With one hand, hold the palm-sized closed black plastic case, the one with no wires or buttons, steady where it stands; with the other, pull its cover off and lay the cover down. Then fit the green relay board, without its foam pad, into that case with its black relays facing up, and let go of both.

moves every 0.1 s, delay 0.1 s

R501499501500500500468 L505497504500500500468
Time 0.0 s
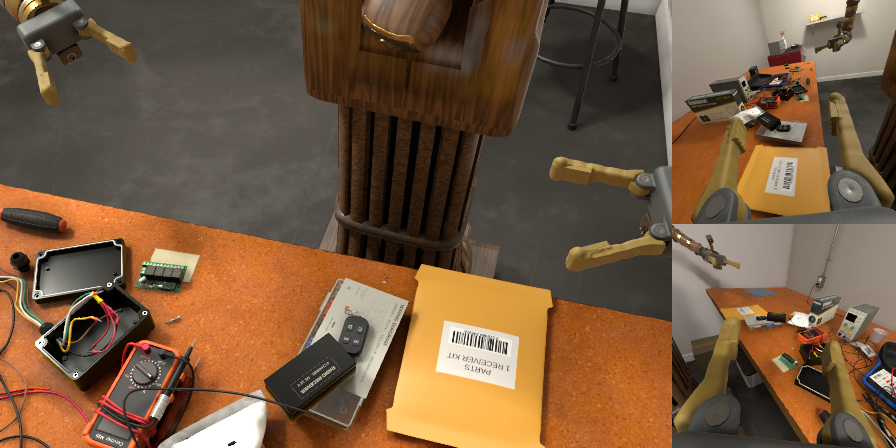C552 R418637420561506421421513440100e406561473 L556631359400506505505493600100e661596408

R502501500502501500500 L506499502500499498500
R503504496504501501500 L504500501501499497500
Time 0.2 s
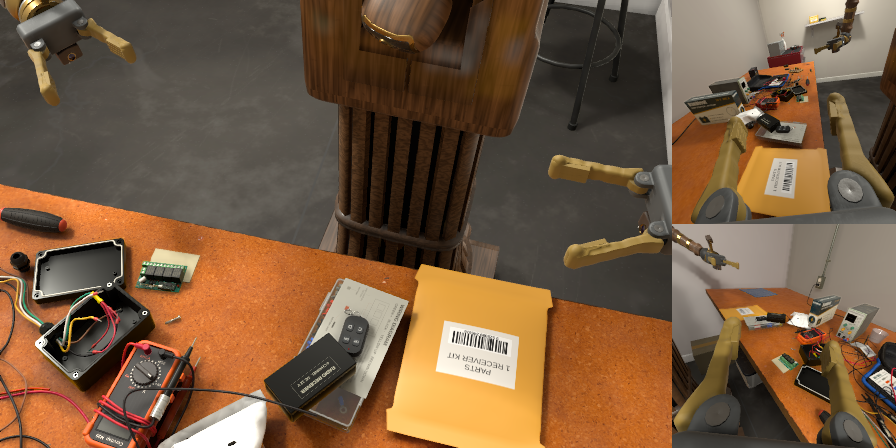C552 R418637420561506421421513440093e406561473 L556632358400506505504493600095e661596408

R506509490508503501500 L501501502501498495500
R509515482513505502500 L499503502501498493500
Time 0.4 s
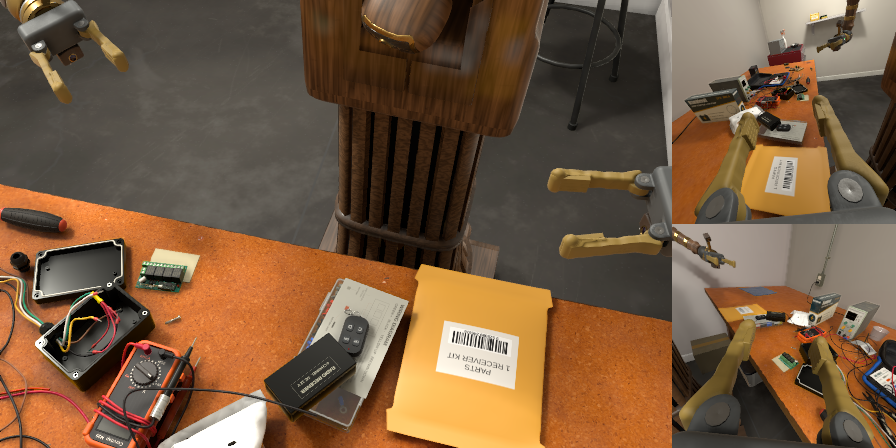C552 R419638419560508421421514441068e407561473 L556632358400508504504493600068e661596408

R513521476518507503500 L496505502502497490500
R515525471521509504500 L494507501502496488500
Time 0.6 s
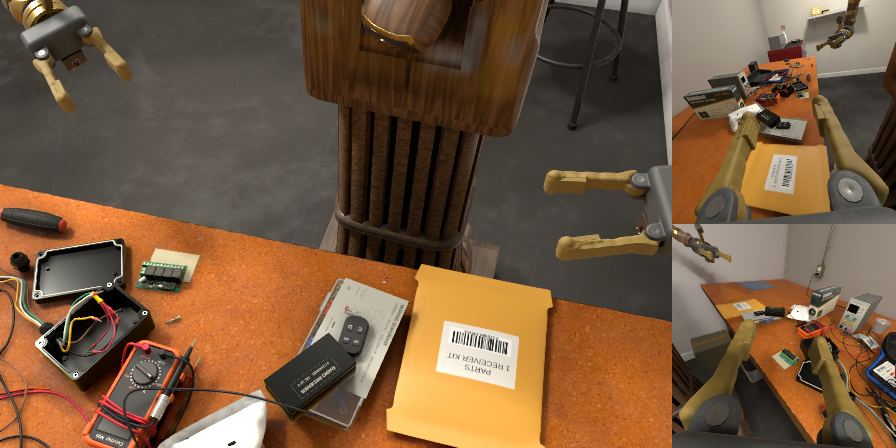C552 R420640415558514420419517444068e408560471 L555633358401512503503492600068e660594407

R516527470523510504500 L491509500502495486500
R516528470524510504500 L489510499502494484500
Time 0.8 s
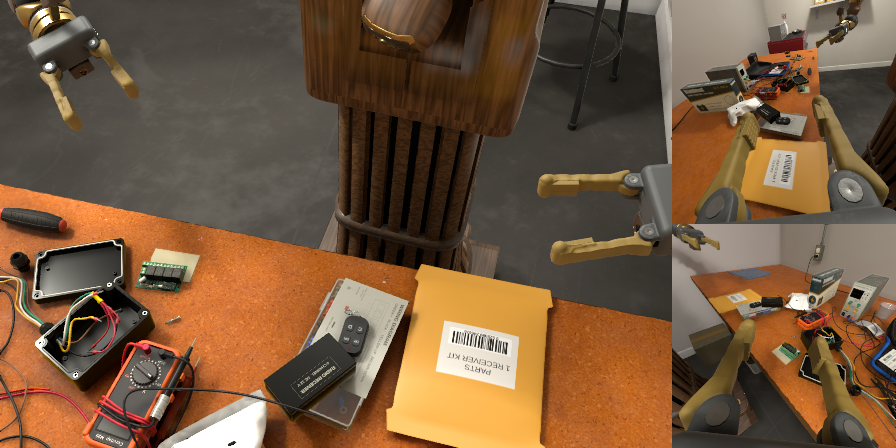C552 R423645410554525420416522450068e410558467 L553634357402518502500490600068e659591406

R516528472525511504500 L487512499502494483500
R516527473525511505500e528490452 L486513498503493483500
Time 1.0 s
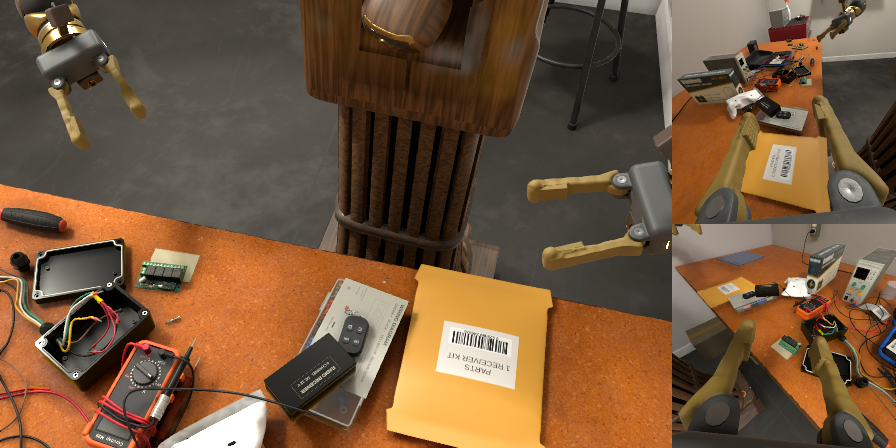C552 R425649405549536421413526458068e412556462 L551636357403526499496489599068e657587404

R516526474524511505500e531491451 L485514498503493483500
R517525475524511505500e535492449 L485514498502493483500
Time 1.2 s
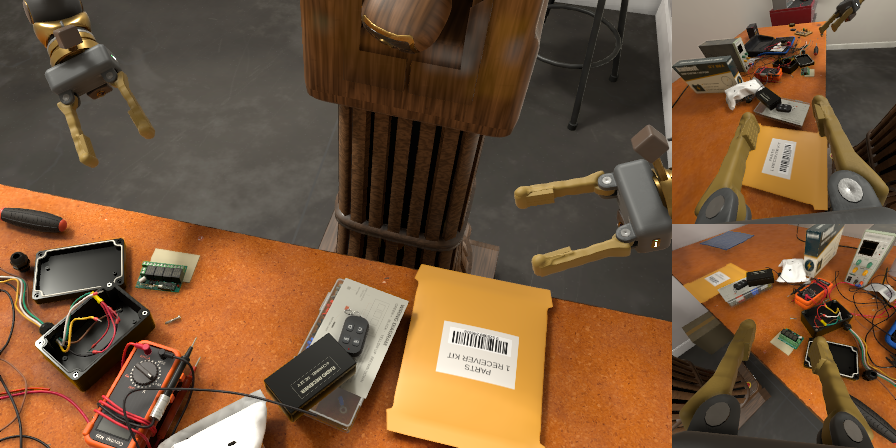C552 R427653401543548424410529467068e416553457 L548639356406535496492488599068e654582402

R518523475523512505500e538494450 L484514498502493484500
R519522476523513505500 L482514498501493484500
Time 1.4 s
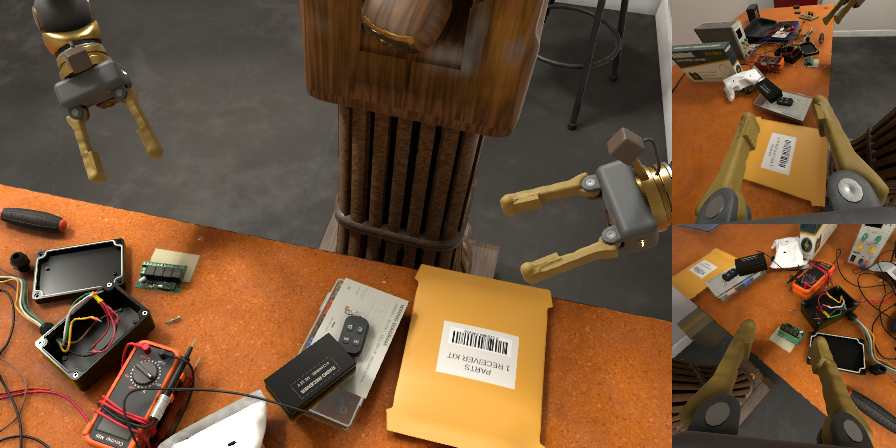C552 R430658396537559428408530477068e421551450 L545641356410544493487488598068e650577399

R520520475522514505500 L481516496501493484500
R522519474522514505500 L479517496501492484500
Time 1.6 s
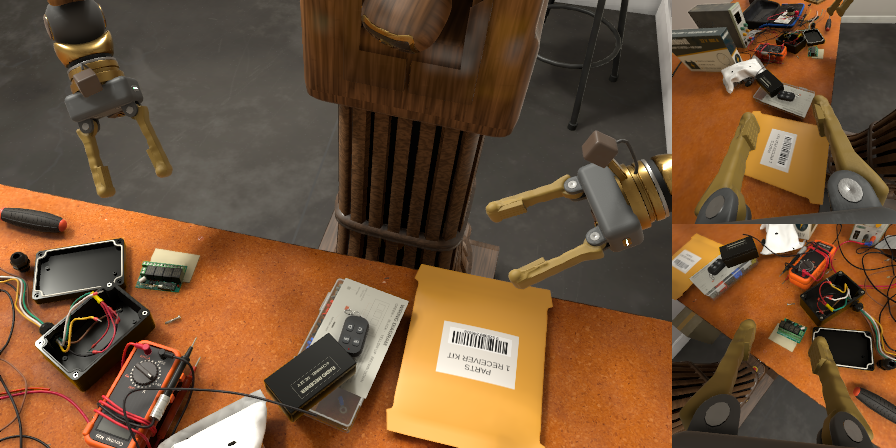C552 R433661392531568434405530487068e427549444 L542644355415551490482488598068e646572396

R524517472522515505500 L476519495500491485500
R527516470521516505500 L472521495499490486500
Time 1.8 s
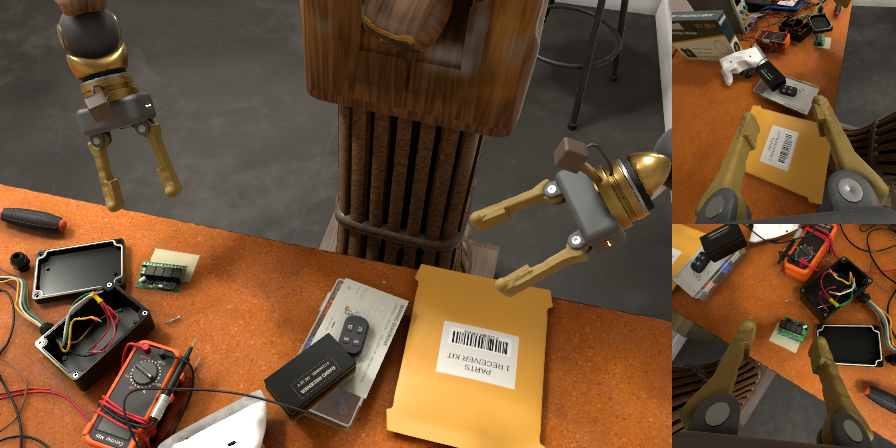C552 R436664388524577440404528498068e435548437 L539646354420558487477489597068e640569392

R531514469520517505500 L469524494498489487500
R535514468520517504500 L466526494498487489500
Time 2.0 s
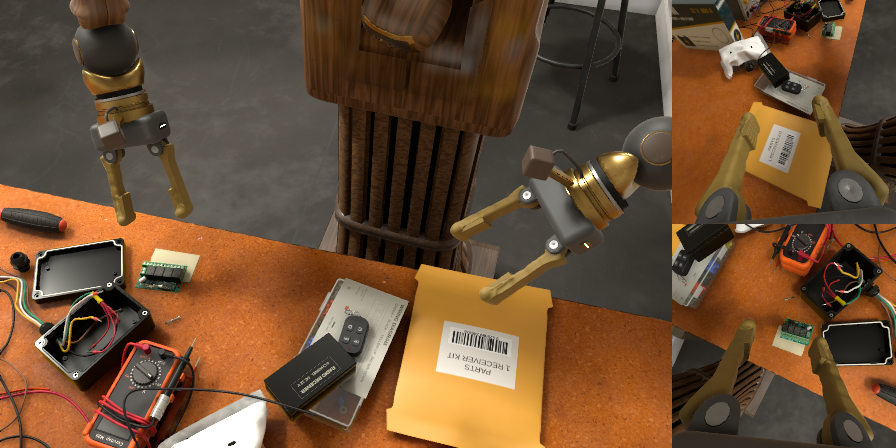C552 R440667382517584448404525510068e444547431 L534650353425564483471492595068e634567388

R539512466519518503500 L463527494498487491500
R540508462518519503500 L462527493497486493500
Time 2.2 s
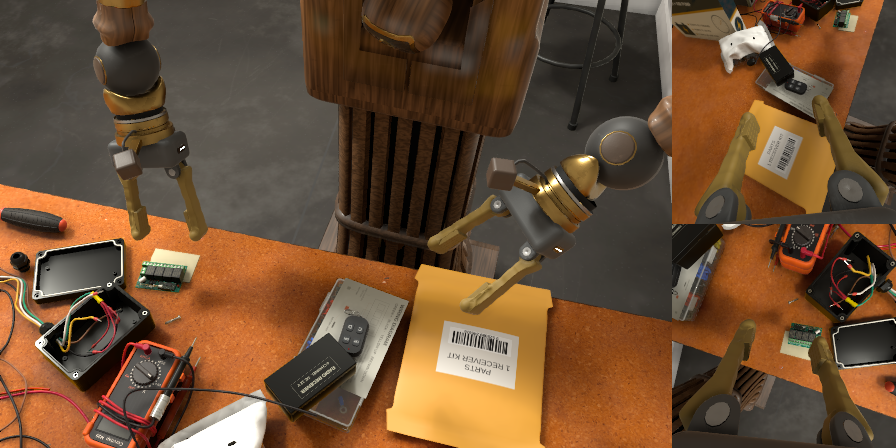C552 R445669377510590457405521521068e452547427 L529654351431569478464495593068e627567382

R540503457516520503500 L461527493497486495500
R543500455515521503500 L461527493497486498500
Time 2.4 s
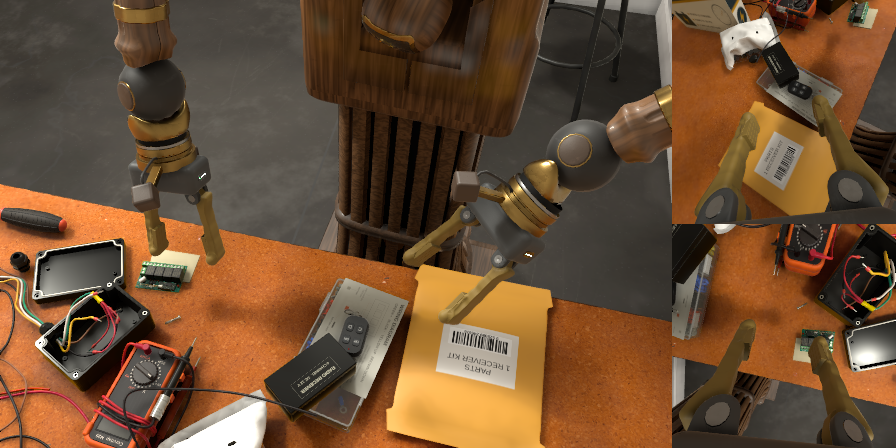C552 R450670372506593463406518530068e454548425 L524658350435571473459497591068e620571377

R547499456515522501500 L462526493497486500500
R552499457515522499500 L463526493497486502500
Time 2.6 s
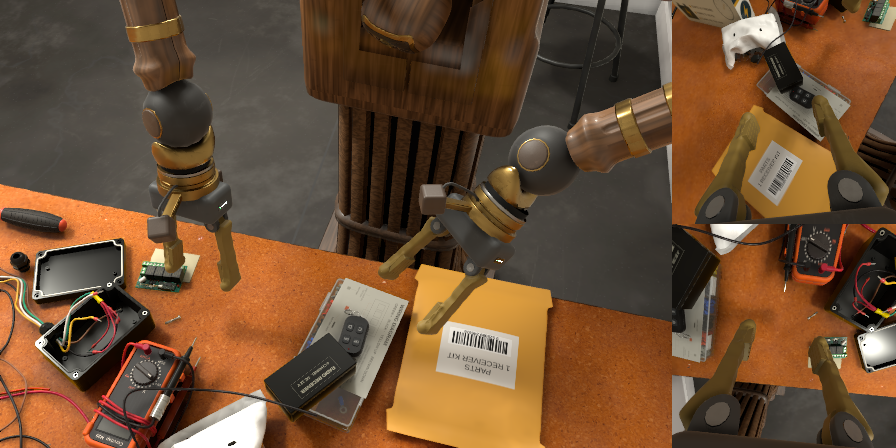C552 R457671363499596472411512544068e449552423 L516663349439572466451500587068e613576372

R557499456515521498500 L467523493497487502500
R558499456514519497500 L471520495497489503500
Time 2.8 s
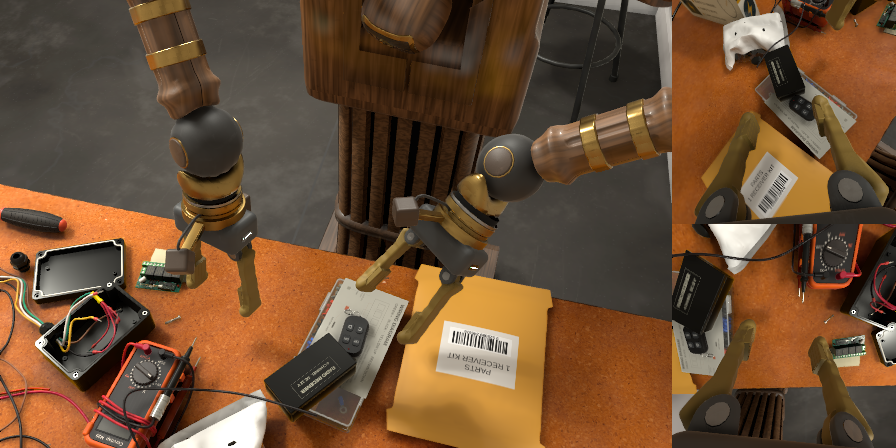C552 R465670355496598481417508556068e449558419 L511667347442571461444500583068e607582368

R558499459512518496500 L477515496498492502500
R556498462510516496500 L484511498499494502500
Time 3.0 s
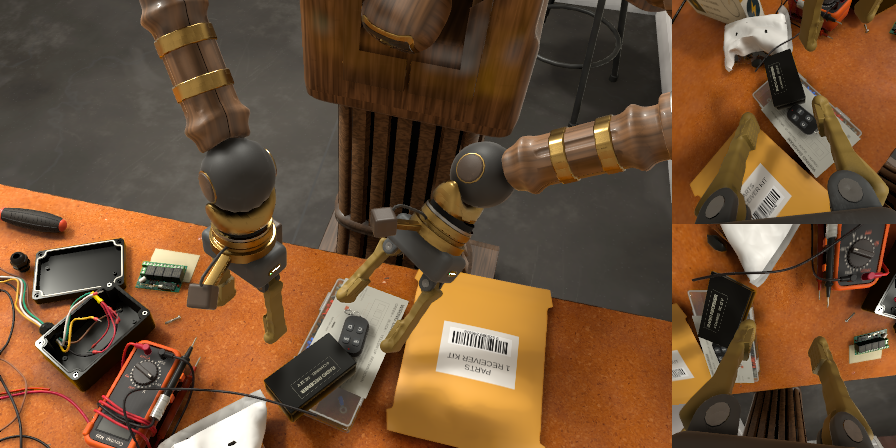C552 R474671348496599489424504565068e453565413 L506670346443570456440501580068e601587366

R548497470508514496500 L490507499
R536497478506510497500e528555478
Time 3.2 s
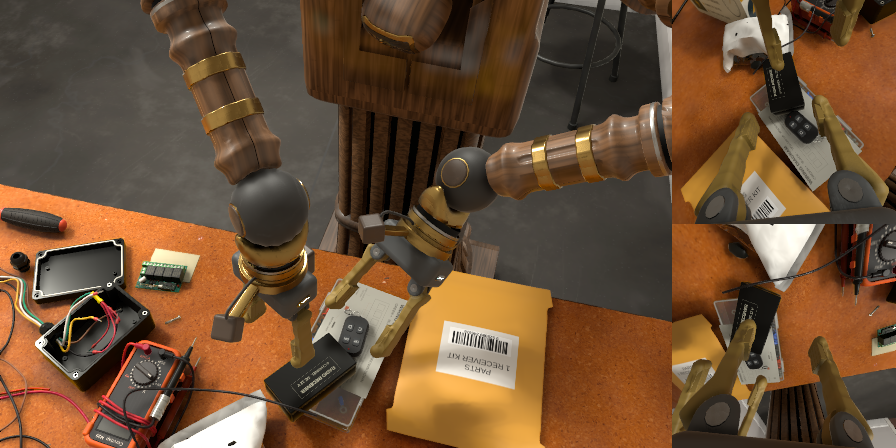C552 R483670341497600496430501572068e459572408 L503672346444569454437500578068e597590365

R523498487504507498500e521546484
hold
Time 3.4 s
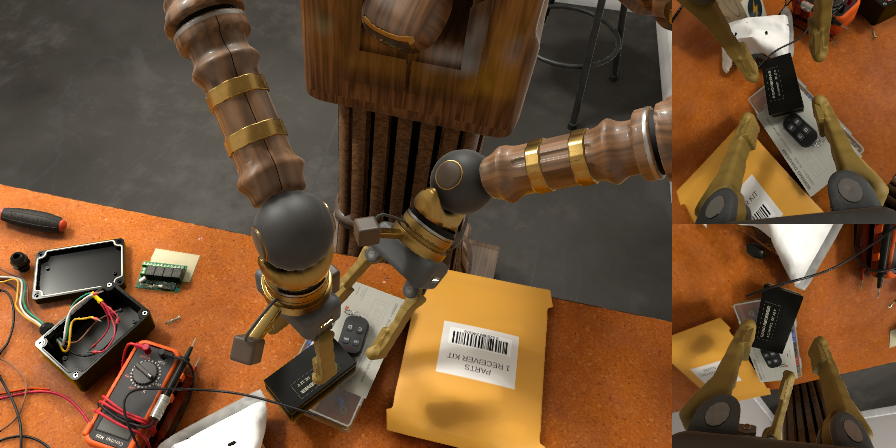C552 R489670337499600499434500575068e464578404 L502673346444569454436500577068e596592365

hold
hold
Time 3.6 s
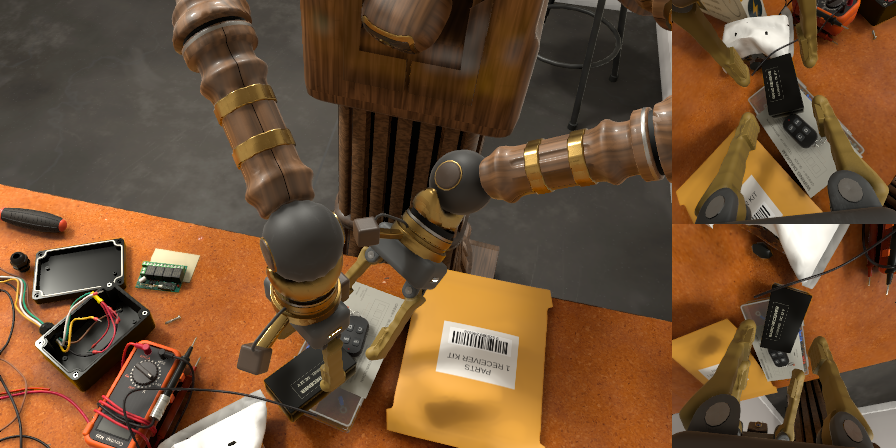C552 R490670336499600501436499577068e466582403 L502673346444569454436500577068e596592365

hold
hold
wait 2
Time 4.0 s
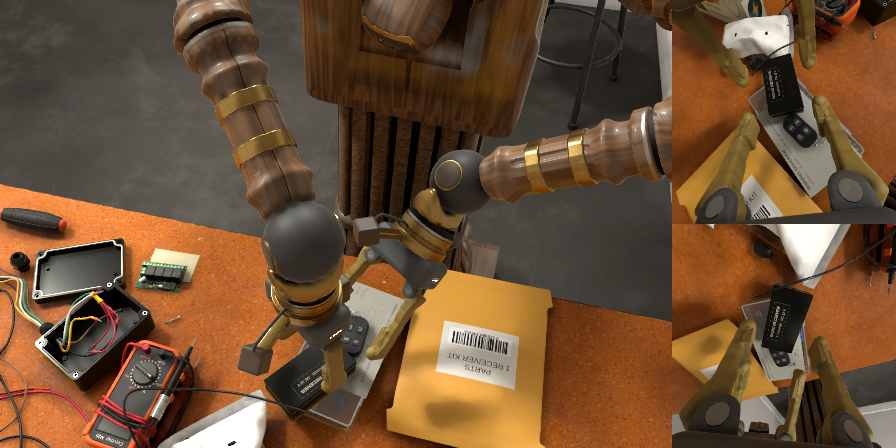C552 R491670336500600501436499577068e466582403 L502673346444569454436500577068e596592365

hold
R500498503 L501499503
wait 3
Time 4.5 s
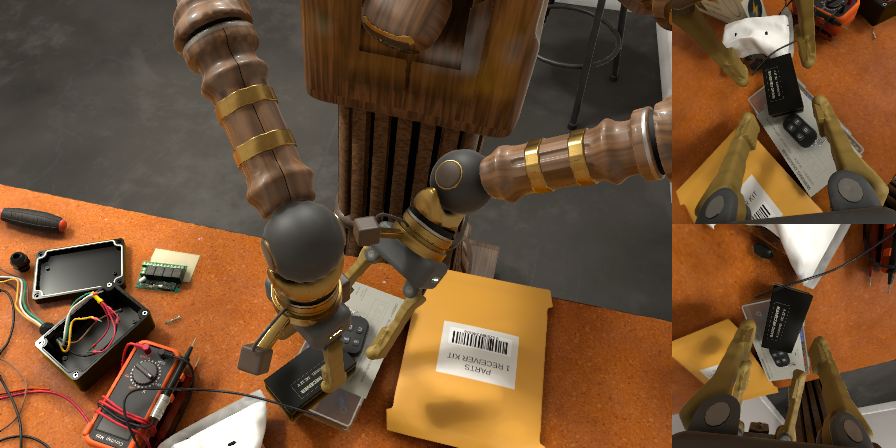C552 R490670336500600501436499577068e466582403 L502673346444569454436500577068e596592365

L501501502
R501505504 L498506500
R502511505499500499500 L495512497500499501500
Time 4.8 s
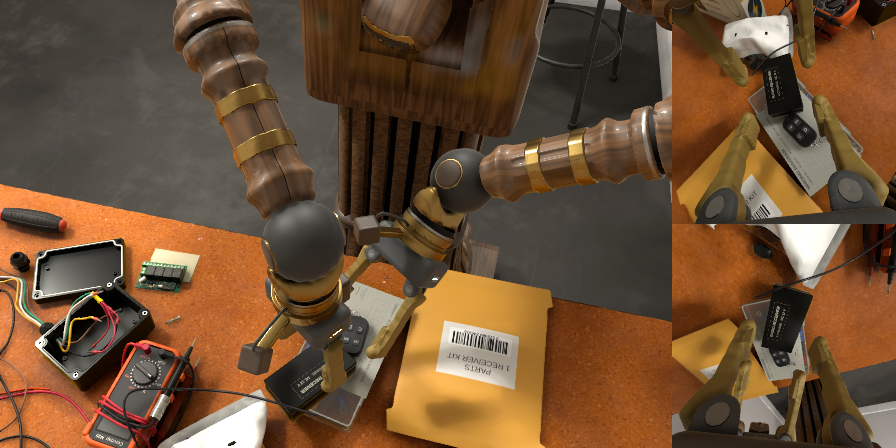C552 R490670336500600501436499577068e466582403 L502673346444569454436500577068e596592365

R503521506 L490521494
R502527505 L488527492
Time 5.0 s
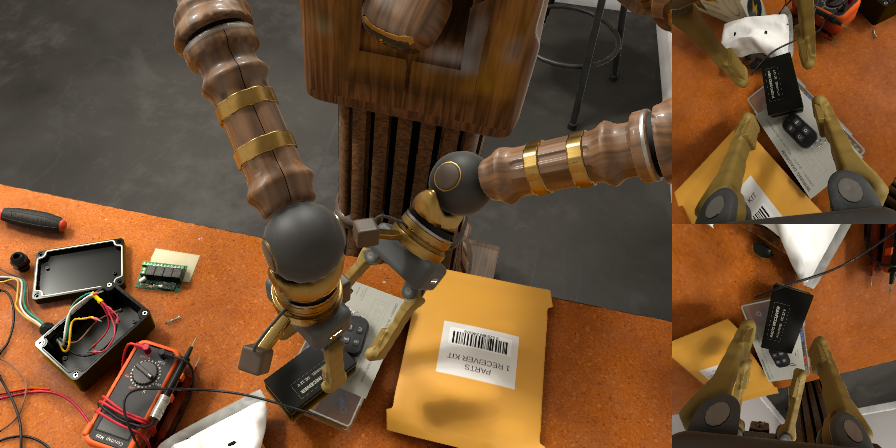C552 R491671336500600501436499577068e466582403 L502674345444569454436500577068e595593364

R502526504 L489526493
R501520504 L492520495
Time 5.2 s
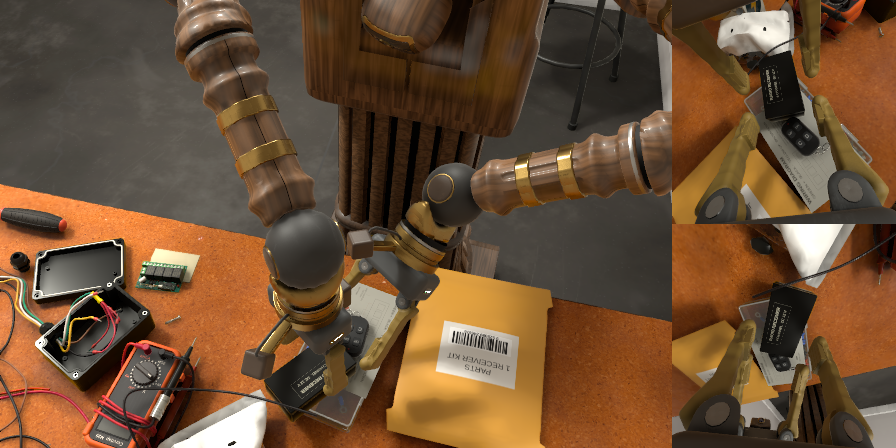C552 R491675337501600500436500577068e466584402 L500678344444568453436500577068e593597364

R501511503 L496512498
hold
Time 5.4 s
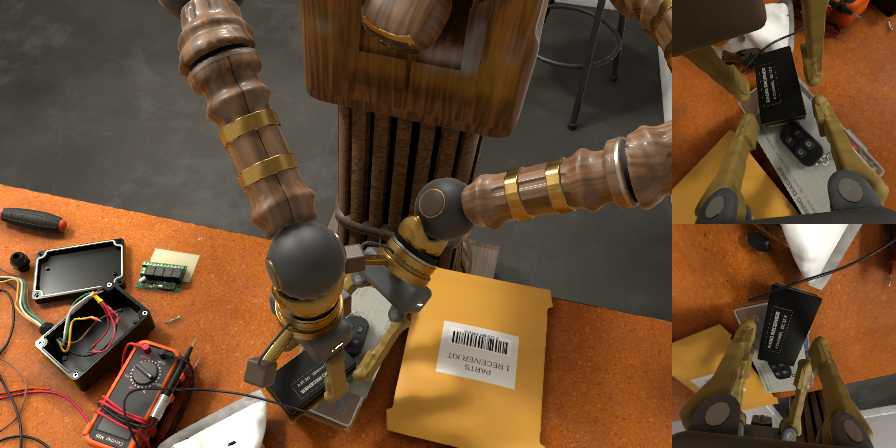C552 R491679337501600500436500577068e466587402 L498682342444568453436500577068e591600364

hold
R500499503
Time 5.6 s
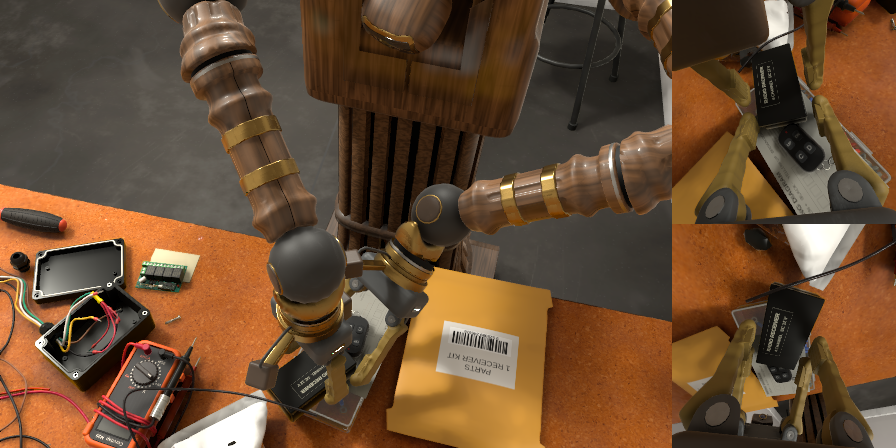C552 R491681337500600500436500577068e467588402 L498683342444568453436500577068e591601364

hold
hold
hold
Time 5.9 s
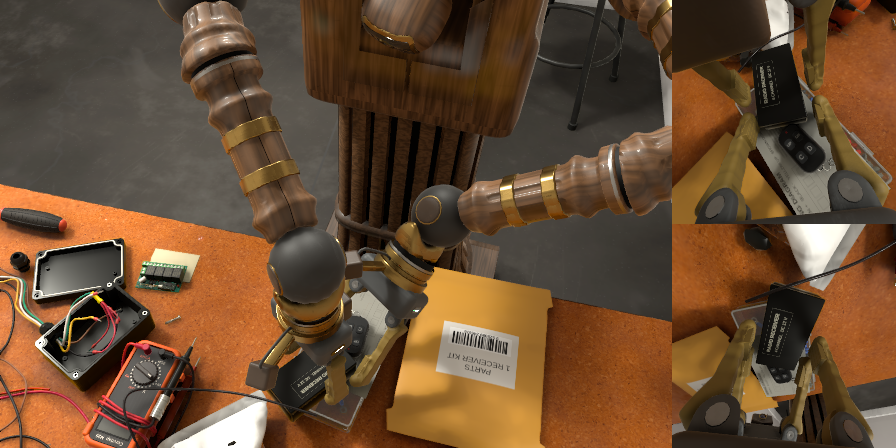C552 R491681337501600500436500577068e466588402 L498683342444568453436500577068e591601364

R500499503 L501499502499500500460
R500500503499499501500 L501499502499500500460
L500499502500500500460
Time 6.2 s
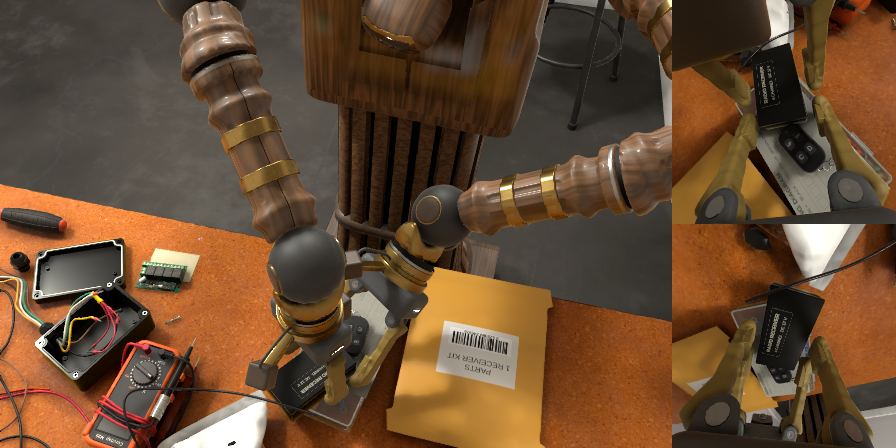C552 R491681337501600500436500577068e466588402 L498683342444568453436500577066e591601364

L500500501500500500460
L500499501500500500490
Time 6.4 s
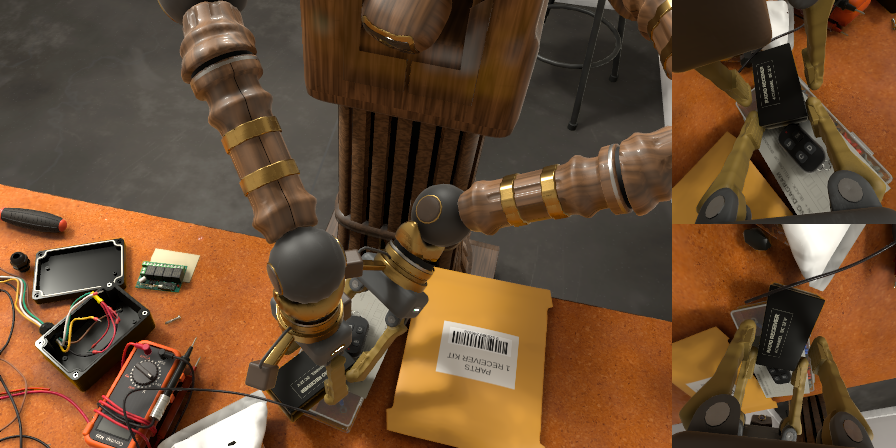C552 R491681337500600500436500577068e467588402 L498683342444568453436500577053e591601364

L501500501500500500490
L501500502500500500490
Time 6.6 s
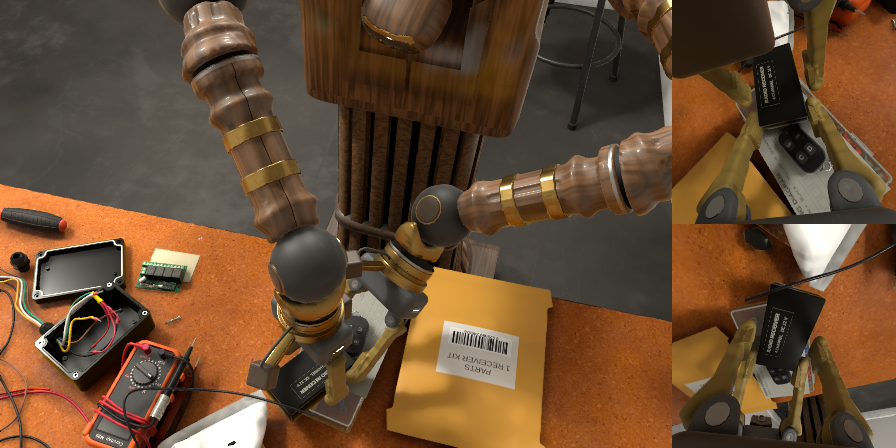C552 R491681337500600499436500576068e467588402 L498683342444568453436500577053e591601364

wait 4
R500499503500500500460
R500499503500500500460
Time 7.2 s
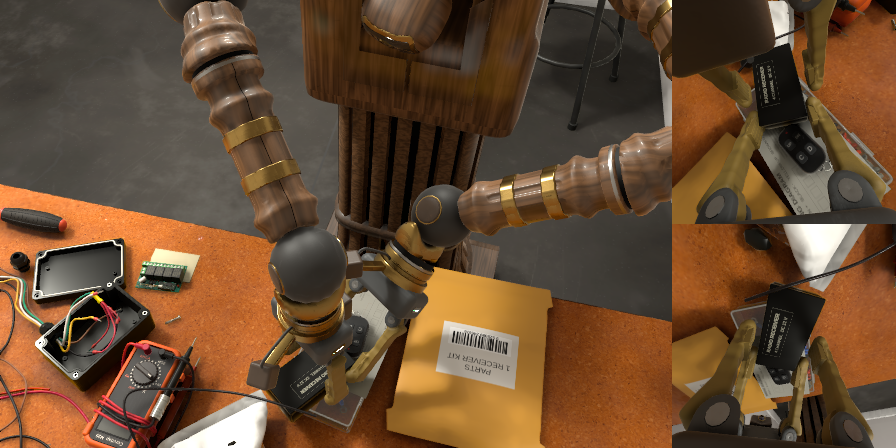C552 R491681337500600499436500576068e467588402 L498683342444568453436500577053e591602364

R500499503500500500460
R500498503500500500460
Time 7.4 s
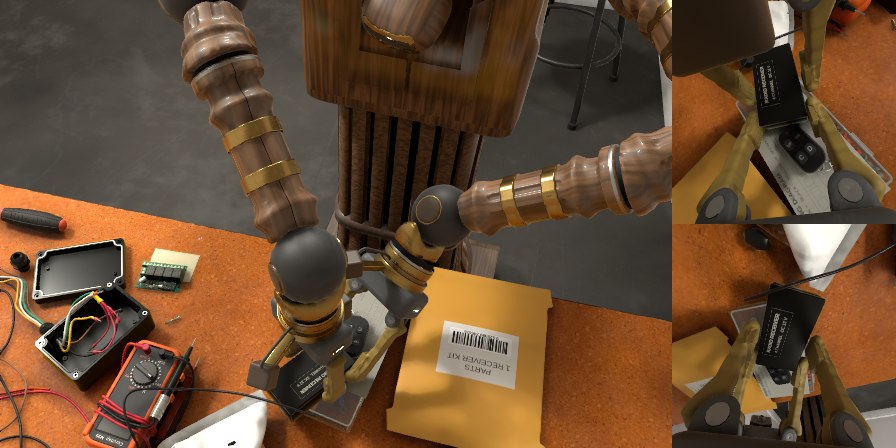C552 R491681337500600500436500576053e467588402 L497683342444568453436500577053e591602364

R500498503500500500490
R500498503500500500490
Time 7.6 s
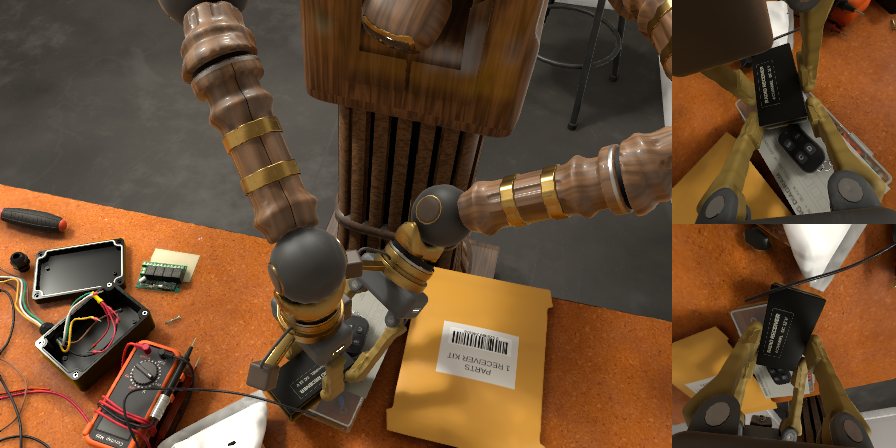C552 R491681337500600500436500576052e467588402 L498683342444568453436500577053e591602364

R500498503500500500490
R500497503
R500496503
R500495503
R500493503
R500491503 L501500501
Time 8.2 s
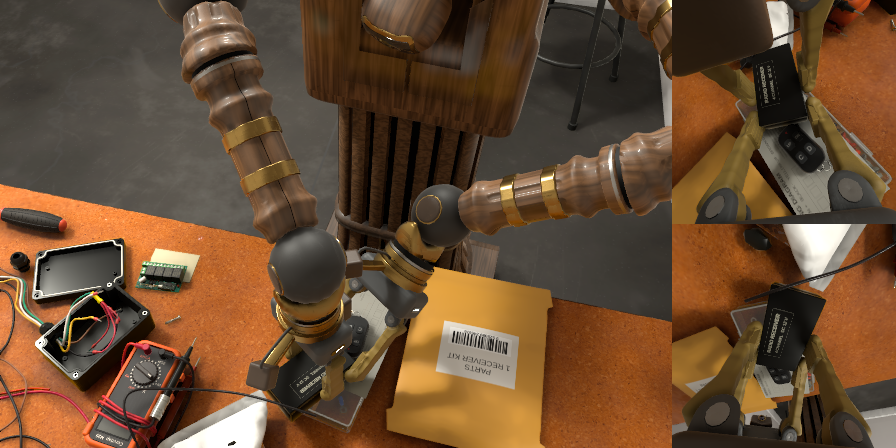C552 R491681337500600500436500576052e467588402 L497683342443568453436500577053e591601364

R500492503
hold
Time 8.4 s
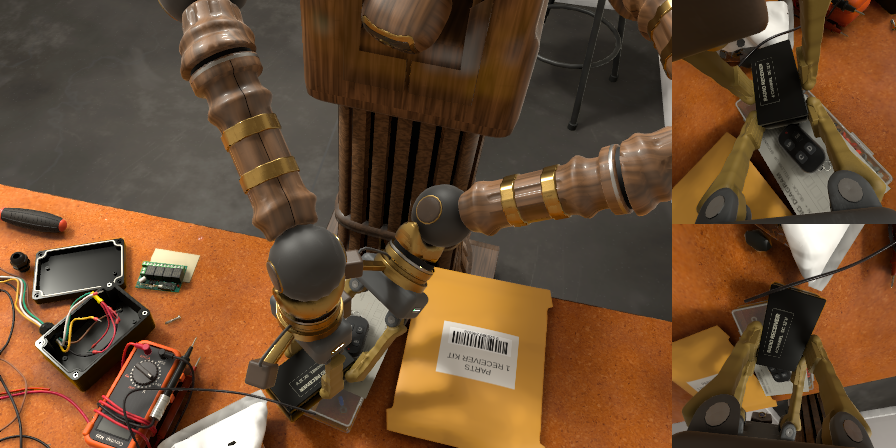C552 R491680337500600500436500577052e466587402 L498683342444568453436500577053e591602364

hold
hold
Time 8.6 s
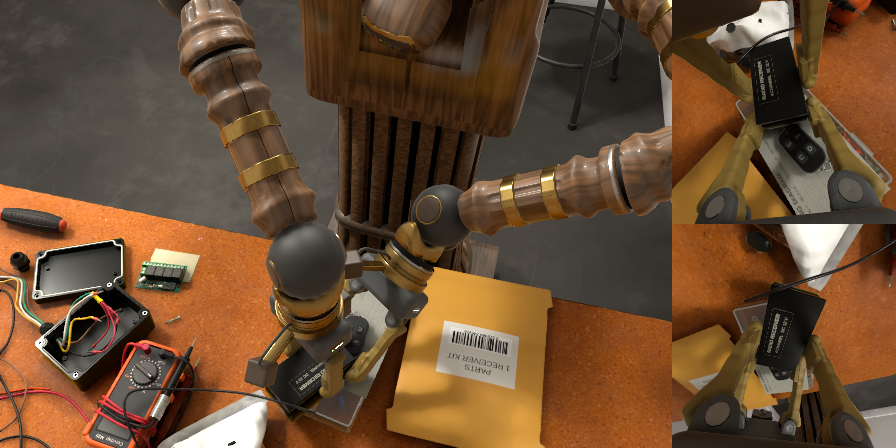C552 R491679337500600500436500577052e466587402 L498683342444568453436500577053e591601364

hold
R501492503
R500484504
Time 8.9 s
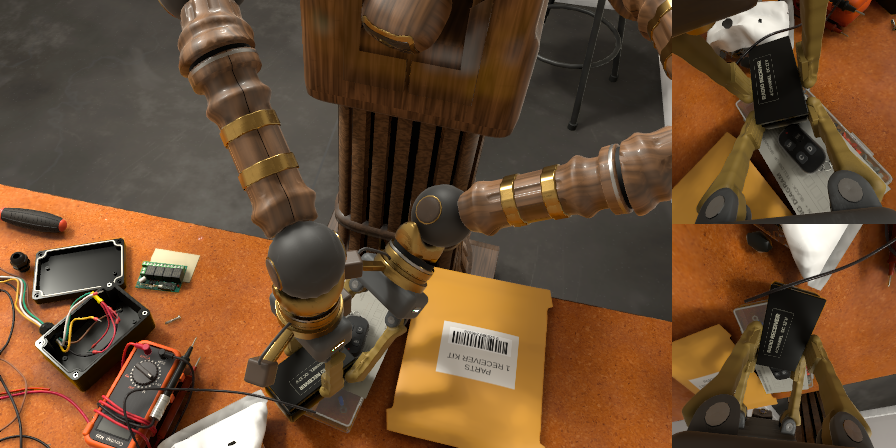C552 R491679337500600500436500577052e466586402 L498683342444568453436500577053e591601364

R495477507499499501500
R488475512499497500500
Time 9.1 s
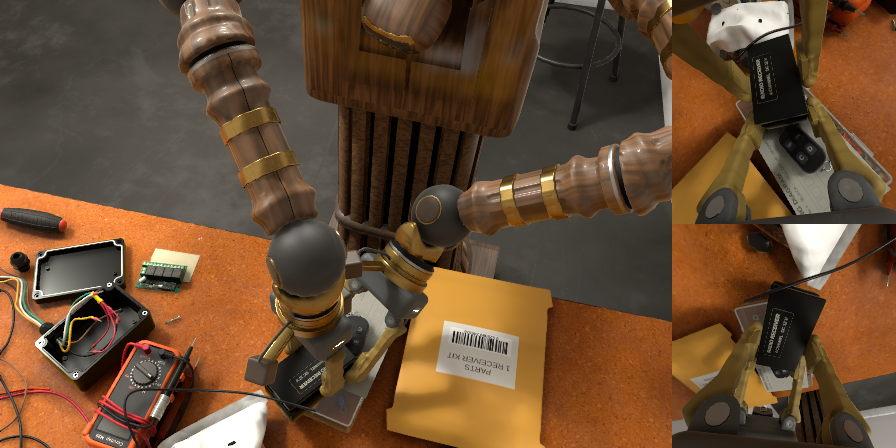C552 R491677337500600500436500576052e466585402 L497683342444568453436500577053e591601364

R480481518500494500500
R473489525500491500500
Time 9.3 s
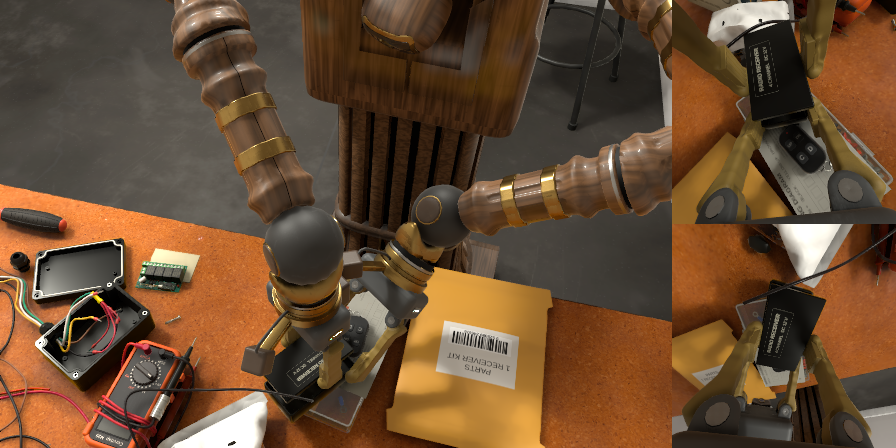C552 R490673338500600499435500576052e464582403 L498683342444568453436500577053e591601364

R466499534500488500500
R462507543500485501500e465492512
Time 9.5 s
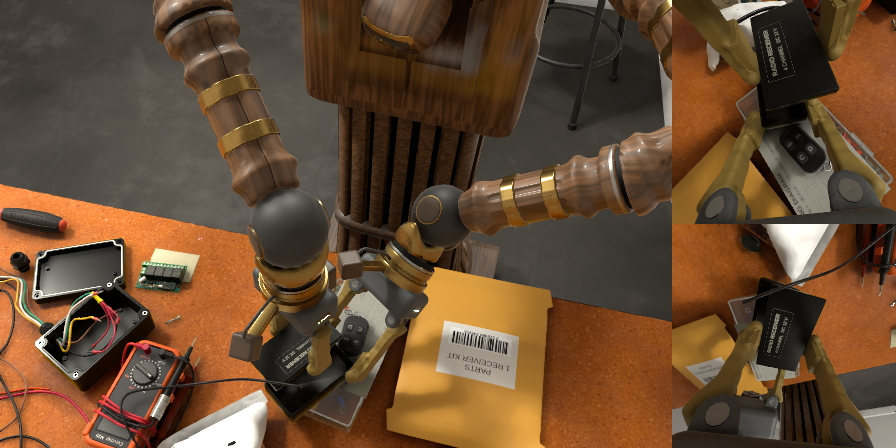C552 R486671341500600499432501573052e460578405 L498683342444568453436500577053e591601364

R463515551500483501500e465494513
R468523556500482500500e468498512
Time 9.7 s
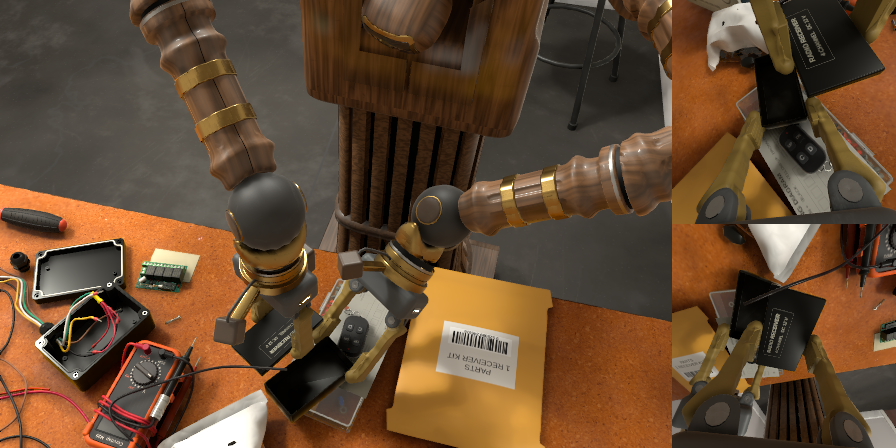C552 R480672347500600499427501568052e454574408 L498683342444568453436500577053e591601364

R474532556501483500500
R479537552501485500500
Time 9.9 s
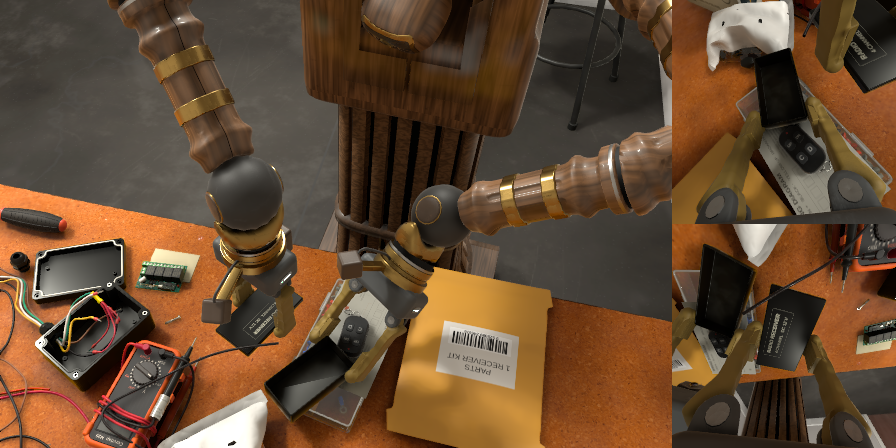C552 R474675355500600499420501560052e449571411 L498683342444568453436500577053e591601364

R486539539
R492537525500494500500
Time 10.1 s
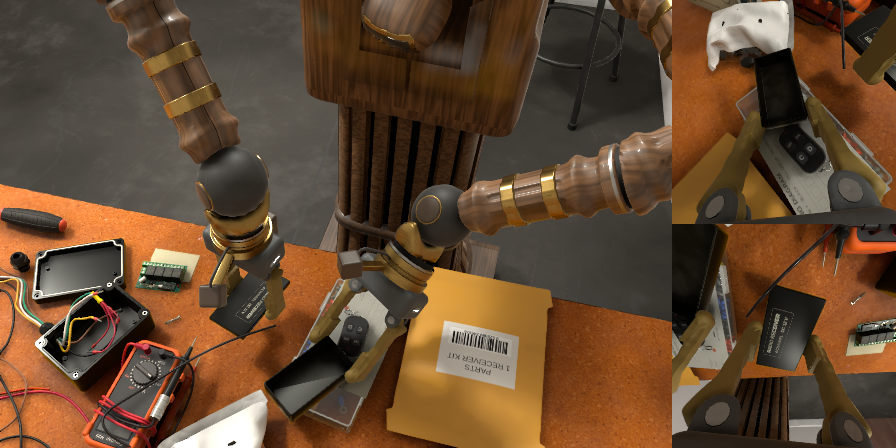C552 R471679361500600499416500555052e445570413 L498683342444568453436500577053e591601364

R497530513
R499522506
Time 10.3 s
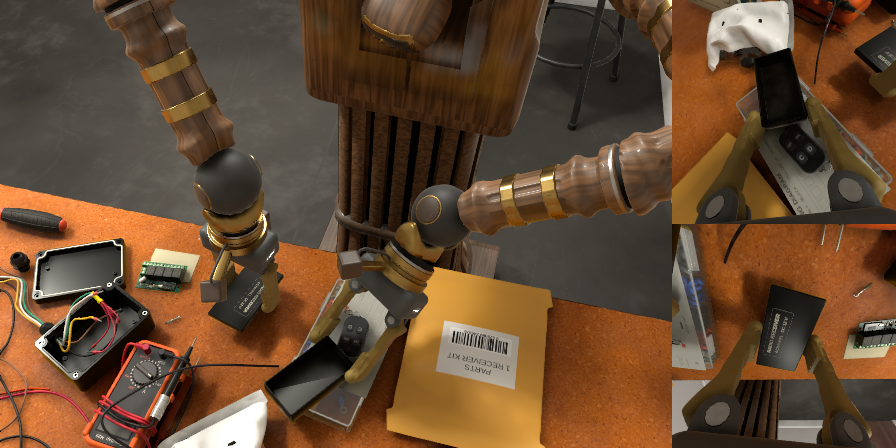C552 R469687368500600500413500550052e444572412 L498683342444568453436500577053e591601364

R500512503
hold
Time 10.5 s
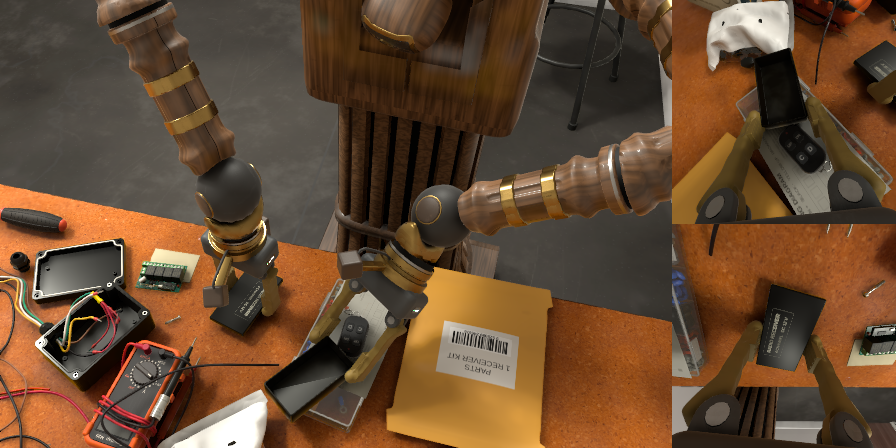C552 R468691369500600500413500549052e445575411 L498683342444568453436500577053e591601364

hold
hold
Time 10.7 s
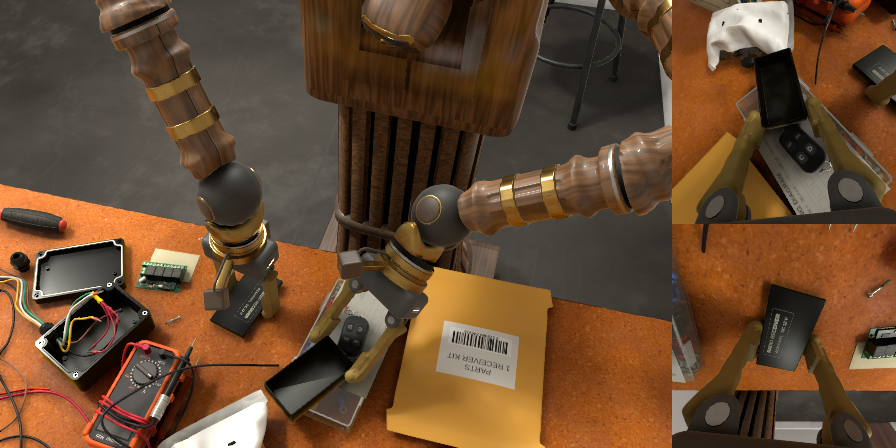C552 R468692369500600500413500549052e445576411 L498683342444568453436500577053e591601364

R500499502500500500500
hold
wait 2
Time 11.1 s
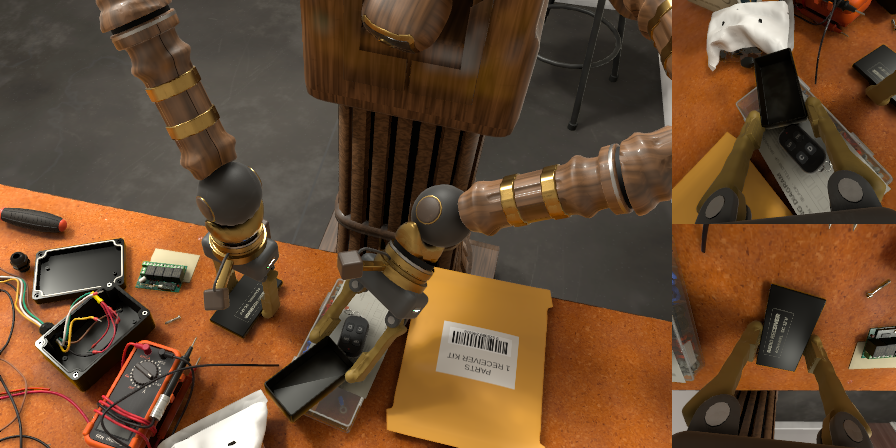C552 R468692369500600500413500549052e445576411 L498683342444568453436500577053e591601364

R501499502500500500515
hold
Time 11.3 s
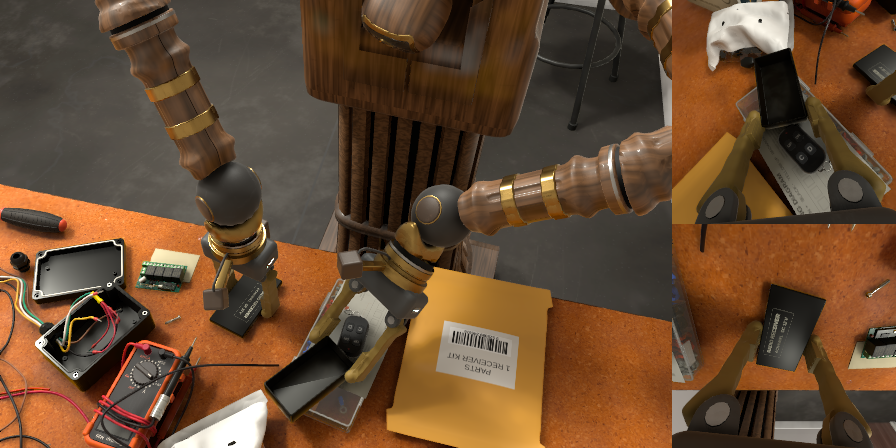C552 R468692369500600500413500549052e445576411 L498683342444568453436500577053e591601364

hold
hold
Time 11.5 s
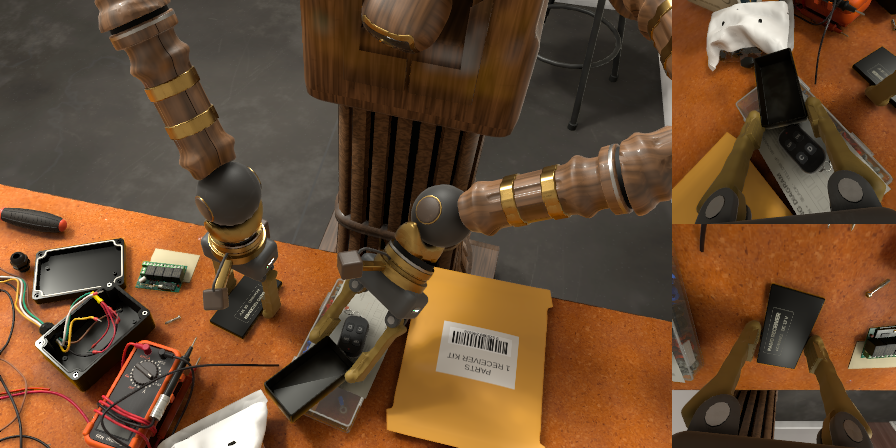C552 R468692369500600500413500549064e444576411 L498683342444568453436500577053e591601364

R501497501
R501493501499500501500
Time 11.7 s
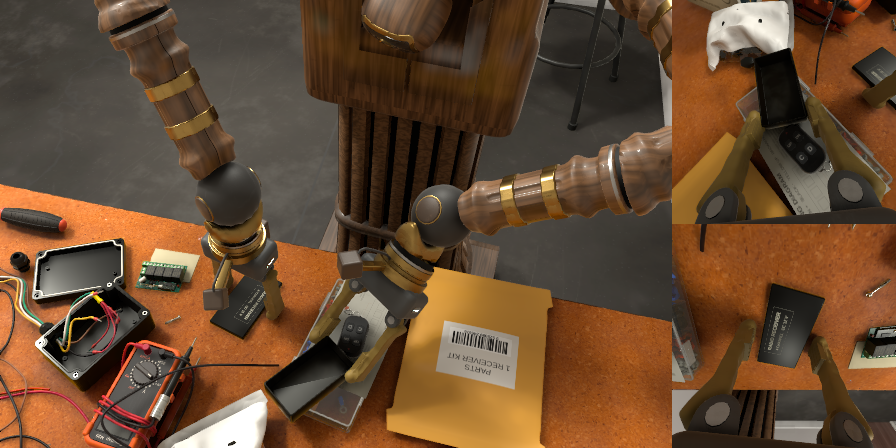C552 R468692369500600500413500549067e444576411 L498683342444568453436500577053e591601364

R500485501498499501500
R497473502496498502500
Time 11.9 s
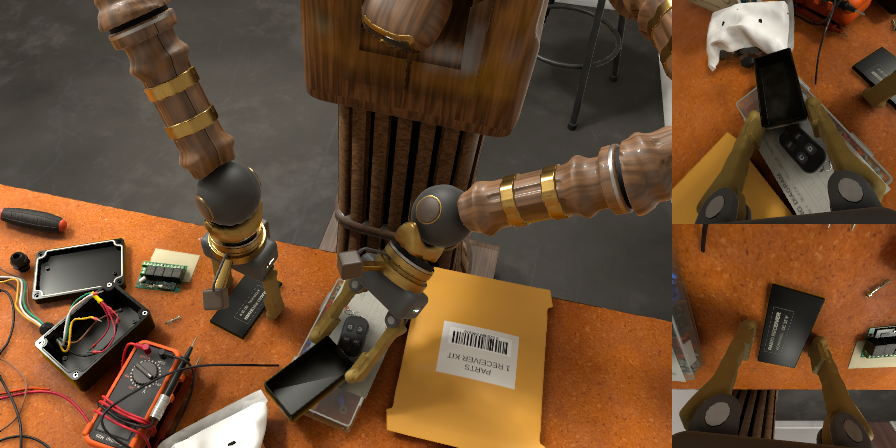C552 R468692369500600500413500549067e444575411 L498683342444568453436500577053e591601364

R491468504492496503500
R482472506487494505500
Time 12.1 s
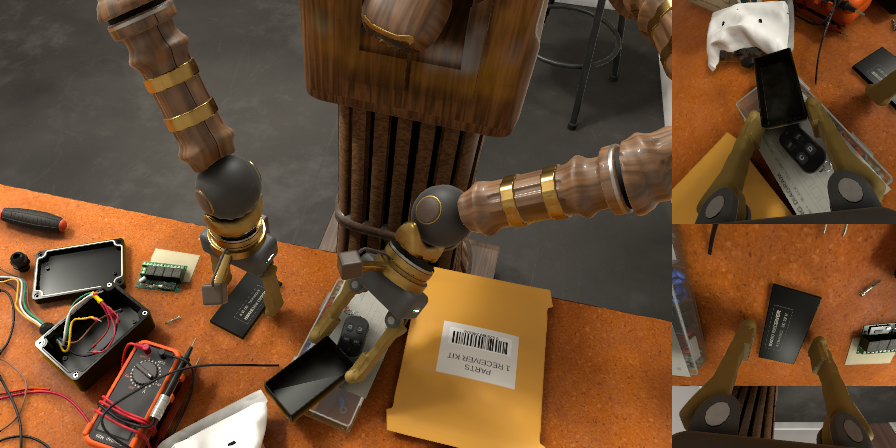C552 R468689369499600499412500548067e444573412 L498683342444568453436500577053e591601364

R478482508484492505500
R479491509485492505500
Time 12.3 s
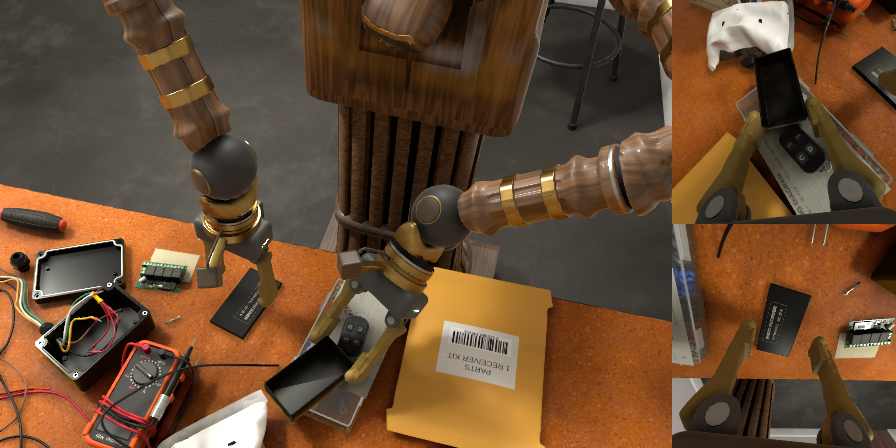C552 R465684369498600493411501546067e445567415 L497683342444568453436500577053e591601364

R481496508487494505500e521490498
R483500510489495505500e518497495
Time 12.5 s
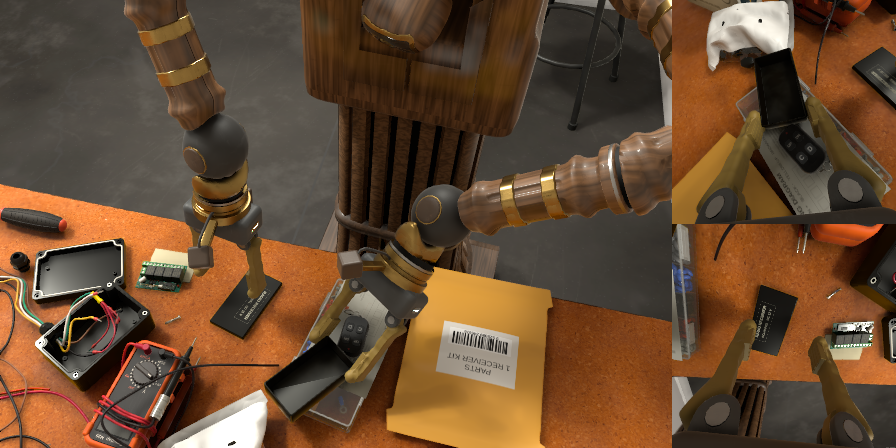C552 R461682370495599484409502542067e449561417 L498683342444568453436500577053e591601364

R484502513491495504500e505503496
R482501512489493504500e456515508
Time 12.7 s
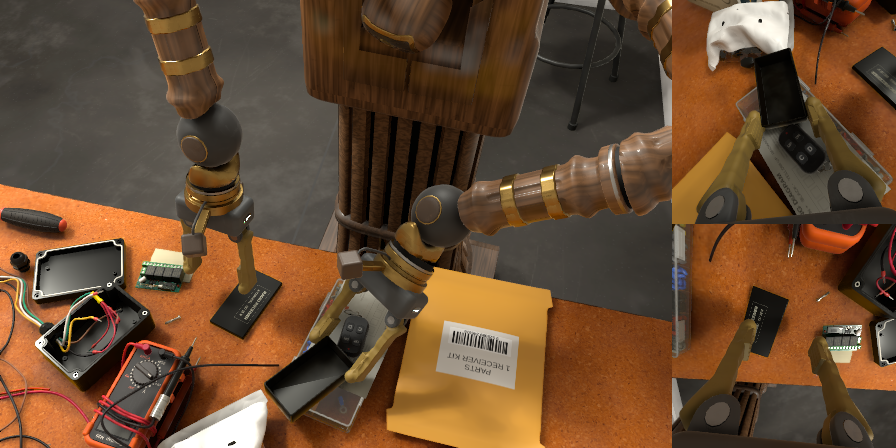C552 R458681371493597478408502539067e454558417 L498683342444568453436500577053e591601364

R480499510486493504500e427525518
R475499510483492505500e423532525
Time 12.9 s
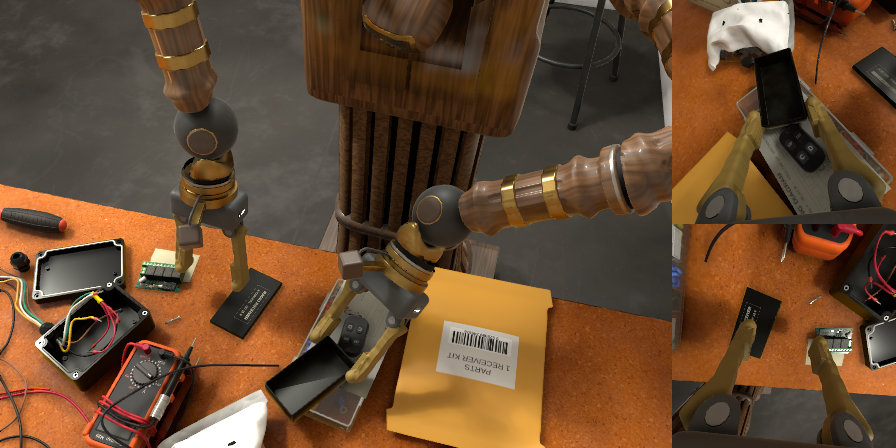C552 R456681372492596472406502535067e449558419 L498683342444568453436500577053e591601364

R472497508480491506500e431535529
R470497508479491507500
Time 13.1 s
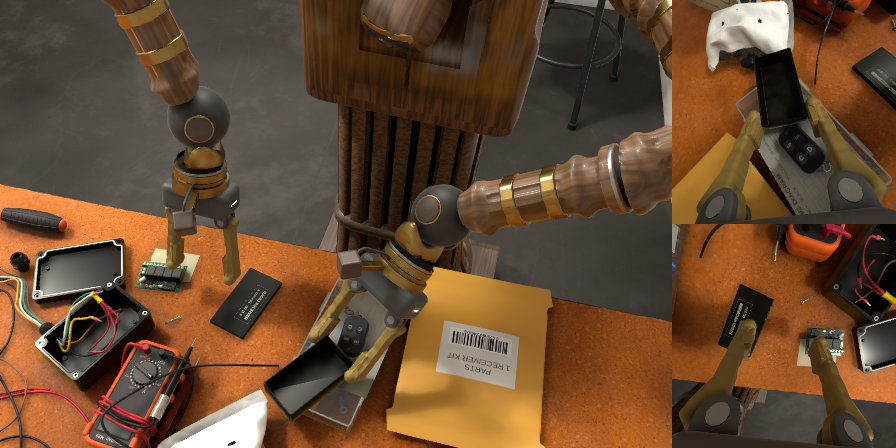C552 R453681373492594466405503532067e435562423 L497683342444568453436500577053e591601364

R468497509478490507500
R470497509479491506500
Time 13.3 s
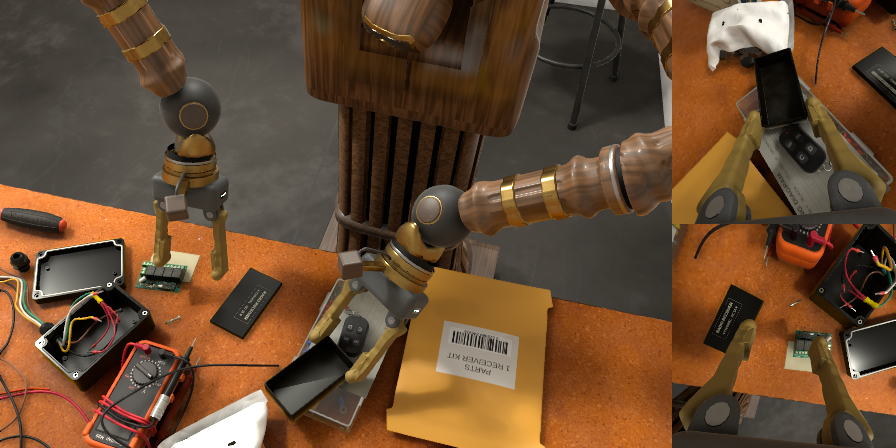C552 R448681374490588454403503526067e424567429 L498683342444568453436500577053e591601364

R473496508481492506500
R479497507484493505500
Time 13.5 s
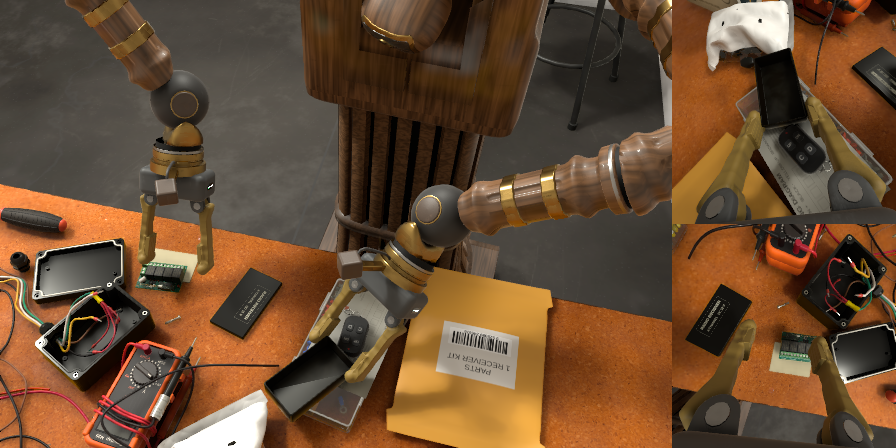C552 R443680375490582443402502520067e415573436 L497683342444568453436500577053e591601364

R484497506488495504500
R490498505
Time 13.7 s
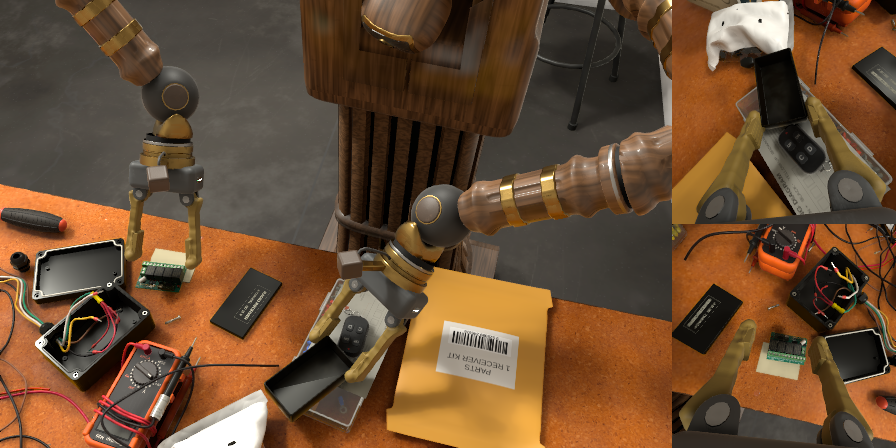C552 R439680376490576435401501516067e408578443 L497683342444568453436500577053e591601364

R495498503496498502500
R498499502
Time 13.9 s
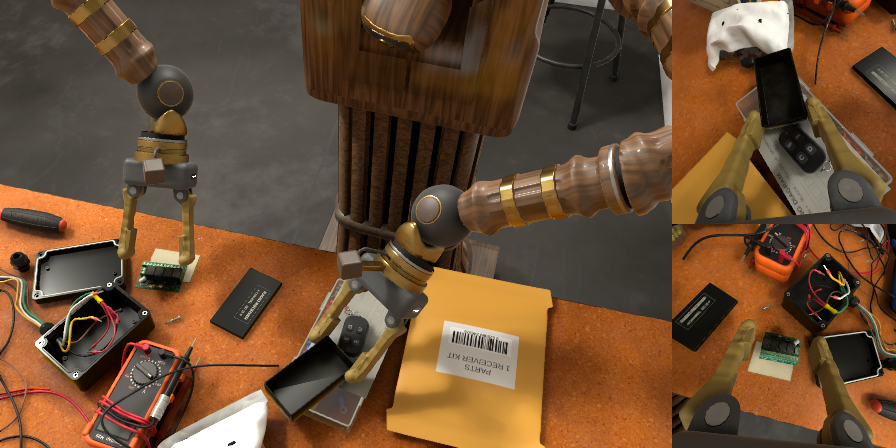C552 R437680377491572431401500514067e405581447 L497683342444568453436500577053e591601364

hold
R500500502500500500500
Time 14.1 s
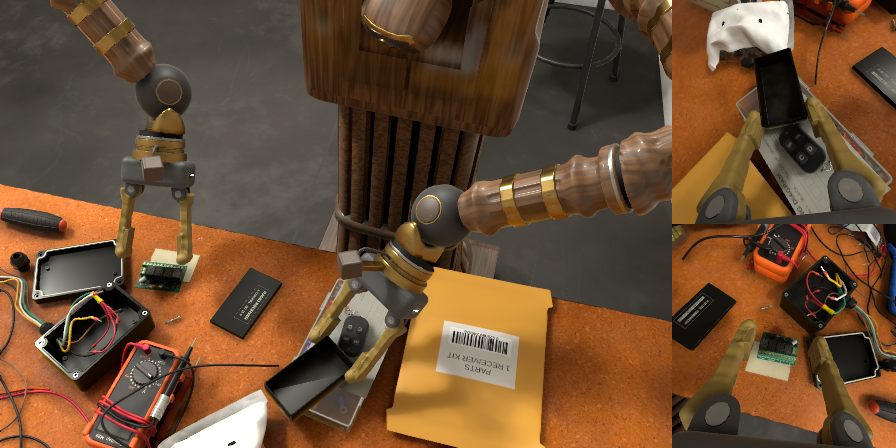C552 R436680377490571430401500513067e405581448 L498683342444568453436500577053e591601364

hold
hold
R500499501
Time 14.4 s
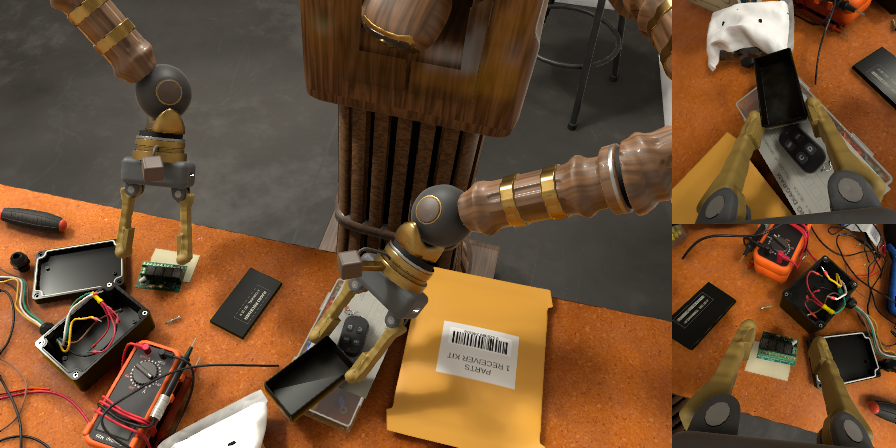C552 R436680377491571430401500513067e405581448 L498683342444568453436500577053e591601364

hold
R500503501
R500509500
R499517500500501500500
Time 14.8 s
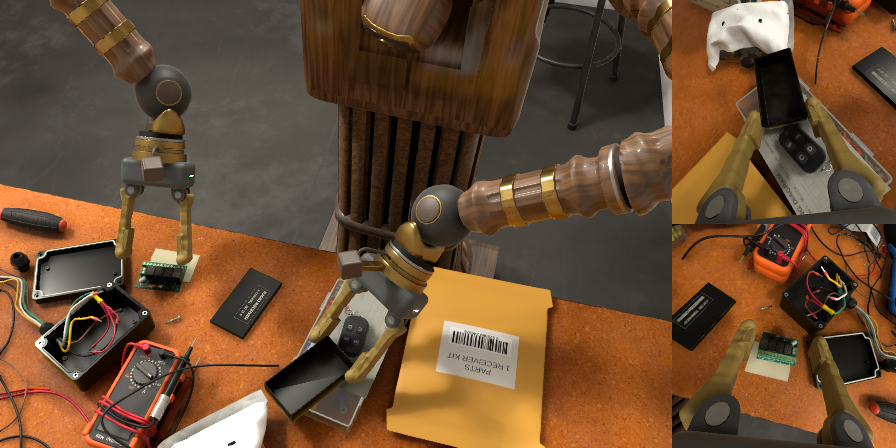C552 R436680377491571430401500513067e405581448 L498683342444568453436500577053e591601364

R499524500
R500524501
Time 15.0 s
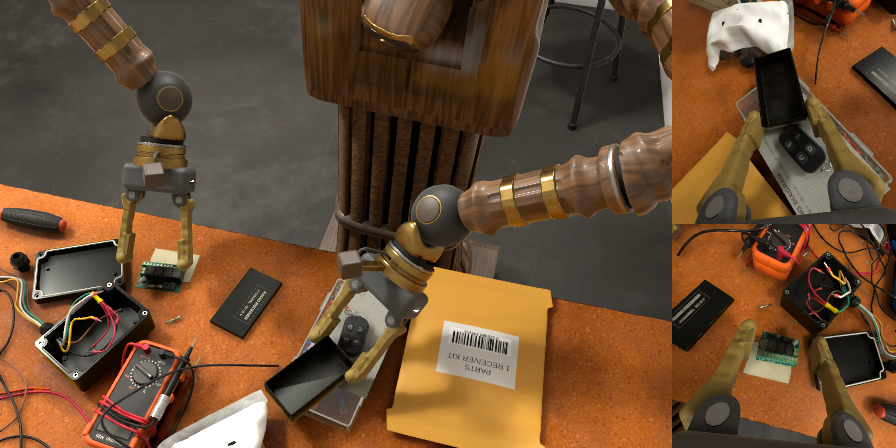C552 R436683377490571430401500514067e405583447 L498683342444568453436500577053e591601364

R500520502
R501513502
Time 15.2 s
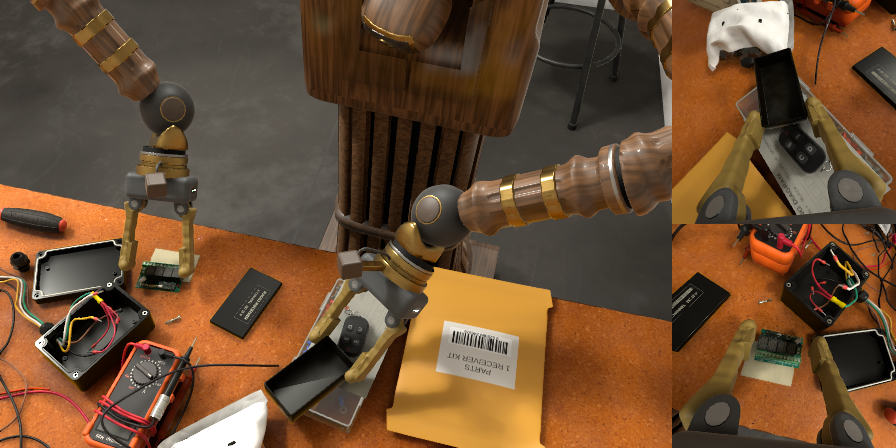C552 R436687376490571430401500514067e404587445 L497683342444568453436500577053e591601364

R500507502
hold
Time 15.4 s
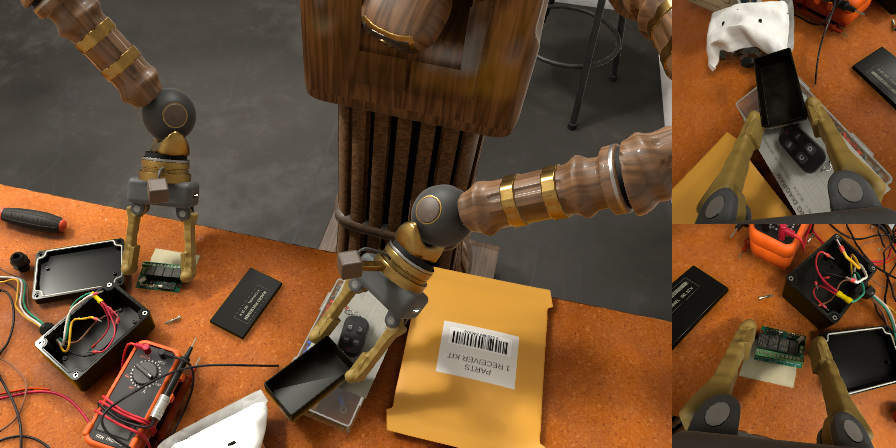C552 R436689377490571430401500514067e404589444 L498683342444568453436500577053e591601364

hold
hold
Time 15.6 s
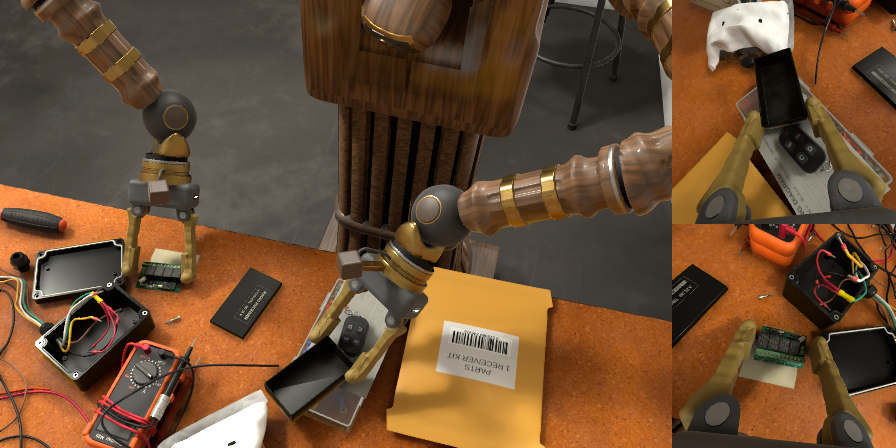C552 R436690376490571430401500514067e404590444 L498683342444568453436500577053e591601364

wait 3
R500499503
hold
hold
R501500502
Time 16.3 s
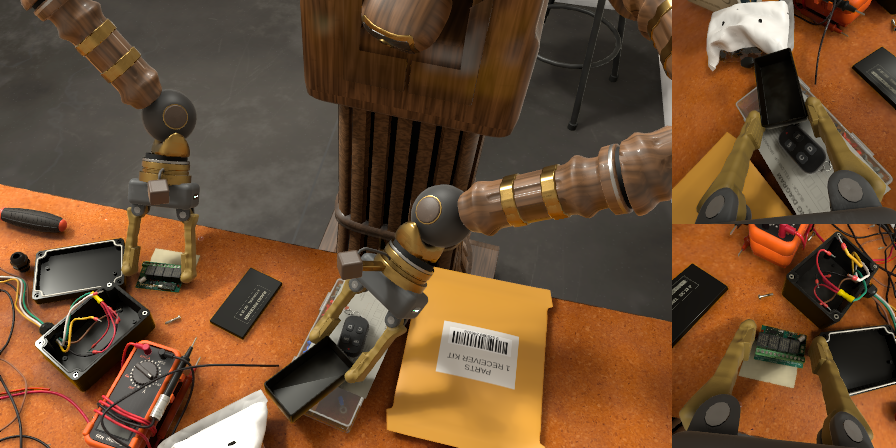C552 R436690377490571430401500514067e404590444 L498683342444568453436500577053e591601364

hold
hold
hold
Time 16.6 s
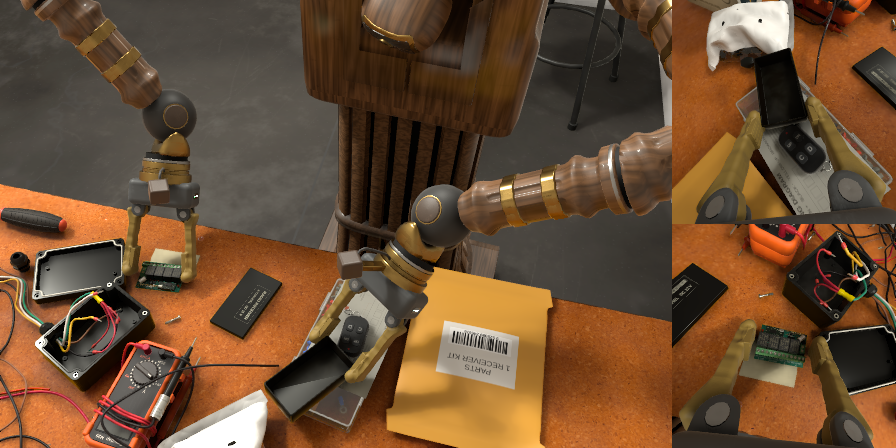C552 R436690377490571430401500514067e404590444 L498683342444568453436500577053e591601364

R500499502500500500484
hold
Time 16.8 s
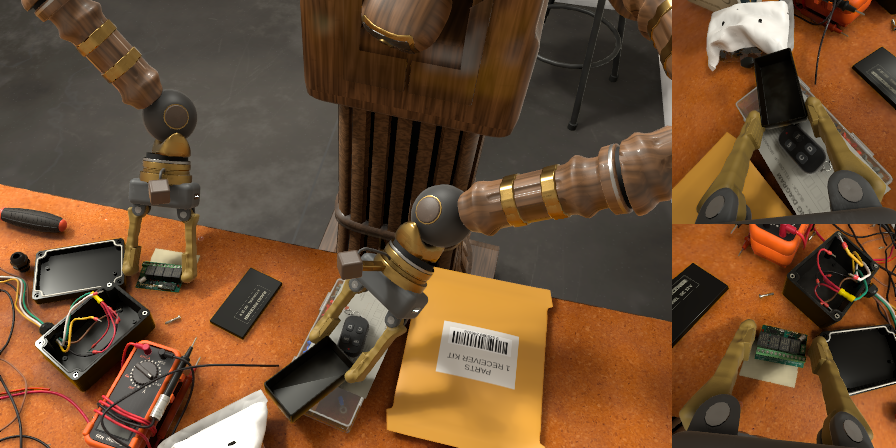C552 R436690377490571430401500514067e404590444 L498683342444568453436500577053e591601364

hold
hold
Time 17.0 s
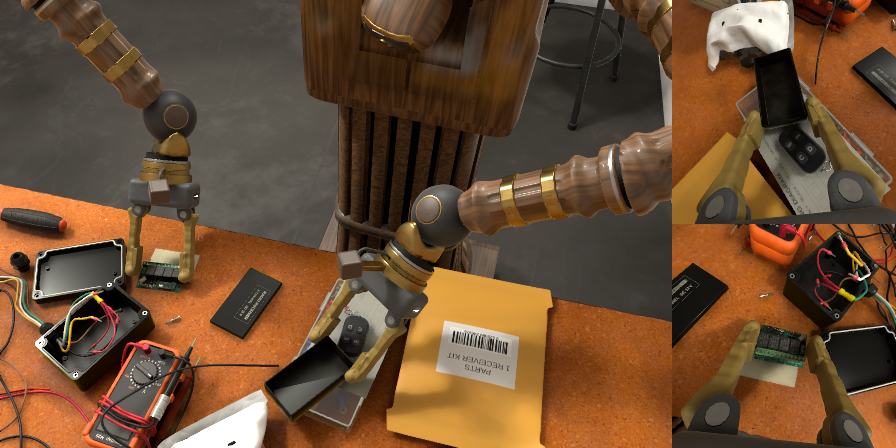C552 R436690377490571430401500514059e404590444 L498683342444568453436500577053e591601364

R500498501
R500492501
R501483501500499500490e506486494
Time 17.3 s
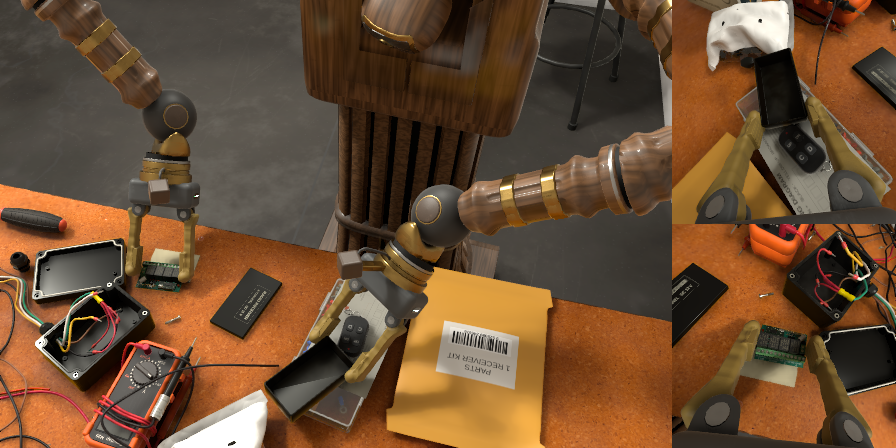C552 R436690377490571430401500514058e404590444 L498683342444568453436500577053e591601364

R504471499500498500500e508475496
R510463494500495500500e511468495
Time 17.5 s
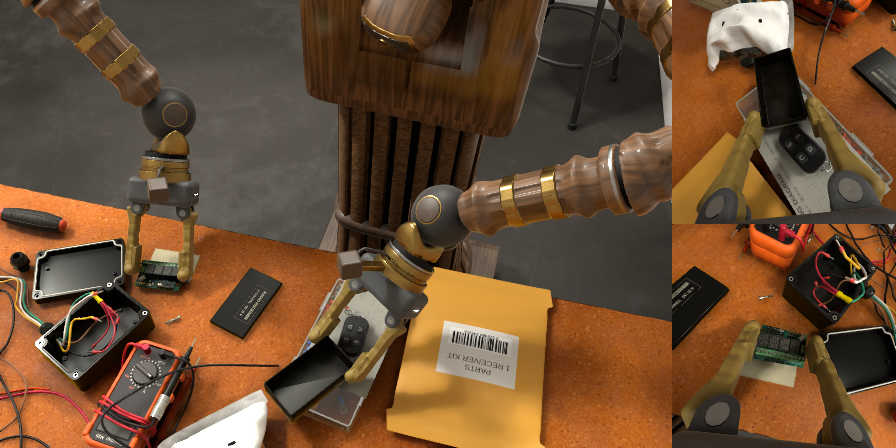C552 R436689377490571430401500514058e404589445 L497683342444568453436500577053e591601364

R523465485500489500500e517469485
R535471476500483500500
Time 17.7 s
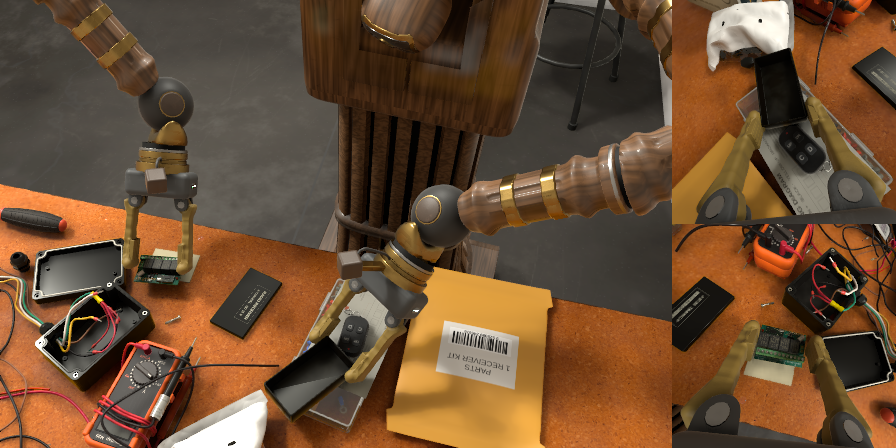C552 R437683376492571430401500512059e405584446 L497683342444568453436500577053e591601364

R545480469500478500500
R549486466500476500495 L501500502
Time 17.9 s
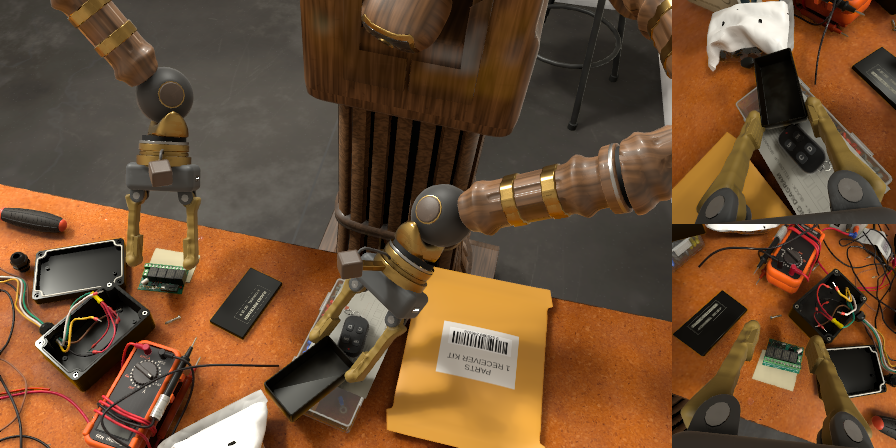C552 R442677373497571430400500505056e407579444 L498683342444568453436500577053e591601364

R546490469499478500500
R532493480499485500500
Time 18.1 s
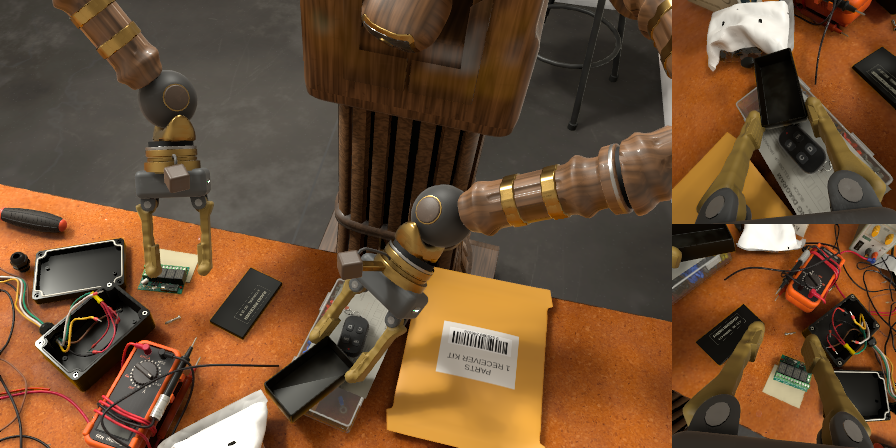C552 R449675367506571430400500492049e411576440 L498683342444568453436500577053e591601364

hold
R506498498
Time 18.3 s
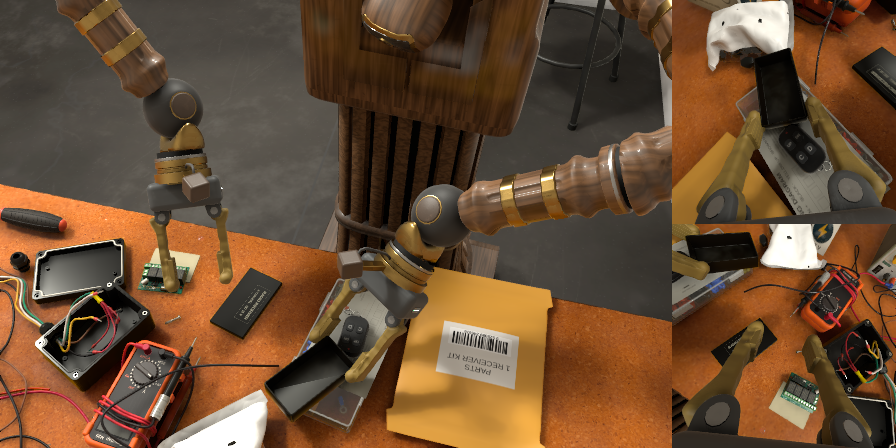C552 R456674362513571431402500481051e414575436 L498683342444568453436500577053e591601364

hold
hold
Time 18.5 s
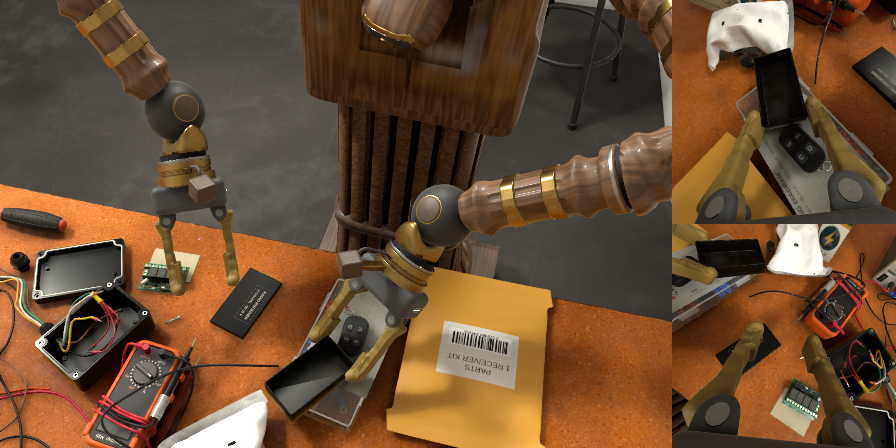C552 R457673362515571431402500479051e414575435 L498683342444568453436500577053e591601364

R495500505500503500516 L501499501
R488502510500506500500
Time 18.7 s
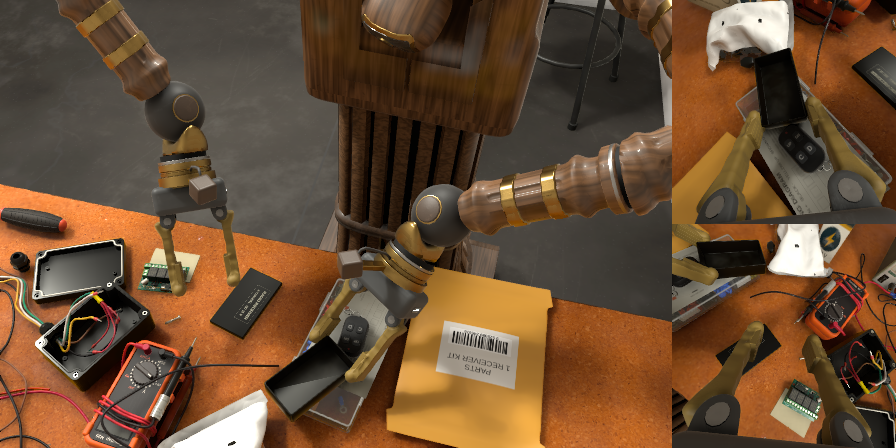C552 R457673362515571431402500479051e414575435 L498683342444568453436500577053e591601364

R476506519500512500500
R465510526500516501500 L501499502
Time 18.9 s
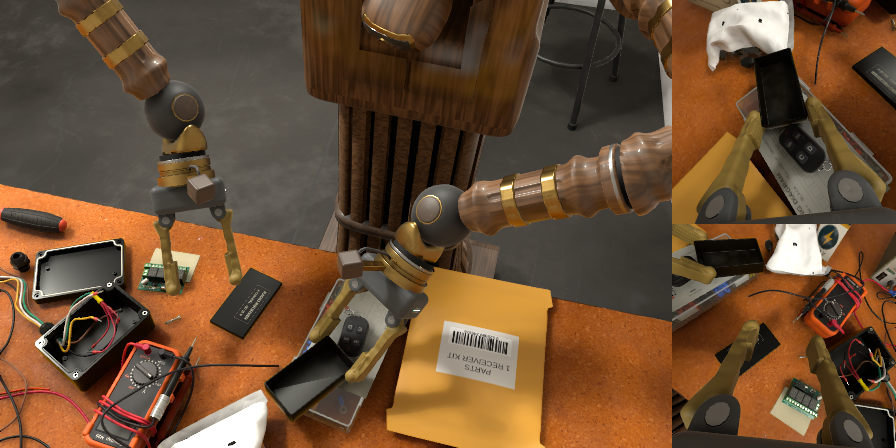C552 R456674362514571431402500481067e414575436 L498683342444568453436500577053e591601364

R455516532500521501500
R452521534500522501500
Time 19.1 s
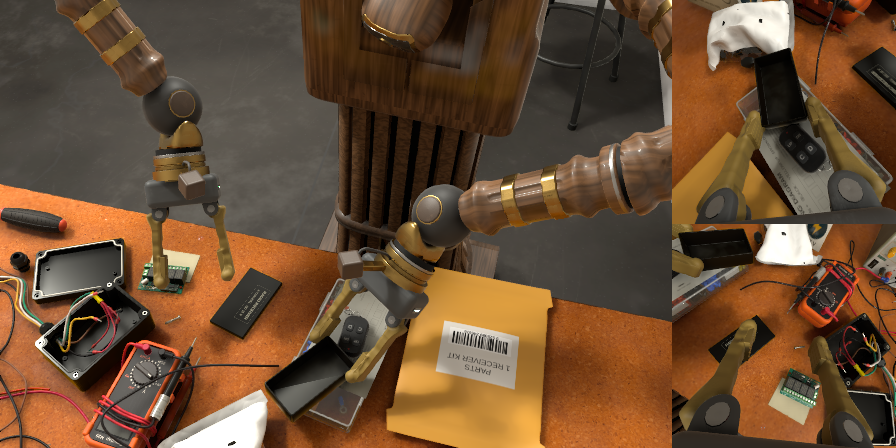C552 R451675366508571430401500489067e411577439 L498683342444568453436500577053e591601364

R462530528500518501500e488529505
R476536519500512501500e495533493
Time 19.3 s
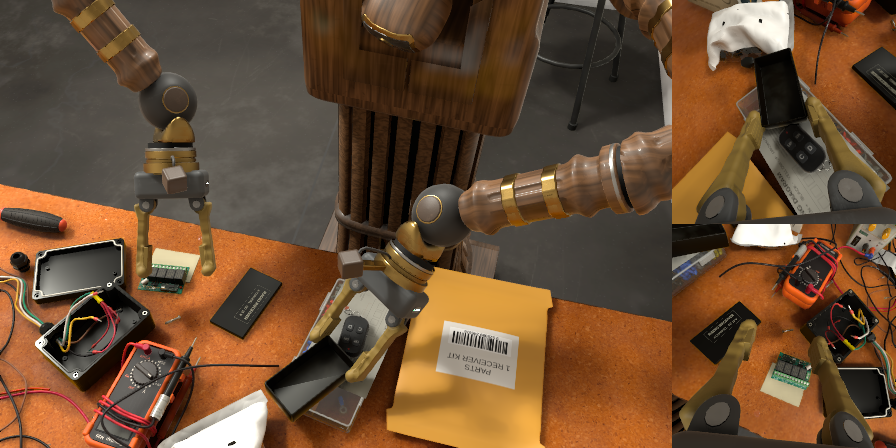C552 R446677369502571429400500497067e407580443 L498683342444568453436500577053e591601364

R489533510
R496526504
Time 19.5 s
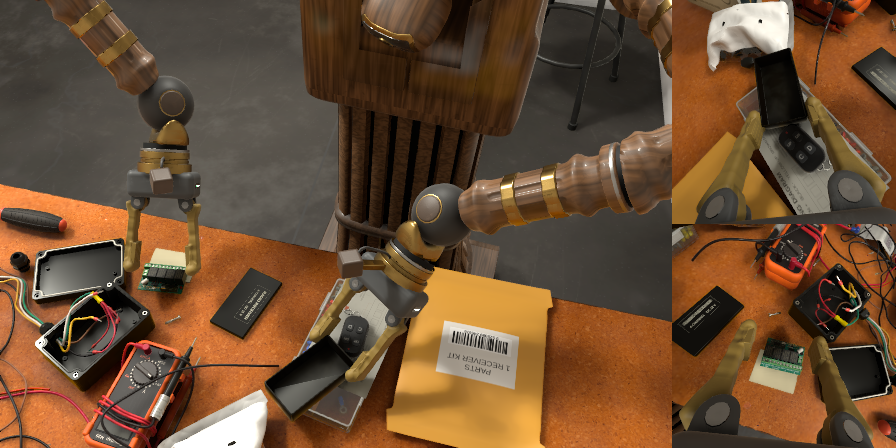C552 R439683374494571430400500509067e405585444 L498683342444568453436500577053e591601364

R499514502
R501507502
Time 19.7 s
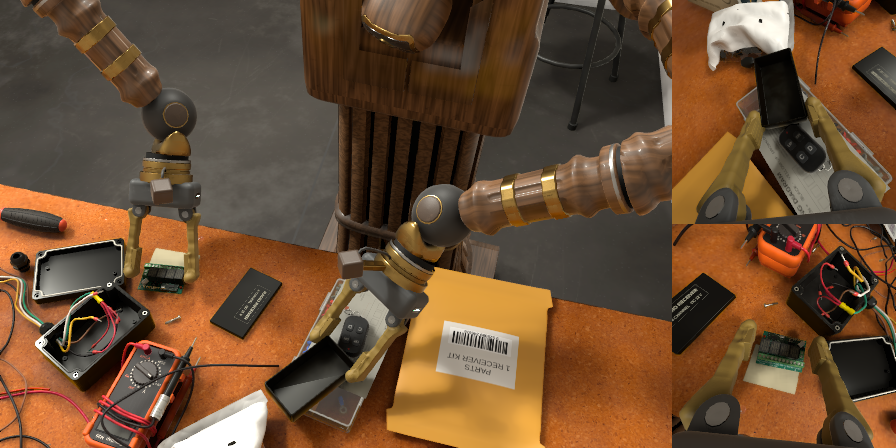C552 R438688375492571430401499511067e405589443 L498683342444568453436500577053e591601364

hold
hold
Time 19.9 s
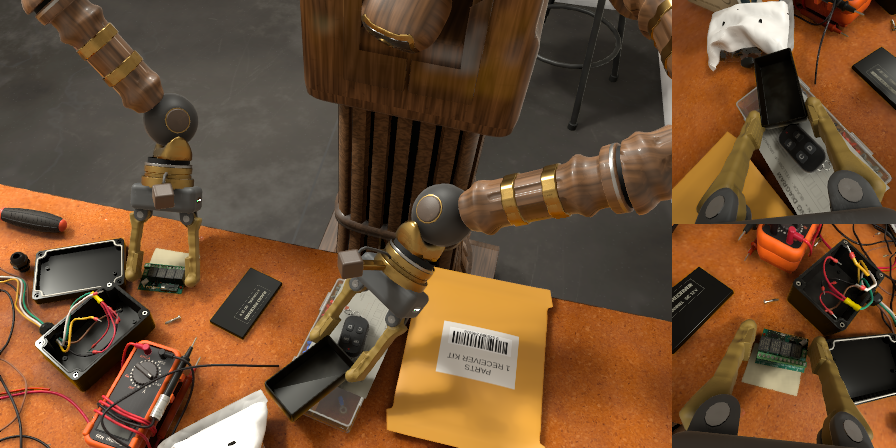C552 R438690375492571430401499511067e405590442 L498683342444568453436500577053e591601364

hold
R499499504500500499500
R498499506
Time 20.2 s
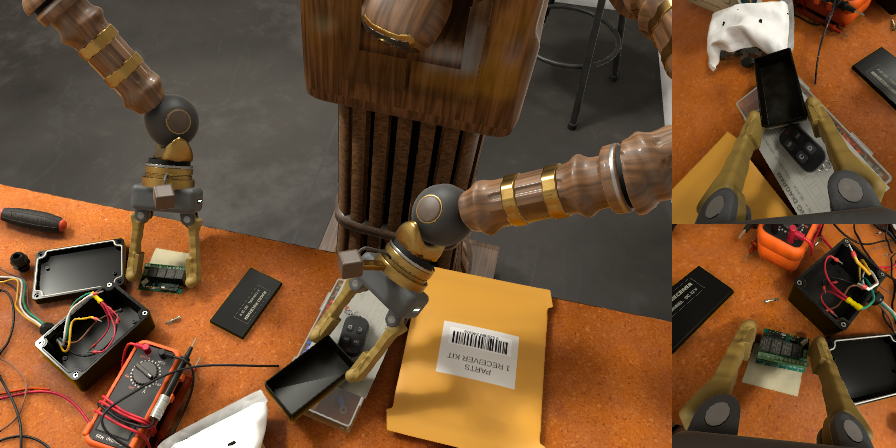C552 R438690375492571430401499511067e405591442 L498683342444568453436500577053e591601364

R498499507500501499500
hold
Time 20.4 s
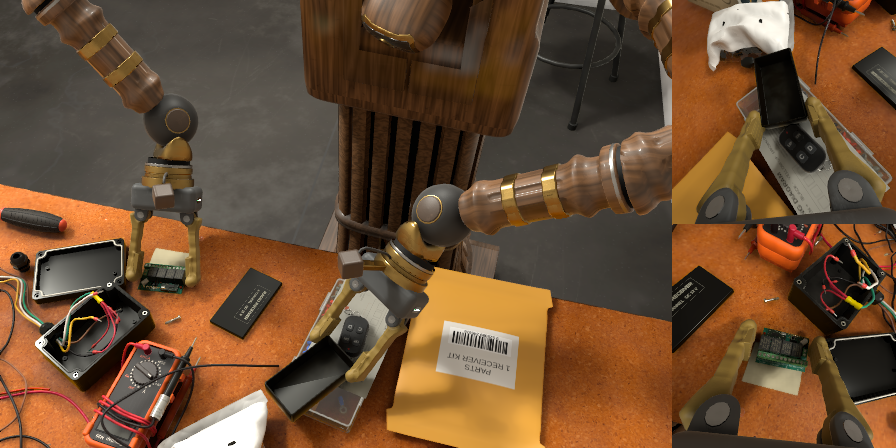C552 R438690375492571430401500511067e405591443 L498683342444568453436500577053e591601364

hold
hold
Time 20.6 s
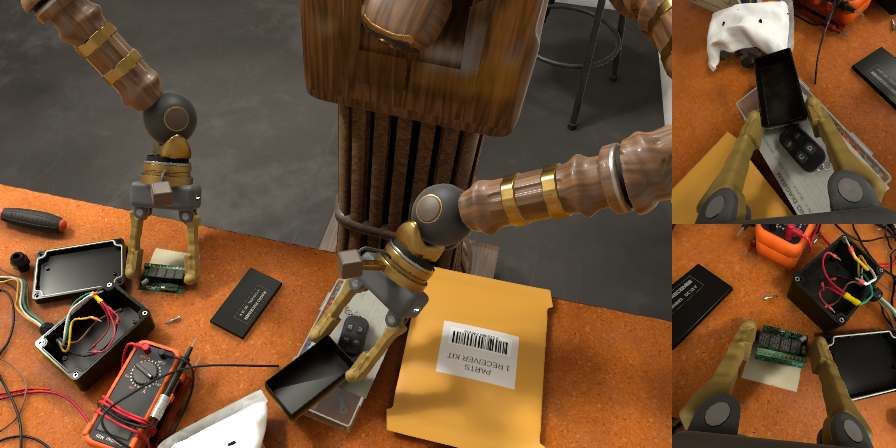C552 R437690376492571430401500512067e404591444 L498683342444568453436500577053e591601364

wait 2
R500499501500500500484
hold
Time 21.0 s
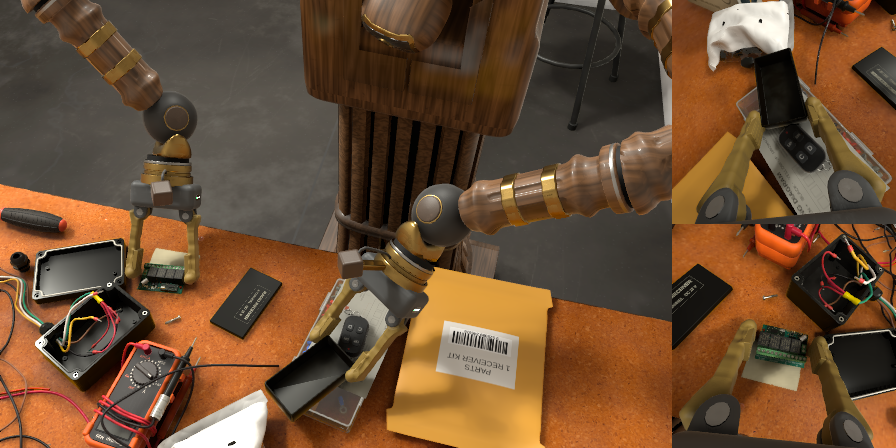C552 R437690376492571430401500512067e404591444 L498683342444568453436500577053e591601364

hold
hold
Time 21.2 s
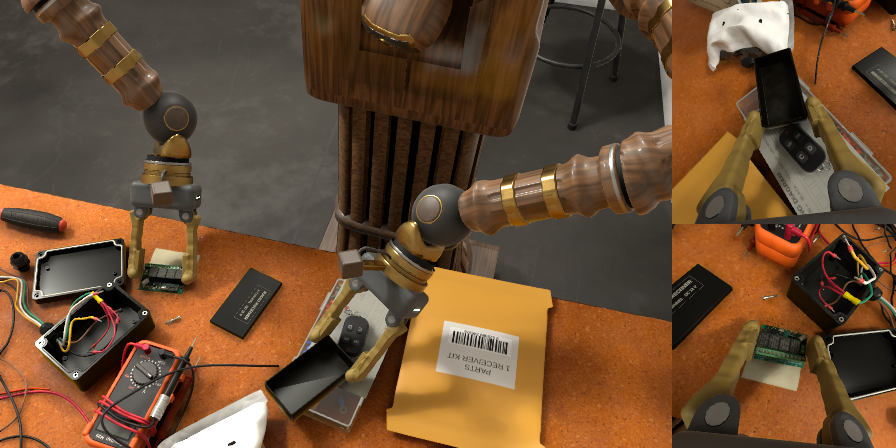C552 R437690376492571430401500512059e404591444 L498683342444568453436500577053e591601364

hold
hold
R500492502500500500490 L500500501
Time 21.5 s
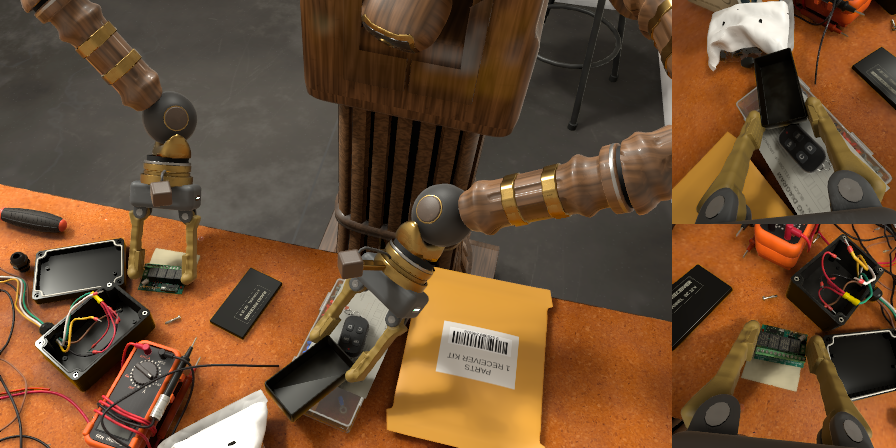C552 R437690376492571430401500512059e404591444 L498683342444568453436500577053e591601364

R501483501500499500500 L500500500
R506469498500497500500 L500500500500500501500
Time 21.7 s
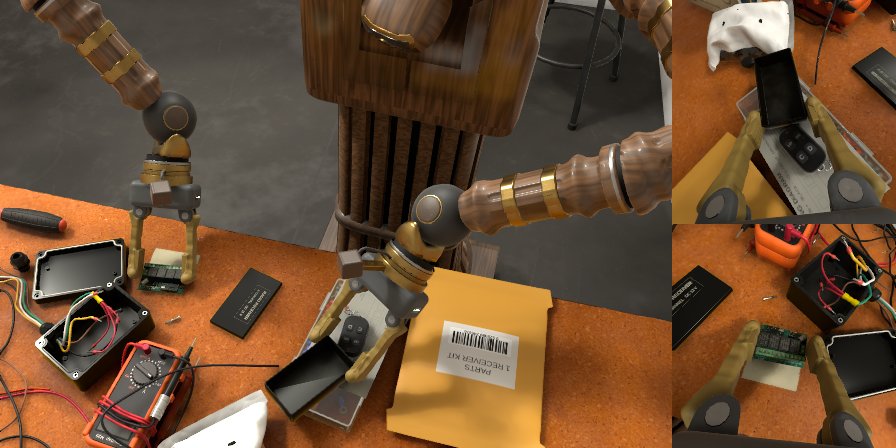C552 R437689376492571430401500512059e404590444 L498683342444568453436500577053e591601364

R513460493500494500500 L500500501
R527462482500487501500
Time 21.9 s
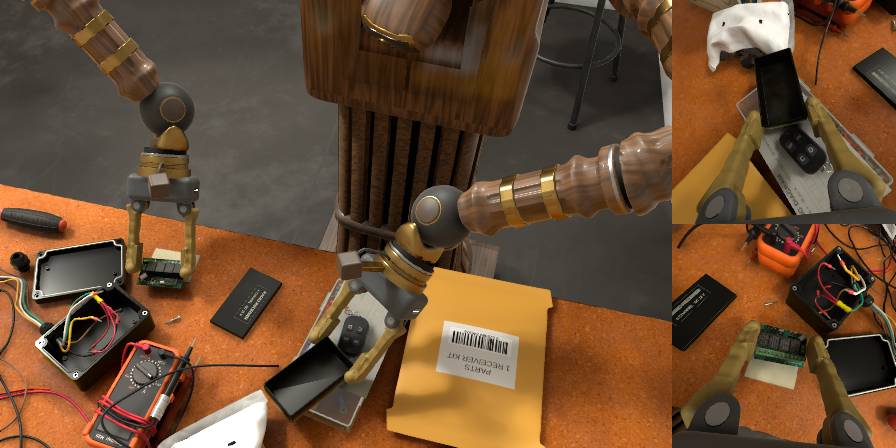C552 R438684375493571430401501510059e404587445 L497683342443568453436499577053e591601364

R540471473500481501500e525474470
R550481466500476500500e529483461
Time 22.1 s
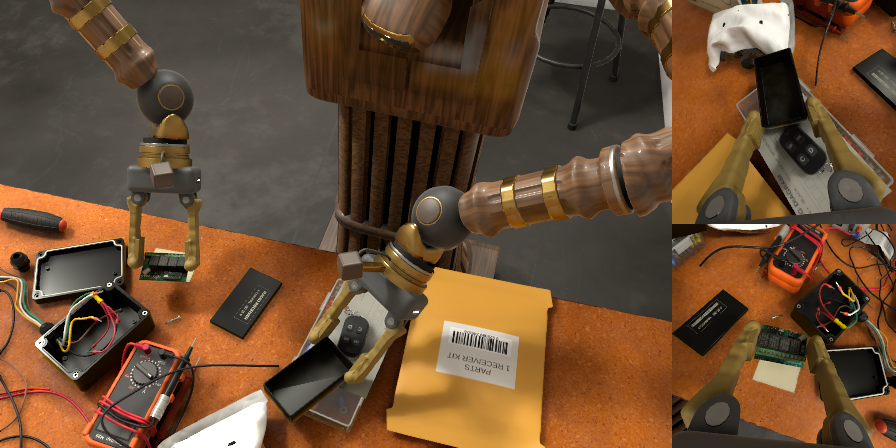C552 R442678373498571430400500504059e406582446 L497683342443567453436499577053e591602364

R554486463500474500500e530491459
R556488463499473500500e530496460
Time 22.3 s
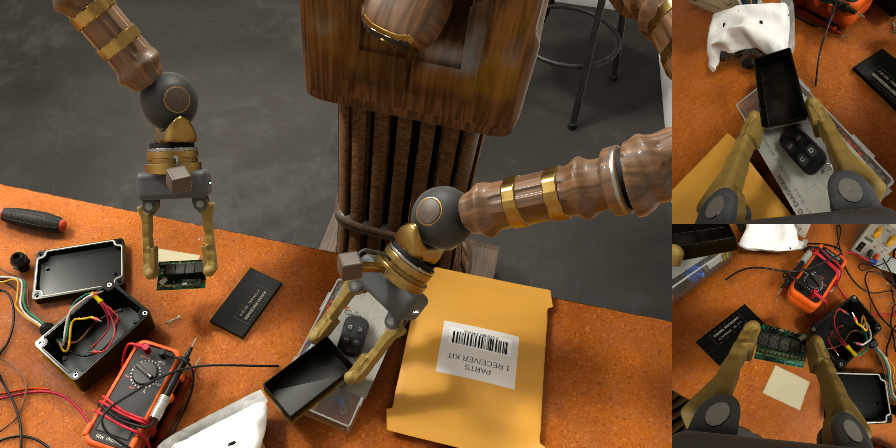C552 R450675367507571430400500491059e409578441 L497683342443567453436499577053e591602364

R557489463499473500500e532499460
R558489463499473499500
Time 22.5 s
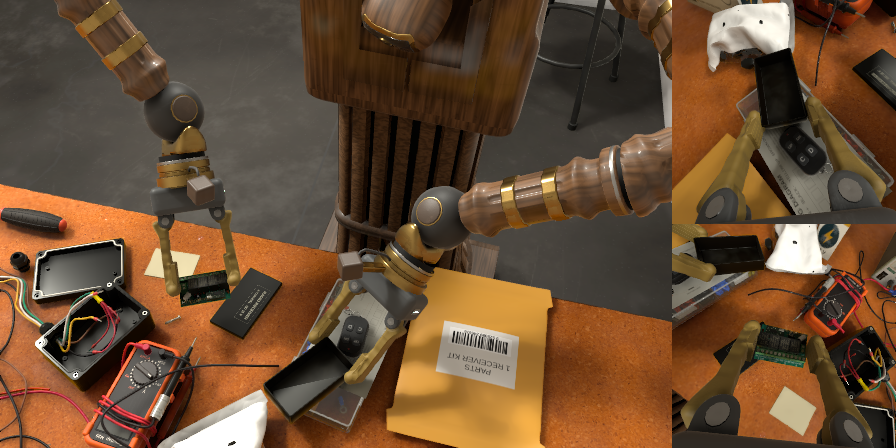C552 R458674361517571431403500476059e414576436 L497683342443567453436499577053e591602364

R558490461500473500500
R558490459500475500500
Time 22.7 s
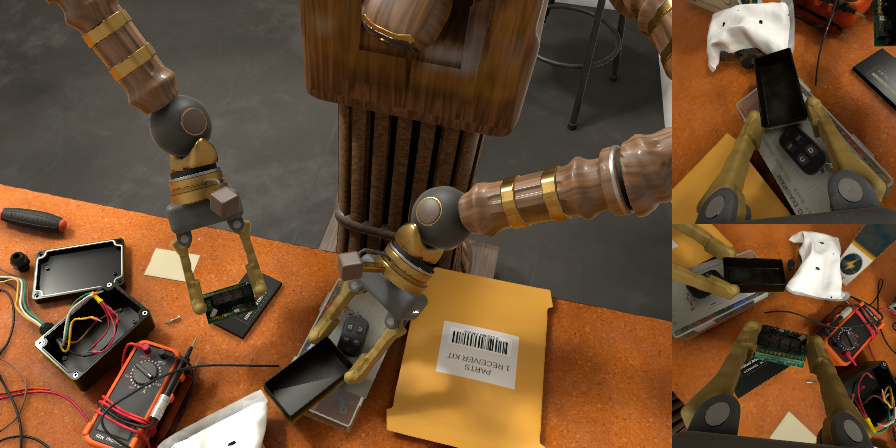C552 R467672354527571434407500462059e418575430 L497683342443567453436499577053e591602364

R557493457500477500500
R554499458500481499500
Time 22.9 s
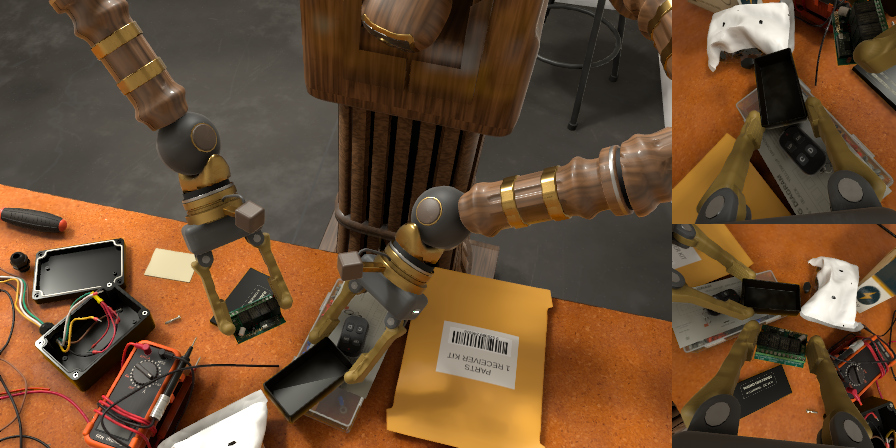C552 R476671348535571439414500450059e424575425 L497683342443567453436499577053e591602364

R547506461499485499500
R532513473499490500500
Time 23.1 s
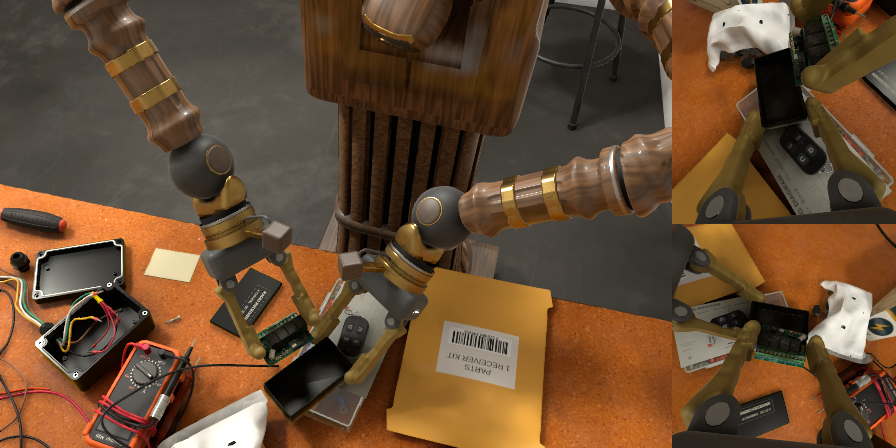C552 R483671342540571442418500443059e430576419 L497683342443567453436499577053e591602364

R518517485
R507513495
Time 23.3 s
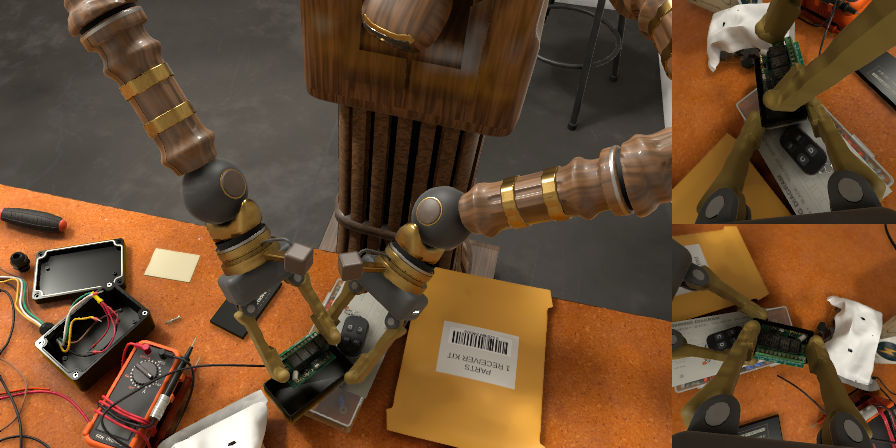C552 R490673336545571446423500436059e435580415 L497683342443568453436499577053e591602364

R502508500
hold
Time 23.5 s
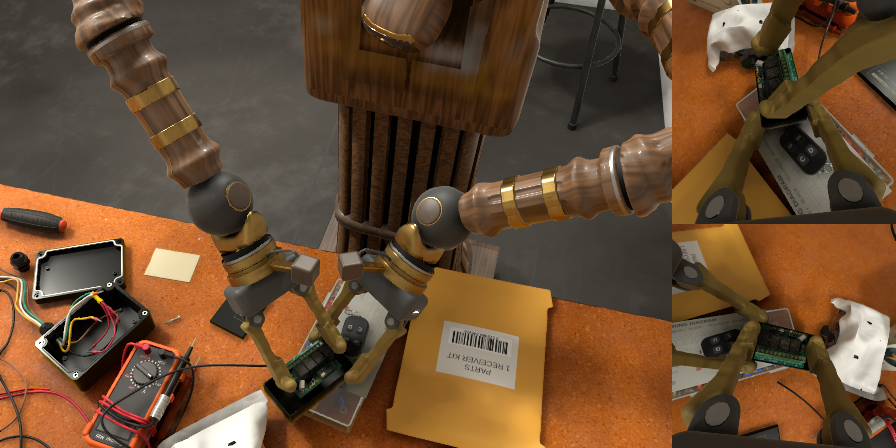C552 R491676335545571446424500435059e436583413 L497683342443567453436499577053e591602364

hold
hold
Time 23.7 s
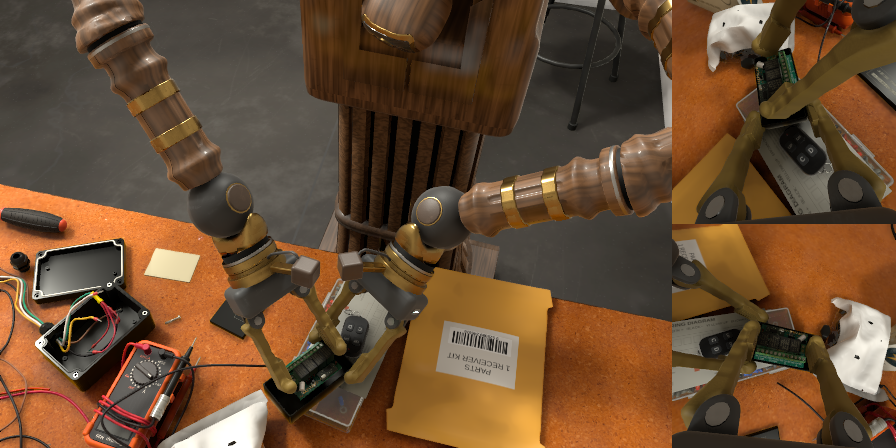C552 R491676335545571446424500436059e436584413 L497683342443567453436499577053e591602364

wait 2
R500500501
R499502499500501500500
R499504498
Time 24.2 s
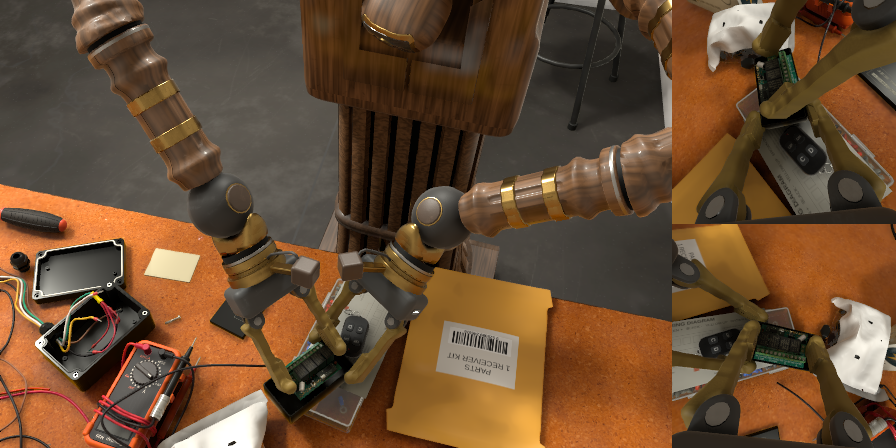C552 R491676335545571446423500436059e436584413 L497683342443567453436499577053e591602364

R500505499
R500506500
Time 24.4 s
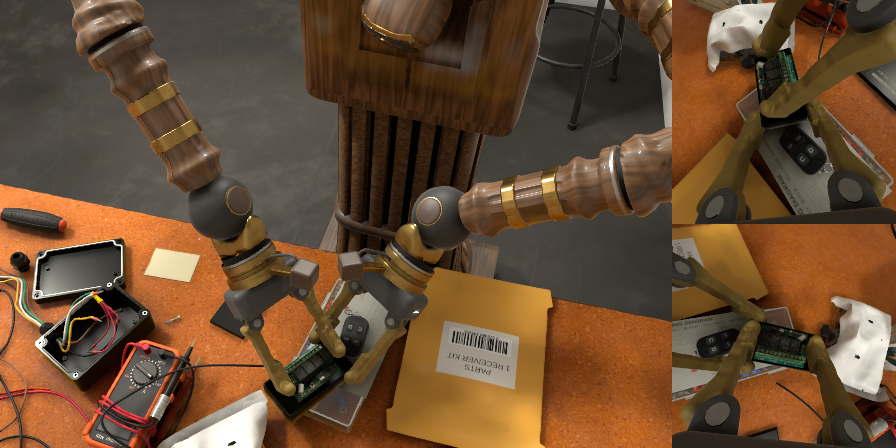C552 R491677334545571446423500436059e436584413 L497683342443567453436499577053e591602364

R500506501
R500507502
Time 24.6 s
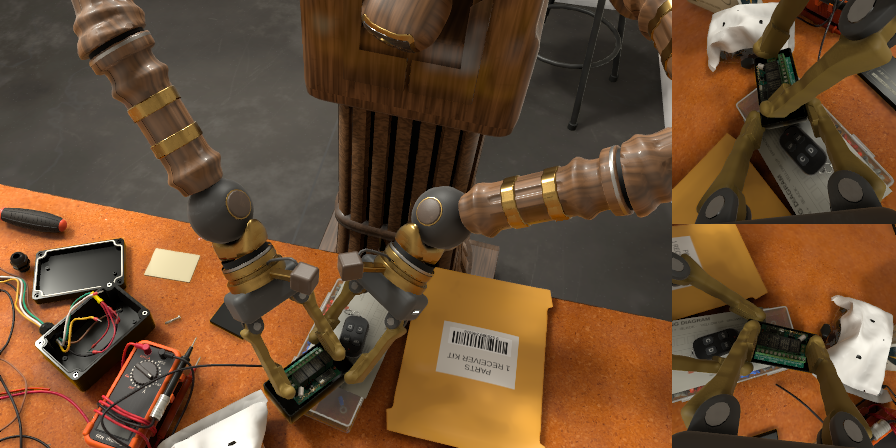C552 R491678334545571446423500436059e436585412 L497683342443567453436499577053e591602364

R500507502
R500507502
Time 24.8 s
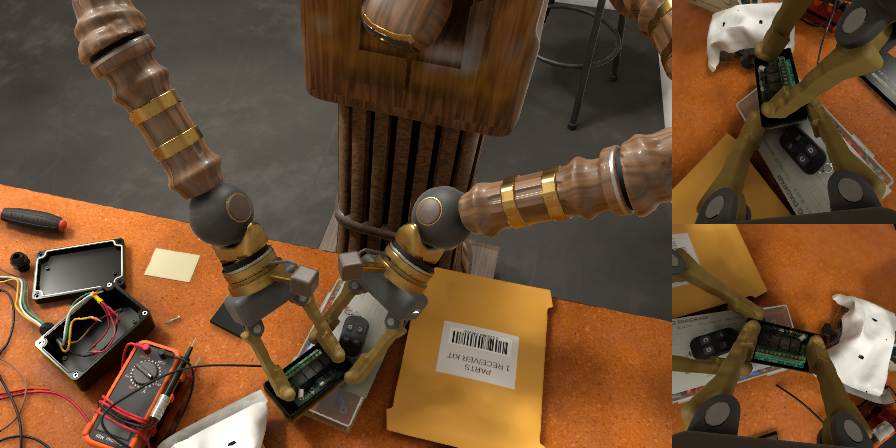C552 R491679334545571445423500436059e436587412 L497683342443567453436499577053e591602364

R500506502
R500506502
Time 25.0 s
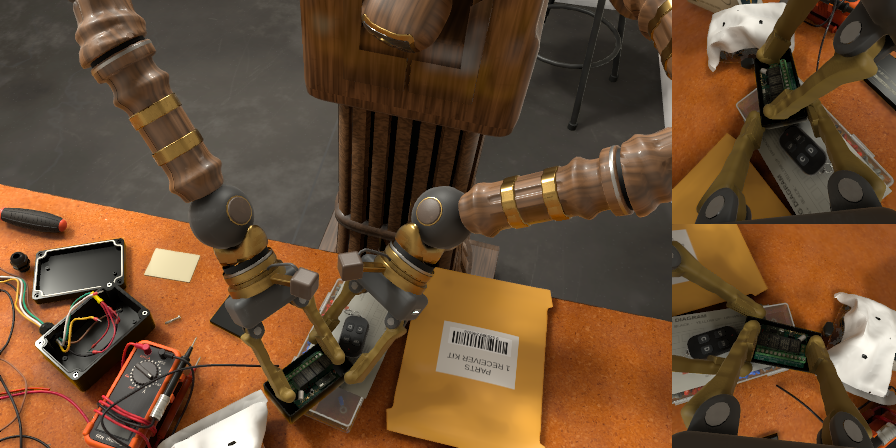C552 R491680334545571445423500436059e435588412 L497683342443567453436499577053e591602364

R501507502
hold
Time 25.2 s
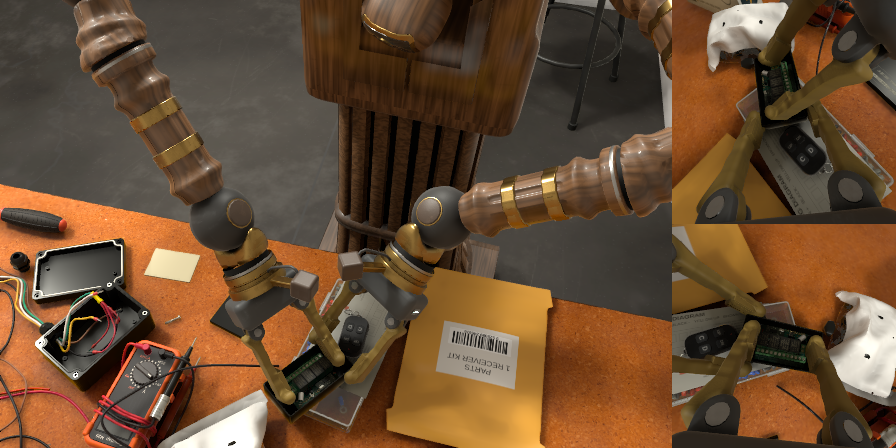C552 R491682334545571445423500436059e435589412 L497683342443567453436499577053e591602364

hold
R500498502
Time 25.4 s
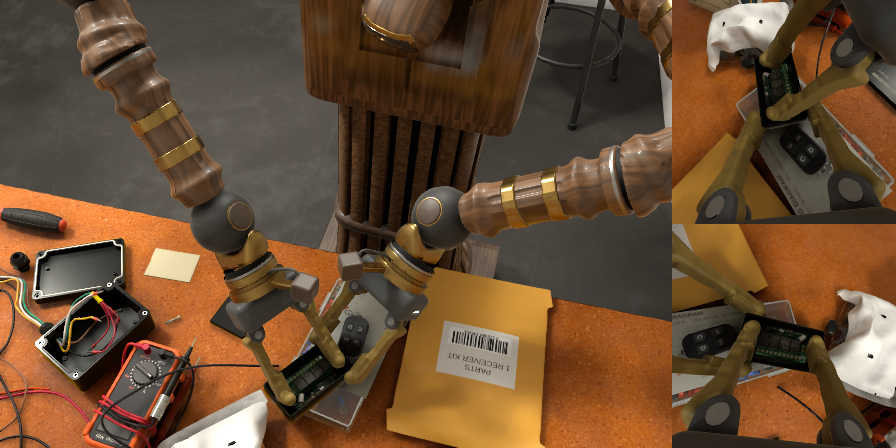C552 R491682334545571445423500436059e435590412 L497683342443567453436499577053e591602364

hold
hold
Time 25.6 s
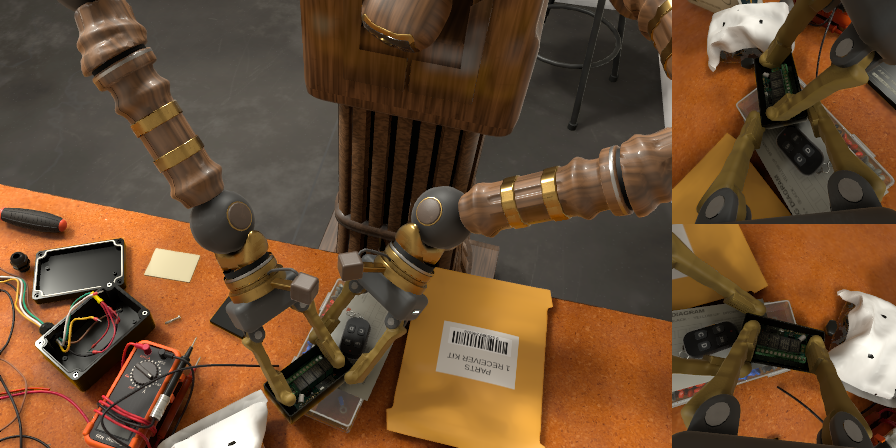C552 R491682334545571445423500436059e435590412 L497683342443567453436499577053e591602364

L501499501
hold
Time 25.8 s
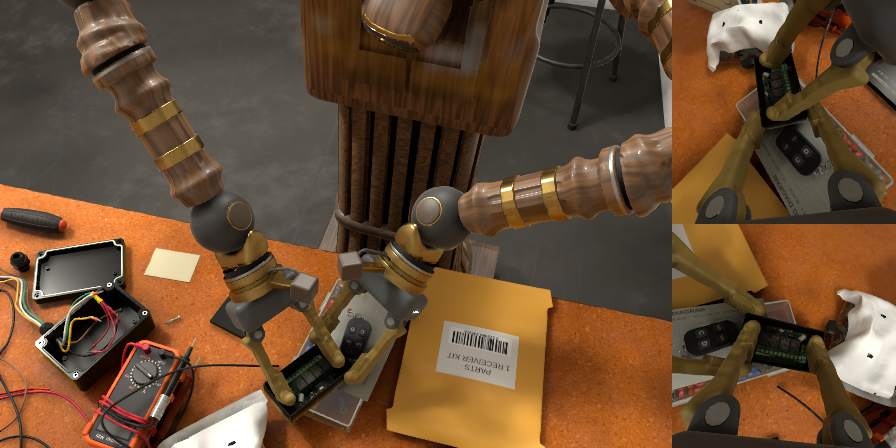C552 R491682334545571445423500436059e435590412 L497683342443568453436499577053e591602364

hold
R501499502500500500510
R501499502500500500503 L501499502
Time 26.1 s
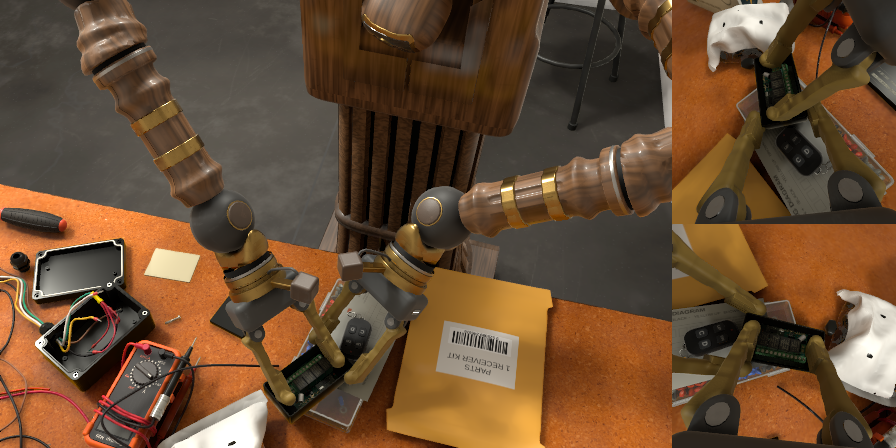C552 R491682334545571445423500436059e435589412 L497683341443568453436499577053e591602364

hold
hold
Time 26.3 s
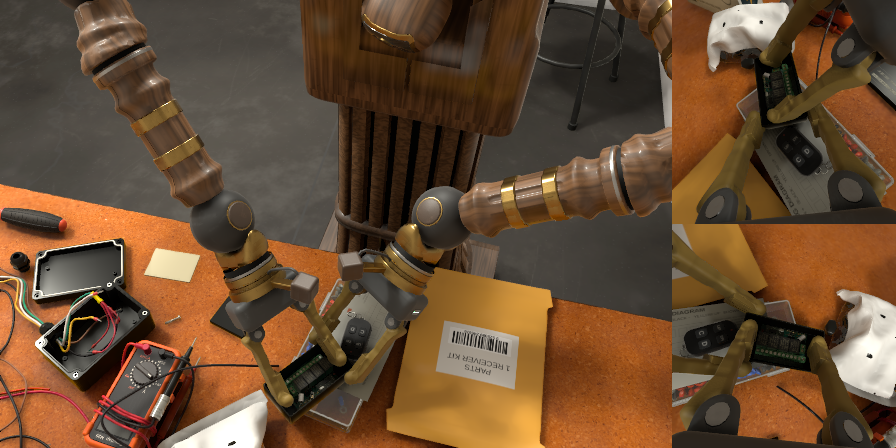C552 R491682334545571445423500436065e435589412 L497683341443568453436499577053e591602364

hold
R500499501
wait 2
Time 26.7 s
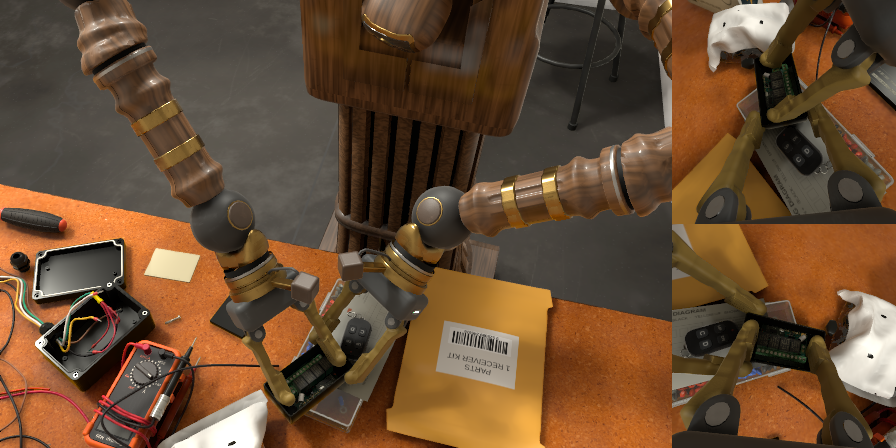C552 R491682334545571446423500436062e435589412 L497683341443568453436499577053e591602364

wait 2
R500493502
R500486502
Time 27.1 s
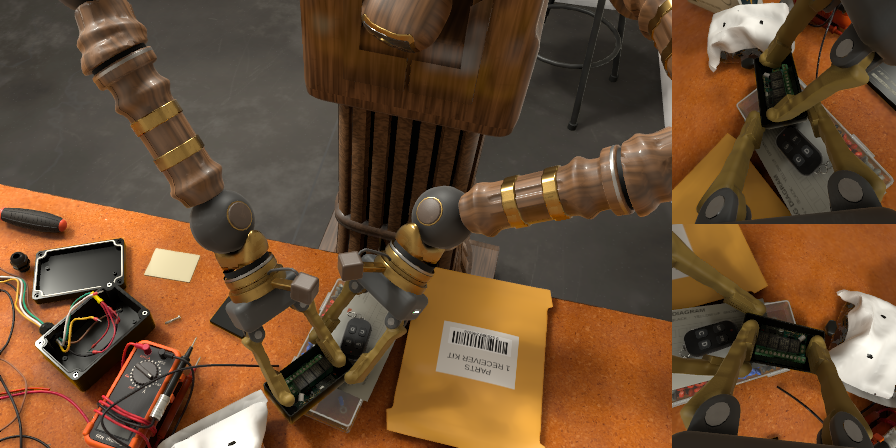C552 R491682334545571446423500436062e435589412 L497683342443568453436499577053e591602364

R500473502500499500500
R498465502500497501500
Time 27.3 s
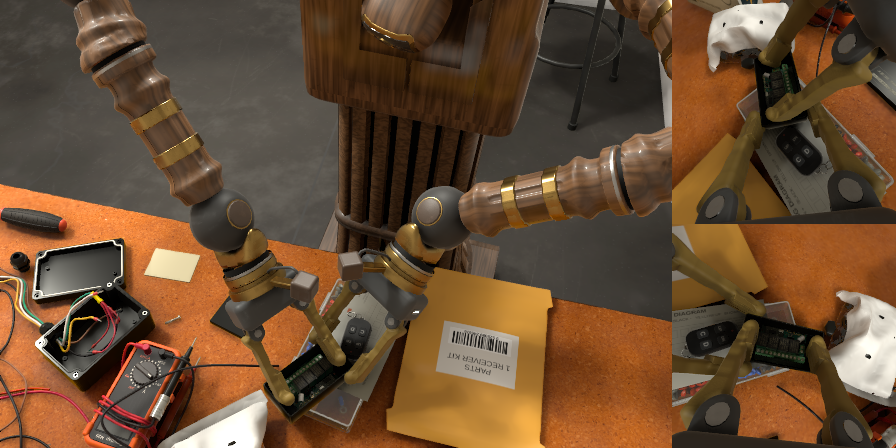C552 R491681334545571445423500436062e435588412 L497683341443568453436499577053e591602364

R492466503501491502500
R485475505502485504500
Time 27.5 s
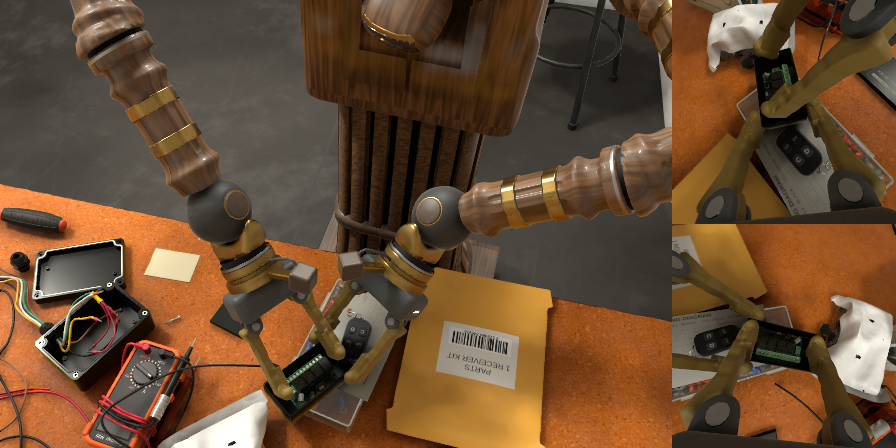C552 R491676334545571446424500436062e436584413 L497683341443568453436499577053e591602364

R479487506503480505500
R476497507503477506500
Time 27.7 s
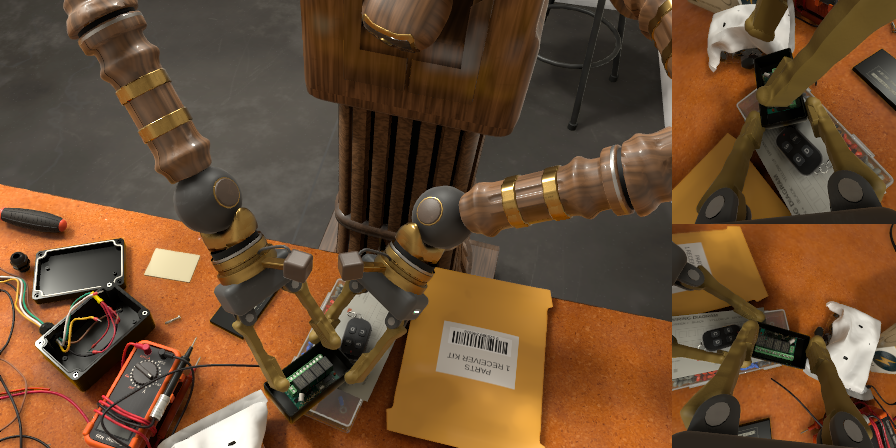C552 R489671334548572449428499431062e435580414 L497683342443568453436499577053e591602364

R475502507503476506500
R475505508503475507500
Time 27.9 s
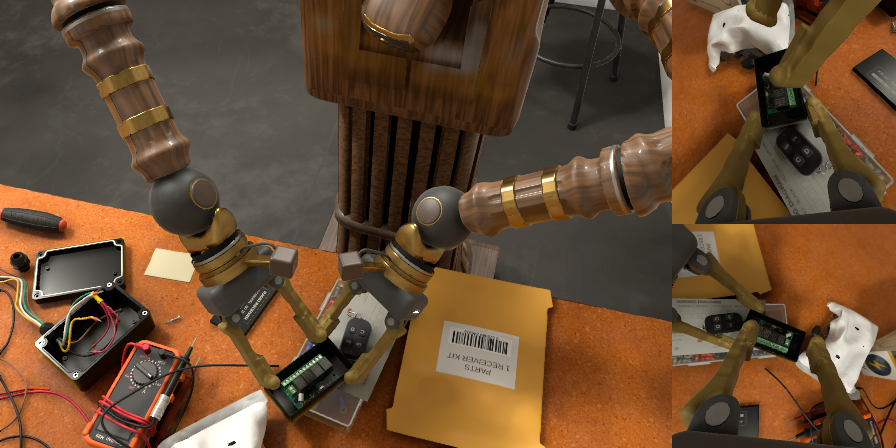C552 R485670335551574457437498423062e433580415 L497683342443568453436499577053e591602364

R474506508503476507500
R474507508503476507500
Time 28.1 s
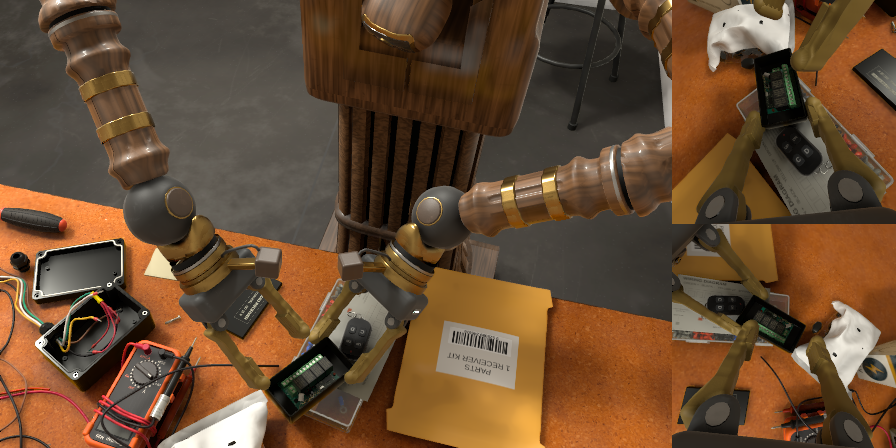C552 R481671336554577465448497415062e432582416 L497683342443568453436499577053e591602364

R474507508503476506500
R474507508503476506500
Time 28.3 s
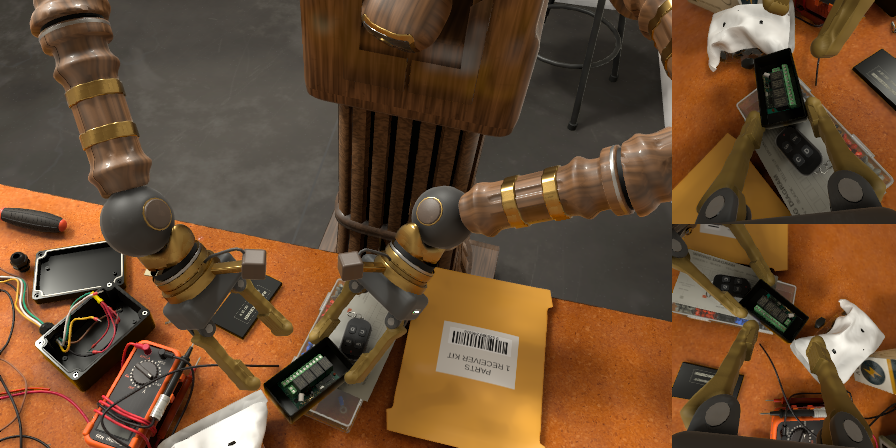C552 R477672337555579473460497409062e432584415 L497683342443568453436499577053e591602364

R475506509503476506500
R475506509503476506500
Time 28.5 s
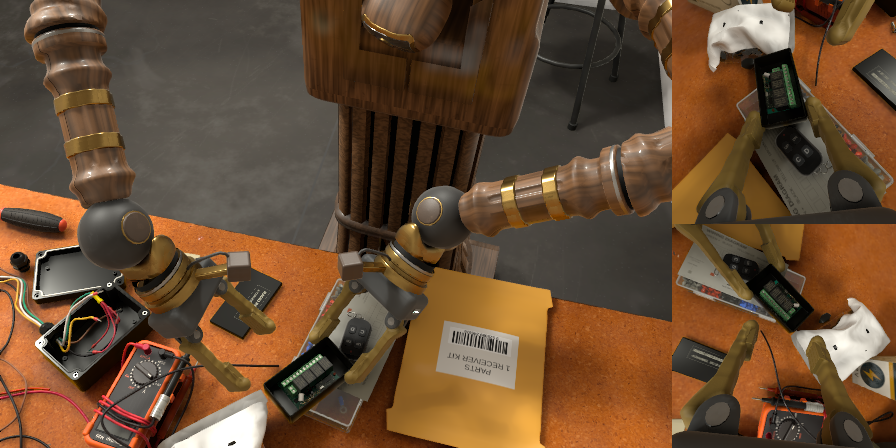C552 R473673337555581482472497404062e432587414 L497683342443568453436499577053e591602364

R477505509502477506500
R479505509502480506500
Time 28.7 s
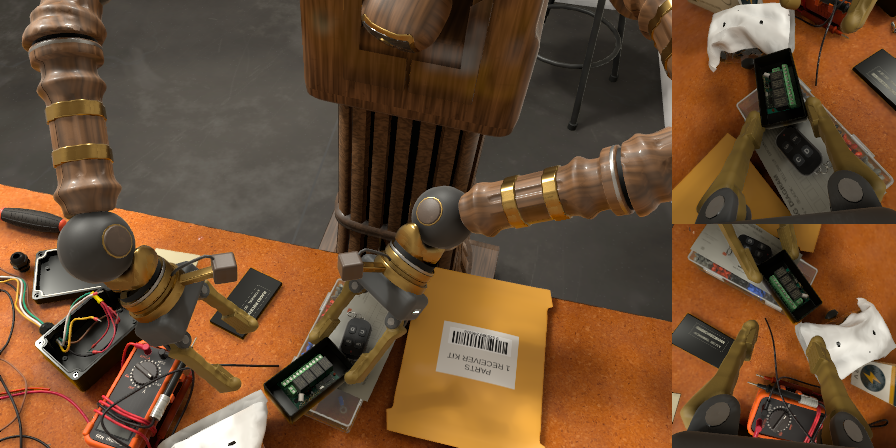C552 R469675338555583491485498401062e433590413 L497683342443568453436499577053e591602364

R484503508502484505500
R488502508502488504500
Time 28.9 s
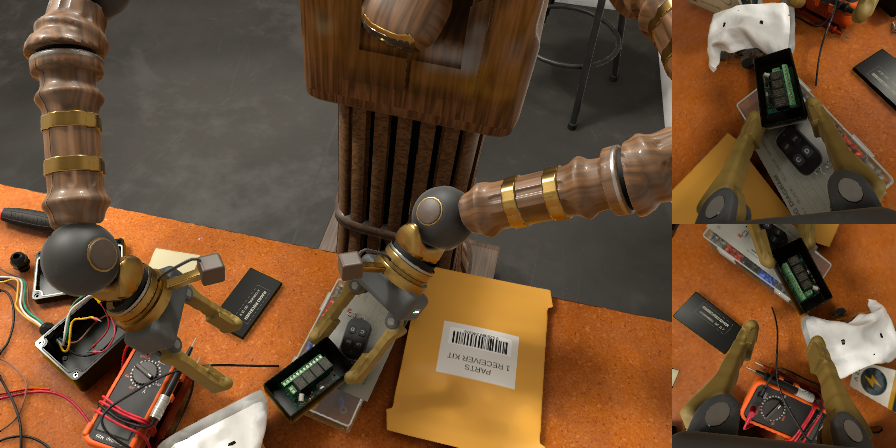C552 R465676339553585498497499400062e435593411 L497683341443568453436499577053e591602364

hold
hold
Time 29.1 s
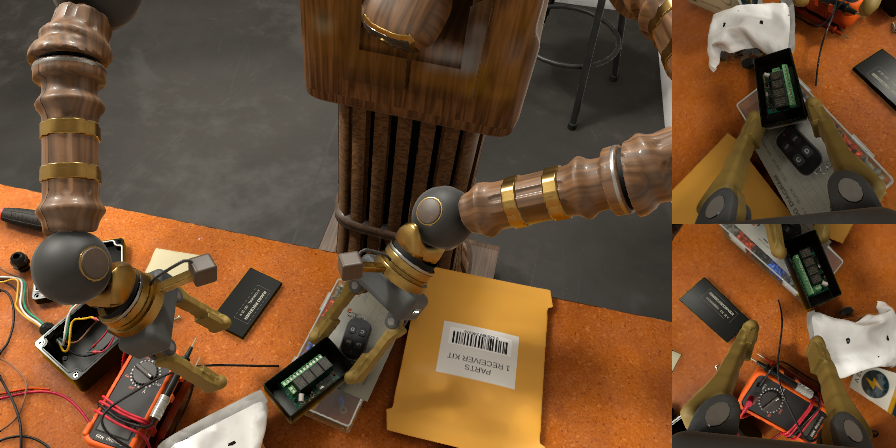C552 R463676340551586503505500400062e437595410 L497683342443568453436499577053e591602364

hold
hold
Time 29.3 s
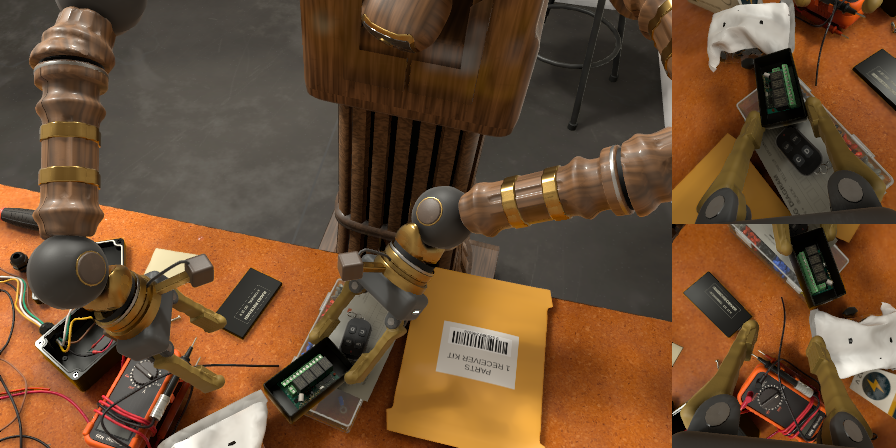C552 R462676340550586505508501400062e438595409 L497683341443568453436499577053e591602364

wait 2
R500502504499500500460
R501506504499500500460
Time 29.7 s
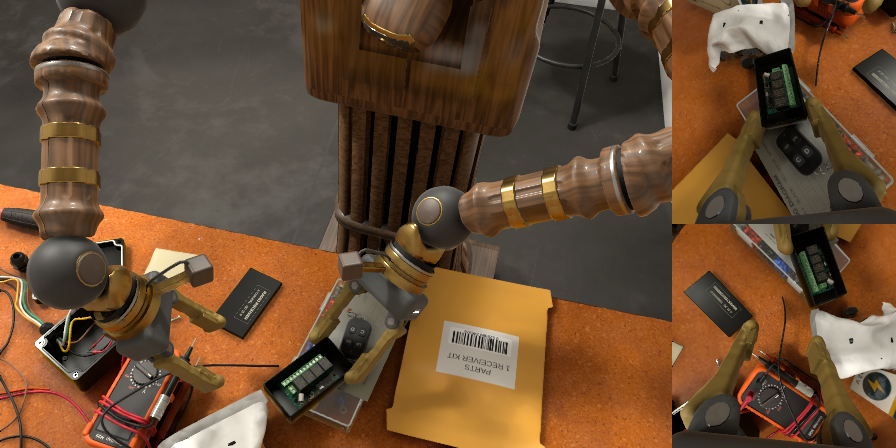C552 R462676340550586505508501400062e438595409 L497683342443568453436499577053e591602364

R501510505499500500460
R501512505
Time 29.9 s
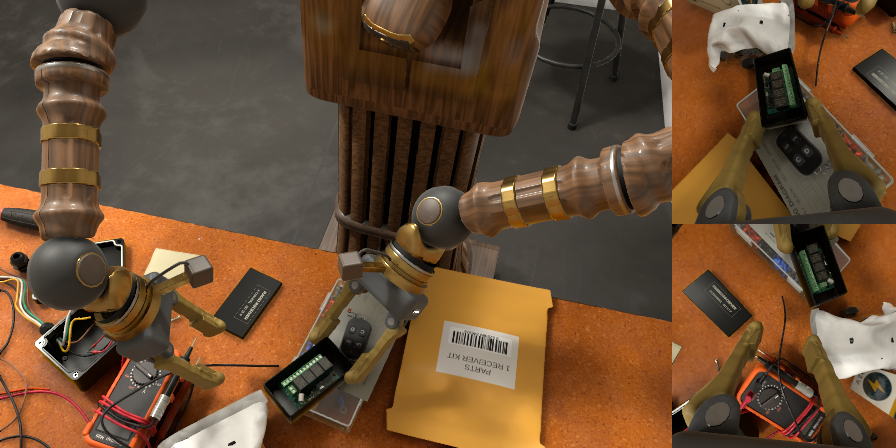C552 R462677340550586505508501400043e438596409 L497683342443568453436499577053e591602364

R501513505
R501513505
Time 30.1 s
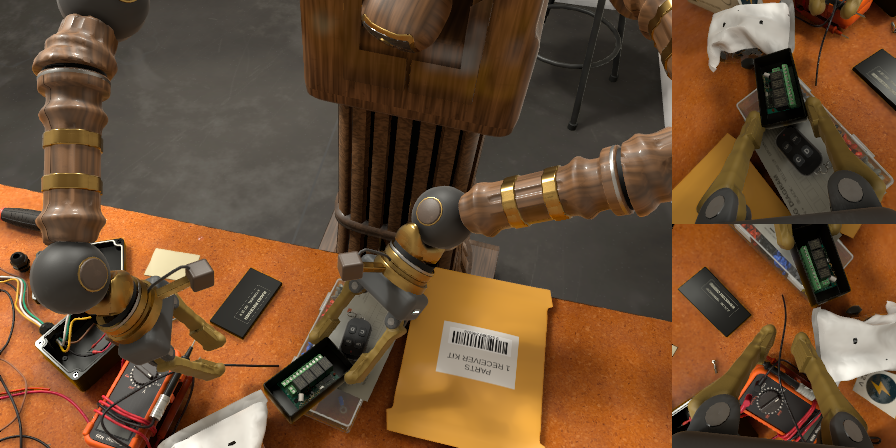C552 R462679340550586504508500400022e438597409 L497683342443568453436499577053e591602364

R501513506
R501511506
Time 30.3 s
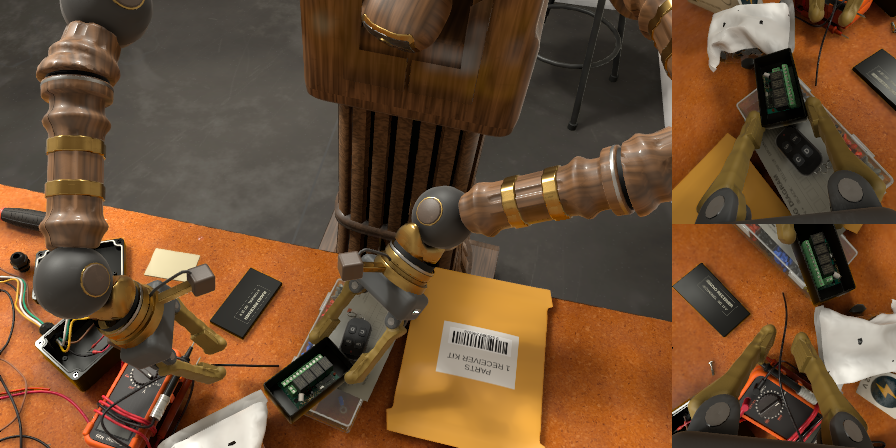C552 R462682340550586504508500400022e438599409 L497683342443568453436499577053e591602364

hold
hold
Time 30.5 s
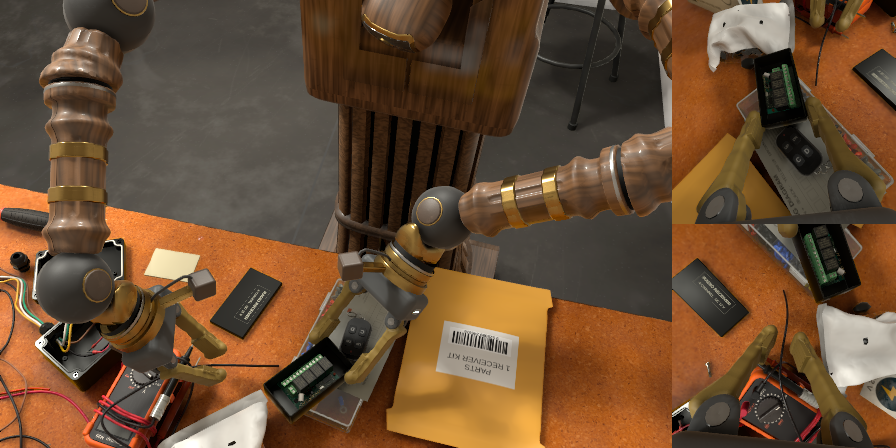C552 R461684340550586504508500400019e439601409 L497683342443568453436499577053e591602364

R502500505
hold
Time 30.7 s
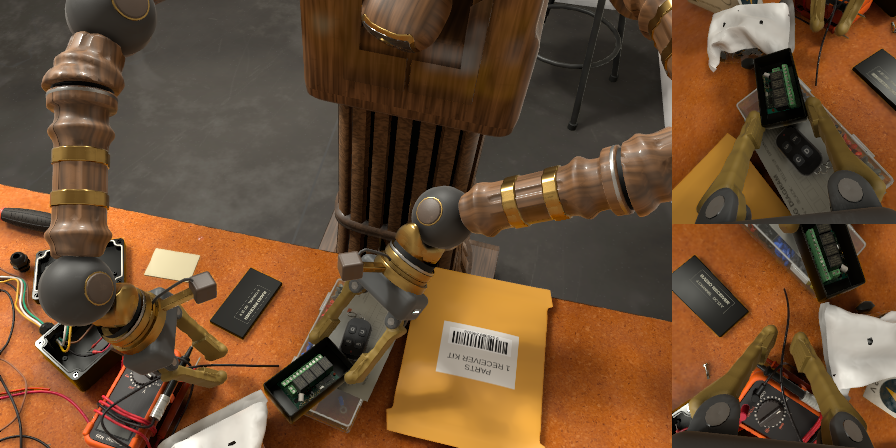C552 R461685340550586504508500400019e439602409 L497683342443568453436499577053e591602364

R502499506
hold
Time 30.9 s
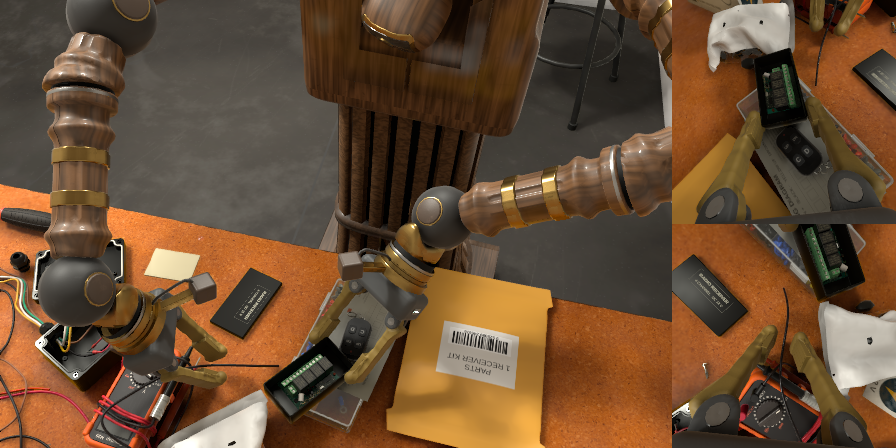C552 R461685339550586504508500400019e439602408 L497683342443568453436499577053e591602364

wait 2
R503499507500500501481
hold
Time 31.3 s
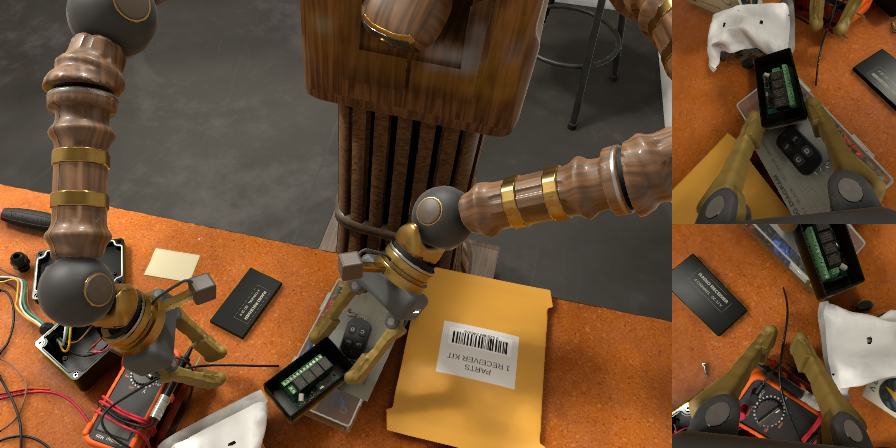C552 R461685339550586504508500400019e439602408 L497683342443568453436499577053e591602364

hold
R502499507500500500500
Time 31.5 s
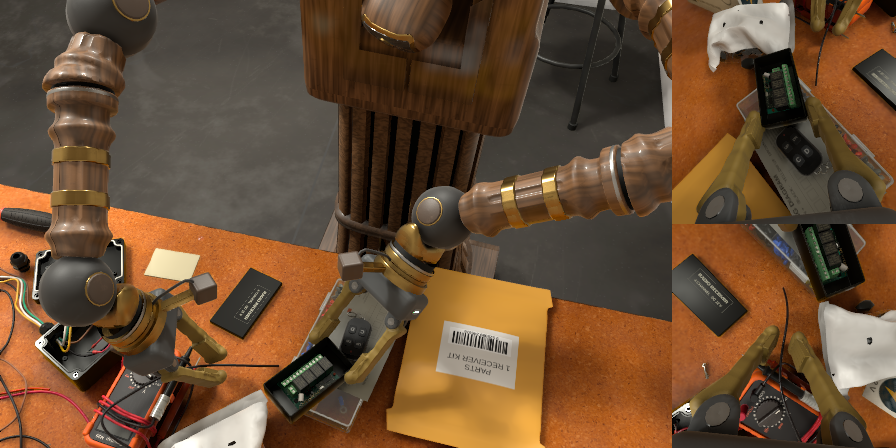C552 R461685339550587504508500400007e439601408 L497683342443568453436499577053e591602364

hold
hold
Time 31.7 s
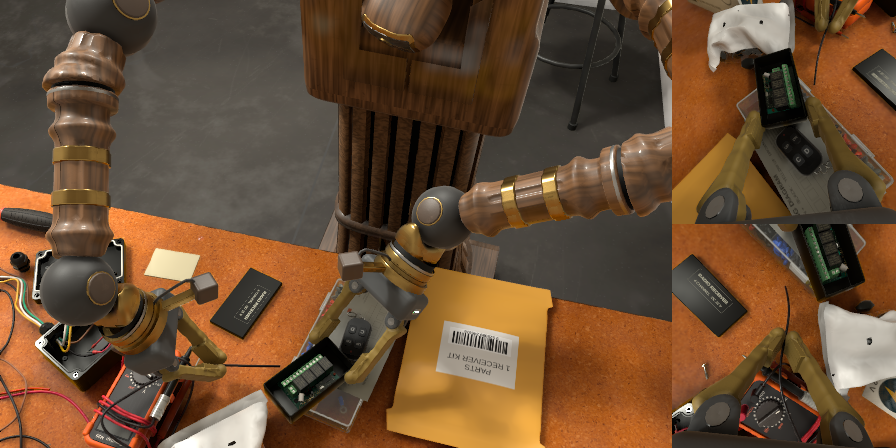C552 R461685339550587504508500400001e439601408 L497683342443568453436499577053e591602364

hold
hold
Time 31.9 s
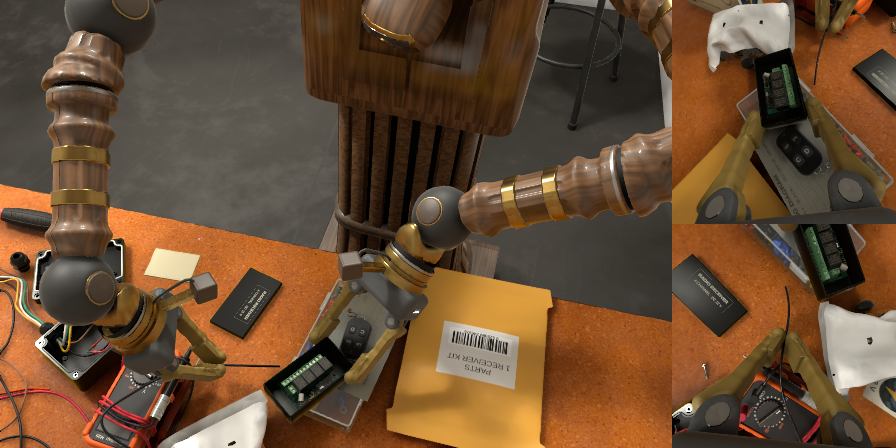C552 R461685339550587503508500400001e439601409 L497683342443568453436499577053e591602364

R503493506501501497500
R504487506501502493500
R506477506502503487500
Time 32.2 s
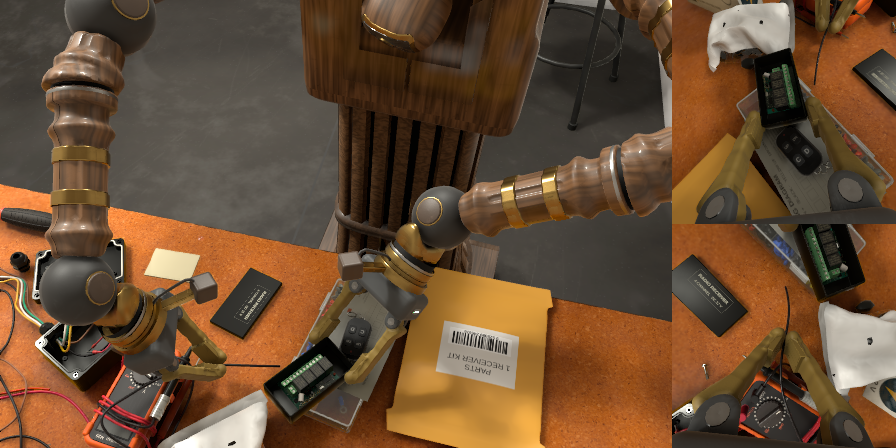C552 R462685339550586504507500400001e439601409 L497683342443568453436499577053e591602364

R508471506502505483500
R512471501501509482500
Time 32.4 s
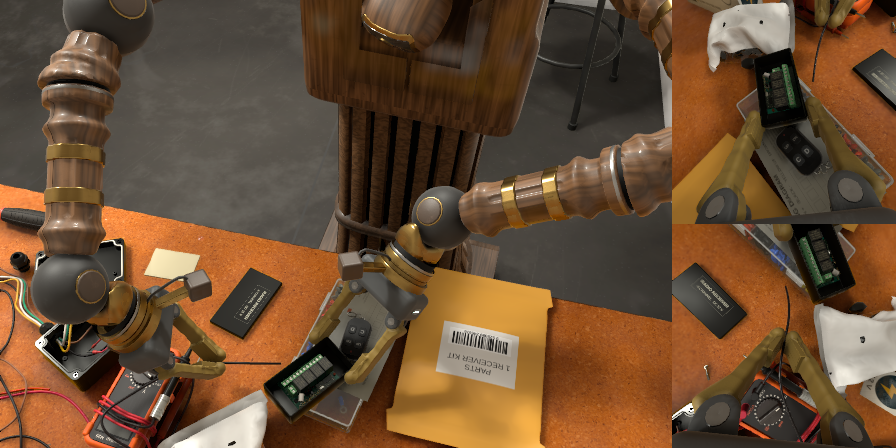C552 R462682339555583503506500400001e438602409 L497683342443568453436499577053e591602364

R517476494500514483500
R522486487500518487500e506525498
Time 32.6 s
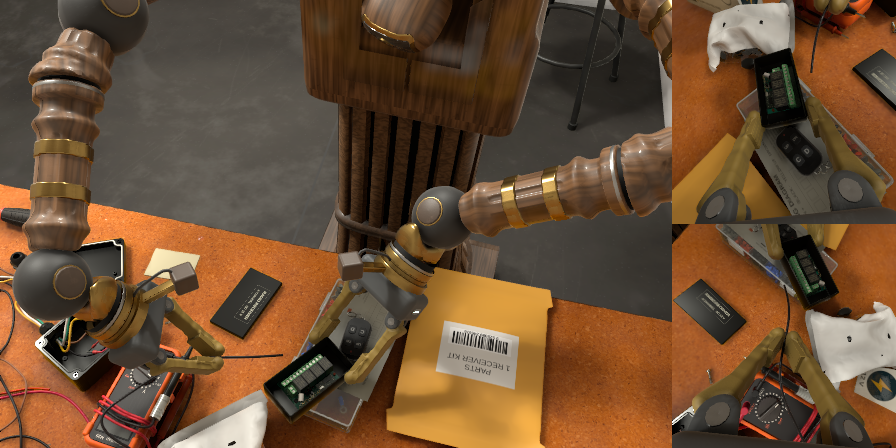C552 R462677338563578501502500400001e436602410 L497683342443568453436499577053e591602364

R524495480499522491500e508523496
R523504480499522494500
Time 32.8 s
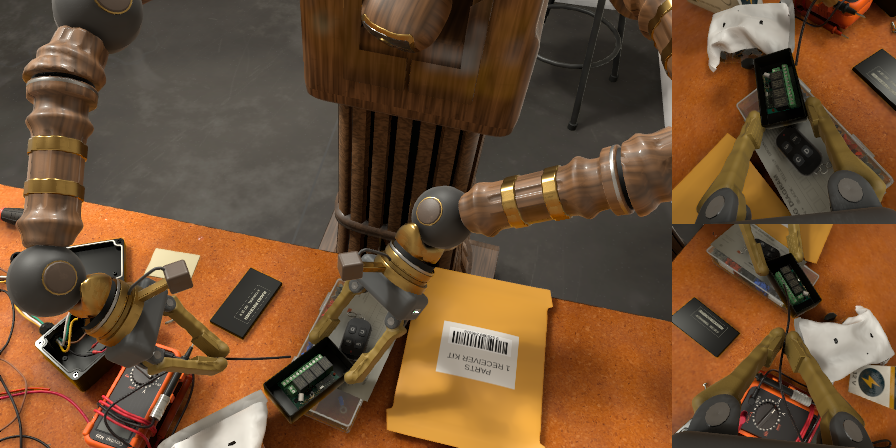C552 R465674336569572495493500400001e434602411 L497683342443568453436499577053e591602364

R519510482499520496500
R514513490499514497500
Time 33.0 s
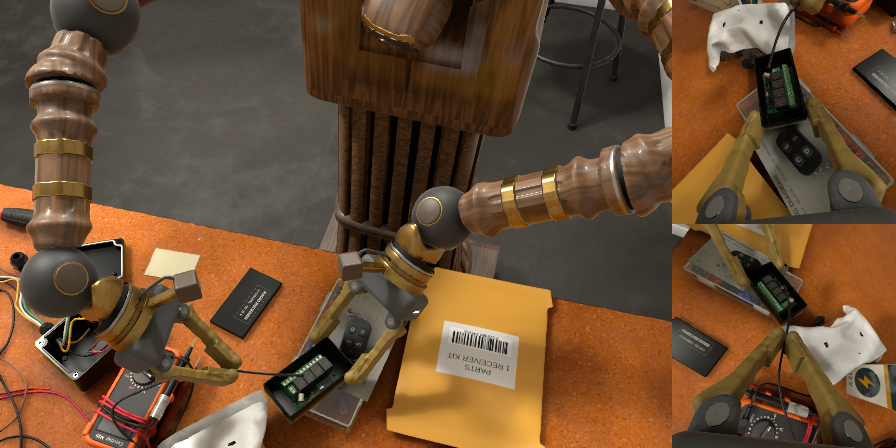C552 R469675332571569487481501402001e433603412 L497683342443568453436499577053e591602364

R509513497499508498500
R504509502
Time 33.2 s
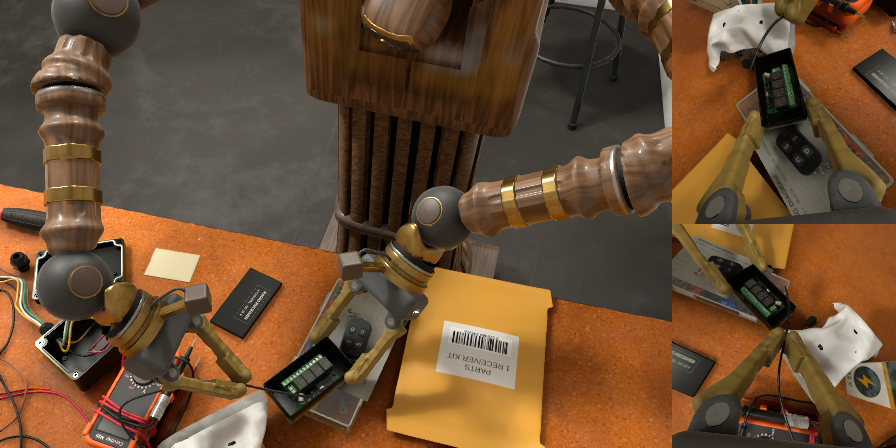C552 R472677329571568480472501404001e433605411 L497683342443568453436499577053e591602364

hold
R501501504
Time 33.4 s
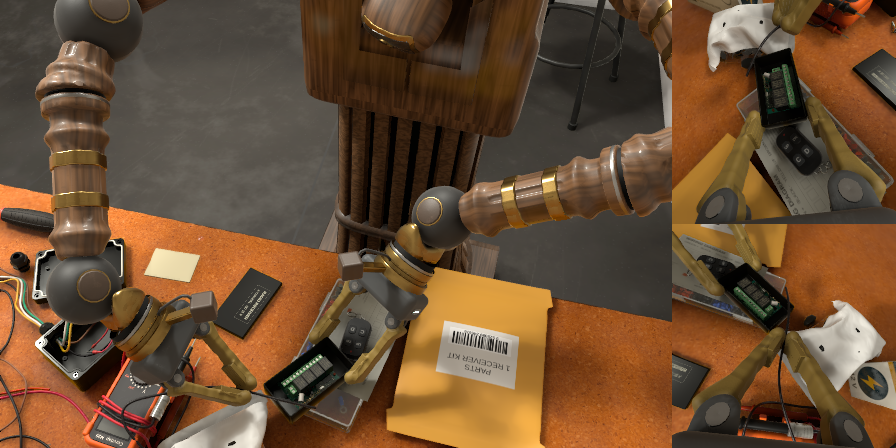C552 R472679328571567478469501405001e433606411 L497683342443568453436499577053e591602364

hold
hold
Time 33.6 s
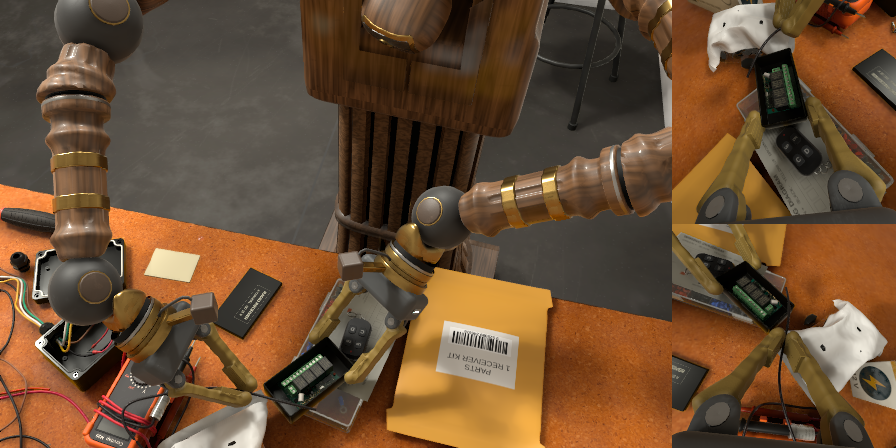C552 R472679328571567477469501405001e433606412 L497683342443568453436499577053e591602364

hold
R501500503
R500502503
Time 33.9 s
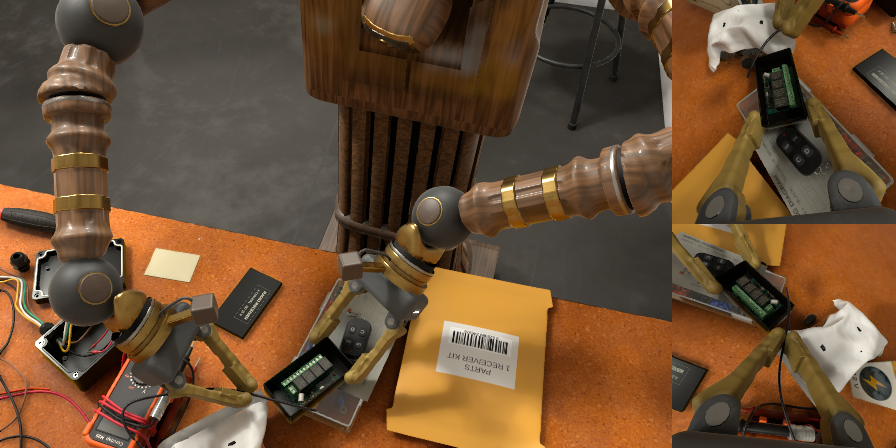C552 R472680328571567477469501405001e434607411 L497683341443568453436499577053e591602364

R501503503
R501503504
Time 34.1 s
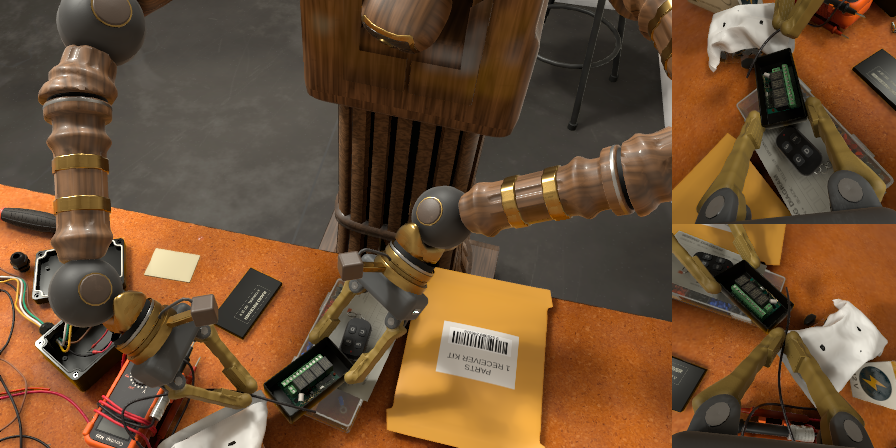C552 R472680328571567477469500405001e434607411 L497683342443568453436499577053e591602364

hold
R501500504500500500500
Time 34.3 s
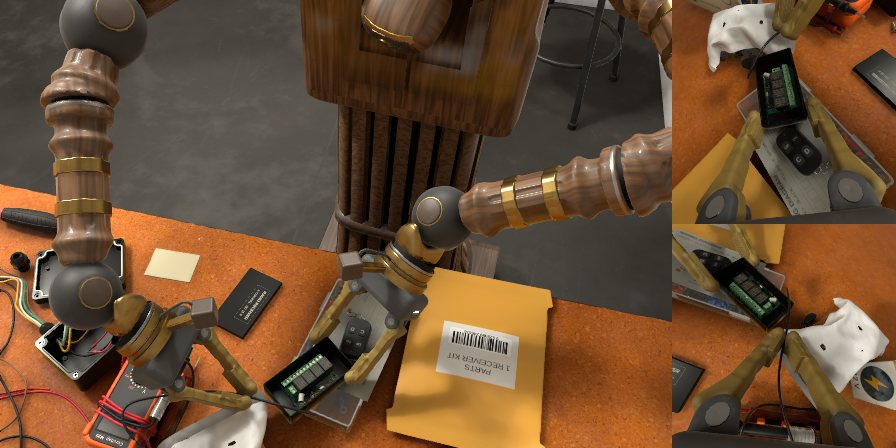C552 R472681327571567477469501405001e435608411 L497683341443568453436499577053e591602364

hold
hold
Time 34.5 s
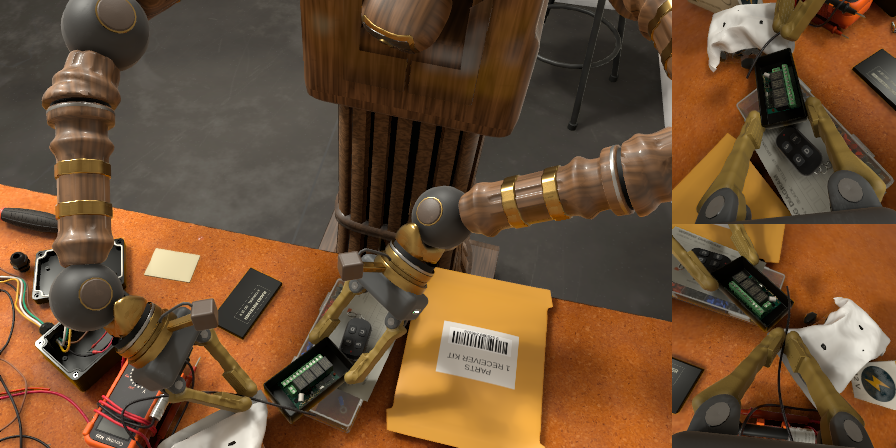C552 R472681327571567477469501405001e435609411 L497683342443568453436499577053e591602364

hold
hold
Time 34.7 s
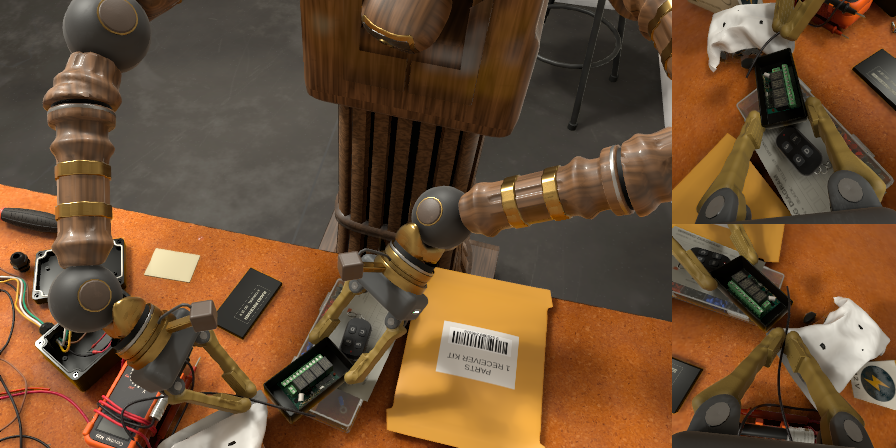C552 R472681327571567477469501405001e435609411 L497683342443568453436499577053e591602364

R502499506500500500517 L501500502500500500515
hold
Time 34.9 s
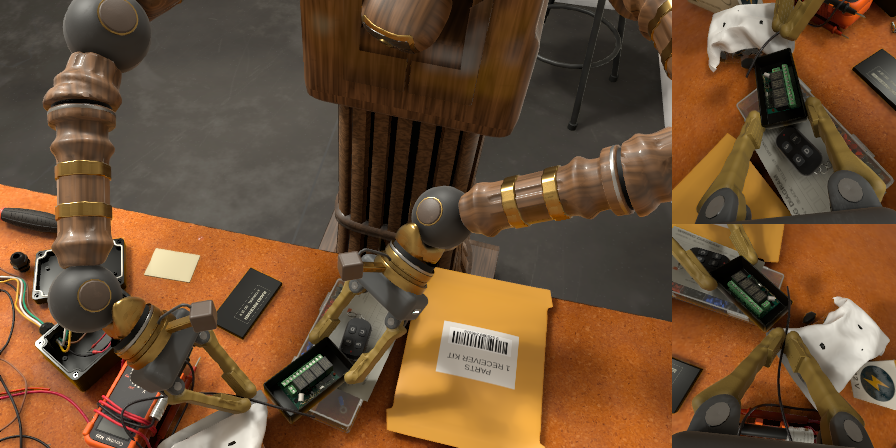C552 R472681327571567477469501405002e435609411 L497683342443568453436499577053e591602364

hold
hold
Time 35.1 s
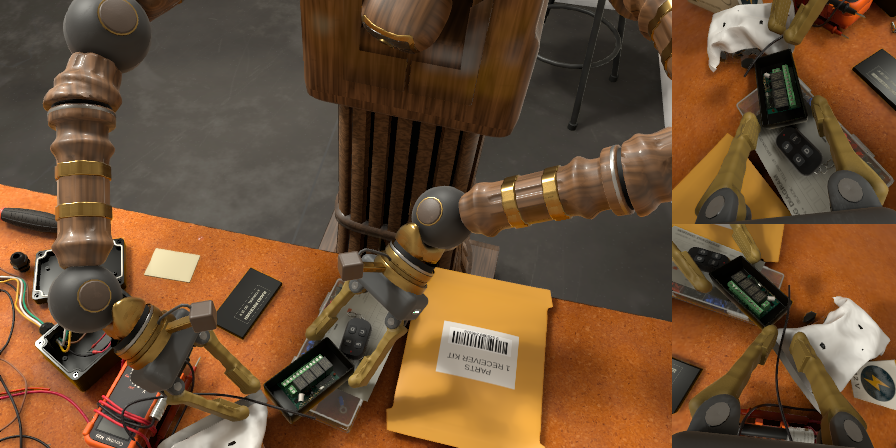C552 R472681327571567477469501405018e435609411 L497683342443568453436499577068e591602364

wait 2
R502497506 L501499502
R501492506 L503496503
R499485506 L505491505
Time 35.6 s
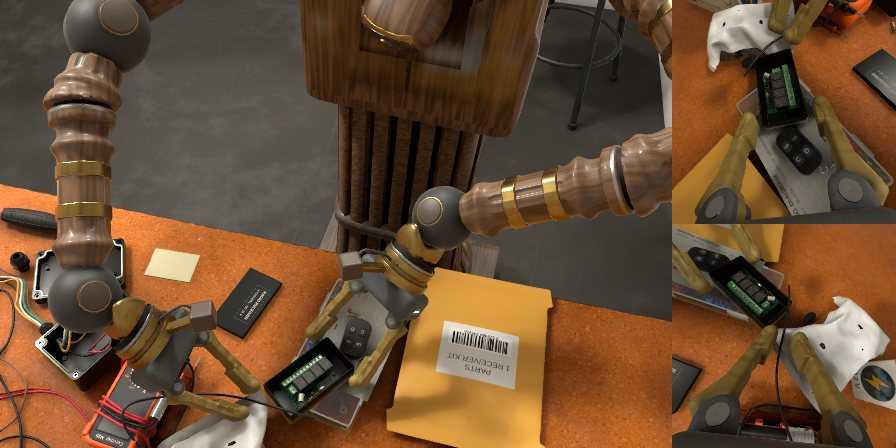C552 R472681327571567477469501405018e435609411 L497683342443568453436499577068e591602364

R495474510 L510483509
R491464515 L514476512
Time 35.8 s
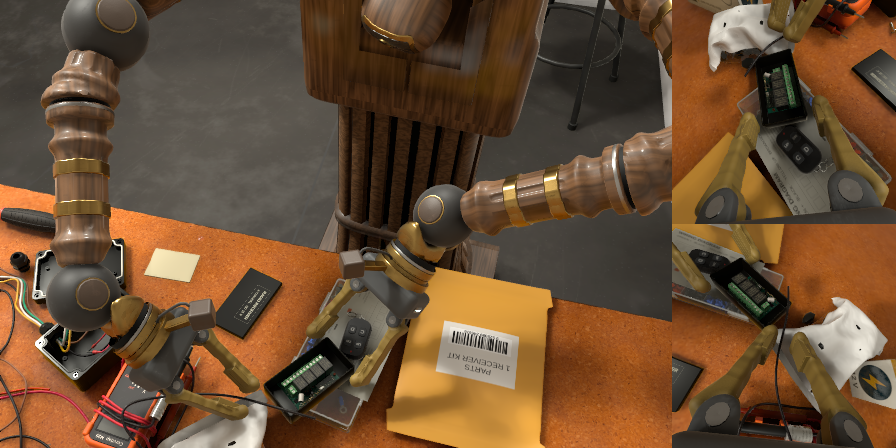C552 R472680327571567477469501405018e435608411 L498682342443568453436499577068e592601364

R486459522 L517471515
R483460527 L517470516
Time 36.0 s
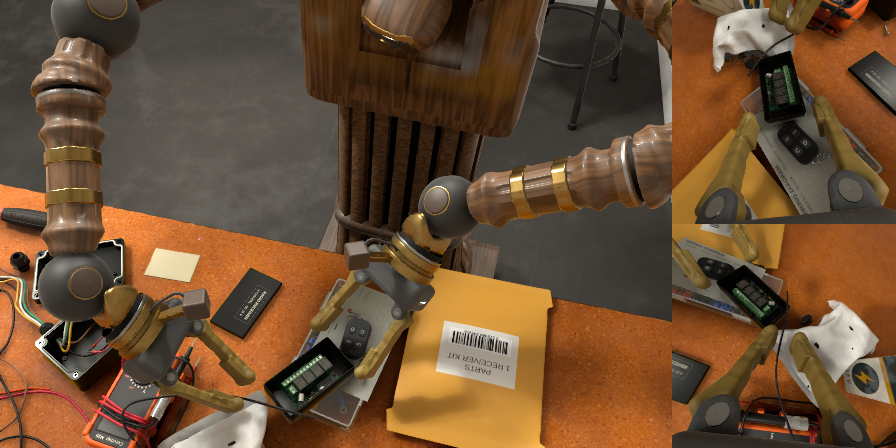C552 R470675328571567477469501405018e432604412 L500679343443567453436499577068e594598364

R484467525 L515475514
R487476520 L511481511
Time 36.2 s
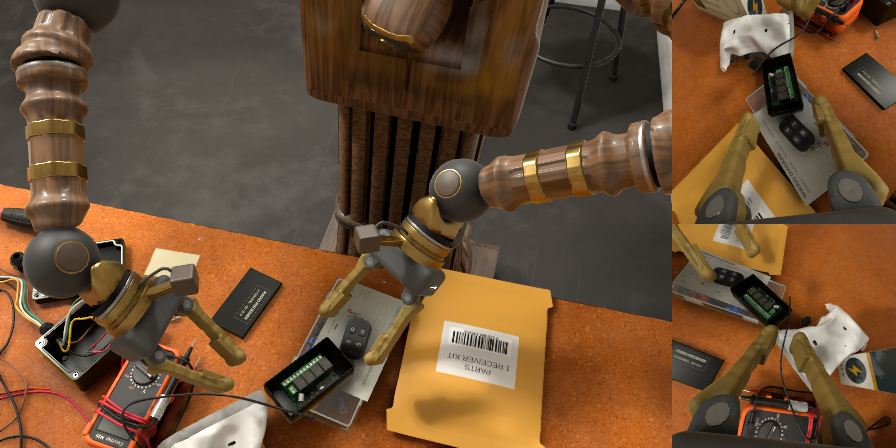C552 R468669332571567477469500405018e427597416 L502674346443567453436499577068e597595364

R493485513 L507489507
R497492508500500500500
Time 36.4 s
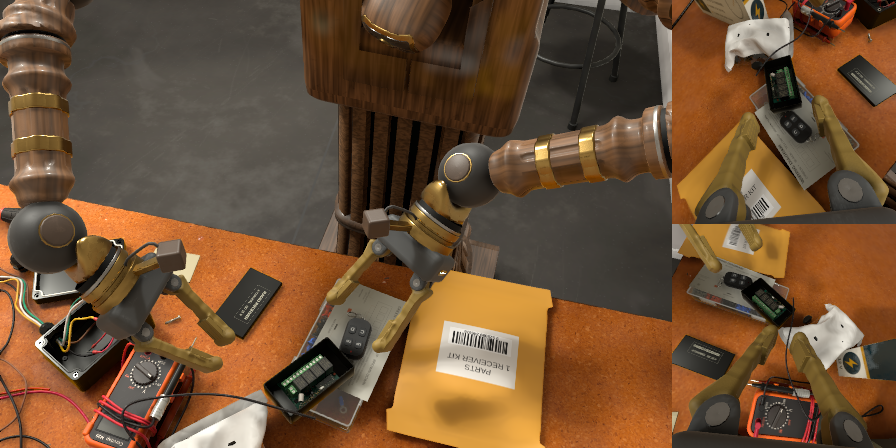C552 R465664335571567477469500405018e424593419 L504671347443567453436499577068e599592365

hold
hold
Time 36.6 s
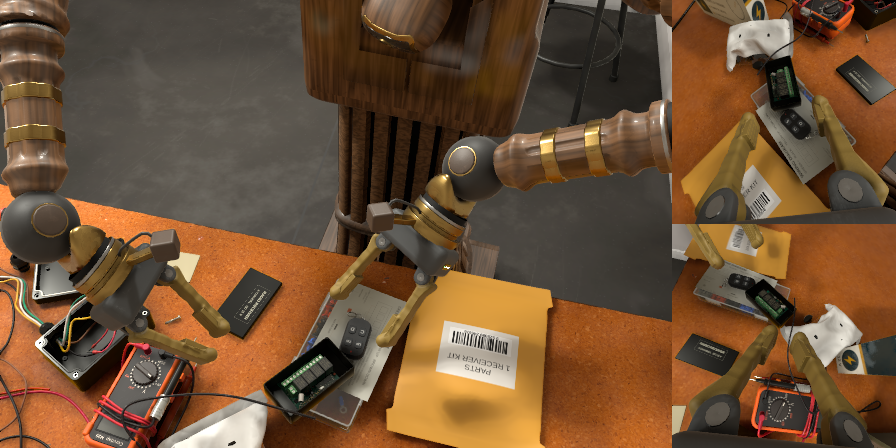C552 R465663336571567477469500405018e423591420 L505669348443568453436499577068e600591365

hold
hold
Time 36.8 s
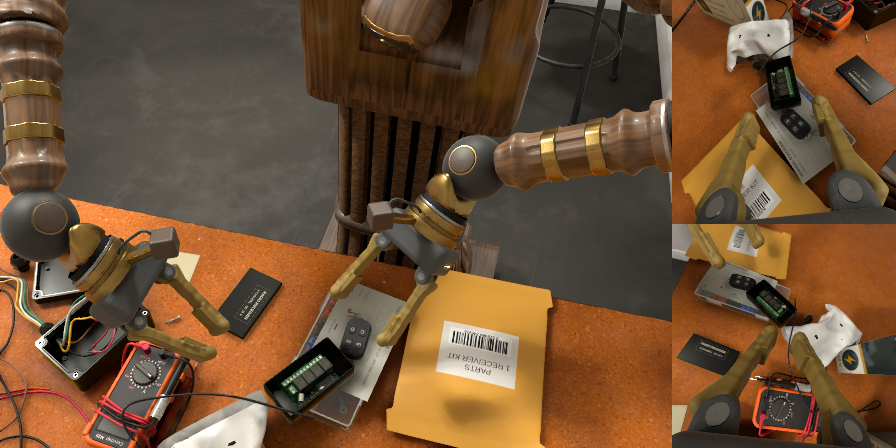C552 R464662336571567477469500405018e423591421 L505669348443568453436499577068e600591365

hold
hold
R501499502
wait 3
R501499503500500501540
R501499503500500501540
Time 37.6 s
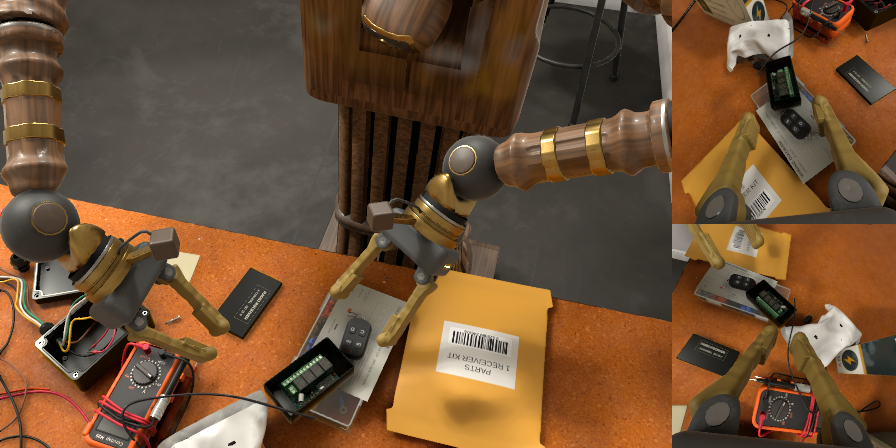C552 R465662336571567477469500405018e423591420 L505669348443568453436499577068e600591365

R501499503500500500540
R500499502500500500539
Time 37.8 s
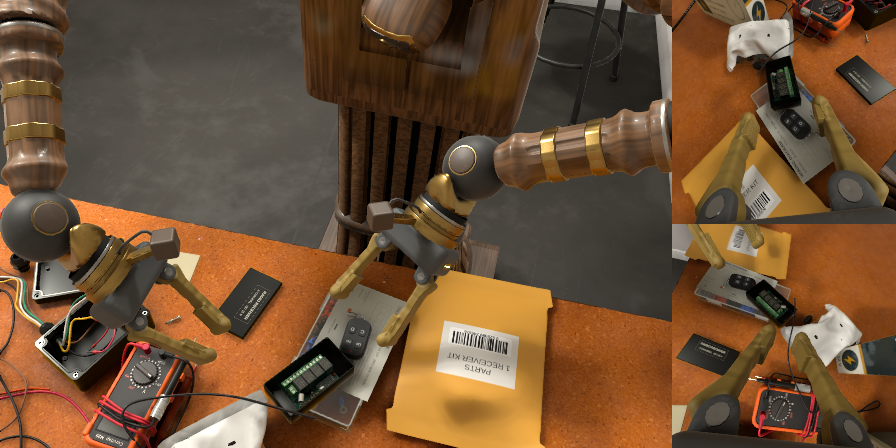C552 R465662336571567477469500405029e423591420 L505669348443568453436499577068e600591365

R500499502
hold
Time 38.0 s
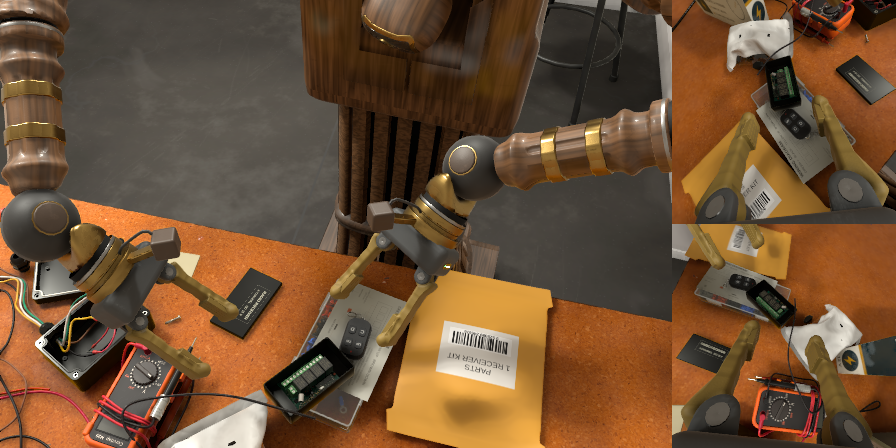C552 R465662336571567477469500405058e423591420 L505669348443568453436499577068e600591365

R501499503
hold
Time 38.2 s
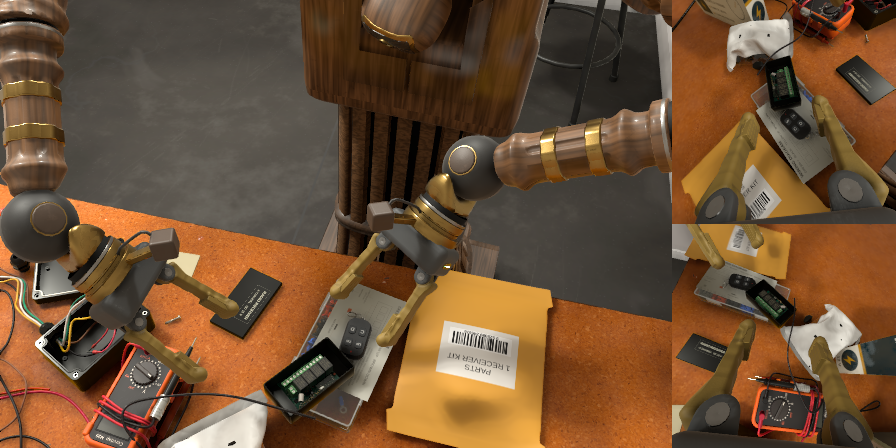C552 R464662336571567477469500405068e423591420 L505669348443568453436499577068e600591365

hold
hold
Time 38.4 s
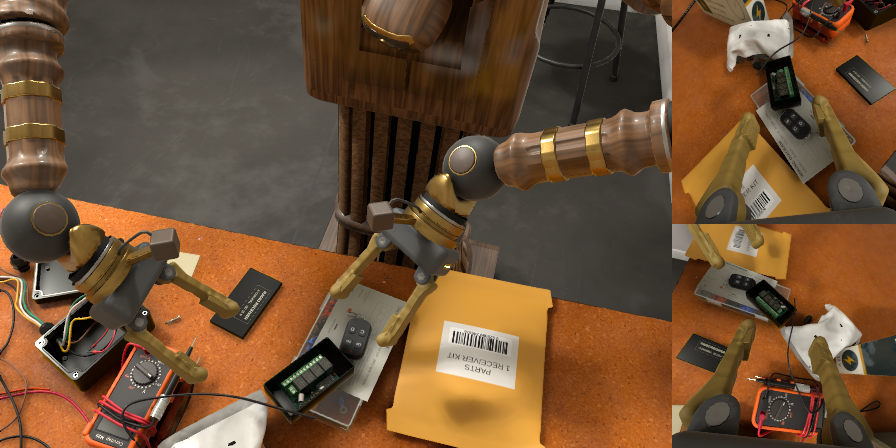C552 R465662336571567477469500405068e423591420 L505669348443568453436499577068e600591365

hold
hold
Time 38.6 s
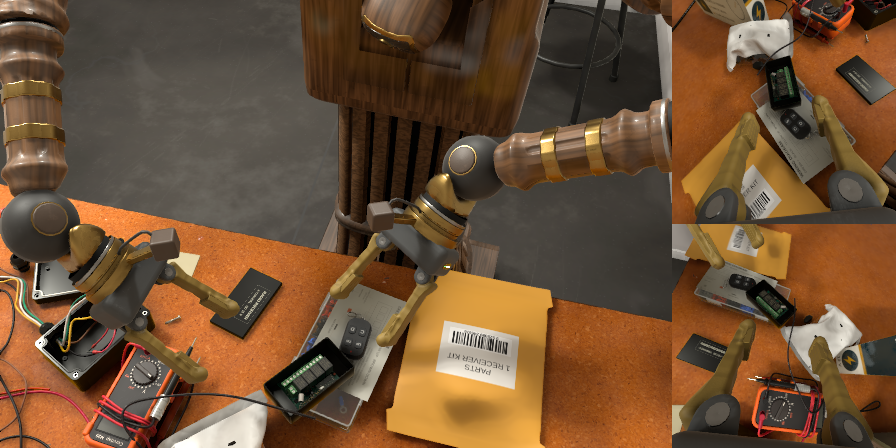C552 R465662336571567477469500405068e423591420 L505669348443568453436499577068e600591365

hold
hold
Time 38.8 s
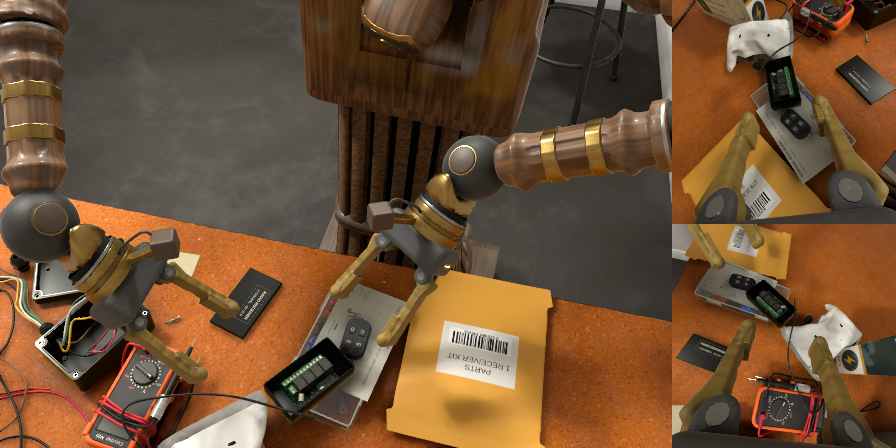C552 R465662336571567477469500405068e423591420 L505669348443568453436499577068e600591365

done
